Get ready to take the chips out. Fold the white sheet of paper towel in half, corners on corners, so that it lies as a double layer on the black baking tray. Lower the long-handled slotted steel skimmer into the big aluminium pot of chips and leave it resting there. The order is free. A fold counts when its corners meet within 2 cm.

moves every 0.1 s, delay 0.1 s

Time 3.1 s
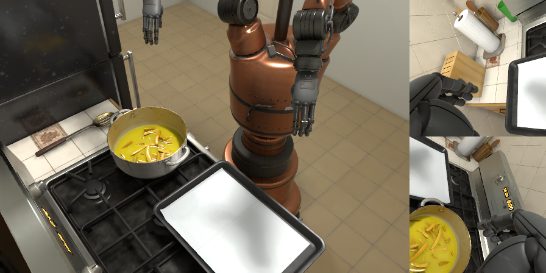C545 R463641500500600500492500400081t513490603i518589604m503590605r489590602e515569573 L552647410500600500510500600081t513510603i518411604m503411605r489410602e588585503

hold
R500502500 L500502500
R500506500e500507500 L500506500e500507500
R500513500e501514500 L500513500e500514500
R500519501e500520500 L500519500e500520500
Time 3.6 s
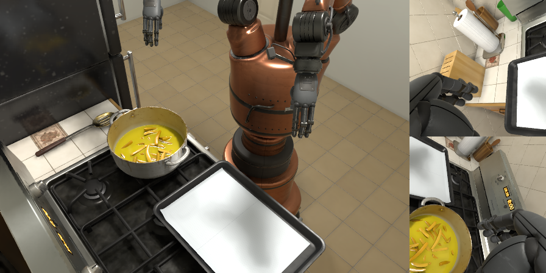C545 R463643500500600500492500400081t513490603i518589604m503590605r489590602e515570573 L552649410500600500510500600081t513510603i518411604m503411605r489410602e588586503

R500524500e499521500 L500524500e500521500
R501526500e499522500 L500526501e499522500
R500524500e499521500 L500524501e499522500
R500521501e500521500 L500521500e500521500
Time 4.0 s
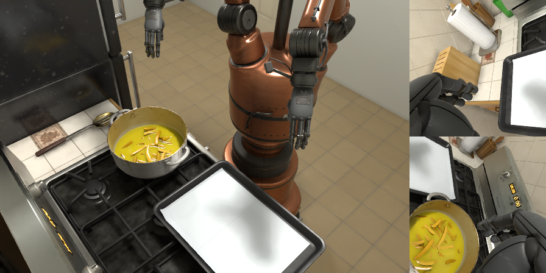C545 R463654500500600501492501400081t513490603i518589604m503590605r489590602e515579573 L552660410500600500510500600081t513510603i518411604m503411605r489410602e588595503

R500520501e500521500 L501520500e500521500
R500520500e500521500 L501520500e500521500
R500520500e500521500 L500520500e500521500
R500520500e500521500 L500520500e501521500
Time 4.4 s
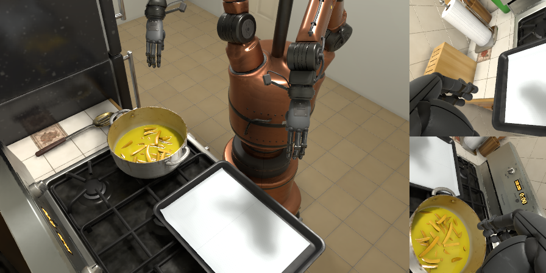C545 R463663500500600500492500400081t513490603i518589604m503590605r489590602e515588573 L552669410500600500510500600081t513510603i518411604m503411605r489410602e588604503

R500520500e500521500 L500521501e500521500
R500520500e500521500 L500521501e500521500
R500521500e500521500 L500520500e500521500
R500521500e500521500 L500520500e500521500
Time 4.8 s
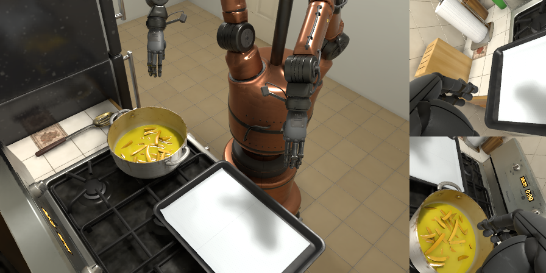C545 R463672500500600500492500400081t513490603i518589604m503590605r489590602e515598573 L552678410500600500510500600081t513510603i518411604m503411605r489410602e588613503

R501518500e501521501 L500518500e501521500
R501512501e503519501 L500512500e501518501
R500505501e502511501 L501505500e501510501
hold
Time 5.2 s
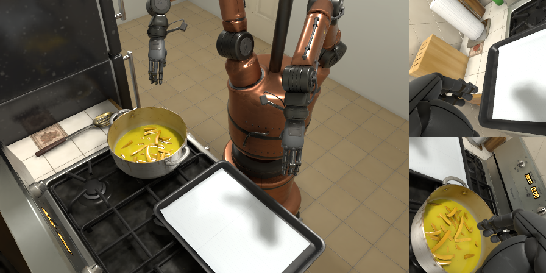C545 R463679500500600501492501400081t513490603i518589604m503590605r489590602e515606574 L552685410500600500510500600081t513510603i518411604m503411605r489410602e588622503

R500500500
hold
hold
R493502499499504500500t500503501i500497501m500496500r500497500
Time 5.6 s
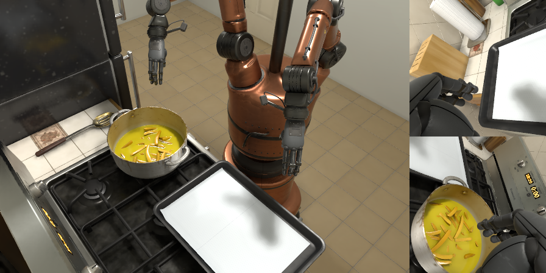C545 R463679500500600500492500400081t513490603i518589604m503590605r489590602e515607574 L552684410500600500510500600081t513510603i518411604m503411605r489410602e588622503

R484505498499509499500t500512501i500488501m500488500r500488500
R475508497498513499500m500488500r500488500
R470509496497516499500t500512500i500489500m500488500r500489500
R468509496497518499500t500510500i500490500m500488500r500488500
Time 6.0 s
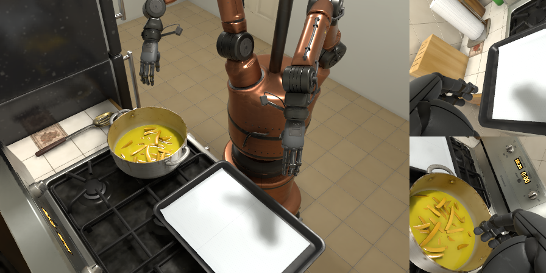C545 R455681499501600498477498403065t513501605i518577606m503578605r490579602e513607571 L552685410500600500510500600081t513510603i518411604m503411605r489410602e588622503

R467510497497518499500t500511500i500489500m500489500r500489500
R466510496497518499500t500511500i500495500m500497500r500494500
R467510496497518499500t500503500i500498500m500496500r500496500
R467509496497518499500t500505499i500496499
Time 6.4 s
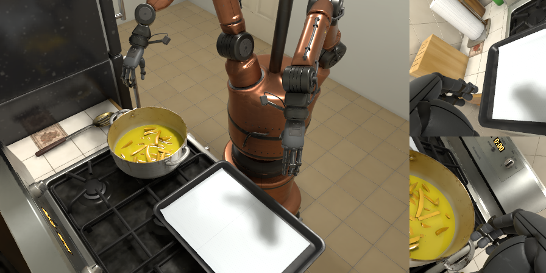C545 R441685497502600493452495412043t513513605i518568606m503569605r490568602e506608565 L552685410500600500510500600081t513510603i518411604m503411605r489410602e588622503

R467509496497518499500t501518496i500487498m500492498
R467510496497518500500t500506499i500496499m500498499
R467510496497519500500t500496500i500503500m500501500
R467509496497519499500t500489502
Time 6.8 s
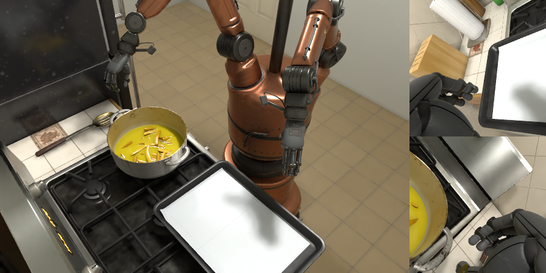C545 R426690496501599488430493429027t513523603i518560604m503563604r490566602e499610558 L552685410500600500510500600081t513510603i518411604m503411605r489410602e588622503

R468509496497518499500i500504501
R468510496497518499500
R468510495497518499500t500499500
R468511495497518499500
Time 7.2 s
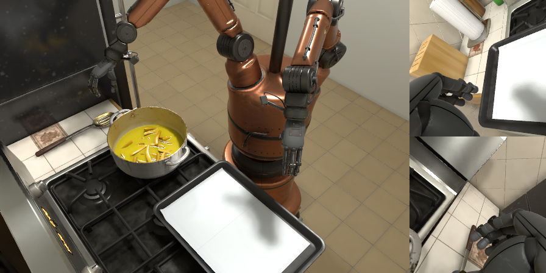C545 R414694494500599484415492448040t513513605i518566605m503566605r490566602e491613551 L552685410500600500510500600081t513510603i518411604m503411605r489410602e588622503

R469512496496518499500
R469513497496518499500
R470514497497518500500
R471516497497518500500
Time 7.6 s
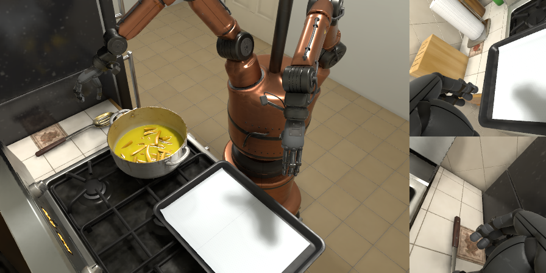C545 R398700492497598479403492476041t513513604i518566605m503566605r490566602e484619541 L552685410500600500510500600081t513510603i518411604m503411605r489410602e588622503

R472517497497518499500
R473518498497519499500
R474520498497518500500
R475521498497518500500
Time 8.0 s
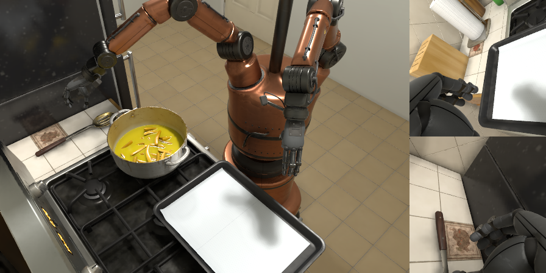C545 R387706491493597477400493500041t513513604i518566605m503566605r490566602e479628526 L552685410500600500510500600081t513510603i518411604m503411605r489410602e588622503

R476523498497518499500
R476524498497518499500
R475524499497518499500
R476524499497518499500
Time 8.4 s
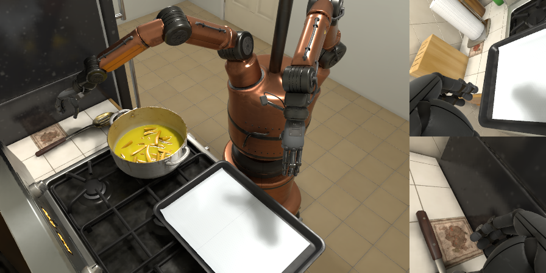C545 R375718490488596475405496531041t513513604i518566605m503566605r490566602e474642513 L552685410500600500510500600081t513510603i518411604m503411605r489410602e588622503

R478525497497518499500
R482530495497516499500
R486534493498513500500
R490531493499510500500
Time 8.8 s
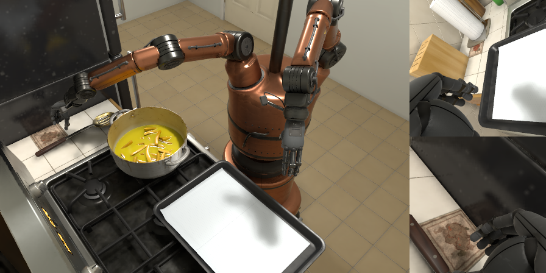C545 R366730489483595475416499554041t513513604i518566605m503566605r490566602e468662507 L552685410500600500510500600081t513510603i518411604m503411605r489410602e588622503

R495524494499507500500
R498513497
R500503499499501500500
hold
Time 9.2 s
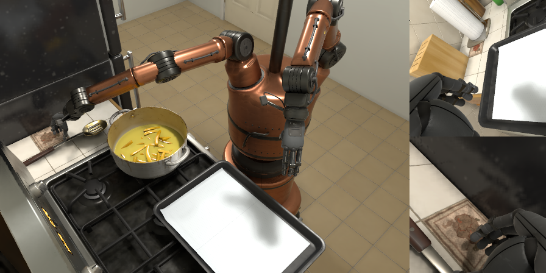C545 R363738487481595476421500561041t513513604i518566605m503566605r490566602e464676507 L552685410500600500510500600081t513510603i518411604m503411605r489410602e588622503

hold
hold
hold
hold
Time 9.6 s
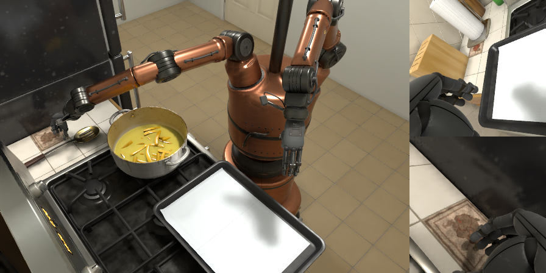C545 R364738487481595475421500561041t513513604i518566605m503566605r490566602e464676507 L552685410500600500510500600081t513510603i518411604m503411605r489410602e588622503

R504500495502498499500
R508501490505495497500
R510501488505495497500
R509500490504496497500
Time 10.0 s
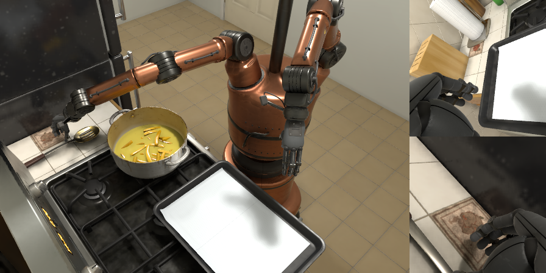C545 R366739484485597479418500557041t513513604i518566605m503566605r490566602e465677506 L552685410500600500510500600081t513510603i518411604m503411605r489410602e588622503

R505499494503497498500
R502499498
hold
hold
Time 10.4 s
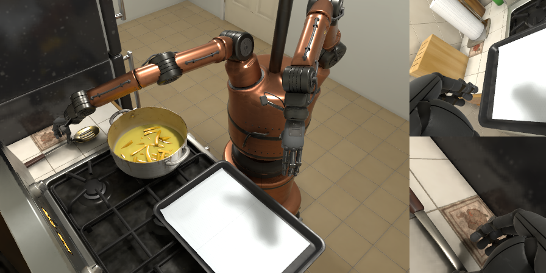C545 R368739482488598482416500555041t513513604i518566605m503566605r490566602e465677505 L552685410500600500510500600081t513510603i518411604m503411605r489410602e588622503

hold
R502509501501499499500t500501500i500499500r500498500
R505517503503497498500t500507499i500496499m500498500
R510517507503497498500t500502500i500498500
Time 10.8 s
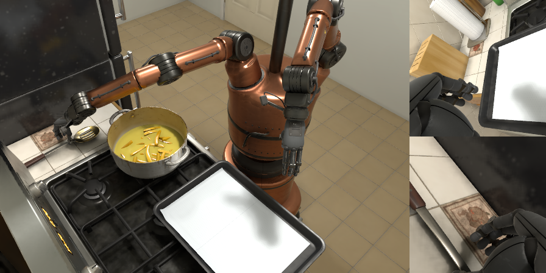C545 R368741482489598483416500554040t513513604i518565605m503566605r490565602e465678505 L552685410500600500510500600081t513510603i518411604m503411605r489410602e588622503

R515511512502498499500t500508499i500496500m500498500
R517504517501499499500t500498500i500500501
R518501521501499498500i500501500
R520501527501499497500
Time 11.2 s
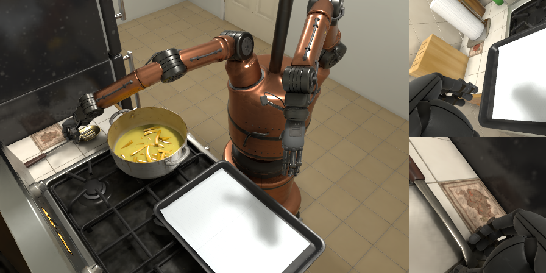C545 R375745488491598485414500551033t513518604i518562606m503564605r490564602e469672502 L553685410500600500510500600081t513510603i518411604m503411605r489410602e588622503

R523501532501498495500m500500501
R525501535501498494500
R524501534501498494500
R520502528501498495500m499502501
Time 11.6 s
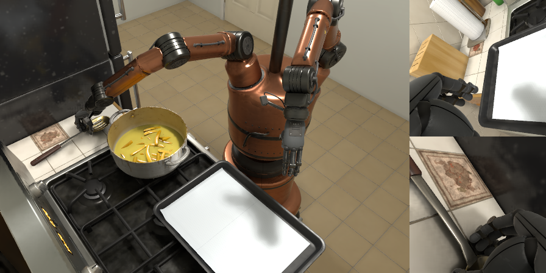C545 R385745501498599486413505548036t513515604i518564605m504562605r490564602e473658503 L552685410500600500510500600081t513510603i518411604m503411605r489410602e588622503

R515502521501499496500
R508502512
R503502504500500499500
Rm500503501
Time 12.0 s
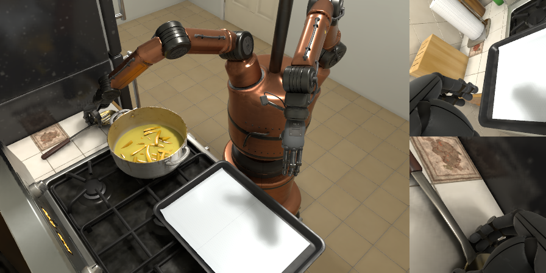C545 R391745508502599487412508547036t513515604i518564605m503562605r490564602e473651507 L553685410500600500510500600081t513510603i518411604m503411605r489410602e588622503

hold
R499502500m500502501r500498500
R494500494t500508499i500495499m500499500
R487498486499501500500t501516498i500491499m500496500
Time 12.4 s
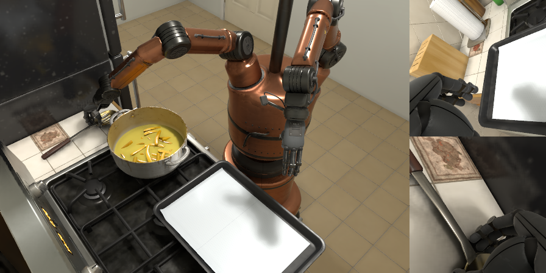C545 R391745508502599487412508547036t513515604i518564605m503562605r490564602e473651507 L553685410500600500510500600081t513510603i518411604m503411605r489410602e588622503

R478497478498503503500t501521495i500489498m500494499
R473498472498504505500t499495501i500502501m500500501
R478499474498503505500i500506501m500503501
R489499487499502503500
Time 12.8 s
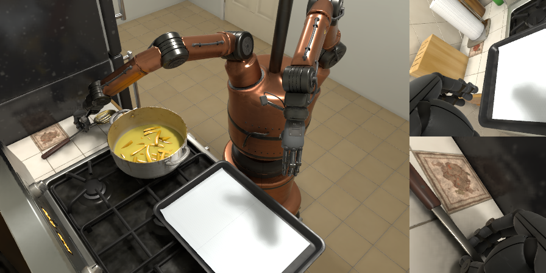C545 R381744498497599485414505550020t513526603i518557605m503560605r490563602e471659504 L552685410500600500510500600081t513510603i518411604m503411605r489410602e588622503

Rt500494501
hold
hold
R493500493499501501500
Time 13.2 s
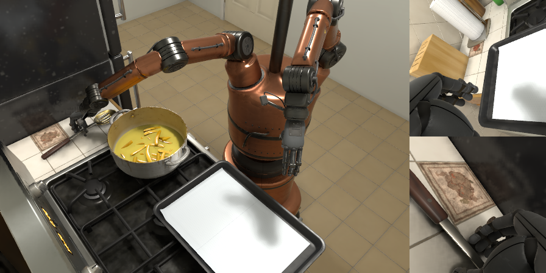C545 R379744496496599484414504551033t512516605i518562605m504562605r490562602e471662503 L552685410500600500510500600081t513510603i518411604m503411605r489410602e588622503

R486499484499502503500
R479499477499502504500
R477499474499502505500
R480500477
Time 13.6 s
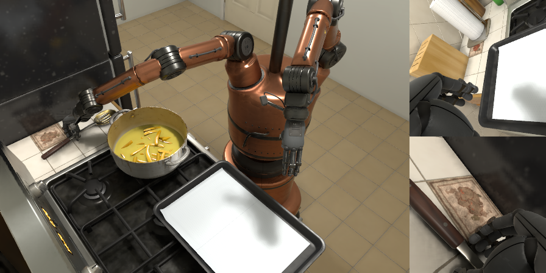C545 R372744489491598483416501553033t513516605i518562605m504562605r490562602e469670503 L552685410500600500510500600081t513510603i518411604m503411605r489410602e588622503

R486501483499501501500
R493500491
hold
hold
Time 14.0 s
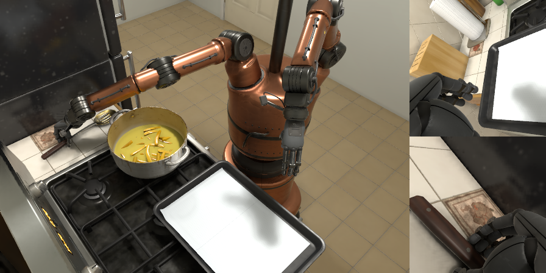C545 R367744483489598483416500555033t513516605i518562605m504562605r490562602e463683507 L552685410500600500510500600081t513510603i518411604m503411605r489410602e588622503

R500499500t500506500i500495500m500495500r500495500
hold
Rt500506500i500495500m500494500r500495500
Rt500505500i500495500m500494500r500494500
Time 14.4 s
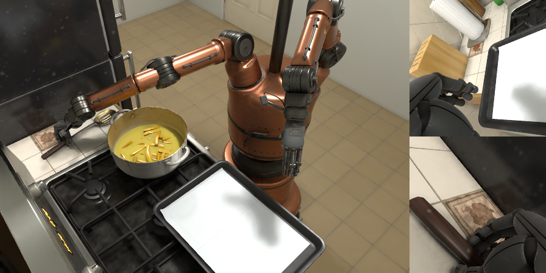C545 R367744483489598483416500555025t513521605i518558605m504558606r490558602e463683508 L552685410500600500510500600081t513510603i518411604m503411605r489410602e588622503

Rt500504500i500495500m500494500r500494500
Rt500504500i500495500m500494500r500494500
Rt500500499i500499500m500494500r500494500
Rm500494500r500494500
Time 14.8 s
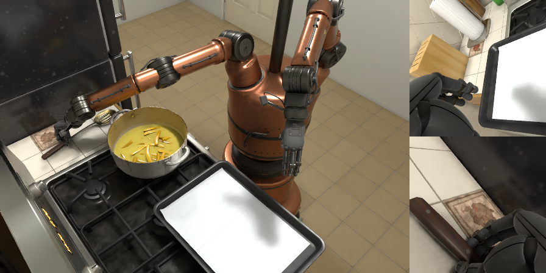C545 R367744483489598483416500555016t513524605i518554606m504552606r490552602e463683508 L552685410500600500510500600081t513510603i518411604m503411605r489410602e588622503

Rt500508498i500495499m500498499
Rt502522493i499488496m500496497
Rt504533486i499482493m500493495
Rt504533484i499481492m500491495r501494497
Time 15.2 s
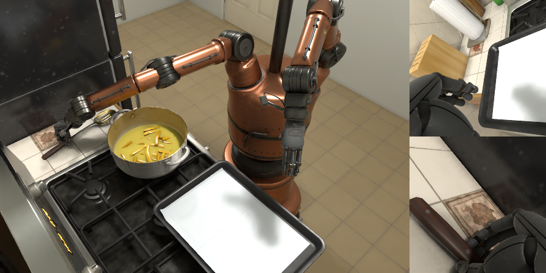C545 R367744483489598483416500555014t513526604i517553605m503550606r489547603e463683508 L552685410500600500510500600081t513510603i518411604m503411605r489410602e588622503

Rt503532485r501493497
Rt503531485i500480492
Rr500495498
hold
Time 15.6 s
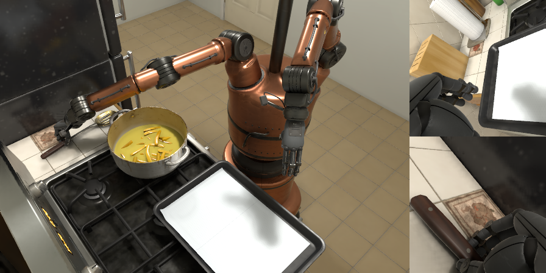C545 R367744483489598483416500555012t514526604i519553605m503549605r490546602e463683508 L552685410500600500510500600081t513510603i518411604m503411605r489410602e588622503

hold
hold
hold
Rr501497499
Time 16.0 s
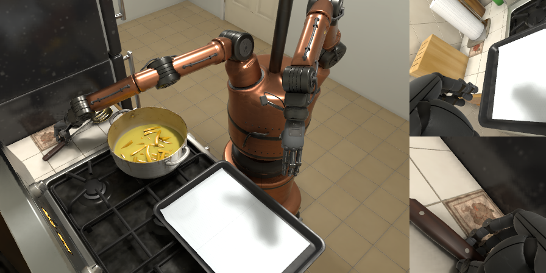C545 R367744483489598483416500555012t513526604i521552605m503549605r489545602e463683508 L552685410500600500510500600081t513510603i518411604m503411605r489410602e588622503

R501498501
hold
hold
hold
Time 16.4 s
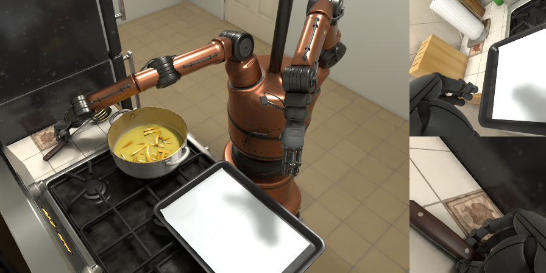C545 R367744483489598482416500555012t513526604i521552605m503550605r489546602e464682507 L552685410500600500510500600081t513510603i518411604m503411605r489410602e588622503

R501489502
R503479503
R504475503
R504478504i495480491m501491496
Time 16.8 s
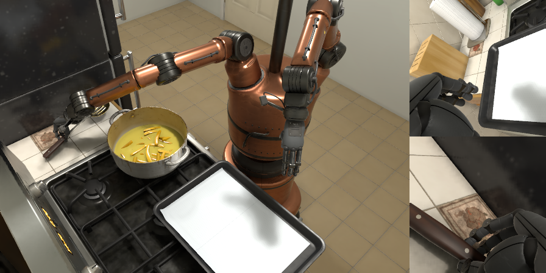C545 R367740483489598482416500555012t512527604i521552605m503550605r490545602e465678506 L552685410500600500510500600081t513510603i518411604m503411605r489410602e588622503

R502486503t505524487i496484493m501493497r500497499
Rt503513493i497490496
R500499500t503509496i497494498
Rt503509495i498492496m501494498
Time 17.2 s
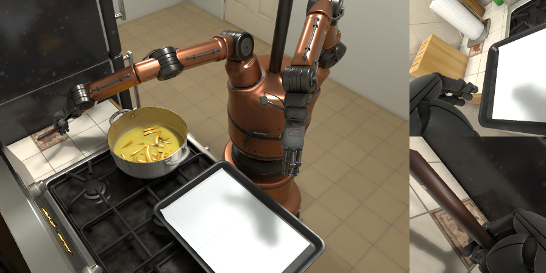C545 R368734484489598483416500555000t513549596i519540602m503543602r490541601e466672505 L552685410500600500510500600081t513510603i518411604m503411605r489410602e588622503

Rt503510494i497491496
R503498501498502497500
R506497502496504494500t502510494i496494498m500494498r500499500
R509495503493506490500
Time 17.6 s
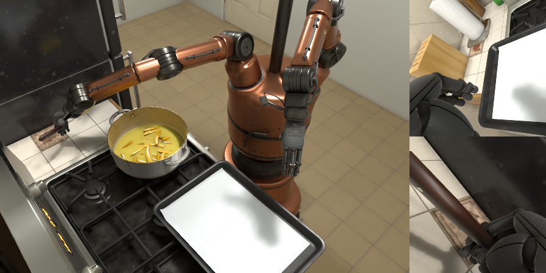C545 R369734484491598481417504556000t514549596i520537601m504542603r490541600e466672506 L552685410500600500510500600081t513510603i518411604m503411605r489410602e588622503

R511495504491507487500t502511494i497494497
R513495504491508486500i499491495m500493497r501498500
R513494504491509486500i499490495
R513494504491508486500t504511493
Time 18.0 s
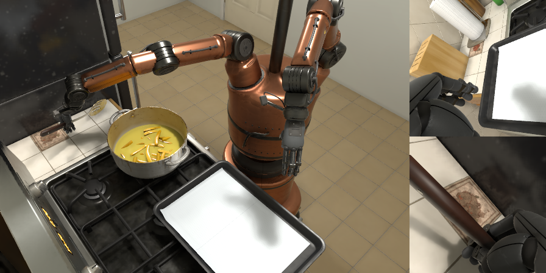C545 R374732485506595469427526563000t511550597i517538602m503542604r490540601e463670510 L552685410500600500510500600081t513510603i518411604m503411605r489410602e588622503

R512495504491507487500t506512492m501493496
R510496504493506490500t506513492
R507497502495505493500m502493496
R505498501497502496500i500490495m502493497r500499499
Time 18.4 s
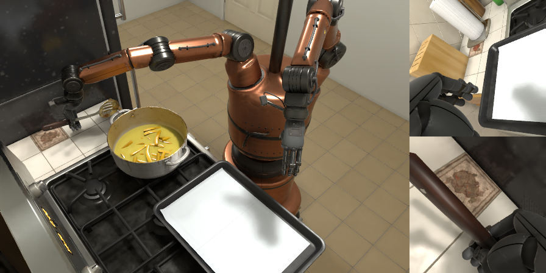C545 R379730486518588457439544566000t510550597i517538602m502541603r491539601e460669516 L552685410500600500510500600081t513510603i518411604m503411605r489410602e588622503

hold
hold
Rt507513491r500501500
Rt507514491m502493496
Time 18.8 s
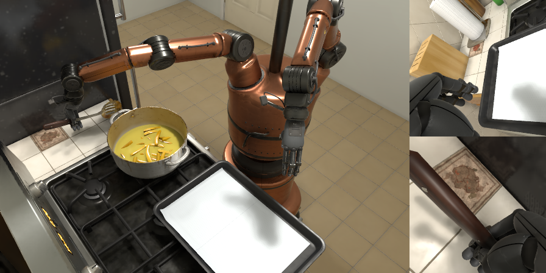C545 R380729486519587455441547565000t510550597i517538602m502541604r491538600e460668516 L552685410500600500510500600081t513510603i518411604m503411605r489410602e588622503

hold
hold
R500500501500501500500
hold
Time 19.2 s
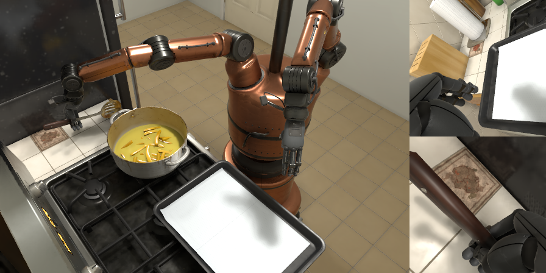C545 R380729486519587455441547566000t511550597i517538602m503541604r491539600e460669516 L552685410500600500510500600081t513510603i518411604m503411605r489410602e588622503

hold
R500499500
hold
R500504500
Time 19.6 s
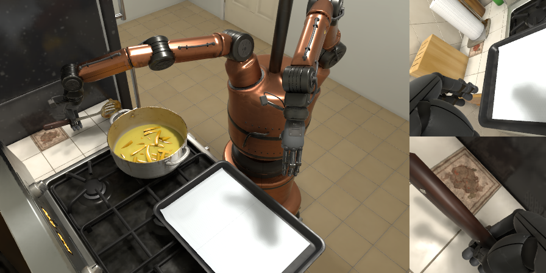C545 R380730486519587455441547566000t511550597i517538602m503541604r491539600e460669516 L552685410500600500510500600081t513510603i518411604m503411605r489410602e588622503

R500512500501499499500
R500519500501498498500
R500523500501498497500
R500523500
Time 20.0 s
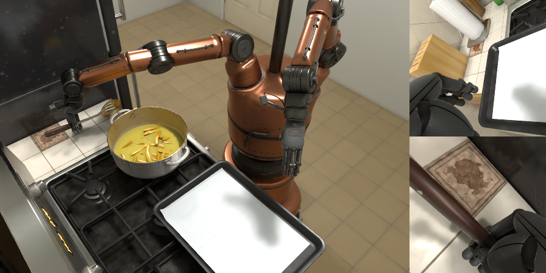C545 R380736486522587456441548565000t511550597i517538602m503541604r491539600e458674517 L552685410500600500510500600081t513510603i518411604m503411605r489410602e588622503

R501520500501499498500e492532511
R501513500t503507496i500494497m501496498e493528511
R500507502501499500500t500499500i500499500m500499500e498512504
R500500500501499501500t500498500i500502500m500502500r500502500
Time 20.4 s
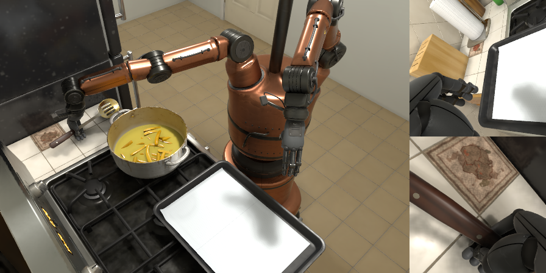C545 R380743486524587457442548565000t511550597i517538602m503541604r491539600e455686521 L552685410500600500510500600081t513510603i518411604m503411605r489410602e588622503

R499498500502499502500t499496501i500504500m500504500r500505500
R499499500503499503500t500485504i500512501m499515501r500513501
R498499501504498503500t501466507i500522502m500517501r499522502
R498498502506497505500t501456507i501527502m500515501r499518502
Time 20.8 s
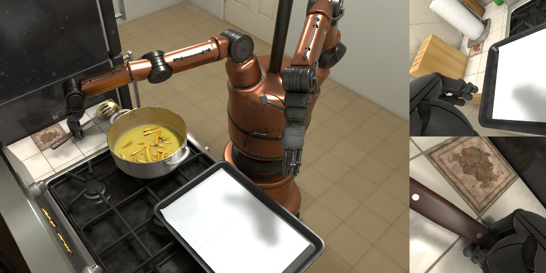C545 R380743486522589461439544566000t511549596i518542601m502548604r490547601e456686520 L552685410500600500510500600081t513510603i518411604m503411605r489410602e588623503

R498498502509496508500t503462506i500525503m500511500
R498498501511495511500t501488502m501506500r500505500
R497499502513495512500t501502501i499500501m501504500e518488475
R497500503513495512500i500496501
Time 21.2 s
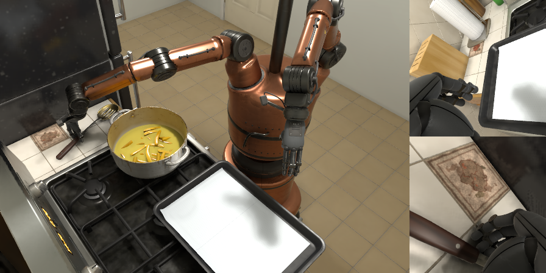C545 R378743488513596475430527566043t512510604i518569605m503562605r490563602e460678513 L552685410500600500510500600081t513510603i518411604m503411605r489410602e588623503

R497500502512495512500i500495500
R498500502510496510500
R499500501507497508500i500499500
R500500501504498505500
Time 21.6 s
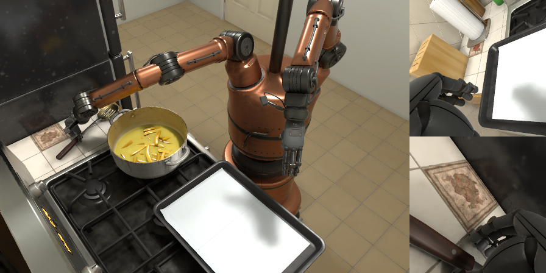C545 R377743489500600491424506564037t513515605i518564605m503564605r490564602e467676504 L552685410500600500510500600081t513510603i518411604m503411605r489410602e588622503

hold
hold
hold
R500500499501497500500t500502500i500499500r500496500
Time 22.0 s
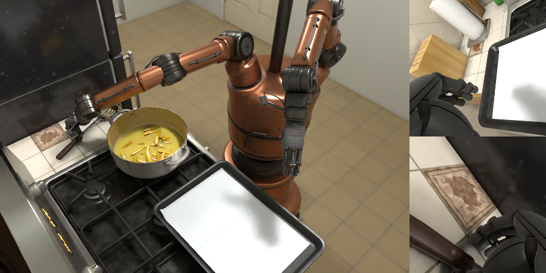C545 R377744489496600494422500563036t513515605i518564605m503564605r490564602e469675501 L552685410500600500510500600081t513510603i518411604m503411605r489410602e588622503

R501500497501494500500t500507499i500496500m500498500
R502500496501490500500t500502500i500499500m500499500
R502500495501488499500t500507499i500496499m500497500
R501500496500490499500t501511498i500493499m500496499
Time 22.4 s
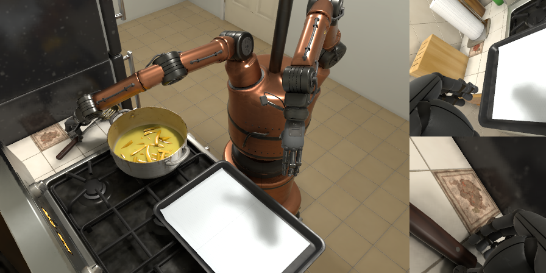C545 R377744488496600495416500554031t513519604i518562605m503562605r490560602e470674501 L552685410500600500510500600081t513510603i518411604m503411605r489410602e588622503

R501500498500493500500t501513497i500492498m500495499
Rt499497501i500502501m500500501r500499500
R501499499500499500500t499492502i500504501m500501501r499500500
Rt499490502i500504501
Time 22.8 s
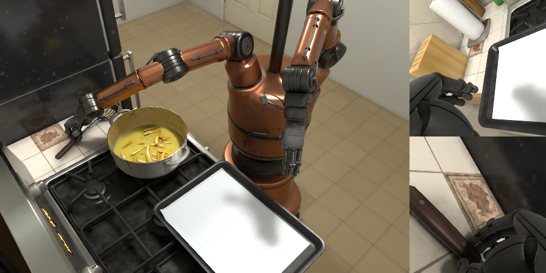C545 R377744487497600495412500547021t513525603i518558605m503559605r490559602e470671501 L552685410500600500510500600081t513510603i518411604m503411605r489410602e588622503

R500500500t500503501i500496500m500495500r500495500
hold
Rt500507500i500495500m500495500
Rt500507500i500495500m500495500r500495500
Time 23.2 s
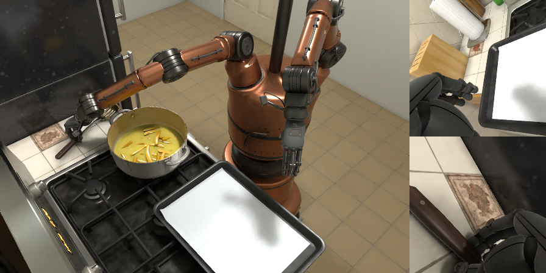C545 R377744487498600495412500547019t513524605i518556605m503556605r489555602e470671501 L552685410500600500510500600081t513510603i518411604m503411605r489410602e588622503

Rt500506500i500495500m500495500r500495500
Rt500501500i500499500m500497500r500495500
Rt500507498i500497499m500499499r500496500
Rt501513495i500494498m500498498
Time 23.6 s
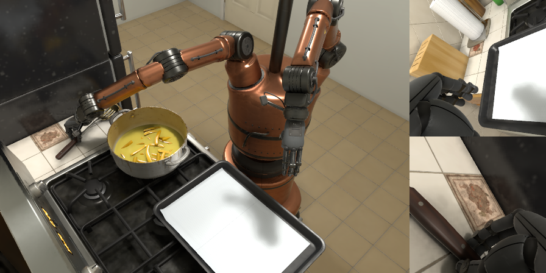C545 R377744487497600495412500547016t513525606i518554606m503553606r489550602e470671501 L552685410500600500510500600081t513510603i518411604m503411605r489410602e588622503

Rt502517494i500492497m500497498
Rm500496498r500497499
Ri499491497m501495498
Rt501515495
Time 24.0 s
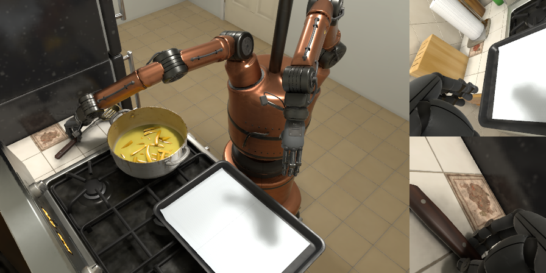C545 R377744487498600495412500547013t513528605i518554605m503553605r489550603e470671501 L552685410500600500510500600081t513510603i518411604m503411605r489410602e588622503

Rt500515495
hold
hold
hold
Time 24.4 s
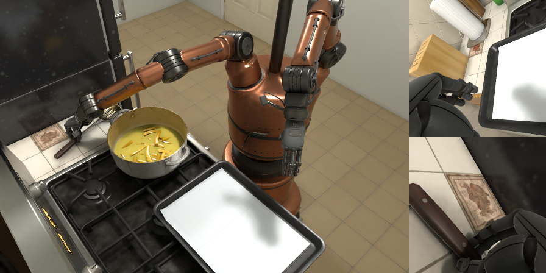C545 R377744487498600495412500547013t513528605i517554605m504553605r489549602e470671501 L552685410500600500510500600081t513510603i518411604m503411605r489410602e588622503

hold
R500498501
hold
hold
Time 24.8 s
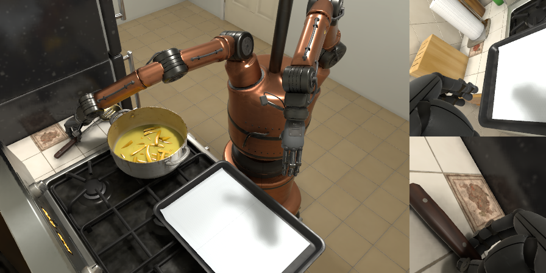C545 R377744487497600495412500547013t513528605i517554605m504553605r489549602e470671501 L552685410500600500510500600081t513510603i518411604m503411605r489410602e588622503

hold
R499494500
R498488500
R498484501
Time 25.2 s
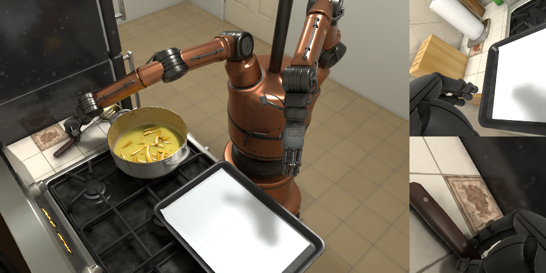C545 R377742487497600495412500547013t513528605i517554605m504553605r489549602e470671501 L552685410500600500510500600081t513510603i518411604m503411605r489410602e588622503

R498484501
R498485500t499515495m500496499r501497499
R499488500
R500492501
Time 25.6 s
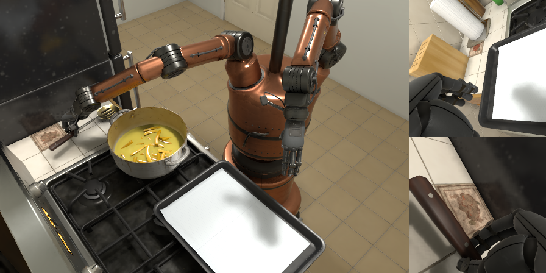C545 R376736487497600495412500547012t513528605i517553605m504552605r489549602e470668502 L552685410500600500510500600081t513510603i518411604m503411605r489410602e588622503

hold
R500499500
hold
hold
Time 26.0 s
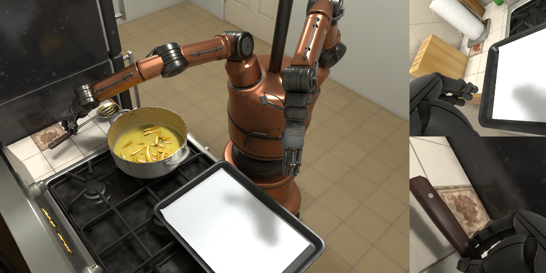C545 R376735487497600495412500547012t513528605i517553605m504552605r490549602e470667502 L552685410500600500510500600081t513510603i518411604m503411605r489410602e588622503

R504488498
R508475495
R512462491
R515454490
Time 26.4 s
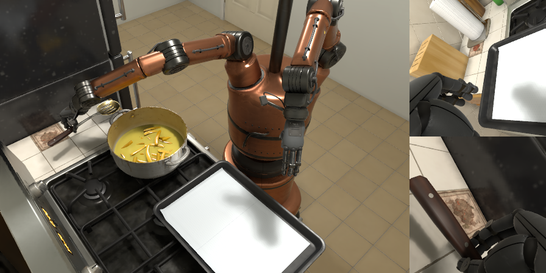C545 R377730486497600495411500547012t513528605i517553605m504552605r490549602e472663502 L552685410500600500510500600081t513510603i518411604m503411605r489410602e588622503

R516450488
R517450488
R518450487499500500500
R520452485
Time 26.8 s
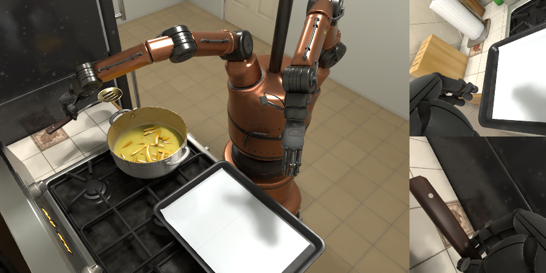C545 R384710481497600495411500547012t513528605i517553605m504552605r490549602e479651501 L552685410500600500510500600081t513510603i518411604m503411605r489410602e588622503

R525458481499500500500
R530466476499500499500
R535476471498500499500
R538485468496500500500
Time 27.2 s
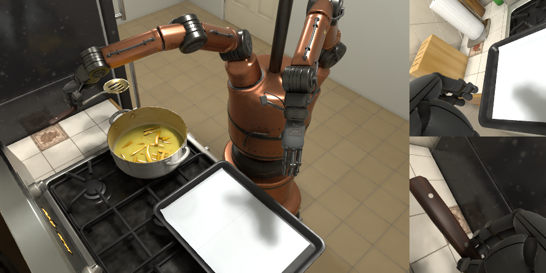C545 R396691471498600493411501546012t513528605i517553605m504552605r490549602e487642501 L552685410500600500510500600081t513510603i518411604m503411605r489410602e588622503

R540493466496500500500
R541496466497500500500t498515495i501492498m500497499r500497498
R541499466497500500500
R540499465496499499500
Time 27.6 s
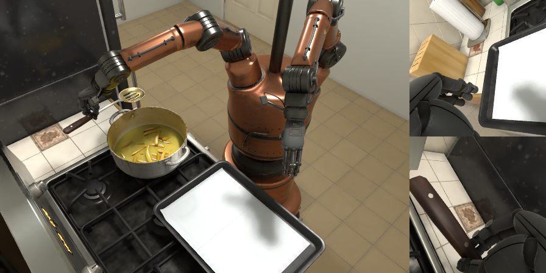C545 R413688456497599487411503546012t513528605i518553605m504552605r490549602e498637497 L552685410500600500510500600081t513510603i518411604m503411605r489410602e588622503

R541500466496499499500e525502489
R540503468496500500500e526503489
R533514476495500500500
R524525486492499499500
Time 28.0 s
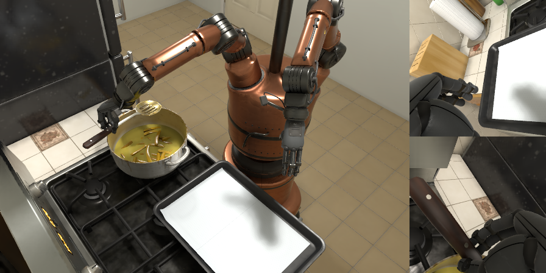C545 R430689441497598481411506545012t513528605i518553605m504552605r489549602e509637493 L552685410500600500510500600081t513510603i518411604m503411605r489410602e588623503

R516533496491499499500
R510535501491499500500
R506530502494499500500
R504522502497500500500
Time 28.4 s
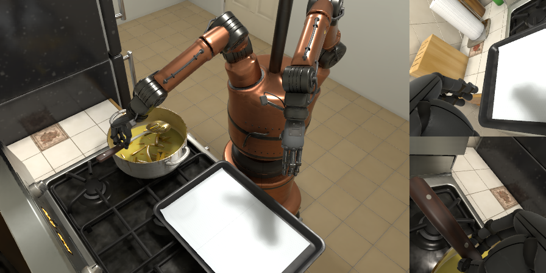C545 R436704439498595469411512543012t512528605i518553605m504552605r489549602e516636492 L552685410500600500510500600081t513510603i518411604m503411605r489410602e588622503

R501516502
R501513502
R500507502
hold
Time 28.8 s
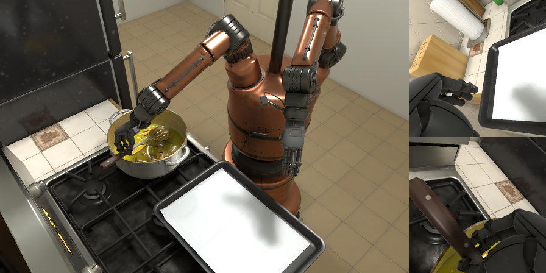C545 R437711439498595468411513543012t512528605i518553605m504552605r489549602e517637491 L552685410500600500510500600081t513510603i518411604m503411605r489410602e588622503

hold
hold
hold
hold
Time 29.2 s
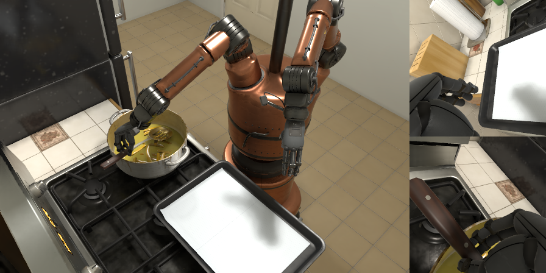C545 R437711439498595468411513543012t512528605i518553605m504552605r489549602e517637490 L552685410500600500510500600081t513510603i518411604m503411605r489410602e588622503

hold
hold
Rt500515495i499492498r501497499
hold
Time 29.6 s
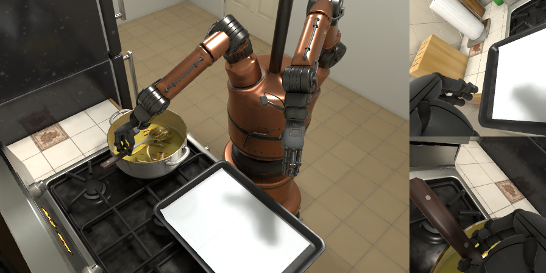C545 R437711439498595468411513543012t512528605i518553605m504552605r489549602e517637490 L552685410500600500510500600081t513510603i518411604m503411605r489410602e588622503

hold
hold
hold
hold
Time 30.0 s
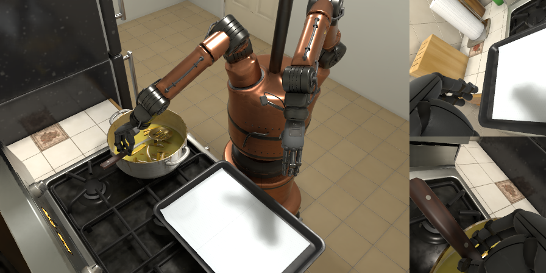C545 R437711439498595468411513543012t513528605i518553605m504552605r490549602e517637490 L552685410500600500510500600081t513510603i518411604m503411605r489410602e588622503

hold
hold
hold
hold
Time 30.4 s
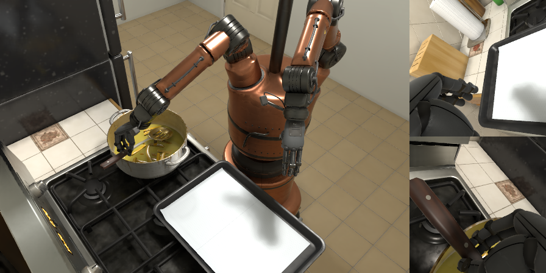C545 R437711439498595468411513543012t513528605i518553605m504552605r490549602e517637490 L552685410500600500510500600081t513510603i518411604m503411605r489410602e588622503

hold
hold
hold
hold
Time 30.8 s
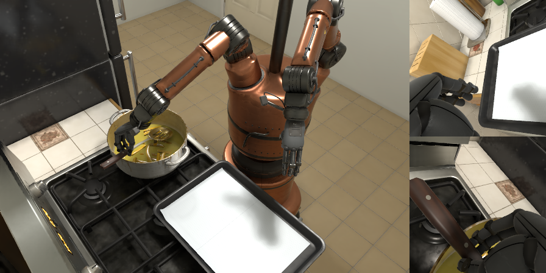C545 R437711439498595468411513543012t513528605i518553605m504552605r490549602e517637490 L552685410500600500510500600081t513510603i518411604m503411605r489410602e588622503

hold
hold
hold
Rt501515495r500498499
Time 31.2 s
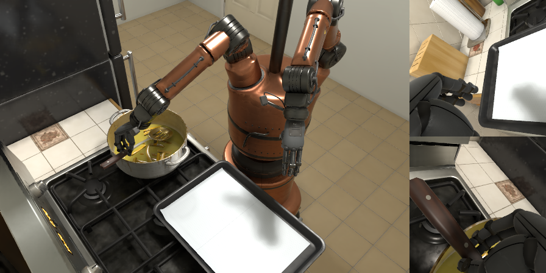C545 R437711439498595468411513543012t513528605i518553605m504552605r490549602e517637490 L552685410500600500510500600081t513510603i518411604m503411605r489410602e588622503

hold
hold
hold
hold
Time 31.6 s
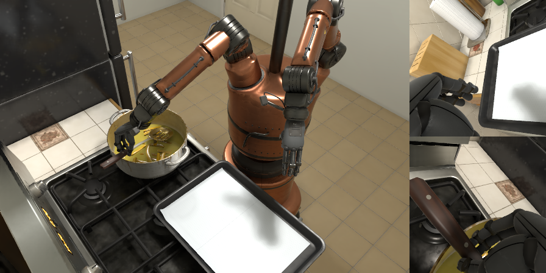C545 R437711439498595468411513543012t513528605i518553606m504552605r490549602e517637490 L552685410500600500510500600081t513510603i518411604m503411605r489410602e588622503

hold
hold
hold
hold
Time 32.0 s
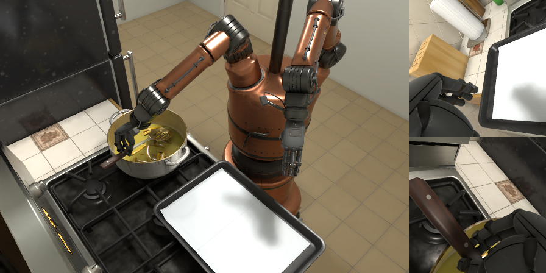C545 R437711439498595468411513543012t513528605i518553606m504552605r490549602e517637490 L552685410500600500510500600081t513510603i518411604m503411605r489410602e588622503

hold
hold
hold
hold
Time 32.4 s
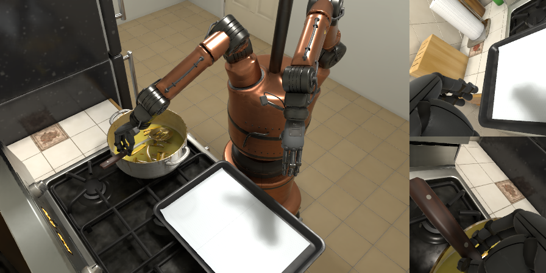C545 R437711439498595468411513543012t513528605i518553606m504552605r490549602e517637490 L552685410500600500510500600081t513510603i518411604m503411605r489410602e588622503

hold
hold
hold
hold
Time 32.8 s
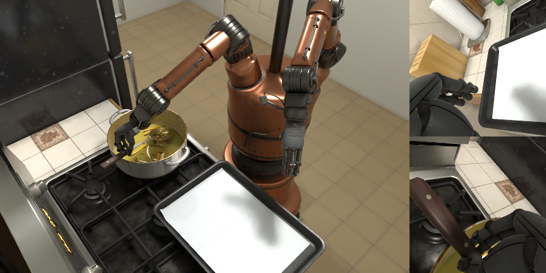C545 R437711439498595468411513543012t513528605i518553606m504552605r490549602e517637490 L552685410500600500510500600081t513510603i518411604m503411605r489410602e588622503

Rt500509497i500495498m500498499r500499500
Rt500501500i500499500m500499500r500499500
Rt500498500i500502500m500502500r500502500
Rt500496500i500504500m500504500r500504500
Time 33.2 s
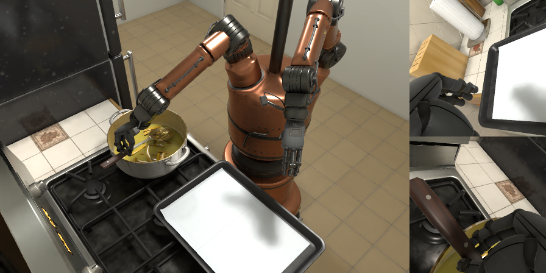C545 R437711439498595468411513543014t513527605i518554606m504553605r490550602e517637490 L552685410500600500510500600081t513510603i518411604m503411605r489410602e588622503

Rt500492500i500508500m500508500r500508500
Rt500488499i500510499m500509500r500510500
Rt500492500i500505500m500506500r500509500
hold
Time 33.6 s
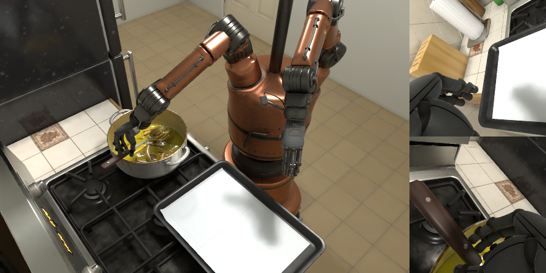C545 R437711439498595468411513543032t513518605i518563605m504561605r490558602e517637490 L552685410500600500510500600081t513510603i518411604m503411605r489410602e588622503

Ri500499500
Rt500501500
R500497501
R501489504
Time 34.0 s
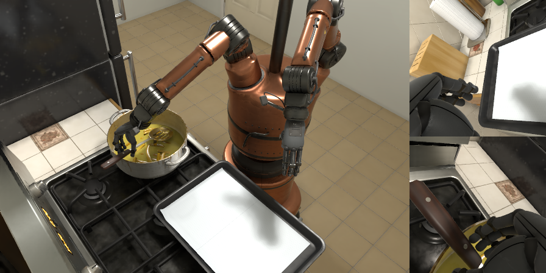C545 R437710439498595468411513543034t513516605i518562605m504562605r490562602e517637490 L552685410500600500510500600081t513510603i518411604m503411605r489410602e588622503

R501481505500499500500
R502476504502498500500
R504473498504497501500
R506472490508494502500
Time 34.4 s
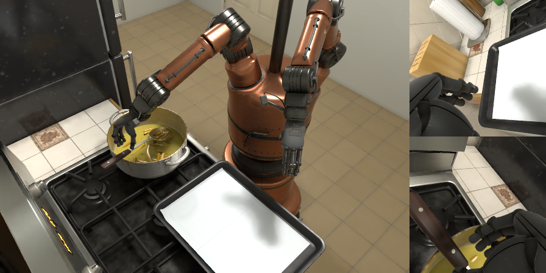C545 R438702441499595470410512541033t513517605i518562605m504562605r490562602e518634493 L552685410500600500510500600081t513510603i518411604m503411605r489410602e588622503

R507474486510492502500
R506481487508494501500
R504488492505496500500
R502494497
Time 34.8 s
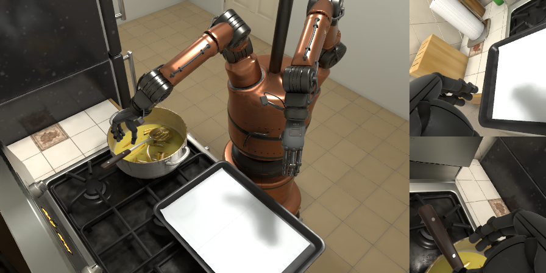C545 R440693436499598481406506534033t513517605i518562605m504562605r490562602e518634493 L552685410500600500510500600081t513510603i518411604m503411605r489410602e588622503

hold
hold
hold
hold
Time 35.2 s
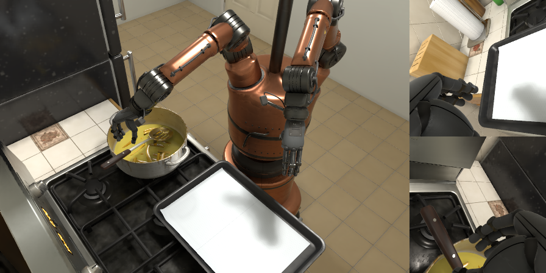C545 R440692436499598482406506533033t513517605i518562605m504562605r490562602e517635492 L552685410500600500510500600081t513510603i518411604m503411605r489410602e588622503

Li499500500m500511500r500504501
Li497500500m500533492r500524499
Li496500500m501548473r501551481
Li496500500m502540461r502550460
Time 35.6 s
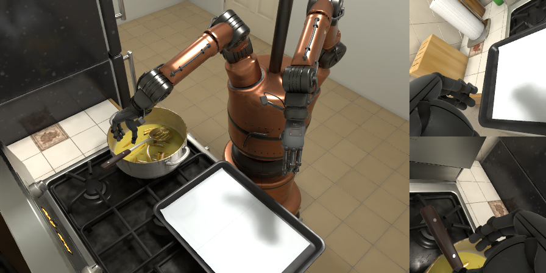C545 R440692435499598482406506533033t513517605i518562605m504562605r490562602e517635492 L552685410500600500510500600080t513510603i517411604m503424605r489417603e588622503

Lm502521466r503530456
hold
Lm500501493
Lr500500496
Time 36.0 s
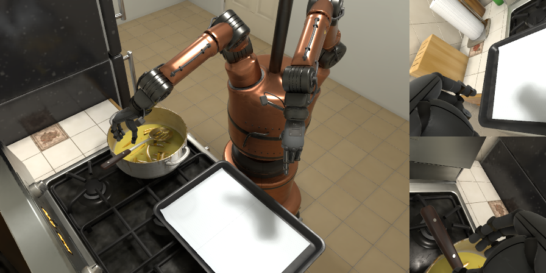C545 R440692435499598482406506533033t513517605i518562605m504562605r490562602e517635492 L552685410500600500510500600060t513510603i513412604m505464564r491466558e588622503

hold
Rt500495501i499506502m500493496r500497499
Rt499486501i497516501m500482485r501484491
Rt500478499i496521499m501475468r502472474
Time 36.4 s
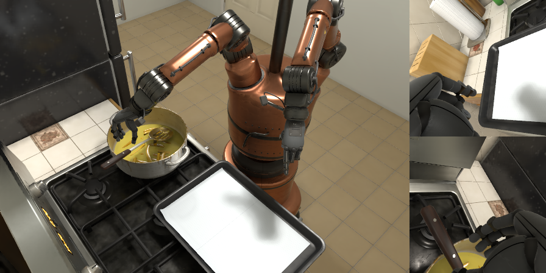C545 R440692435499598482406506533036t513514605i518566606m504558603r490561601e517635492 L552685410500600500510500600060t513511603i513412604m505464562r491466555e588622503

Rt500478498i496520497m502483468r502477463
Rm501492476r501487468
Rm500499488r500498481
Rm500499493r500499493
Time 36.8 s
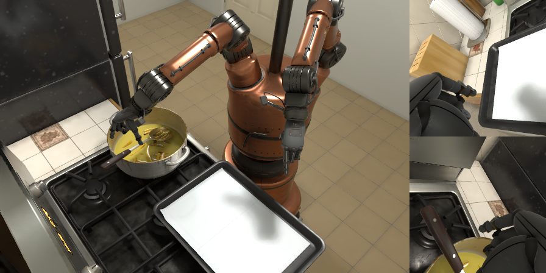C545 R440692435499598482406506533059t513491604i513589604m505537568r492534563e517635492 L552685410500600500510500600060t513511603i513412604m505464562r491466555e588622503

Rr500500495
Rt500501500i500499500r500500496 Lt500499500i500501500
R502500498500497501500t500516501i500488501 L497502502500503500500t500488501i500512501
R504502495501493501500 L493505505500507500500t500488501i500512501
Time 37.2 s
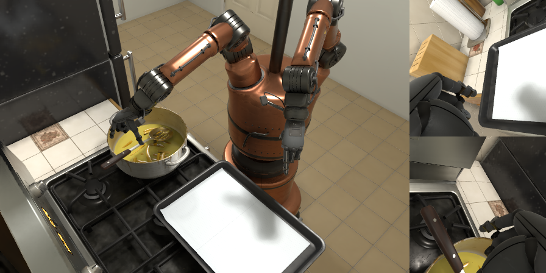C545 R440692435499598482406505533059t513491604i513588604m505536563r491534556e517635492 L552685410500600500510500599058t513510603i513414605m505464562r491466555e588622503

R507503491501489501500t500513501i500485501 L489509509500511500500t500486501i500510500
R510505488501485501500t500511500i500486501 L485512512500516500500t500488500i500509499
R512506486501483502500t500513500i500486500 L482514513500518500500t500487500i500510500
R513506485501482502500t500512500i500489500 L481515514500519500500t500487500i500511500
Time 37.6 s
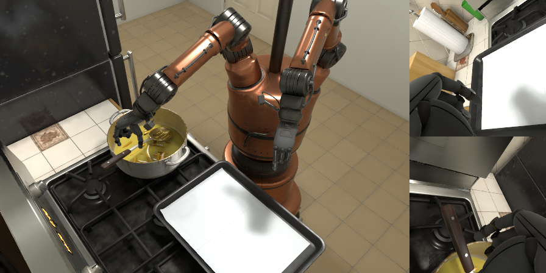C545 R444694431501599483401503515031t513509605i513569606m505536563r491534555e518633493 L547689414500600500529500596034t513493605i513429605m505464562r491466555e590622503

R513505485501481502500t500509500i500490500 L480515514500519500500t500489500i500512500
R512505486501481502500t500507500i500495500 L481515514500519501500t500492500i500505500
R512506486501482501500t500503500i500495500 L481515514500519501500t500498500i500506500
R512507486501482501500t500501499i500497499 L481515513500519500500t500497500
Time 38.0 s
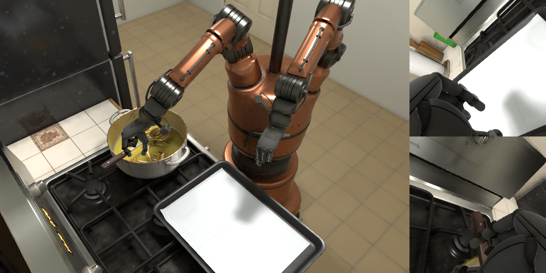C545 R449696424502599485401500487015t513520605i513559606m505536563r491534555e519631495 L538696420500600500555500584016t513481605i513440606m505464562r491466555e595623499

R511506485501482502500t500506498i500491498m500500498r500500499 L481515513500519500500t500497499i500506499
R512505485501482502500t500501500i500499500m500501500r501500500 L481515514501518500500t501485496i502515496m500500498r500500498
R512505485501482501500 L481515514501518500500t500495499i500505499m500499500r501500500
R512506486501482501500m500500501r500500501 L481515514500519501500t499502501i499496501m500500501r500500501
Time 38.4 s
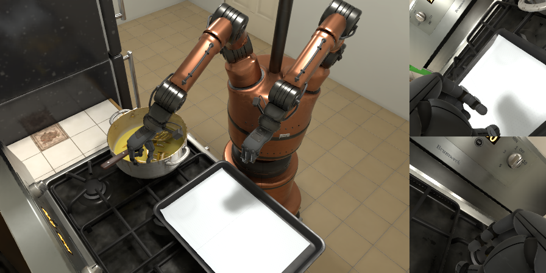C545 R455699418504599488408499461009t513523604i513554605m505536562r492534555e517631496 L530703426501600500576499565003t513473603i514450604m505464561r491466554e598626494

R512506486501481502500i499502500 L481515513500519501500m500500501
R513506486502481502500 L481515513500519500500
R512506486502482501500 L482516513500519500500t500502500
R511507486501482501500 L483518512500519500500
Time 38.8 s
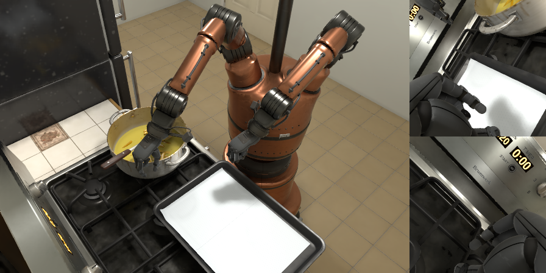C545 R460702412504600492423498437012t513522605i513557605m505536563r491534556e512631497 L522709432500600500591500541012t512478605i513444605m505463562r492466556e599633487

R510508487500482501500 L486519510500519500500
R510510489501482502500 L489518508500519500500
R509512490501481502500 L493519506501519500500
R509514490501481501500 L494520505501519501500
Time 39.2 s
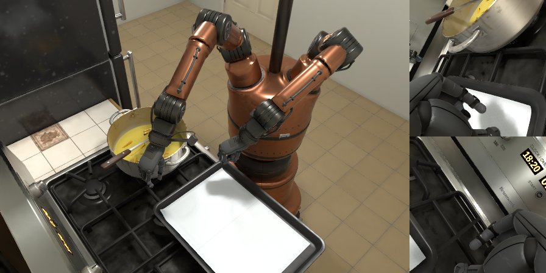C545 R464706406503600495443498418012t513522605i513557605m505536563r491534556e505634497 L516717436500600500599500514012t512478604i513444605m505463562r491466556e599642480

R507517491501482501500 L495521504500518501500
R507521492501482501500 L496521503500518500500
R506524493501482501500 L497519503500516500500
R504526495502482502500 L497514502500512500500
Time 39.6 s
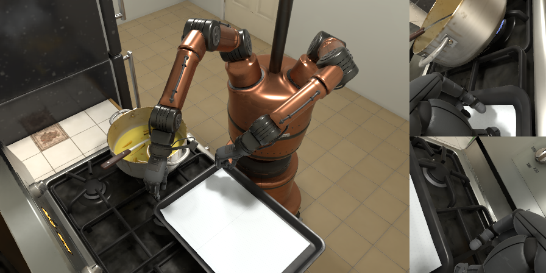C545 R468714402503600497467498405012t513522605i513557605m505536563r491534556e497640496 L515726437500600500599500486012t512478604i513444605m505463562r491466556e598655474

R503526496502482502500 L499508501500507500500
R503527497501482501500 L500503501
R503524498500484501500
R502517499500488501500
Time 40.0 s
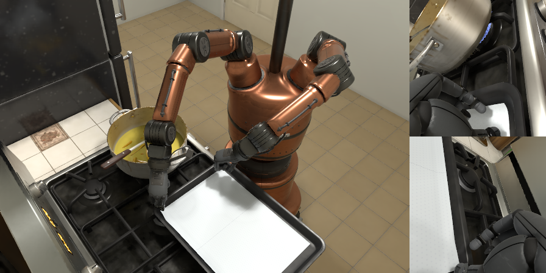C545 R469726401501600500493500400012t513522605i513557605m505536563r491534556e488650494 L514729438500600500597500478012t512478604i513444605m505463562r491466556e596660472

R501509499501493501500
R501503500
hold
hold
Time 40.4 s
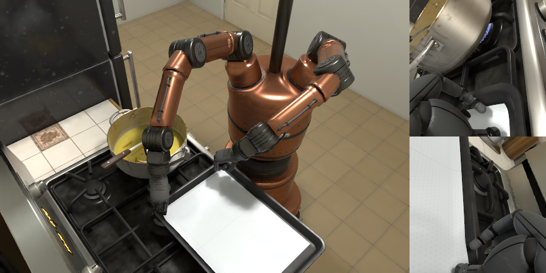C545 R469729400500600501502501400012t513522605i513557605m505536563r491534556e486655493 L514729438500600500598500478012t512478604i513444605m505463562r491466556e596660472

R500500500 L500500500
R502504500 L498504500
R504509500 L497509500
R505511500 L496510500
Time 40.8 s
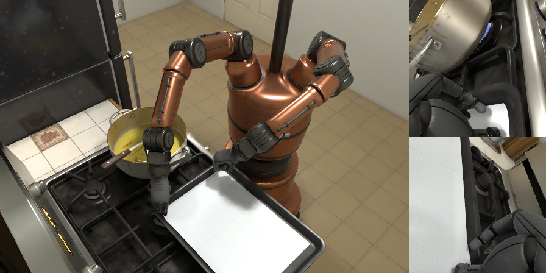C545 R470730400500600500502500400012t513522605i513557605m505536563r491534556e486655493 L513731438500600500598500478012t512478604i513444605m505463562r491466556e596661472

R504509500 L497509500
R503505500 L498505500
hold
hold
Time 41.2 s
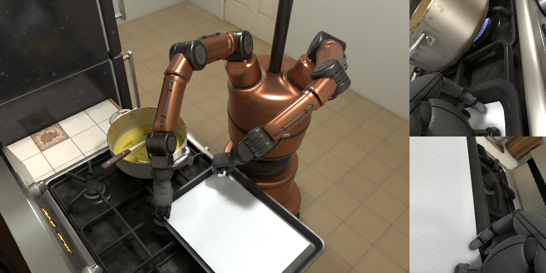C545 R471734400500600500502500400012t513522605i513557605m505536563r491534556e486656492 L512734438500600500598500478012t512478604i513444605m505463562r491466556e595663472

hold
hold
hold
R500501500 L500501500
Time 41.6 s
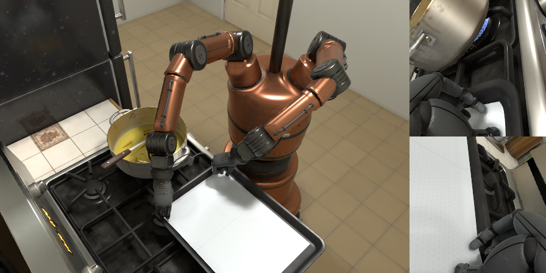C545 R471734400500600500502500400012t513522605i513557605m505536563r491534556e486656492 L512734438500600500598500478012t512478604i513444605m505463562r491466556e594663472

R501502500 L501502500
R502502500 L502503500
R504502500 L504503499
R506503500 L505503499
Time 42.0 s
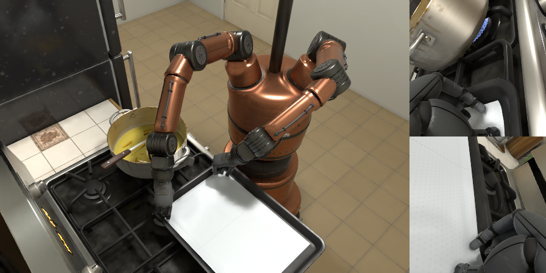C545 R472734400500600500502500400012t513522605i513557605m505536563r491534556e486657492 L512734438499600500598501478012t512478604i513443605m505463562r491466556e595664472

R506504500 L506503498
hold
Li500502499
R502504500500500499500t502500500
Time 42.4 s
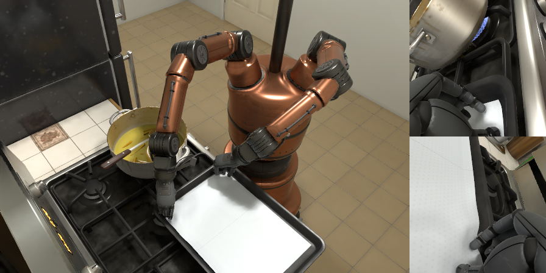C545 R473734400499600500502500400012t511522605i512557605m505536563r491534556e487656492 L514734437499600500598501478013t512478604i512442606m505463562r491466556e596664471

hold
Rt503500500
Lt501496499i501504499m500500499r500500499
Lt501491498i501508498m500500497r500500497
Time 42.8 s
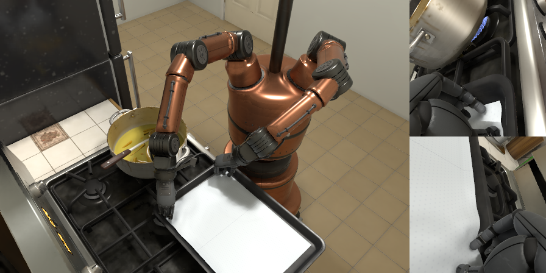C545 R474734400500600500502500400012t511522604i512556605m505536563r491534556e487656492 L514734437500600500598500478011t512477604i513444605m505463562r491466556e596663471

Rt503500500 Lt501490498i501509498
Ri500500501 Lm500500497
Lt500497500i500502500m500500497r500500498
Lt500501501i500499501r500500498
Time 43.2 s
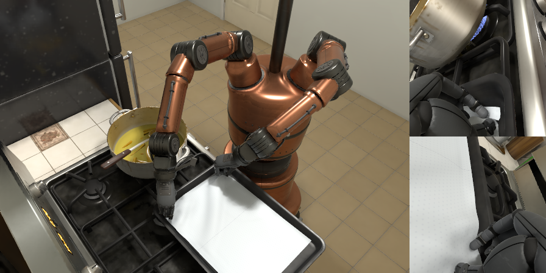C545 R474734400500600500502500400012t513522604i512556605m505536563r491534556e487656492 L514735437500600500598500478000t513468602i514453603m505463559r491466553e596664471

Li500498501m500500497r500500498
Rt499500500i500502500 L500501500t499505502i499496502r500500498
Lt499506502i499495502m500500501r500499500
Rt498500500 Lt499505502m500500503r500499502
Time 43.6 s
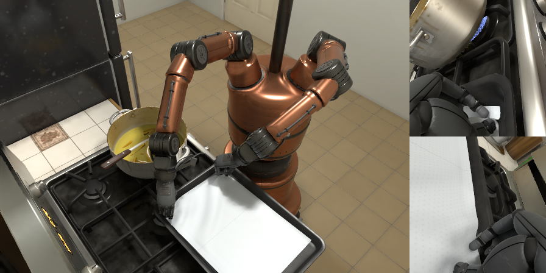C545 R474734400500600499502499400011t514522604i512556606m505536562r491534556e487656492 L514734437500600500598500478000t513469603i514451604m505463556r492466550e596664471

Lt500503501m500500504r500500503
Li500498501m500500503
Ri501502500 Lt500501500m500500502
hold
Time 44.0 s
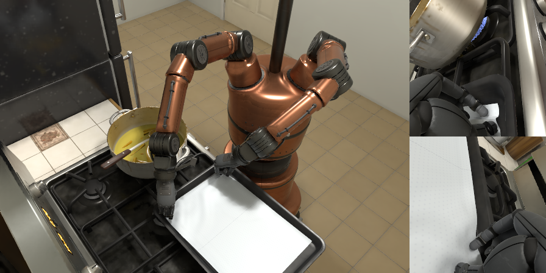C545 R474734400500600499502499400011t513522604i512556605m505536563r491534556e487656492 L514734437500600500598500478002t513471604i513449605m505464560r492466553e596663471

Rt499499500 Lm500500501r500500501
Li499499500
Rt499500500
Rt500504499i500496499m500500499r500500499
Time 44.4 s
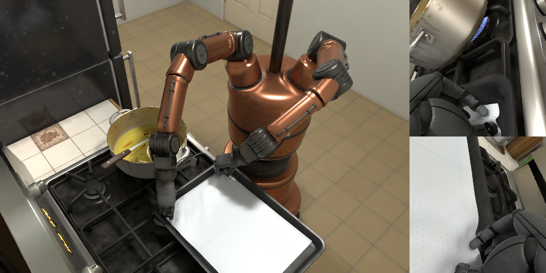C545 R474735400500600500502500400012t513522604i513557605m505536563r491534556e487656492 L514734437499600500598501478003t513472604i513450605m505464561r492466554e596663471

Rt501509498i501492498m500500497r500500497
Rt501511497i501490497
Rt501508498m500500497
R500502500t500503500i500497500m500500497r500500498
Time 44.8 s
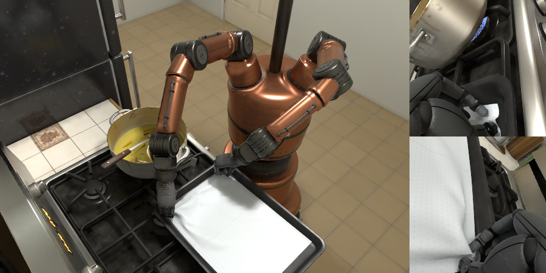C545 R474735400500600500502500400000t513531602i514549603m505536560r491534553e487656492 L514734437499600500598501478003t513472604i513450605m505464561r492466554e596663471

Rt500494502i499506502r500500498
Rt499492503i498508503m500500498
Rt499493502i498507502m500500501r500501500
Rm500500502r500501501
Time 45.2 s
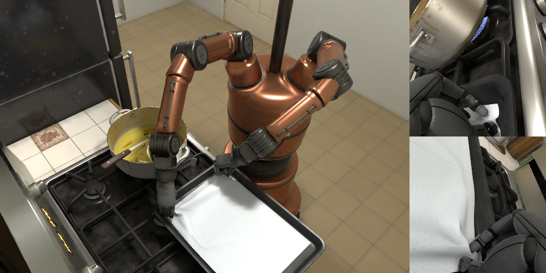C545 R474735400500600500502500400003t513528603i513551604m505536557r491534551e487656492 L514734437499600500598501478003t513472604i513450605m505464561r492466554e596663471

Rt500498501i500502501m500500503r500500502
Rr500500502
Rm500500502
Rr500500501
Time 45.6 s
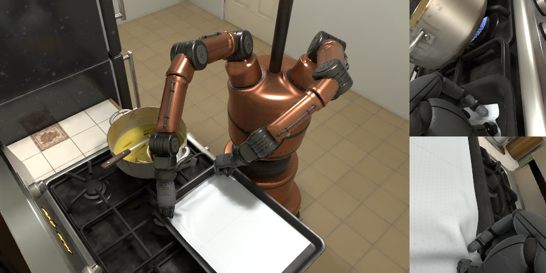C545 R474735400500600500502500400005t513527604i513552605m505536560r491534553e487656492 L514734437499600500598501478003t513472604i513450605m505464561r492466554e596663471

Rt500499500i500501500
hold
Rt499500500i499500500 L500503500t500499500i500500501
Rt500505499i500495499 Lt501495499i501504499
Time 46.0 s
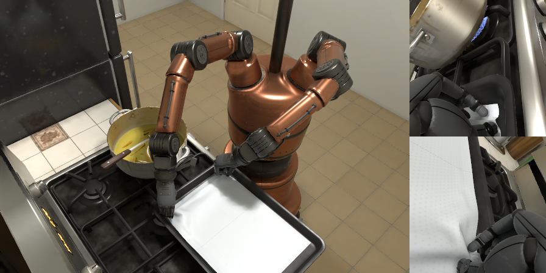C545 R474735400500600500502500400005t513527604i513553605m505536561r491534554e487656492 L514734437499600500598501478003t513472604i513450605m505464561r492466554e596663471

Rt500509498i501491498m500500498r500500498 Lt501491498i501508498m500500498r500500498
Rt501510497i502490497m500500497 Lt501490497i502510496m500500497
R500503500r500500498 Lr500500498
R500503500t501505498m500500497r500500498 Li501505498m500500497r500500498
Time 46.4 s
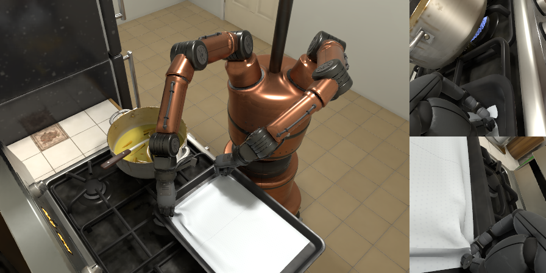C545 R474735400500600500502500400000t513534602i514546603m505536559r492534552e487656492 L514735437499600500598501478000t513466603i514455604m505463559r492466553e596664471

Ri500496499r500500498 Lr500500498
Rm500500497r500500498 Lm500500497r500500498
Rt500505499r500500498 Lr500500498
Ri501496499m500500498r500501498 Lm500500498r500499498
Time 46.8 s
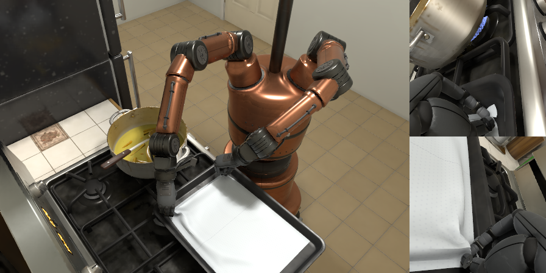C545 R474735400500600500502500400000t513534602i514545603m506536556r492534550e487657492 L514735437499600500598500478000t513466603i514454604m505463556r492466550e596664471

Ri501495498m500501498r500501498 Lm500500498r500499498
Rt500506498 Lr500499498
Rr500501499 Lm500499498
Rm500501499r500501499 Lr500499499
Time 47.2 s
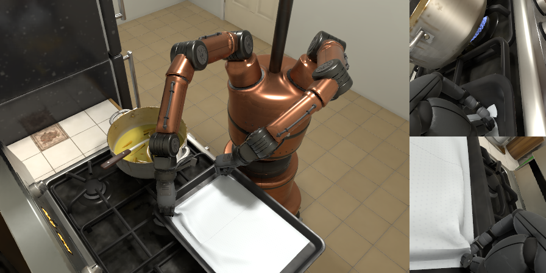C545 R474735400500600500502500400000t513534603i514545604m506537554r491535548e487656492 L514735437499600500598500478000t513466603i514454604m506463554r491465548e596664471

hold
hold
hold
hold
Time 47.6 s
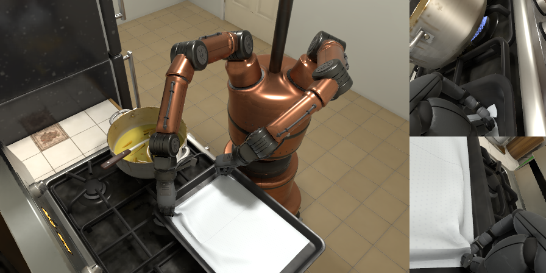C545 R474735400500600500502500400000t513534603i514545604m506538553r491536547e487656492 L514735437499600500598500478000t513466603i514454604m506462553r491464547e596664471

hold
hold
hold
hold
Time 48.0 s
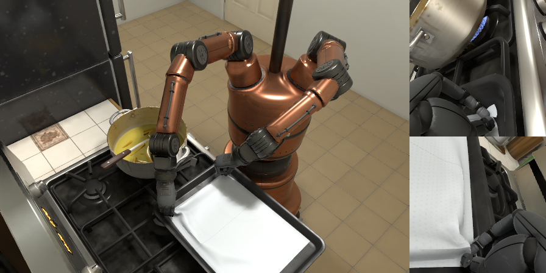C545 R474735400500600500502500400000t513534603i514545604m506538553r491536547e487656492 L514735437499600500598500478000t513466603i514454604m506462553r491464547e596664471

hold
R501493500 L501493499
R501484499 L501483499
R501474499t500506498 L501474500
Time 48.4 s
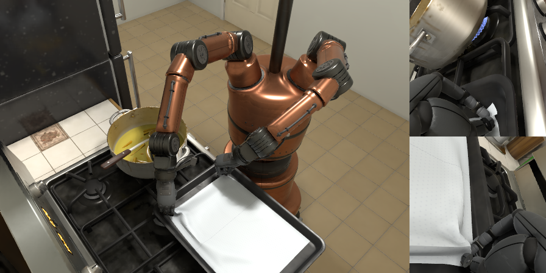C545 R474734400500600500502500400000t513534603i514546604m506538553r491536547e487656492 L514734437500600500598500478000t513466603i514454604m506462553r491464547e596663471

R501469501500498501500 L501470501499502500500
R499465502500495501500 L499466502499505501500
R498462503499493501500 L498462502498508501500
R497460504499492502500 L497460504498510502500t500494498
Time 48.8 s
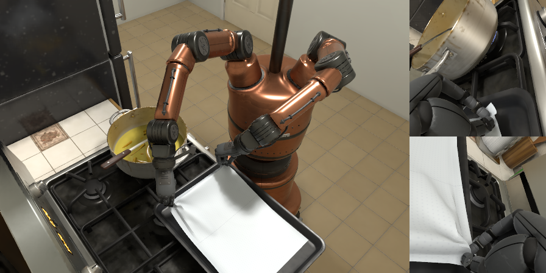C545 R474720400499600500507500400000t514535603i514546604m506538553r491536547e488650494 L514719437499600499596501473000t513466603i514454604m506462553r491464547e597657473

R497459505500491502500 L497459505498511502500
R497458505500491502500 L498459504498510502500i501506498
R497459504500492502500 L498459504498510502500
R498459504500492502500 L497460505498510502500
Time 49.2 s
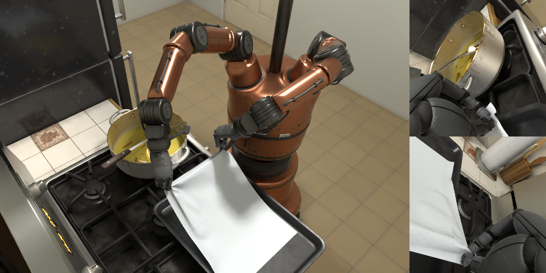C545 R472702402496600499520500402000t514535603i514546604m506538553r491536547e487645498 L513702439495600496591503459000t514466603i514454604m506462553r491464547e595652475

R498460504500492502500 L498462505498510501500
R498467504500493501500 L498468504498508501500
R499477503500495501500 L498477502498506501500
R499489501500497501500 L499489501
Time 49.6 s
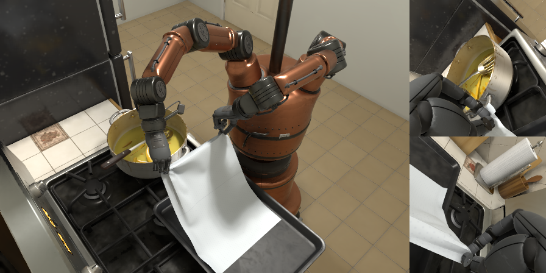C545 R471687403494600498530500405000t514535603i514546604m506538553r491536547e488643499 L512687440492599493585503447000t514466603i514455604m506462553r491464547e590650478

R500496500 L500497501500501500500
hold
hold
hold
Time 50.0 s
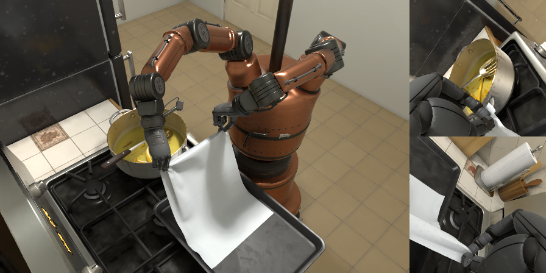C545 R471685403493600498532500405000t514535603i514546604m506538553r491536547e488643499 L512685440492599493584503445000t514466603i514455604m506462553r491464547e589650479

hold
hold
L500499500
hold
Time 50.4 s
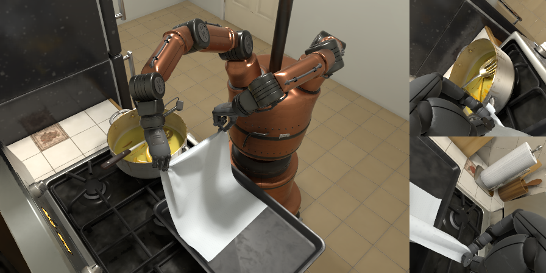C545 R471685403493600498532500405000t514535603i514546604m506538553r491536547e488643499 L512685440492599493584503445000t514466603i514455604m506462553r491464547e589650479

hold
hold
hold
hold
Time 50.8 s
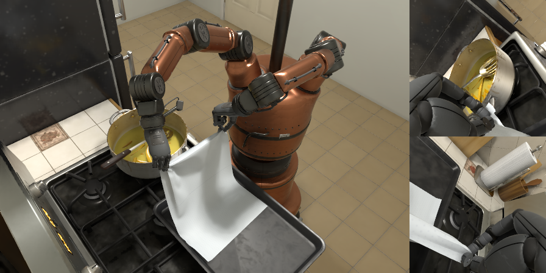C545 R471685403493600498532500405000t514535603i514546604m506538553r491536547e488643499 L512685440492599493584503445000t514466603i514455604m506462553r491464547e588650479

hold
hold
hold
hold
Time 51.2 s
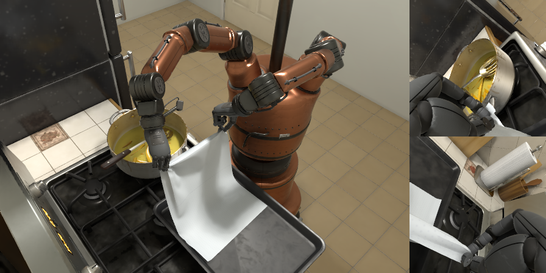C545 R471685403493600498532500405000t514535603i514546604m506538553r491536547e488643499 L512685440492599493584503445000t514466603i514455604m506462553r491464547e588650479

hold
hold
hold
hold
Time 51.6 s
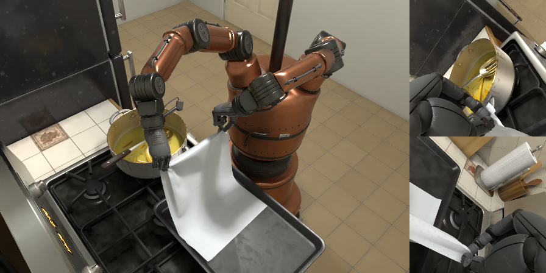C545 R471685403493600498532500405000t514535603i514546604m506538553r491536547e488643499 L512685440492599493584503445000t514466603i514455604m506462553r491464547e588650479

R507504493498498502500 L505503495497503501500
R514508485497496505500 L510508490495505503500
R522512477495495508500 L515512484492508504500
R525515473494494509500 L518516479490510505500
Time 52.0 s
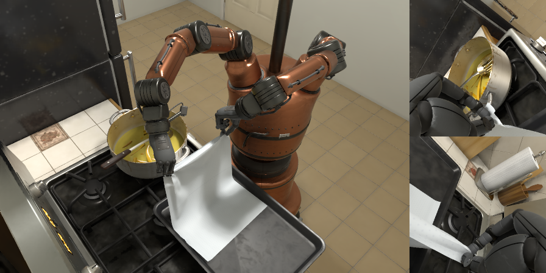C545 R474687400490599496535499406000t514535603i514546604m506538553r491536547e489644497 L513687438490599490582502442000t514466603i514455604m506462553r491464547e590650478

R525519473493494509500 L520520478490509505500
R524522474492495509500 L521523478490508505500
R524524476492495509500 L521524478491507504500
R523526477492495509500 L521526478492506504500
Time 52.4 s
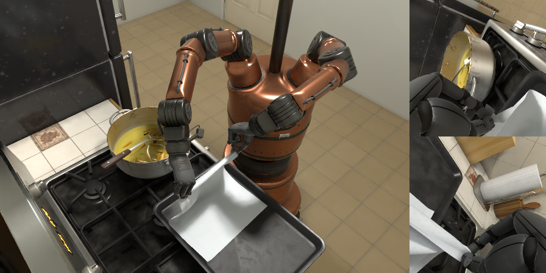C545 R485696387476596483543495410000t514535603i514546604m506538553r491536547e495648492 L522696427479595476572498431000t514466603i514455604m506462553r491464547e598654474

R521528478492495509500 L521528478492506504500
R521528478492495509500 L521528478492506504500
R520529479492496508500 L520528480493505503500
R518530481493497508500 L518529482494504503500
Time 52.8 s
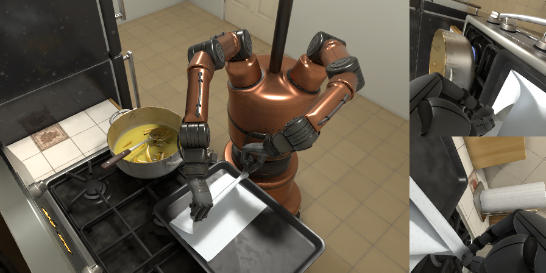C545 R494708376465589470551491414000t514535603i514546604m506538553r491536547e500653486 L531708417471590468566494425000t514465603i514455604m506462553r491464547e605660470

R515530484494498508500 L515530484496502502500
R514529486495500507500 L513530486498501502500
R512529488495501507500 L511529488
R512528490496500506500 L511527489499500501500
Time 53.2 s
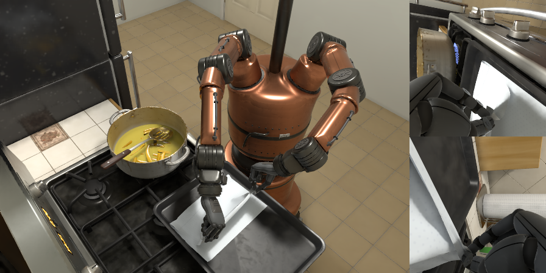C545 R499720370458583463553490416000t514535603i514546604m506538553r491536547e507662480 L536720410467587464564493423000t514465603i514455604m506462553r491464547e608669468

R509522492497500504500 L508522492
R506517493 L506517494
R505514494 L505514495
R504513496 L505512495
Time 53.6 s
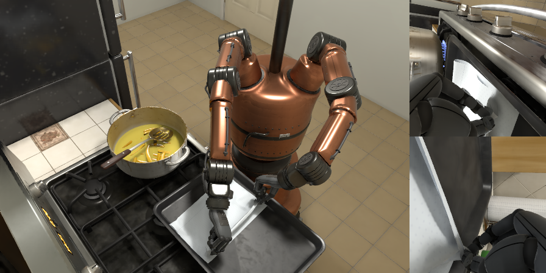C545 R503731365452578460553490416000t514535603i514546604m506538553r491536547e514670477 L540730406466587464564493423000t514465603i514455604m506462553r491464547e607677467

R502507498
L501502500
hold
hold
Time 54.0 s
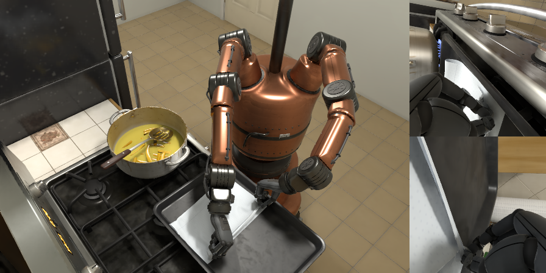C545 R504733365452578460553490416000t514535603i514546604m506538553r491536547e515675476 L541733405466587464564493423000t514465603i514455604m506462553r491464547e605680467

hold
R494491506 L494491506
R487481513501500499500 L488481512
R482472519502500498500 L483473518501500500500
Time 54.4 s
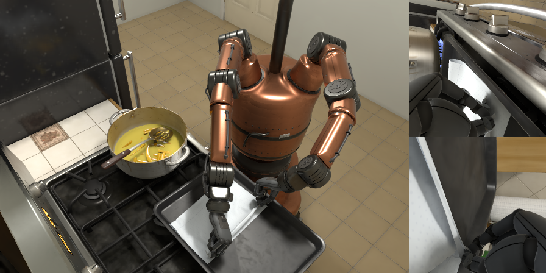C545 R502731366452578460553490416000t514535603i514546604m506538553r491536547e514672476 L540731406466587464564493423000t514465603i514455604m506462553r491464547e606678467

R479468522503500498500 L480469521
R478466522503500498500 L478468521501500500500
R477466522503500498500 L478468522501500501500
R477468523503500497500 L478468523502500501500
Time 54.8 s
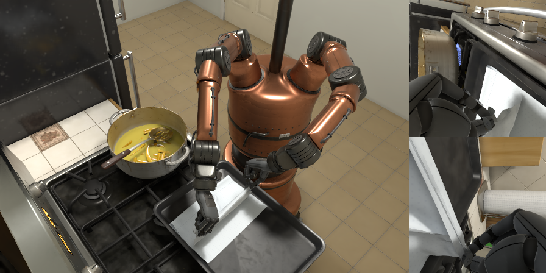C545 R494717375455581463553491416000t514535603i514546604m506538553r491536547e505656483 L531718415467587465564494424000t514465603i514455604m506462553r491464547e608667468

R476471524503500498500 L478469522502500500500
R476479524502500498500 L478476522
R477486523502500498500 L479485522501500500500
R480492520 L481491519
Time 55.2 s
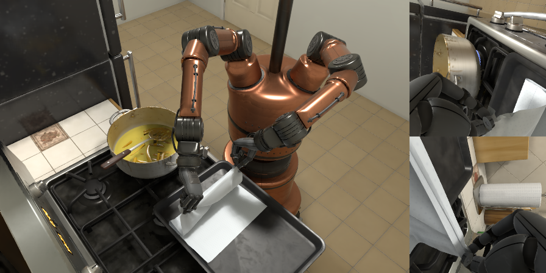C545 R484707386457584466553492416000t514535603i514546604m506538553r491536547e496645493 L522707425466588467564495423000t514465603i514455604m506462553r491464547e606658471

R484495516 L484494516501500500500
R491498510501499500500 L491497509
hold
R500499500
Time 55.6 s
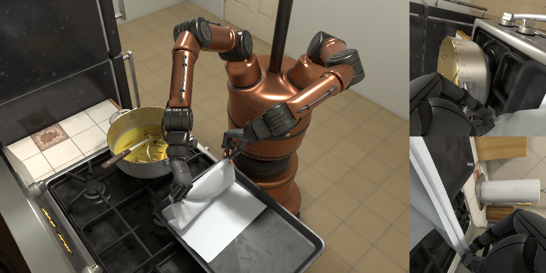C545 R478705391458584467554493416000t514535603i514546604m506538553r491536547e490642499 L516705431467589468564496424000t514465603i514455604m506462553r491464547e604655473

hold
hold
hold
R500500500
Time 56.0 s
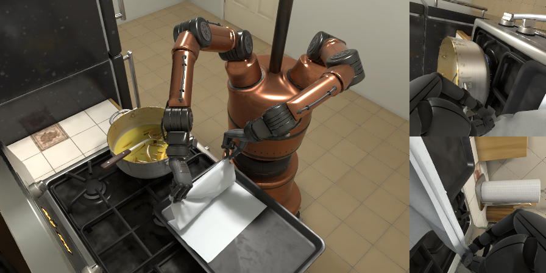C545 R478705391458584467554494416000t514535603i514546604m506538553r491536547e490642499 L516705431467589468564496424000t514465603i514455604m506462553r491464547e604655472

hold
hold
hold
hold
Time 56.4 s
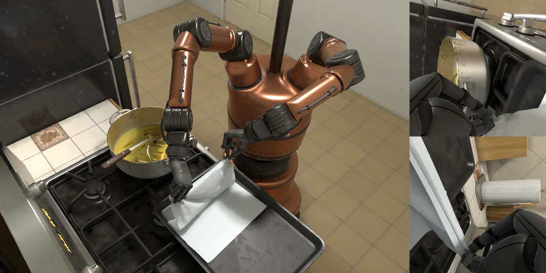C545 R478705391458584467554494416000t514535603i514546604m506538553r491536547e490642499 L516705430467589468564496424000t514465603i514455604m506462553r491464547e604655472

hold
hold
hold
hold
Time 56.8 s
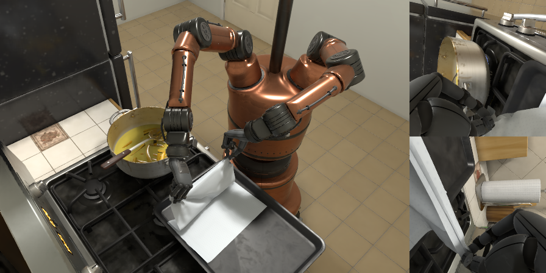C545 R478705391458584467554494416000t514535603i514546604m506538553r491536547e490642499 L516705430467589468564496424000t514465603i514455604m506462553r491464547e604655472

hold
hold
hold
hold
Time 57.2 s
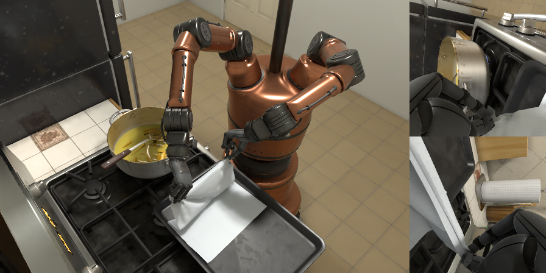C545 R478705391458584467554494416000t514535603i514546604m506538553r491536547e490642499 L516705430467589468564496424000t514465603i514455604m506462553r491464547e604655472

hold
hold
hold
hold
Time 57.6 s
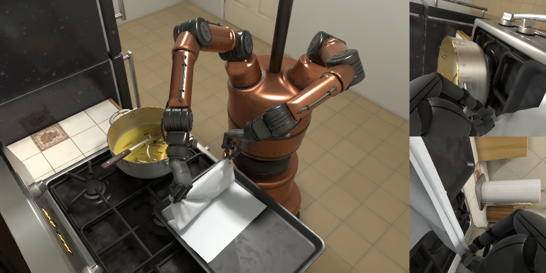C545 R478705391458584467554494416000t514535603i514546604m506538553r491536547e490642499 L516705430467589468564496424000t514465603i514455604m506462553r491464547e604655472

hold
hold
hold
hold
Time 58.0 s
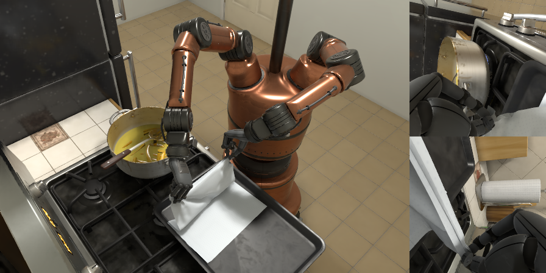C545 R478705391458584467554494416000t514535603i514546604m506538553r491536547e490642499 L516705430467589468564496424000t514465603i514455604m506462553r491464547e604655472

hold
hold
hold
hold
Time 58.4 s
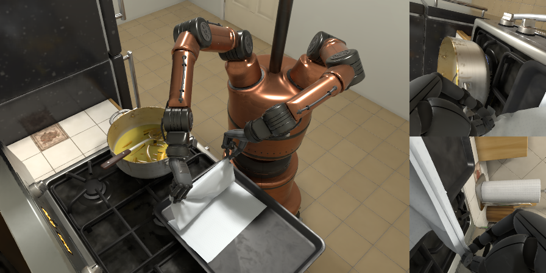C545 R478705391458584467554494416000t514535603i514546604m506538553r491536547e490642499 L516705430467589468564496424000t514465603i514455604m506462553r491464547e604655472

hold
hold
R494494506 L494493506
R488487512 L488487512
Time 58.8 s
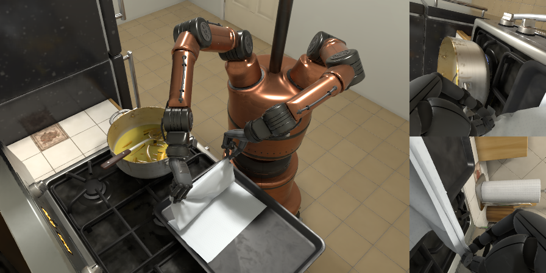C545 R478705391458584467554494416000t514535603i514546604m506538553r491536547e490642499 L516705431467589468564496424000t514465603i514455604m506462553r491464547e604655472

R485483516 L484483517
R484483517 L484483517
R485484516 L485485516
R486488514 L487489514
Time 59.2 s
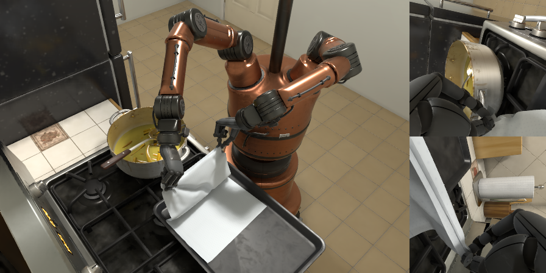C545 R471698398458584466554493416000t514535603i514546604m506538553r491536547e486638505 L510698437467588468564496424000t514465603i514455604m506462553r491464547e601651475

R492499509 L492499509
R498510503 L498509502
R501516498 L502515498
R502516498 L503516498
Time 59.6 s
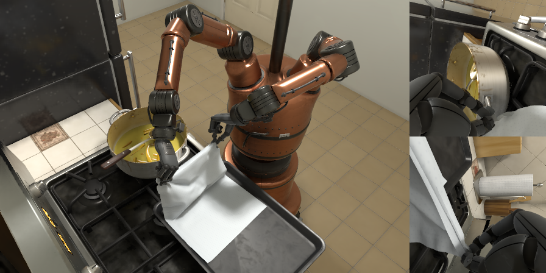C545 R469699401458584467554493416000t514535603i514546604m506538553r491536547e483637508 L507699440467589468564496424000t514465603i514455604m506462553r491464547e599650476

R503515497 L503516497
R506514495 L505515496
R511516490 L511515490
R516517485 L516517484
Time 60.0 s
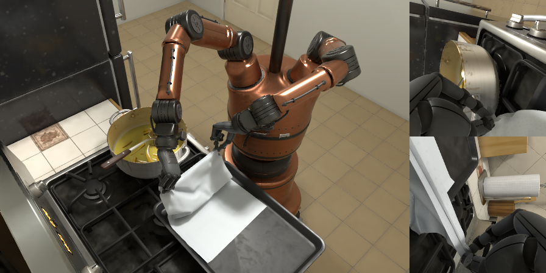C545 R470706399458584467554494416000t514535603i514546604m506538553r491536547e483640506 L509705439467589468564496423000t514465603i514455604m506462553r491464547e601653474

R519517482 L519517481
R519515481 L520516481
R519515481 L520515482
R519515481 L519516482
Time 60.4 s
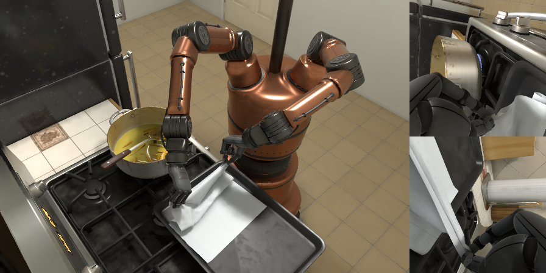C545 R478713391458585467554494416000t514535603i514546604m506538553r491536547e488644498 L517713430466588468564496423000t514465603i514455604m506462553r491464547e604658471

R519516481 L519516481
R519516481 L519516481
R519517482 L518517482
R519517482 L518518483
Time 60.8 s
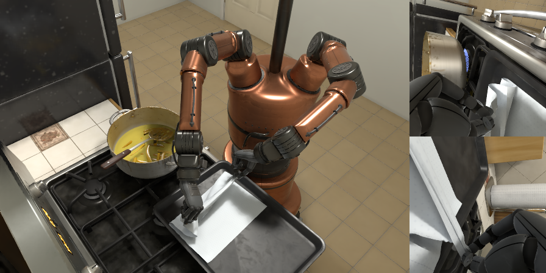C545 R485719384458585467554494416000t514535603i514546604m506538553r491536547e495652489 L524719423466588468564496423000t514465603i514455604m506462553r491464547e607664469

R518518483 L518518483
R517519483 L517518483
R515517486 L515517485
R513513488 L512514489
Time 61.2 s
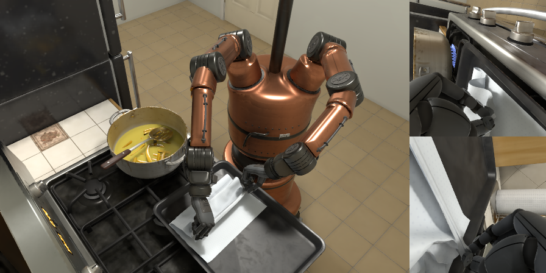C545 R494729375458585467554494416000t514535603i514546604m506538553r491536547e501662482 L532728414466588468564497423000t514465603i514455604m506462553r491464547e607672467

R509510491 L510511492
R507509494 L507509493
R505505497499500500500 L504505496
R502502499
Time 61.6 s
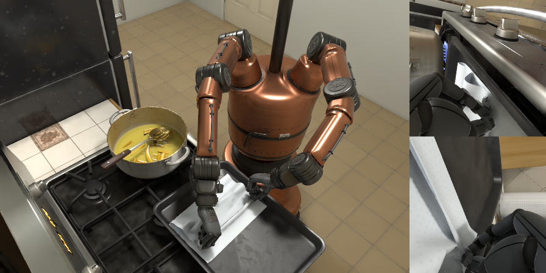C545 R497733371458585467554494416000t514535603i514546604m506538553r491536547e506669479 L536733410466588468564497424000t514465603i514455604m506462553r491464547e606677467

hold
hold
L500499500
R500499500
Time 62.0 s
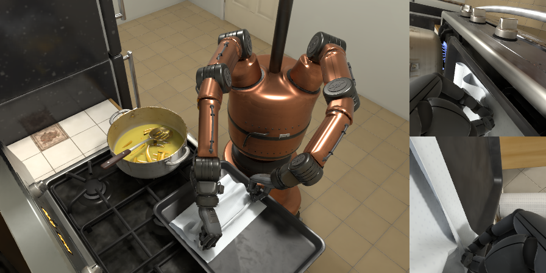C545 R498733371458584466554493416000t514535603i514546604m506538553r491536547e506670479 L536733410466588468564496424000t514465603i514455604m506462553r491464547e606678467

hold
hold
hold
hold
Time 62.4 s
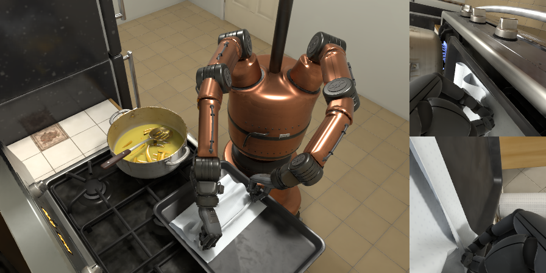C545 R498733371458584466554493416000t514535603i514546604m506538553r491536547e506670479 L536733410466588468564496424000t514465603i514455604m506462553r491464547e606678467

hold
hold
hold
hold
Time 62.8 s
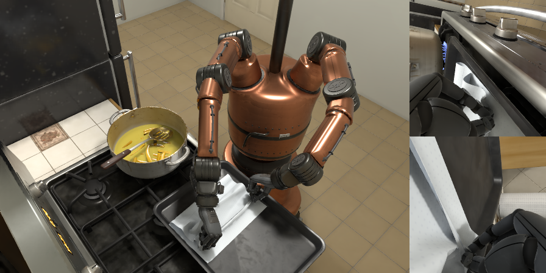C545 R498733371458584466554493416000t514535603i514546604m506538553r491536547e506670479 L536733410466588468564496424000t514465603i514455604m506462553r491464547e606678467

hold
hold
hold
hold
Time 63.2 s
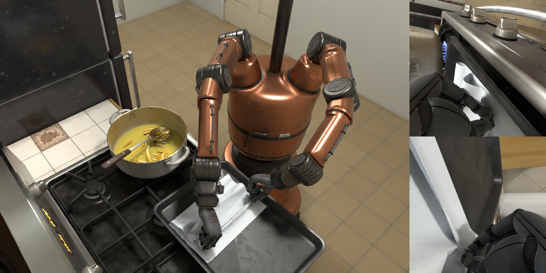C545 R498733371458584466554493416000t514535603i514546604m506538553r491536547e506670479 L536733410466588468564496424000t514465603i514455604m506462553r491464547e606678467

hold
hold
hold
R502498498499497502500 L502499498498502500500
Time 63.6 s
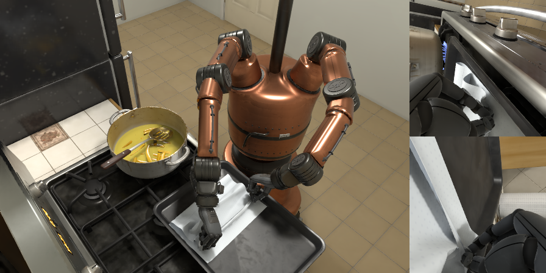C545 R498733371458584466554493416000t514535603i514546604m506538553r491536547e506670479 L536733410466588468564496424000t514465603i514455604m506462553r491464547e606678467

R505497495497494504500 L505498495495505501500
R508498492495492505500 L508497493493507501500
R510498490494490506500 L510497491491508501500
R509499490495491506500 L510498491491508502500
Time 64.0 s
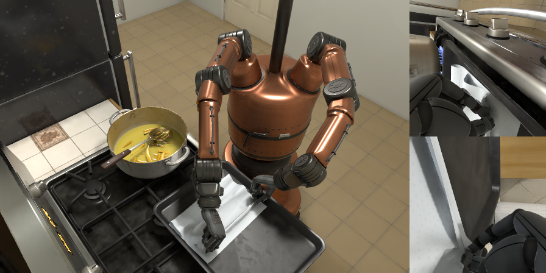C545 R500732368457580458562492422000t514535603i514546604m506538553r491536547e506671479 L538732408463585464558491419000t514465603i514455604m506462553r491464547e606678467

R508500492495492506500 L509500492493507502500
R509501492495492505500 L508502493494506501500
R508503492496493504500 L507502493494506501500
R506503493497494504500 L507502494494505501500
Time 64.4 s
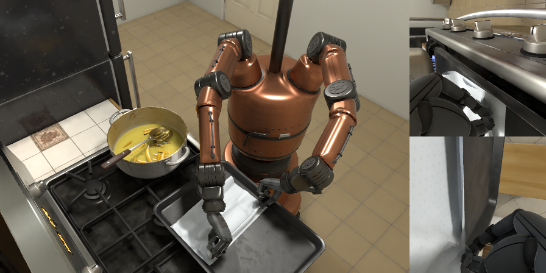C545 R504732364456573447572493431000t514535603i514546604m506538553r491536547e505677478 L542732404457580459550483415000t514465603i514455604m506462553r491464547e606679467

R506502494497495503500 L506502495496504500500
R503501497498497502500 L504501497498502500500
L500500499499501500500
hold
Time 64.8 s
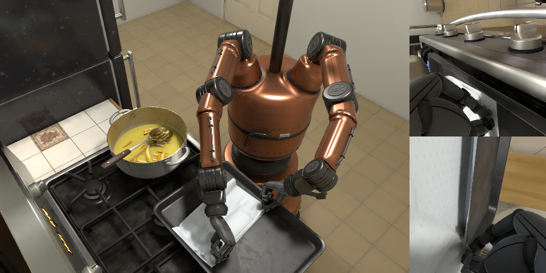C545 R506733361457569442576493435000t514535603i514546604m506538553r491536547e507683477 L544733402454578457546479414000t514465603i514455604m506462553r491464547e606681467

L500500501
hold
hold
hold
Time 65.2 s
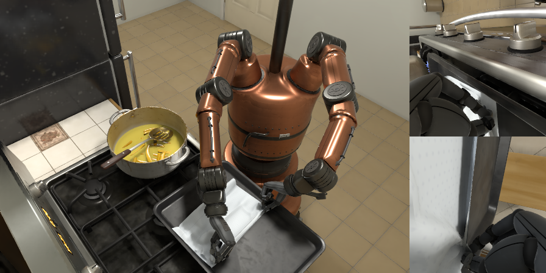C545 R506733362457569442576493435000t514535603i514546604m506538553r491536547e506683477 L544733402454577457546479414000t514465603i514455604m506462553r491464547e606681467

Rt500504498i501494498 Lt500495498i501505498m500500501
Rt500498500i500499500m500500502r500499503 Lt500501500i500499500m500502503r500501503
Rt499491501i499506501m500499505r500498506 Lt499509501i499493501m500500505r500502507
Rt499489502i499509501m500499505r500499506 Lt499512502i498490502m500501505r500501506
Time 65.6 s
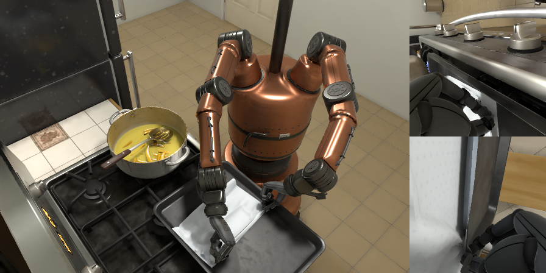C545 R506733362457569442576493435000t514534603i514546604m506538554r492535549e506683477 L544733402454577457546479414000t514465602i514455604m506463554r492465549e606681467

Rt499490502i499509501m500499507r500499505 Lm500500504r500501505
Rr500500503 Lm500500502r500500503
Rt500498500m500499503 Lm500500502
Rm500500502r500500501 Lr500500501
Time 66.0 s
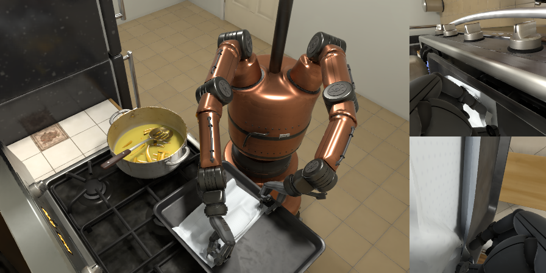C545 R506733361457569442576493435010t512523605i513555605m506537561r492534555e506683477 L544733402454577457546479414010t513477604i513445606m506463559r492466555e606681467

Lm500500502
Lm500500502
hold
Lm500500502
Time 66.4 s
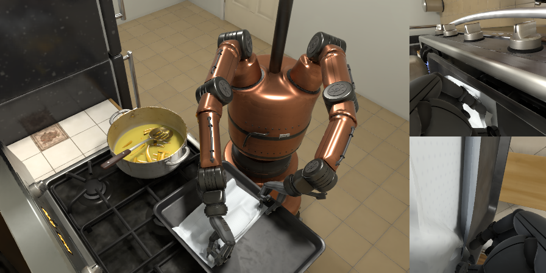C545 R506733362457569442576493435010t513523604i513556605m506537562r492534555e506683477 L544733402454577457546479414010t513477604i513445606m506464561r492466556e606681467

hold
R501497502 L501499500500499500500
R503494507 L502499498502497500500
R505490510500502500500 L503499497503495500500
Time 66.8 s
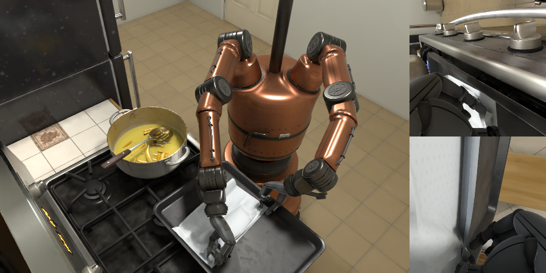C545 R506733362457569442576493435011t513523604i513556605m506537562r492534555e506682477 L544733402454578456547479414010t513477604i513445606m506464563r492466556e606681467

R503487512500505499500 L503500498503495499500
R500488512500509499500 L505500498503494499500
R494493513500513499500 L505500497503494499500
R490497513500514499500 L505500496503494499500
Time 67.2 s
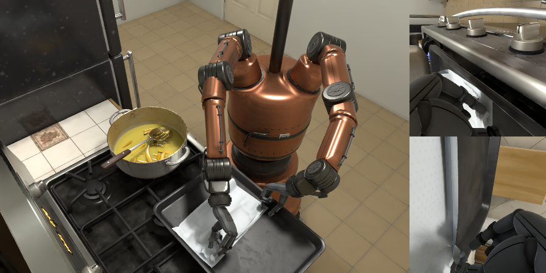C545 R506729367452570447569493428011t513523604i513556605m506537562r492534555e508667479 L546733400459580457554483417010t513477604i513445606m506464563r492466556e606681467

R488500511500512499500 L503500497503495500500
R490501507500508499500 L502500499503497500500
R496501503500504500500
L500500500500499500500
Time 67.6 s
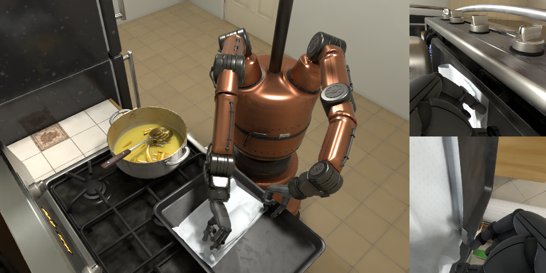C545 R502729372446571455557491419011t513523604i513556605m506537562r492534555e517660479 L547733399462582458558486420010t513477604i513445606m506464563r492466556e604683467

R500500500
hold
hold
L500499500
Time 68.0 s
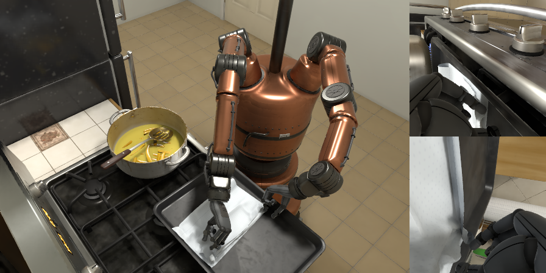C545 R502729371445571455557492418011t513523604i513556605m506537562r492534555e519660479 L547733399462582457559486421010t513477604i513445606m506464563r492466556e605682467

R500499501 L500498500
R498499503502500497500 L500493501
R494498506505501494500 L500486502
R489497510508501491500 L497482504501500499500
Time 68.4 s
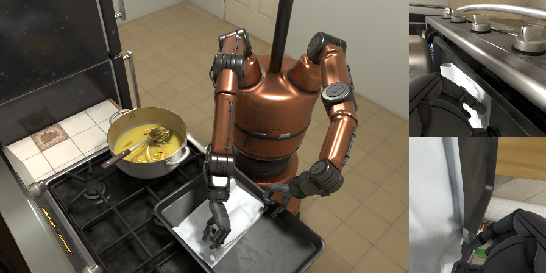C545 R501729372447573457556492418011t513523604i513556605m506537562r492534555e517660479 L547731399462582457559486421010t513477604i513445606m506464563r492466556e605682467

R487496512511501488500 L492483507502499499500
R485496512512501486500 L481489513505496499500
R485496512512501486500 L470495518508494498500
R486496513512501486500 L462499522509493498500
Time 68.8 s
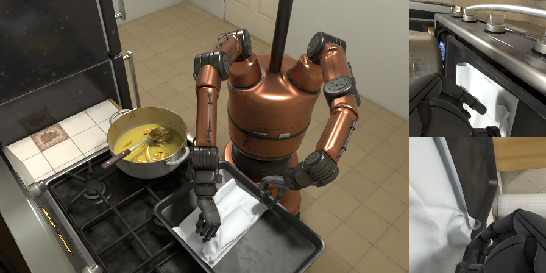C545 R496728377461587470554495416011t513523604i513556605m506537562r492534555e504660482 L542726403465585461562489422010t513477604i513445606m506464563r492466556e606676467

R486496513512501486500 L461500523509492498500
R488498512512501487500 L463500522510492498500
R489500510511501488500 L465501520509493498500
R491505509507501492500 L473507516506495498500
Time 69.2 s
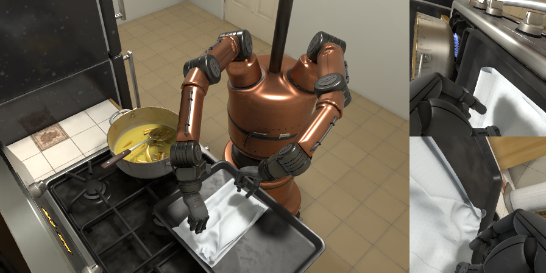C545 R491727383479597486552499415011t513523604i513556605m506537562r492534555e497665483 L526726414473591470570497429010t513477604i513445606m506464563r492466556e598674468

R493510508503501496500 L484511511503497499500
R494513507 L492514508
R496514505 L496515505
R498510503 L498510503
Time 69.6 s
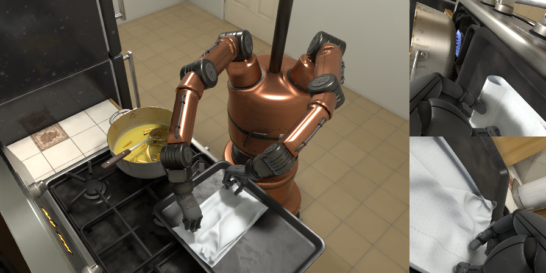C545 R488731386485598491551500414011t513523604i513556605m506537562r492534555e494669483 L519731418475593473573499431010t513477604i513445606m506464563r492466556e594676469

hold
R500499500500500500500t500502500i500498500
Rt501507499i501494499m500500498r500500499
Rt501511497i501490497m500500497r500500497 L500500500
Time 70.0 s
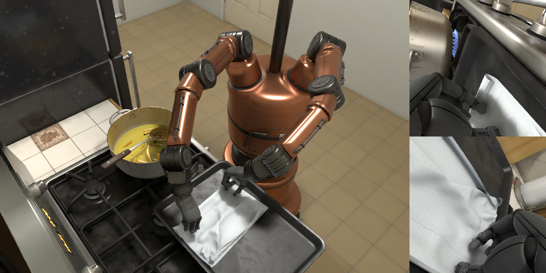C545 R488733387485598491551500414009t513524604i513555605m506537562r492534555e493670484 L519733419475593473573499431010t513477604i513445606m506464563r492466556e594676469

Rt501508498i501492498
Rt500503500i500498500m500500497
Rt499498501m500500497r500500498
R500499501500501499500t499488502i499511502m500500503r500500503 Lt500501500i500498500
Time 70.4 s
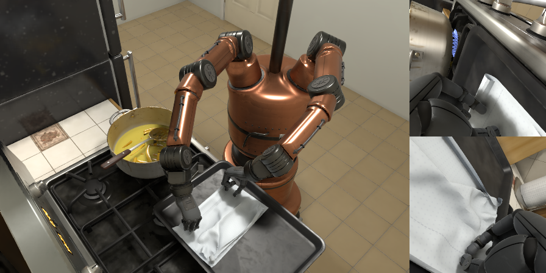C545 R488733387485598491551500414000t514532603i514548604m506537559r492534552e493670484 L519733419475593473573499431010t513477604i513445606m506464563r492466556e594677469

R500499500501505497500 L500500500
R499499500502509496500i499508501
R500500500503512494500
R499500500503512494500 L501501501
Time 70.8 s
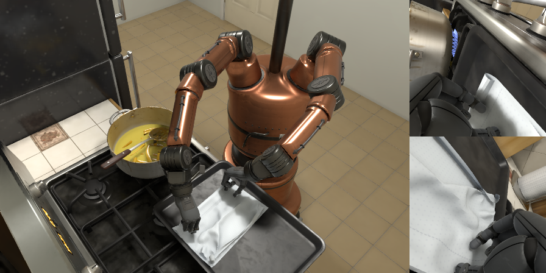C545 R488733387488599494545500411012t513522604i513557605m506537562r492534555e494670484 L519733418475593473573499431012t513478604i513443606m506464563r492466556e594677469

R499500500502510495500
R500500500501507497500 L500500500
hold
hold
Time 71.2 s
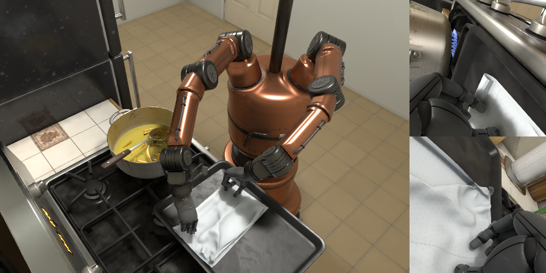C545 R488734387495600498531500405014t513521604i513558605m506537562r492534555e495670483 L519734419475593472573499431012t513478604i513443606m506464563r492466556e594677469

R500499500
hold
hold
hold
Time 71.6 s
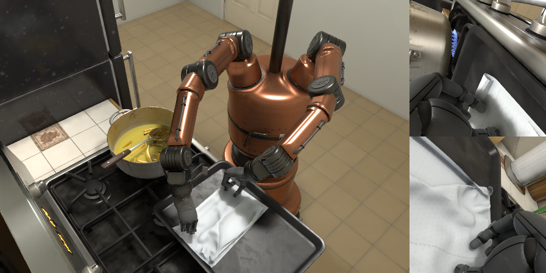C545 R488733387495600498531500405014t513521604i513558605m506537562r492534555e495670483 L519734419475593473573499431012t513478604i513443606m506464563r492466556e594677469

L500500500
R500501501
L500501500
R499501501 L500501501
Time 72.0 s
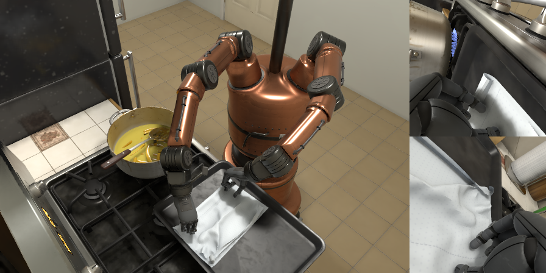C545 R488734387495600498531500405014t513521604i513558605m506537562r492534555e495670483 L519734418475593472573499431012t513478604i513443606m506464563r492466556e594677469

R498501503 L499501503
R497501507 L498501505
R494500511 L496501508i500499500
R492501514 L495501511
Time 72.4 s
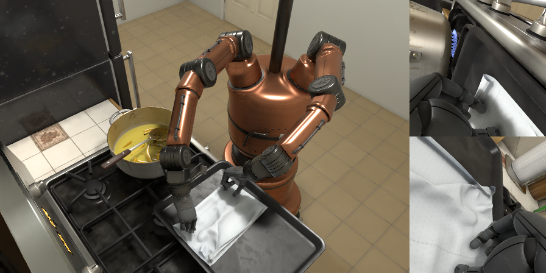C545 R487734389495600498531500405014t513521604i513558605m506537562r492534555e494668484 L518734420475593472573499432012t513478604i513444605m506464563r492466556e594676469

R491502515 L494502512i500498500
R492502516 L494502513
R492502516 L494502512i500497500
R492502515 L495503512
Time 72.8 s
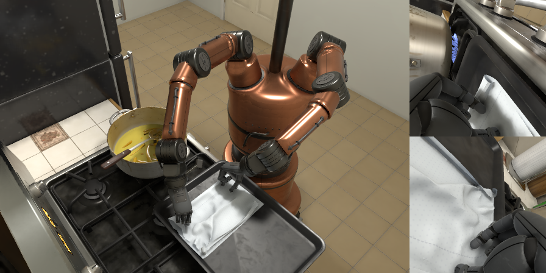C545 R484734395494600498531500405014t513521604i513558605m506537562r492534555e489662489 L516734425475593472573499432012t512478604i513445605m506464563r492466556e597673469

R493502512 L495503510t501500500i500496501
R495501509 L497502507
L498502504
Rt500499501 Li500496501
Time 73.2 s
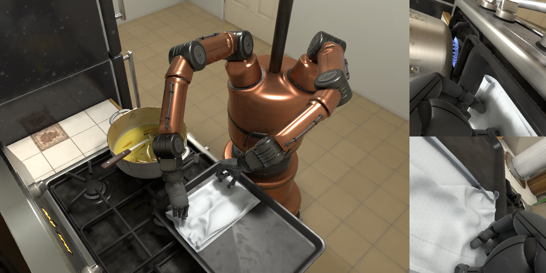C545 R481734400494600498531500405014t513521604i513558605m506537562r492534555e485658492 L514734428475593472573499432012t512479604i513444605m506464563r492466556e598671469

Li500495501
hold
R499502501
hold
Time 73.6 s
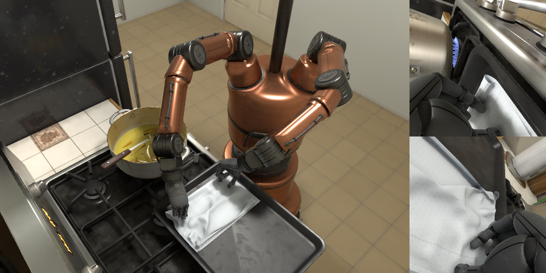C545 R481734400495600498531500405014t513521605i513558605m506537562r492534555e485658492 L514734428475593472573499432013t512479604i513444605m506464563r492466556e598671469

Rt499498500 Li500495501
hold
R500499500t499496500i500502500 L499500501t501502500i500492501
R500490500499499502500t500496500 L499491501500501500500t501503500
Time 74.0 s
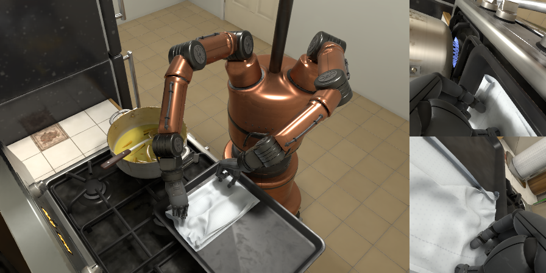C545 R481734400494600498531500405014t512521605i513558605m506537562r492534555e485658492 L514734428475593472573499432013t513479604i513443605m506464563r492466556e598671469

R501482498497498504500 L502483499500502501500t500502500i500493500
R504480495495497507500t501500500 L511481493498502502500i500501500
R509484490494496509500 L522487486497503503500i500504499
R514491483493494511500 L531496480497504504500
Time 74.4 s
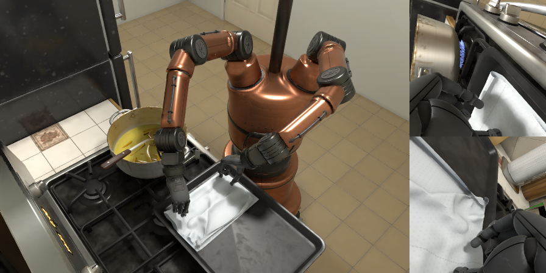C545 R482728398487599493534498406018t512518605i513560605m506537562r492534555e487653494 L517728426472592471571500430018t513481604i513437606m506464563r492466556e600669469

R516497478492493514500 L535501476497504504500
R518499477491493515500 L537504475496504504500i500501500
R518498477490493515500 L533504478496504504500
R518498477490493514500 L522507483498503503500
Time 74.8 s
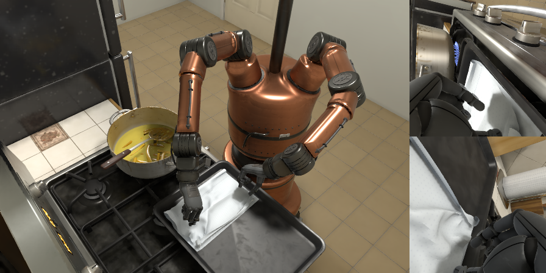C545 R488726388469593479544495411017t513519605i513560605m506537562r492534555e494652490 L532729416465588469567500425017t513481604i513440605m506464563r492466556e608672467

R517499477491493514500 L509510488499502502500
R515501478491494514500 L500511492
R513501481492495512500 L497510496
R507503486494496508500 L498506499
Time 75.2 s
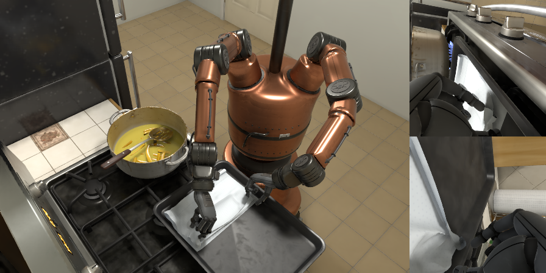C545 R494726378454581464554493416017t513519605i513560605m506537562r492534555e504655484 L535733411462587469565501424017t513481604i513440605m506464563r492466556e608678467

R500506490497498504500
R495509493
R495509495
R496505498
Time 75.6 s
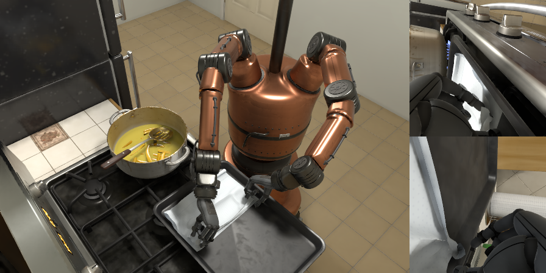C545 R494729374451577460556493418017t513519605i513560605m506537562r492534555e507660481 L535734410462587468565501424017t513481604i513440605m506464563r492466556e607679467

hold
R500499500
hold
hold
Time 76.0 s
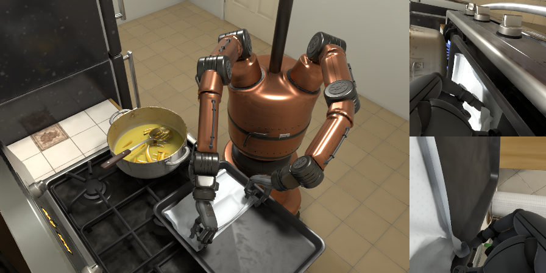C545 R494730373451577460556493418017t513519605i513560605m506537562r492534555e506662481 L535734411462587468565501424017t513481604i513440605m506464563r492466556e607679467

Rt500506500i500495500 Lt500495500i500505500
hold
Rt500506500i500495500 Li500505500
Rt500505500i500495500 Lt500496500i500505500
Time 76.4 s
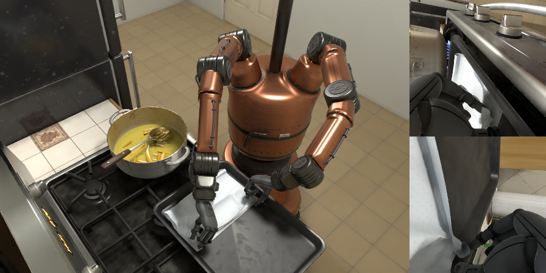C545 R494730373451577460556493418011t513523605i513556605m506537562r492534555e506662480 L535734411462587468565501424011t513477605i513444605m506464563r492466556e607679467

Rt499505500i500495500 Lt499496500i500505500
Rt500505500i501495500 Lt499496500i500505500
Rt500505500i501495500 Lt500496500i501505500
Rt500505500i501495500 Lt500495500i501505500
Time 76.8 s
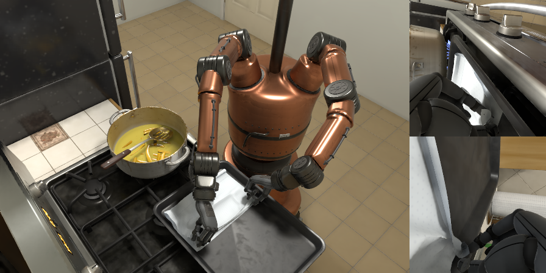C545 R494730373451577460556493418002t513529605i513550605m506537562r492534555e506662480 L535734411462587468565501424004t512473605i513449605m506464563r492466556e607679467

Rt500505500i500495500 Lt500495500i501505500
Rt500506500i500495500 Lt500495500i500505500
Rt500506500i501495500 Lt500495500i500505500
Rt500506500i501494499 Lt500495500i501506499
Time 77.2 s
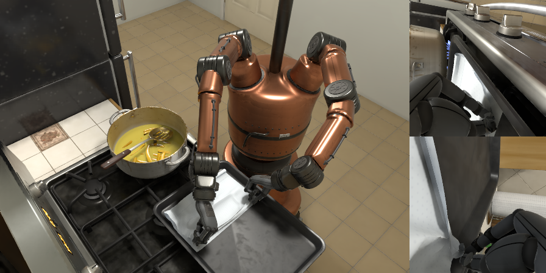C545 R494730373451577460556493418000t513534605i514546606m506537562r492534555e506662480 L535734410462587468565501424000t513468605i514455606m506464563r492466556e607679467

Rt500506499i501493498 Lt500494500i501506498
Rt500508497i501492497 Lt500493499i501507498
Rt501514496i502488496m500500498r500500498 Lt500494498i500505498
Rt502517494i503485494m500500497 Lt501489496i502509497m500500498r500500499
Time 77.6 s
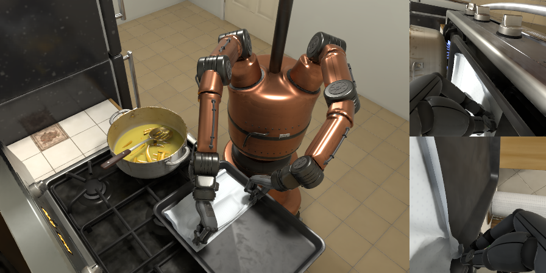C545 R494730373451577460556493418000t512536606i514544606m506537562r492534555e506662480 L535734410462587468565501424000t512468606i514456606m506464563r492466556e607679467

Rr500500497 Lt501485494i502513495m500500497r500500497
Rm500500497 Lt502483494i503514495
Rm500500497r500500498 Lm500500497
Rr500500498 Lt500483495i500512495m500500497r500500498
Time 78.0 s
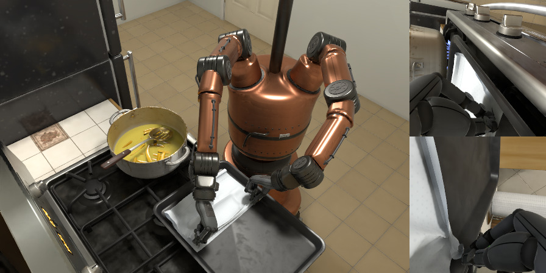C545 R494730373451577460556493418000t511537605i514543606m506537559r492534552e506662480 L535734411462587468565501424000t512469606i514458605m506464560r492466553e607679467

Rm500500497r500500498 Lr500500498
Rr500500498 Lm500500497r500500498
Rm500500498r500500498 Lt502484495r500500498
Rm500500498r500501498 Li503515494m500500497r500500498
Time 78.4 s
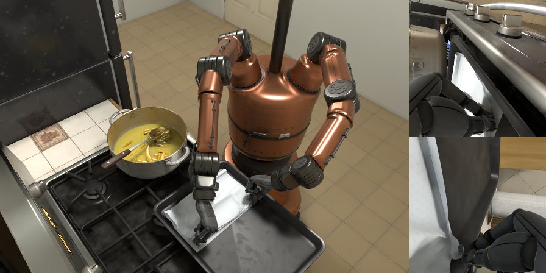C545 R494730373451577460556493418000t511537605i514543606m506537556r492534550e506662480 L535734410462587468565501424000t512467606i514456606m506463557r492466551e607679467

Rm500500498r500501498 Lt502484494r500499498
Rm500500498 Lt502483494m500500498r500499498
Rr500501499 Lm500499498r500499498
Rr500501499
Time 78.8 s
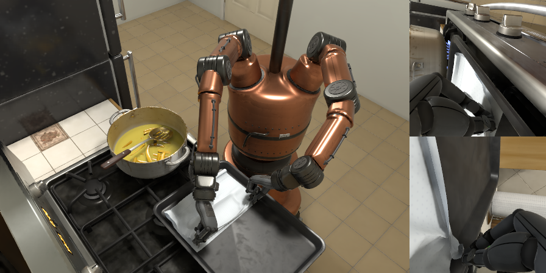C545 R494730373451577460556493418000t511537605i514543606m506537554r492535548e506662480 L535734410462587468565501424000t512467606i514456606m506463554r492465548e607679467

Lr500499499
hold
hold
hold
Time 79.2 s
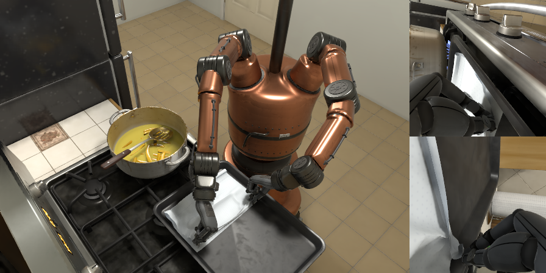C545 R494730373451577460556493418000t511537605i514543606m506537553r492536547e506662480 L535734410462587468565501424000t512467606i514456606m506462553r492464547e607679467

hold
hold
hold
hold
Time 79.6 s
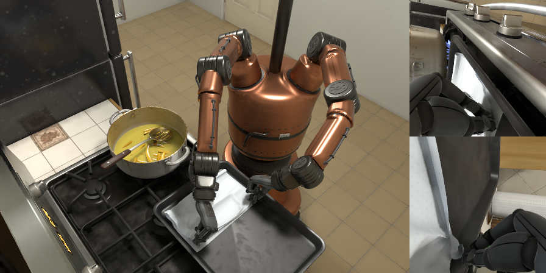C545 R494730373451577460556493418000t511537605i514543606m506537553r492536547e506662480 L535734410462587468565501424000t512467606i514456606m506462553r492464547e607679467

hold
hold
hold
hold
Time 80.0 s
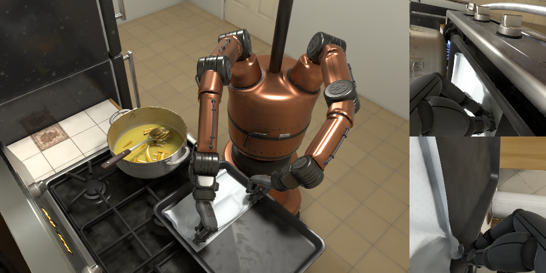C545 R494730373451577460556493418000t511537605i514543606m506537553r492536547e506662480 L535734410462587468565501424000t512467606i514456606m506462553r492464547e607679467

hold
hold
hold
hold
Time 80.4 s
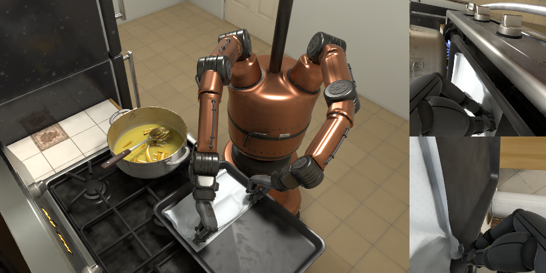C545 R494730373451577460556493418000t511537605i514543606m506537553r492536547e506662480 L535734410462587468565501424000t512467606i514456606m506462553r492464547e607679467

hold
hold
hold
hold
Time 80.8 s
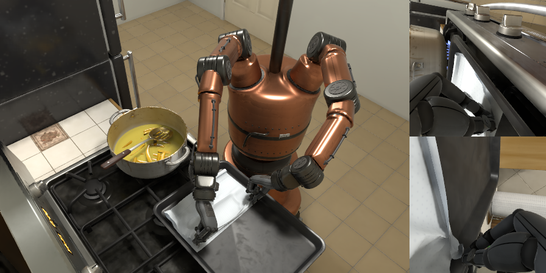C545 R494730373451577460556493418000t511537605i514543606m506537553r492536547e506662480 L535734410462587468565501424000t512467606i514456606m506462553r492464547e607679467

hold
hold
hold
hold
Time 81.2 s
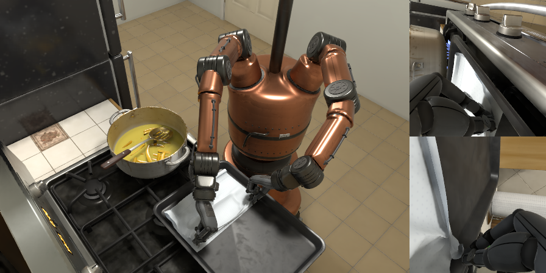C545 R494730373451577460556493418000t511537605i514543606m506537553r492536547e506662480 L535734410462587468565501424000t512467606i514456606m506462553r492464547e607679467

hold
hold
hold
hold
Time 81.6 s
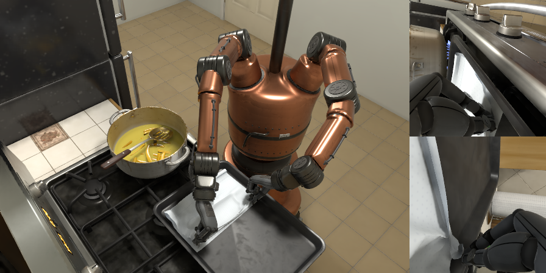C545 R494730373451577460556493418000t511537605i514543606m506537553r492536547e506662480 L535734410462587468565501424000t512467606i514456606m506462553r492464547e607679467

hold
hold
hold
hold
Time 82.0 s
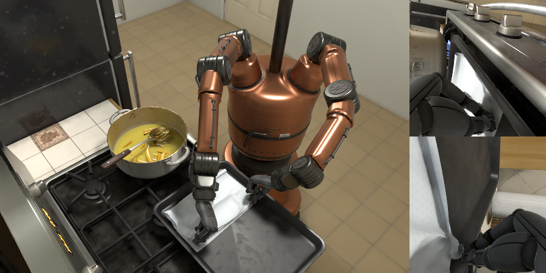C545 R494730373451577460556493418000t511537605i514543606m506537553r492536547e506662480 L535734410462587468565501424000t512467606i514456606m506462553r492464547e607679467

hold
hold
hold
hold
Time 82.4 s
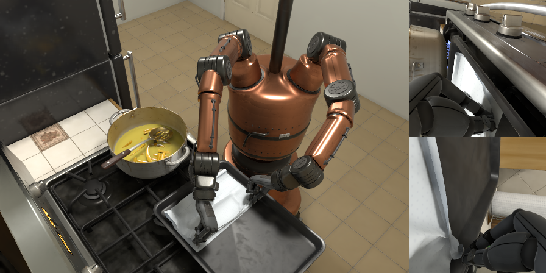C545 R494730373451577460556493418000t511537605i514543606m506537553r492536547e506662480 L535734410462587468565501424000t512467606i514456606m506462553r492464547e607679467

hold
hold
hold
hold
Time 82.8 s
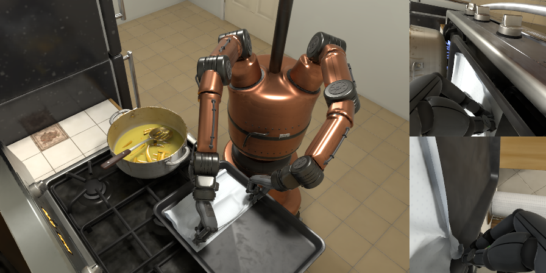C545 R494730373451577460556493418000t511537605i514543606m506537553r492536547e506662480 L535734410462587468565501424000t512467606i514456606m506462553r492464547e607679467

hold
hold
hold
hold
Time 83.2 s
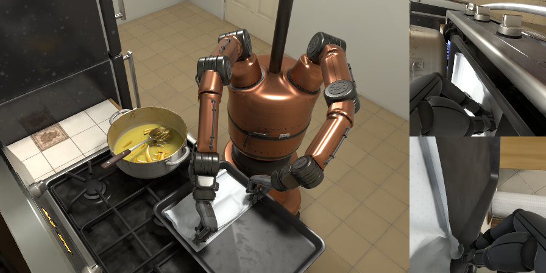C545 R494730373451577460556493418000t511537605i514543606m506537553r492536547e506662480 L535734410462587468565501424000t512467606i514456606m506462553r492464547e607679467

hold
hold
hold
hold
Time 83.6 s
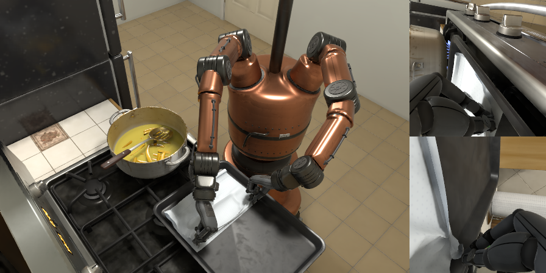C545 R494730373451577460556493418000t511537605i514543606m506537553r492536547e506662480 L535734410462587468565501424000t512467606i514456606m506462553r492464547e607679467

hold
hold
hold
hold
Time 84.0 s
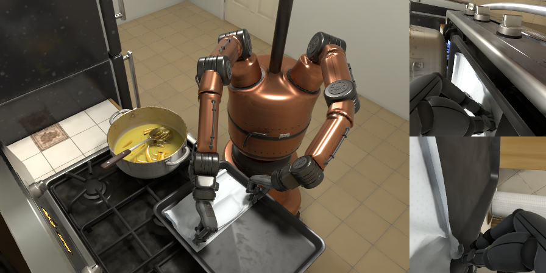C545 R494730373451577460556493418000t511537605i514543606m506537553r492536547e506662480 L535734410462587468565501424000t512467606i514456606m506462553r492464547e607679467

hold
hold
hold
hold
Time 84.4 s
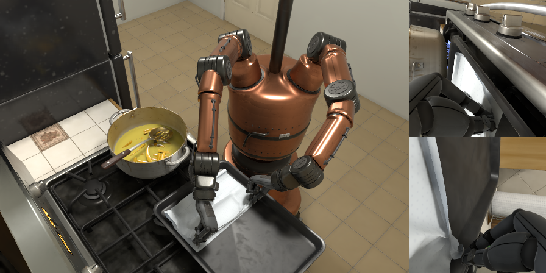C545 R494730373451577460556493418000t511537605i514543606m506537553r492536547e506662480 L535734410462587468565501424000t512467606i514456606m506462553r492464547e607679467

hold
hold
hold
Rt502514495i502487495
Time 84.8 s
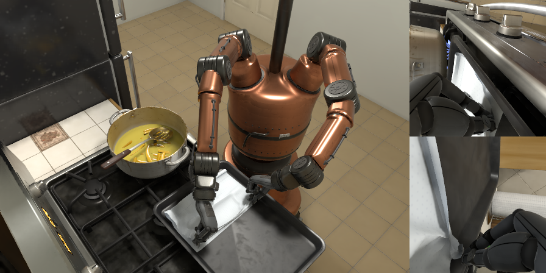C545 R494730373451577460556493418000t511537605i514543606m506537553r492536547e506662480 L535734410462587468565501424000t512467606i514456606m506462553r492464547e607679467

Rt502505498i501495498m500500502r500499503
Rt501492500i499507500m500499506r500499504
Rt501487499i498516501m500499508r500497506
Rt501488499r500498506
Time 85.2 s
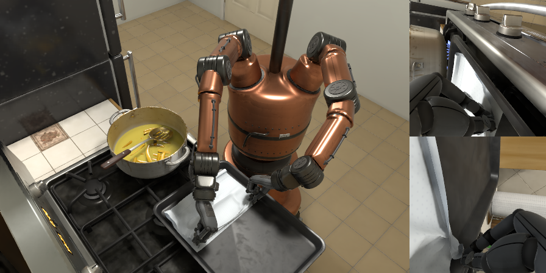C545 R494730373451577460556493418000t512533605i514545606m506537557r492535550e506662480 L535734410462587468565501424000t512467606i514456606m506462553r492464547e607679467

Ri499508499m499500504r500499504
hold
Ri500499499m500500501
hold
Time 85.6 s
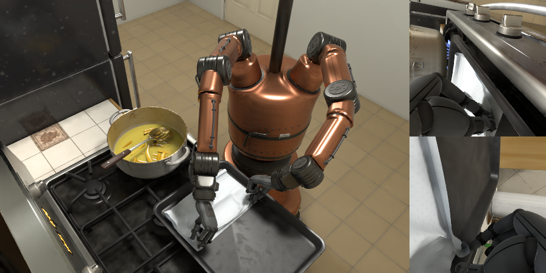C545 R494730373451577460556493418011t512523604i513556605m505536562r492533555e506662480 L535734410462587468565501424000t512467606i514456606m506462553r492464547e607679467

hold
R500500501
R501502501
R502504501
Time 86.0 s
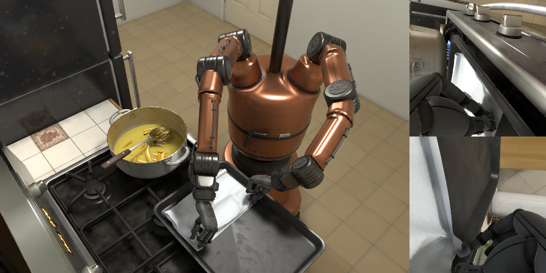C545 R494730373451577460556493418011t513522604i512556605m506536563r492533555e506662481 L535734410462587468565501424000t512467606i514456606m506462553r492464547e607679467

R502506501
R501504501
R501502501
hold
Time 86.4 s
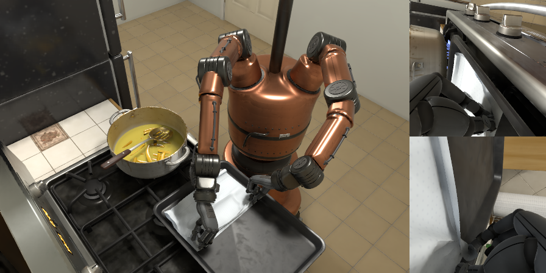C545 R494732373451577460556493418011t513522604i512556605m506536563r492533555e507663480 L535734410462587468565501424000t512467606i514456606m506462553r492464547e607679467

hold
Rt500505500i500496500
hold
Rt500505500i500496500
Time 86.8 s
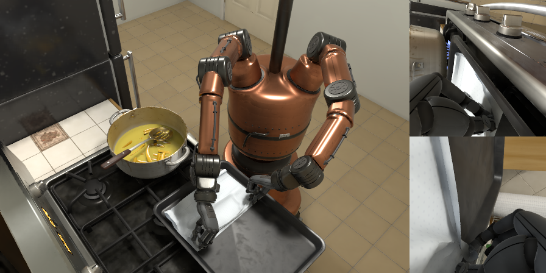C545 R494732374451577460556493418009t513524604i513554605m506536563r492533555e507663480 L535734410462587468565501424000t512467606i514456606m506462553r492464547e607679467

Rt500505500i501496500
Rt500504500i501496500
Rt500504500i501496500
Rt500504500i500496500
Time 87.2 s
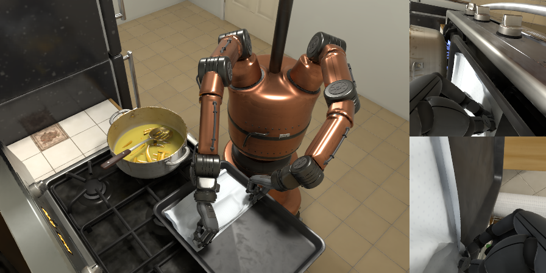C545 R494732374451577460556493418000t513530605i514549605m506536563r492533555e507663480 L535734410462587468565501424000t512467606i514456606m506462553r492464547e607679467

Rt500504500i500496500
Rt500505500i500496500
Rt500505500i501495500
Rt500505500i501495499
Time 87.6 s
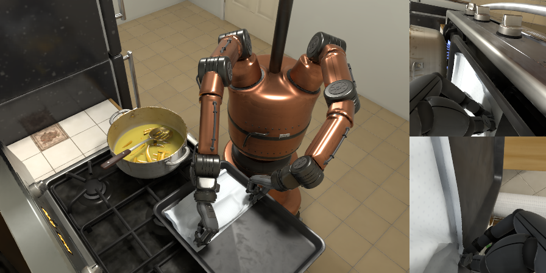C545 R494732374451577460556493418000t513534605i514546606m506536563r492533555e507663480 L535734410462587468565501424000t512467606i514456606m506462553r492464547e607679467

Rt500507499i501494498
Ri501493498
Rt500505498i500495499
Rt501509497i502490497m500500498r500501499
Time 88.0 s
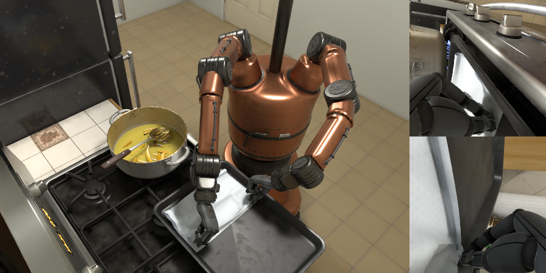C545 R494732374451577460556493418000t512535606i514546606m506536563r492533555e507663480 L535734410462587468565501424000t512467606i514456606m506462553r492464547e607679467

Rt501515495i502486495m500500497r500500497
Rt501517495i502486495
Rm500500497r500500498
Rt502517494m500500497r500500498
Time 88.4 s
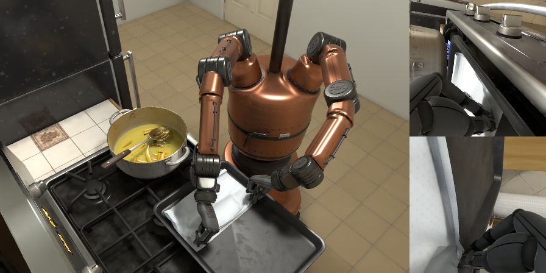C545 R494732374451577460556493418000t512534606i514544606m506536560r492534552e507663480 L535734410462587468565501424000t512467606i514456606m506462553r492464547e607679467

Rt502518494i503486494r500500498
Rm500500497r500500498
Rr500500498
Rm500500497r500501498
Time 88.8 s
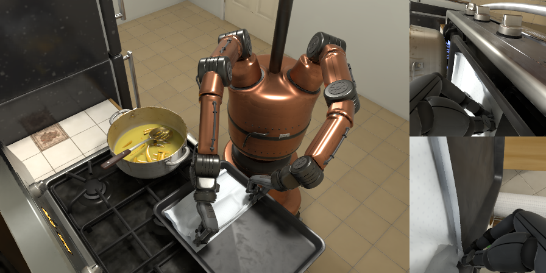C545 R494732374451577460556493418000t511535606i514544606m506537556r492534550e507663480 L535734411462587468565501424000t512467606i514456606m506462553r492464547e607679467

Rr500501498
Rm500500498
Rm500501498r500501499
Rr500501499
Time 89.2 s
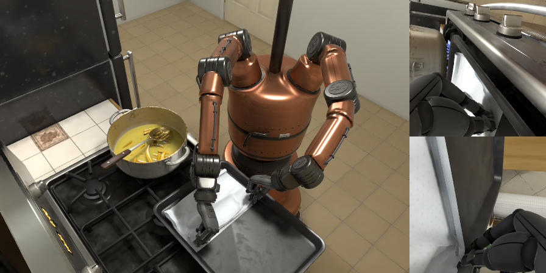C545 R495732374451577460556493418000t511535606i514545606m506537554r492535548e507663480 L535734410462587468565501424000t512467606i514456606m506462553r492464547e607679467

hold
Rr500501499
hold
hold
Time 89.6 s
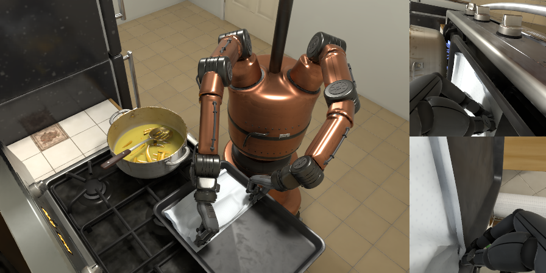C545 R495732374451577460557493418000t511536605i514545606m506538553r492536547e507663480 L535734410462587468565501424000t512467606i514456606m506462553r492464547e607679467

hold
hold
hold
hold
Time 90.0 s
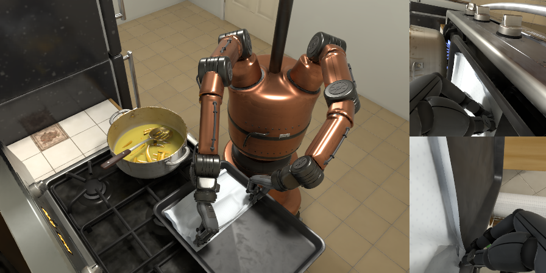C545 R494732374451577460556493418000t511536605i514545606m506538553r492536547e507663480 L535734410462587468565501424000t512467606i514456606m506462553r492464547e607679467

hold
hold
hold
hold
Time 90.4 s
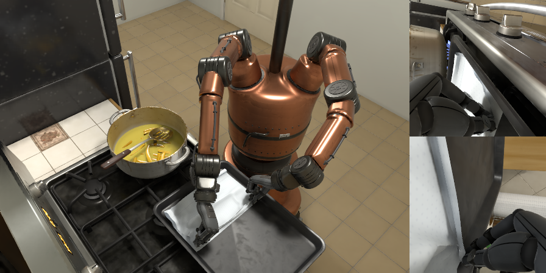C545 R494732374451577460556493418000t511536605i514544606m506538553r492536547e507663480 L535734410462587468565501424000t512467606i514456606m506462553r492464547e607679467

hold
hold
hold
hold
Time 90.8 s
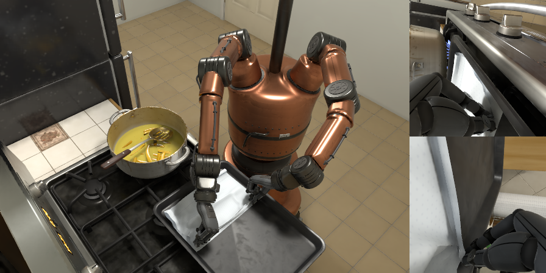C545 R494732374451577460556493418000t511536605i514544606m506538553r492536547e507663480 L535734410462587468565501424000t512467606i514456606m506462553r492464547e607679467

hold
hold
hold
hold
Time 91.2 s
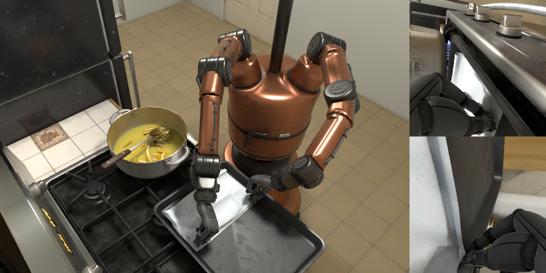C545 R494732374451577460556493418000t511536605i514544606m506538553r492536547e507663480 L535734410462587468565501424000t512467606i514456606m506462553r492464547e607679467

hold
R500499500
R501499498 L502499499
R503498497 L505498498
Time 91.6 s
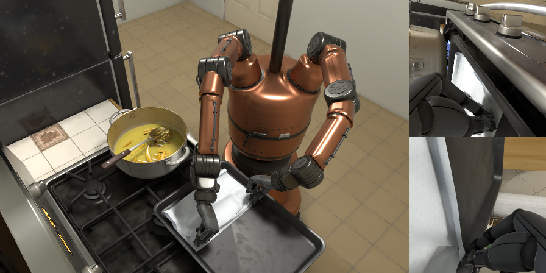C545 R494732373451577460556493418000t511536605i514544606m506538553r492536547e507663480 L535734410462587468565501424000t512467606i514456606m506462553r492464547e607679467

R504498496 L506497498
R504499496 L506497498
R503500496 L506499499
R503499495 L506500499
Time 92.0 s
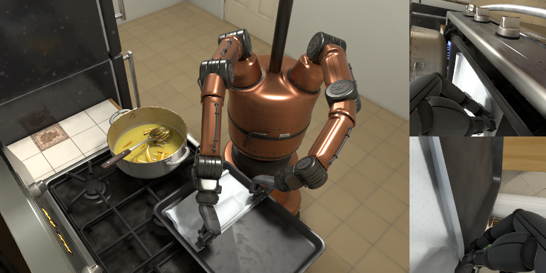C545 R496732372451577460556493418000t511536605i514544606m506538553r492536547e508665479 L537733409462587468565501424000t512467606i514456606m506462553r492464547e607679467

R503500495 L506500498
R503501496 L506500498
L504500499
R501500500
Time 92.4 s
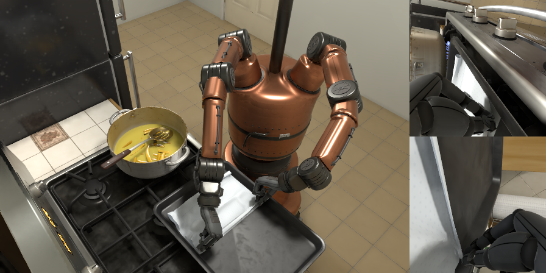C545 R497732370451577460556493418000t511536605i514544606m506538553r492536547e509668478 L540733409462587468565501424000t512467606i514456606m506462553r492464547e609679466

hold
L500500501
hold
hold
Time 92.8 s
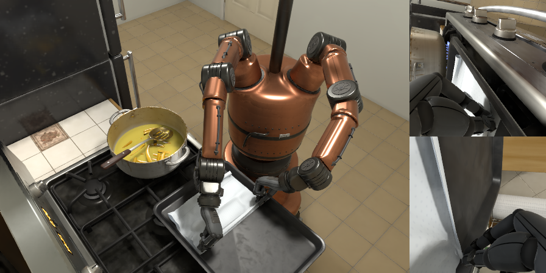C545 R497732370451577460556493418000t511536605i514544606m506538553r492536547e509668478 L540733409462587468565501424000t512467606i514456606m506462553r492464547e609680466

R501501501 L502500502
R501502501 L504501504
R502503501 L506501504
R501503501 L505500504
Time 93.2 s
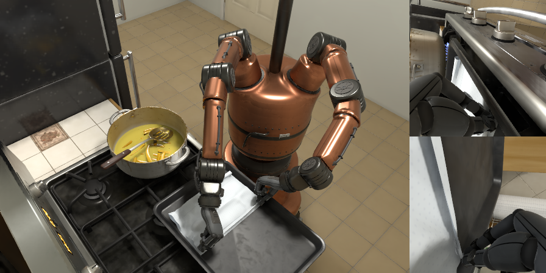C545 R497733370451577460556493418000t511536605i514544606m506538553r492536547e510668478 L541734409462587468565501424000t512467606i514456606m506462553r492464547e611679466

R501502501 L503500503
hold
hold
hold
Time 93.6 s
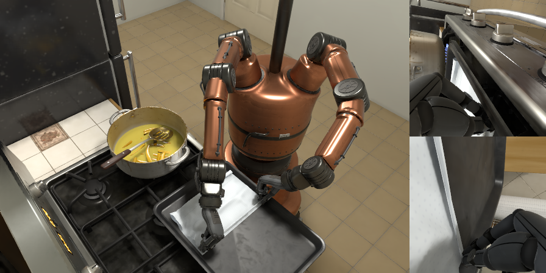C545 R498734370451577460556493418000t511536605i514544606m506538553r492536547e510668478 L542734410462587468565501424000t512467606i514456606m506462553r492464547e613678466

hold
hold
Rt503511496i502490496m500500501r500499502 Lt502488496i502511496m500500502r500500501
R500499500t502499499i500500499m500499505r500499504 Lt501499498i500500499m500500505r500501504
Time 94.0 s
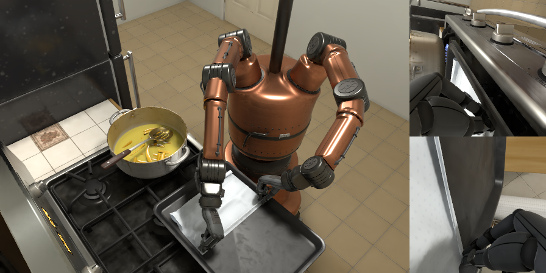C545 R498734370451577460556493418000t511536605i514544606m506538553r492536547e510668478 L542734410462587468565501424000t512467606i514456606m506462553r492464547e613678466

Rt502491499i499508500m500500506r500498508 L501499500t501507499i499492500m500501509r500502508
Rt502490499i498510500m500498507 Lt500508499i498490500
Rt502490499i498510500m500500505 Lt500509499i499490499
Rt500495500i499505500m500500502 Lt500504500i500495500
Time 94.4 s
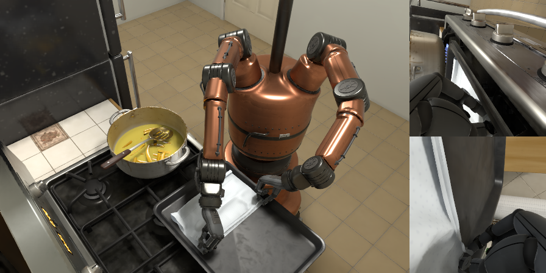C545 R498734370451577460556493418003t513528605i513551605m506536560r492534554e510668478 L542734410462587468565501424004t513473605i513449606m506464561r492466554e613678466

Ri500501500m500500502r500500501 Li500499500
hold
R500499500
R501499499 L501499499
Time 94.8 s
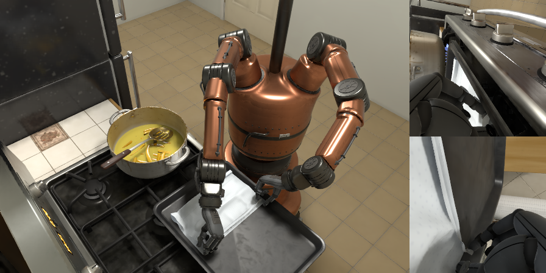C545 R498734370451577460556493418008t512525605i513554605m506536562r492534555e510668478 L542734410462587468565501424008t513475605i513446605m506463562r492466555e613678466

R502499498 L502499498
R503498497 L502499497
R503497497 L503498497
R504498497 L503498497
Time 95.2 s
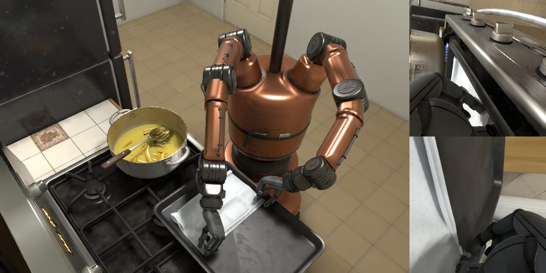C545 R499733369451577460556493418008t512525605i513554605m506536563r492534556e511669478 L543733409462587468565501424008t513475605i513446605m506463562r492466555e613678466

R504499497 L503499497
R503499497 L503499497
hold
hold
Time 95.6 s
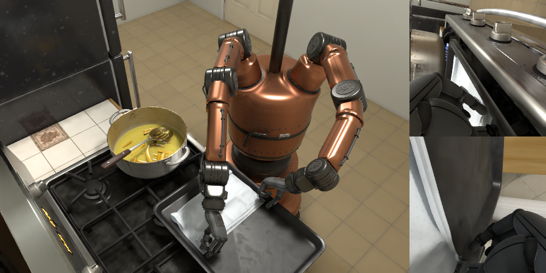C545 R500733367451577460556493418008t512525605i513554605m506536563r492534556e512671477 L544733408462587468565501424008t513475605i513446605m506463562r492466555e612679466

hold
R501499497 L501497500
R502500495 L502494500
R502502495 L502491501
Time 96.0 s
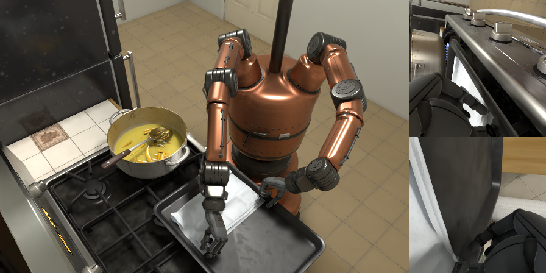C545 R500733366451577460556493418008t512525605i513554605m506536563r492534556e512672477 L545732407462587468565501424008t513475605i513446605m506463562r492466555e612679466

R502502496 L501490502
R501499497 L502488503
R501496499 L504487505
R501492500 L510482510
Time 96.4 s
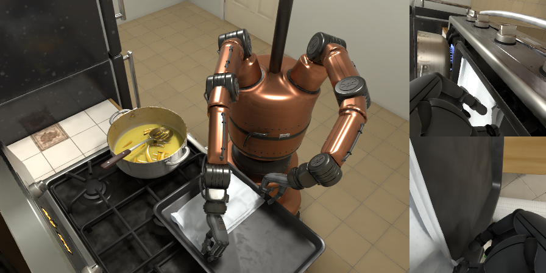C545 R501733365451577460556493418008t512525605i513554605m506536563r492534556e513676476 L545728408462587468565501424008t513475605i513446605m506463562r492466555e614676466

R502489501 L518477516
R502488503 L523473521
R503488505 L524472522
R504483509 L520476518
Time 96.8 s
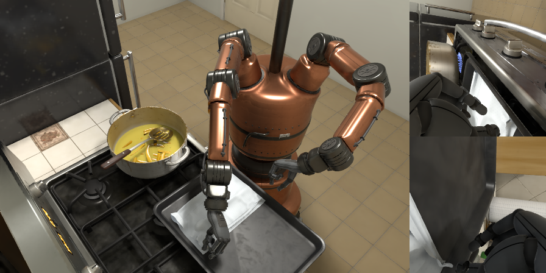C545 R501729365450577460556493418008t512525605i513554605m506536563r492534556e513673476 L553718415462587468565500424008t513475605i513446605m506463562r492466555e626665469

R506478514 L514482513
R508471521 L508490508
R510468525
R509471522
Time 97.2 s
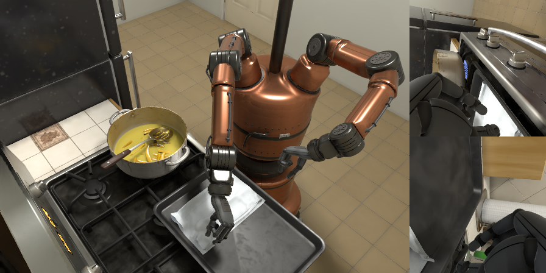C545 R505719372450577459557493418008t512525605i513554605m506536563r492534556e515657480 L559712420462587468565501424008t513475605i513446605m506463562r492466555e635658473

R506480516
R503489509
hold
hold
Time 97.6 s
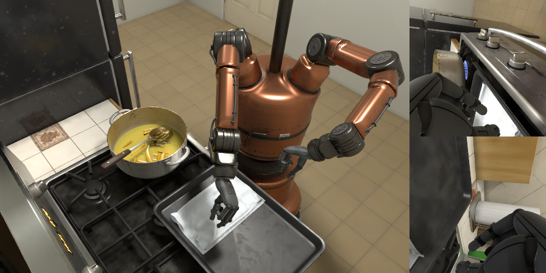C545 R507712378451577459556493418008t512525605i513554605m506536563r492534556e517644486 L559712420462587468565501424008t513475605i513446605m506463562r492466555e635658473

hold
hold
R500493507t500495500i499505500 L503495504t500505500i500494500
R501486515t500488500i499512500 L506490507t500512500i500488500
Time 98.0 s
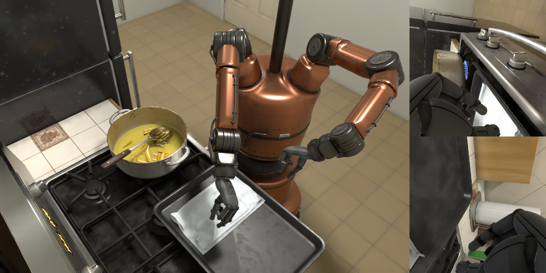C545 R507712378451577460556493418008t512525605i513554605m506536563r492534556e517644486 L559712420462587468565501424008t513475605i513446605m506463562r492466555e635658473

R502479522t500489500i500511500 L508487509t500511500
R503475527 L509487510
R503473528 L508487510
R502474529 L508488510
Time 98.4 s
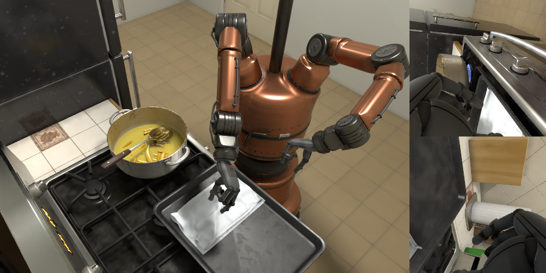C545 R508702388450577459557493418025t512514605i513565605m506536563r492534556e518634493 L562706424462587468565501424025t513486605i513435605m506463562r492466555e639653476

R502474529 L508487510
R502475527 L508487510
R502479522 L508489509
R501486516 L506491507
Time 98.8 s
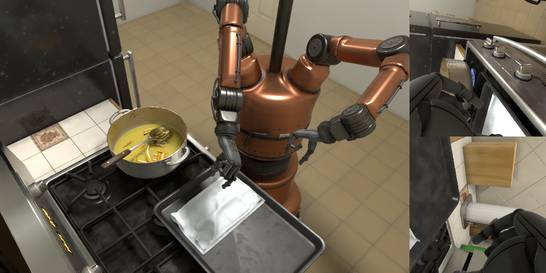C545 R509693399451577459557493418025t512513605i513566605m506536563r492534556e520622505 L565702427462587468565501424025t513487605i513434605m506463562r492466555e643649480

R501493508 L503494504
hold
R500499500
hold
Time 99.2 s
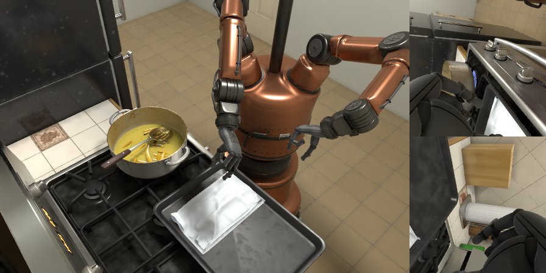C545 R509689403450577460557493418025t512513605i513566605m506536563r492534556e520619509 L567699429462587468565501424025t513487605i513434605m506463562r492466555e644647482

hold
hold
hold
hold
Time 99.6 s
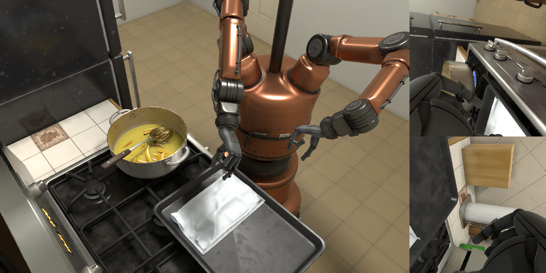C545 R509689403450577460557493418025t512513605i513566605m506536563r492534556e520619509 L567699429462587468565501424025t513487605i513434605m506463562r492466555e644647482

hold
hold
hold
hold
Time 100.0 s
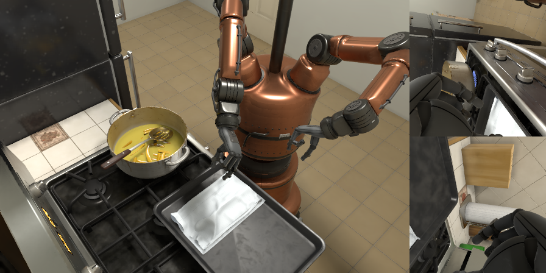C545 R509689403450577460557493418025t512513605i513566605m506536563r492534556e520619509 L567699429462587468565501424025t513487605i513434605m506463562r492466555e644647482

hold
hold
hold
hold
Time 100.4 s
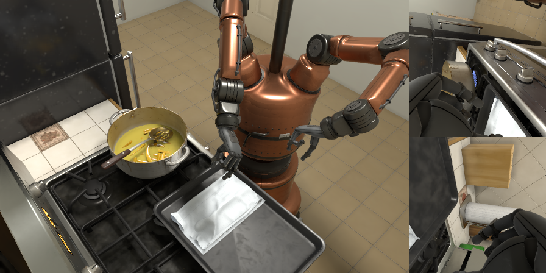C545 R509689403450577460557493418025t512513605i513566605m506536563r492534556e520619509 L567699429462587468565501424025t513487605i513434605m506463562r492466555e644647482

done
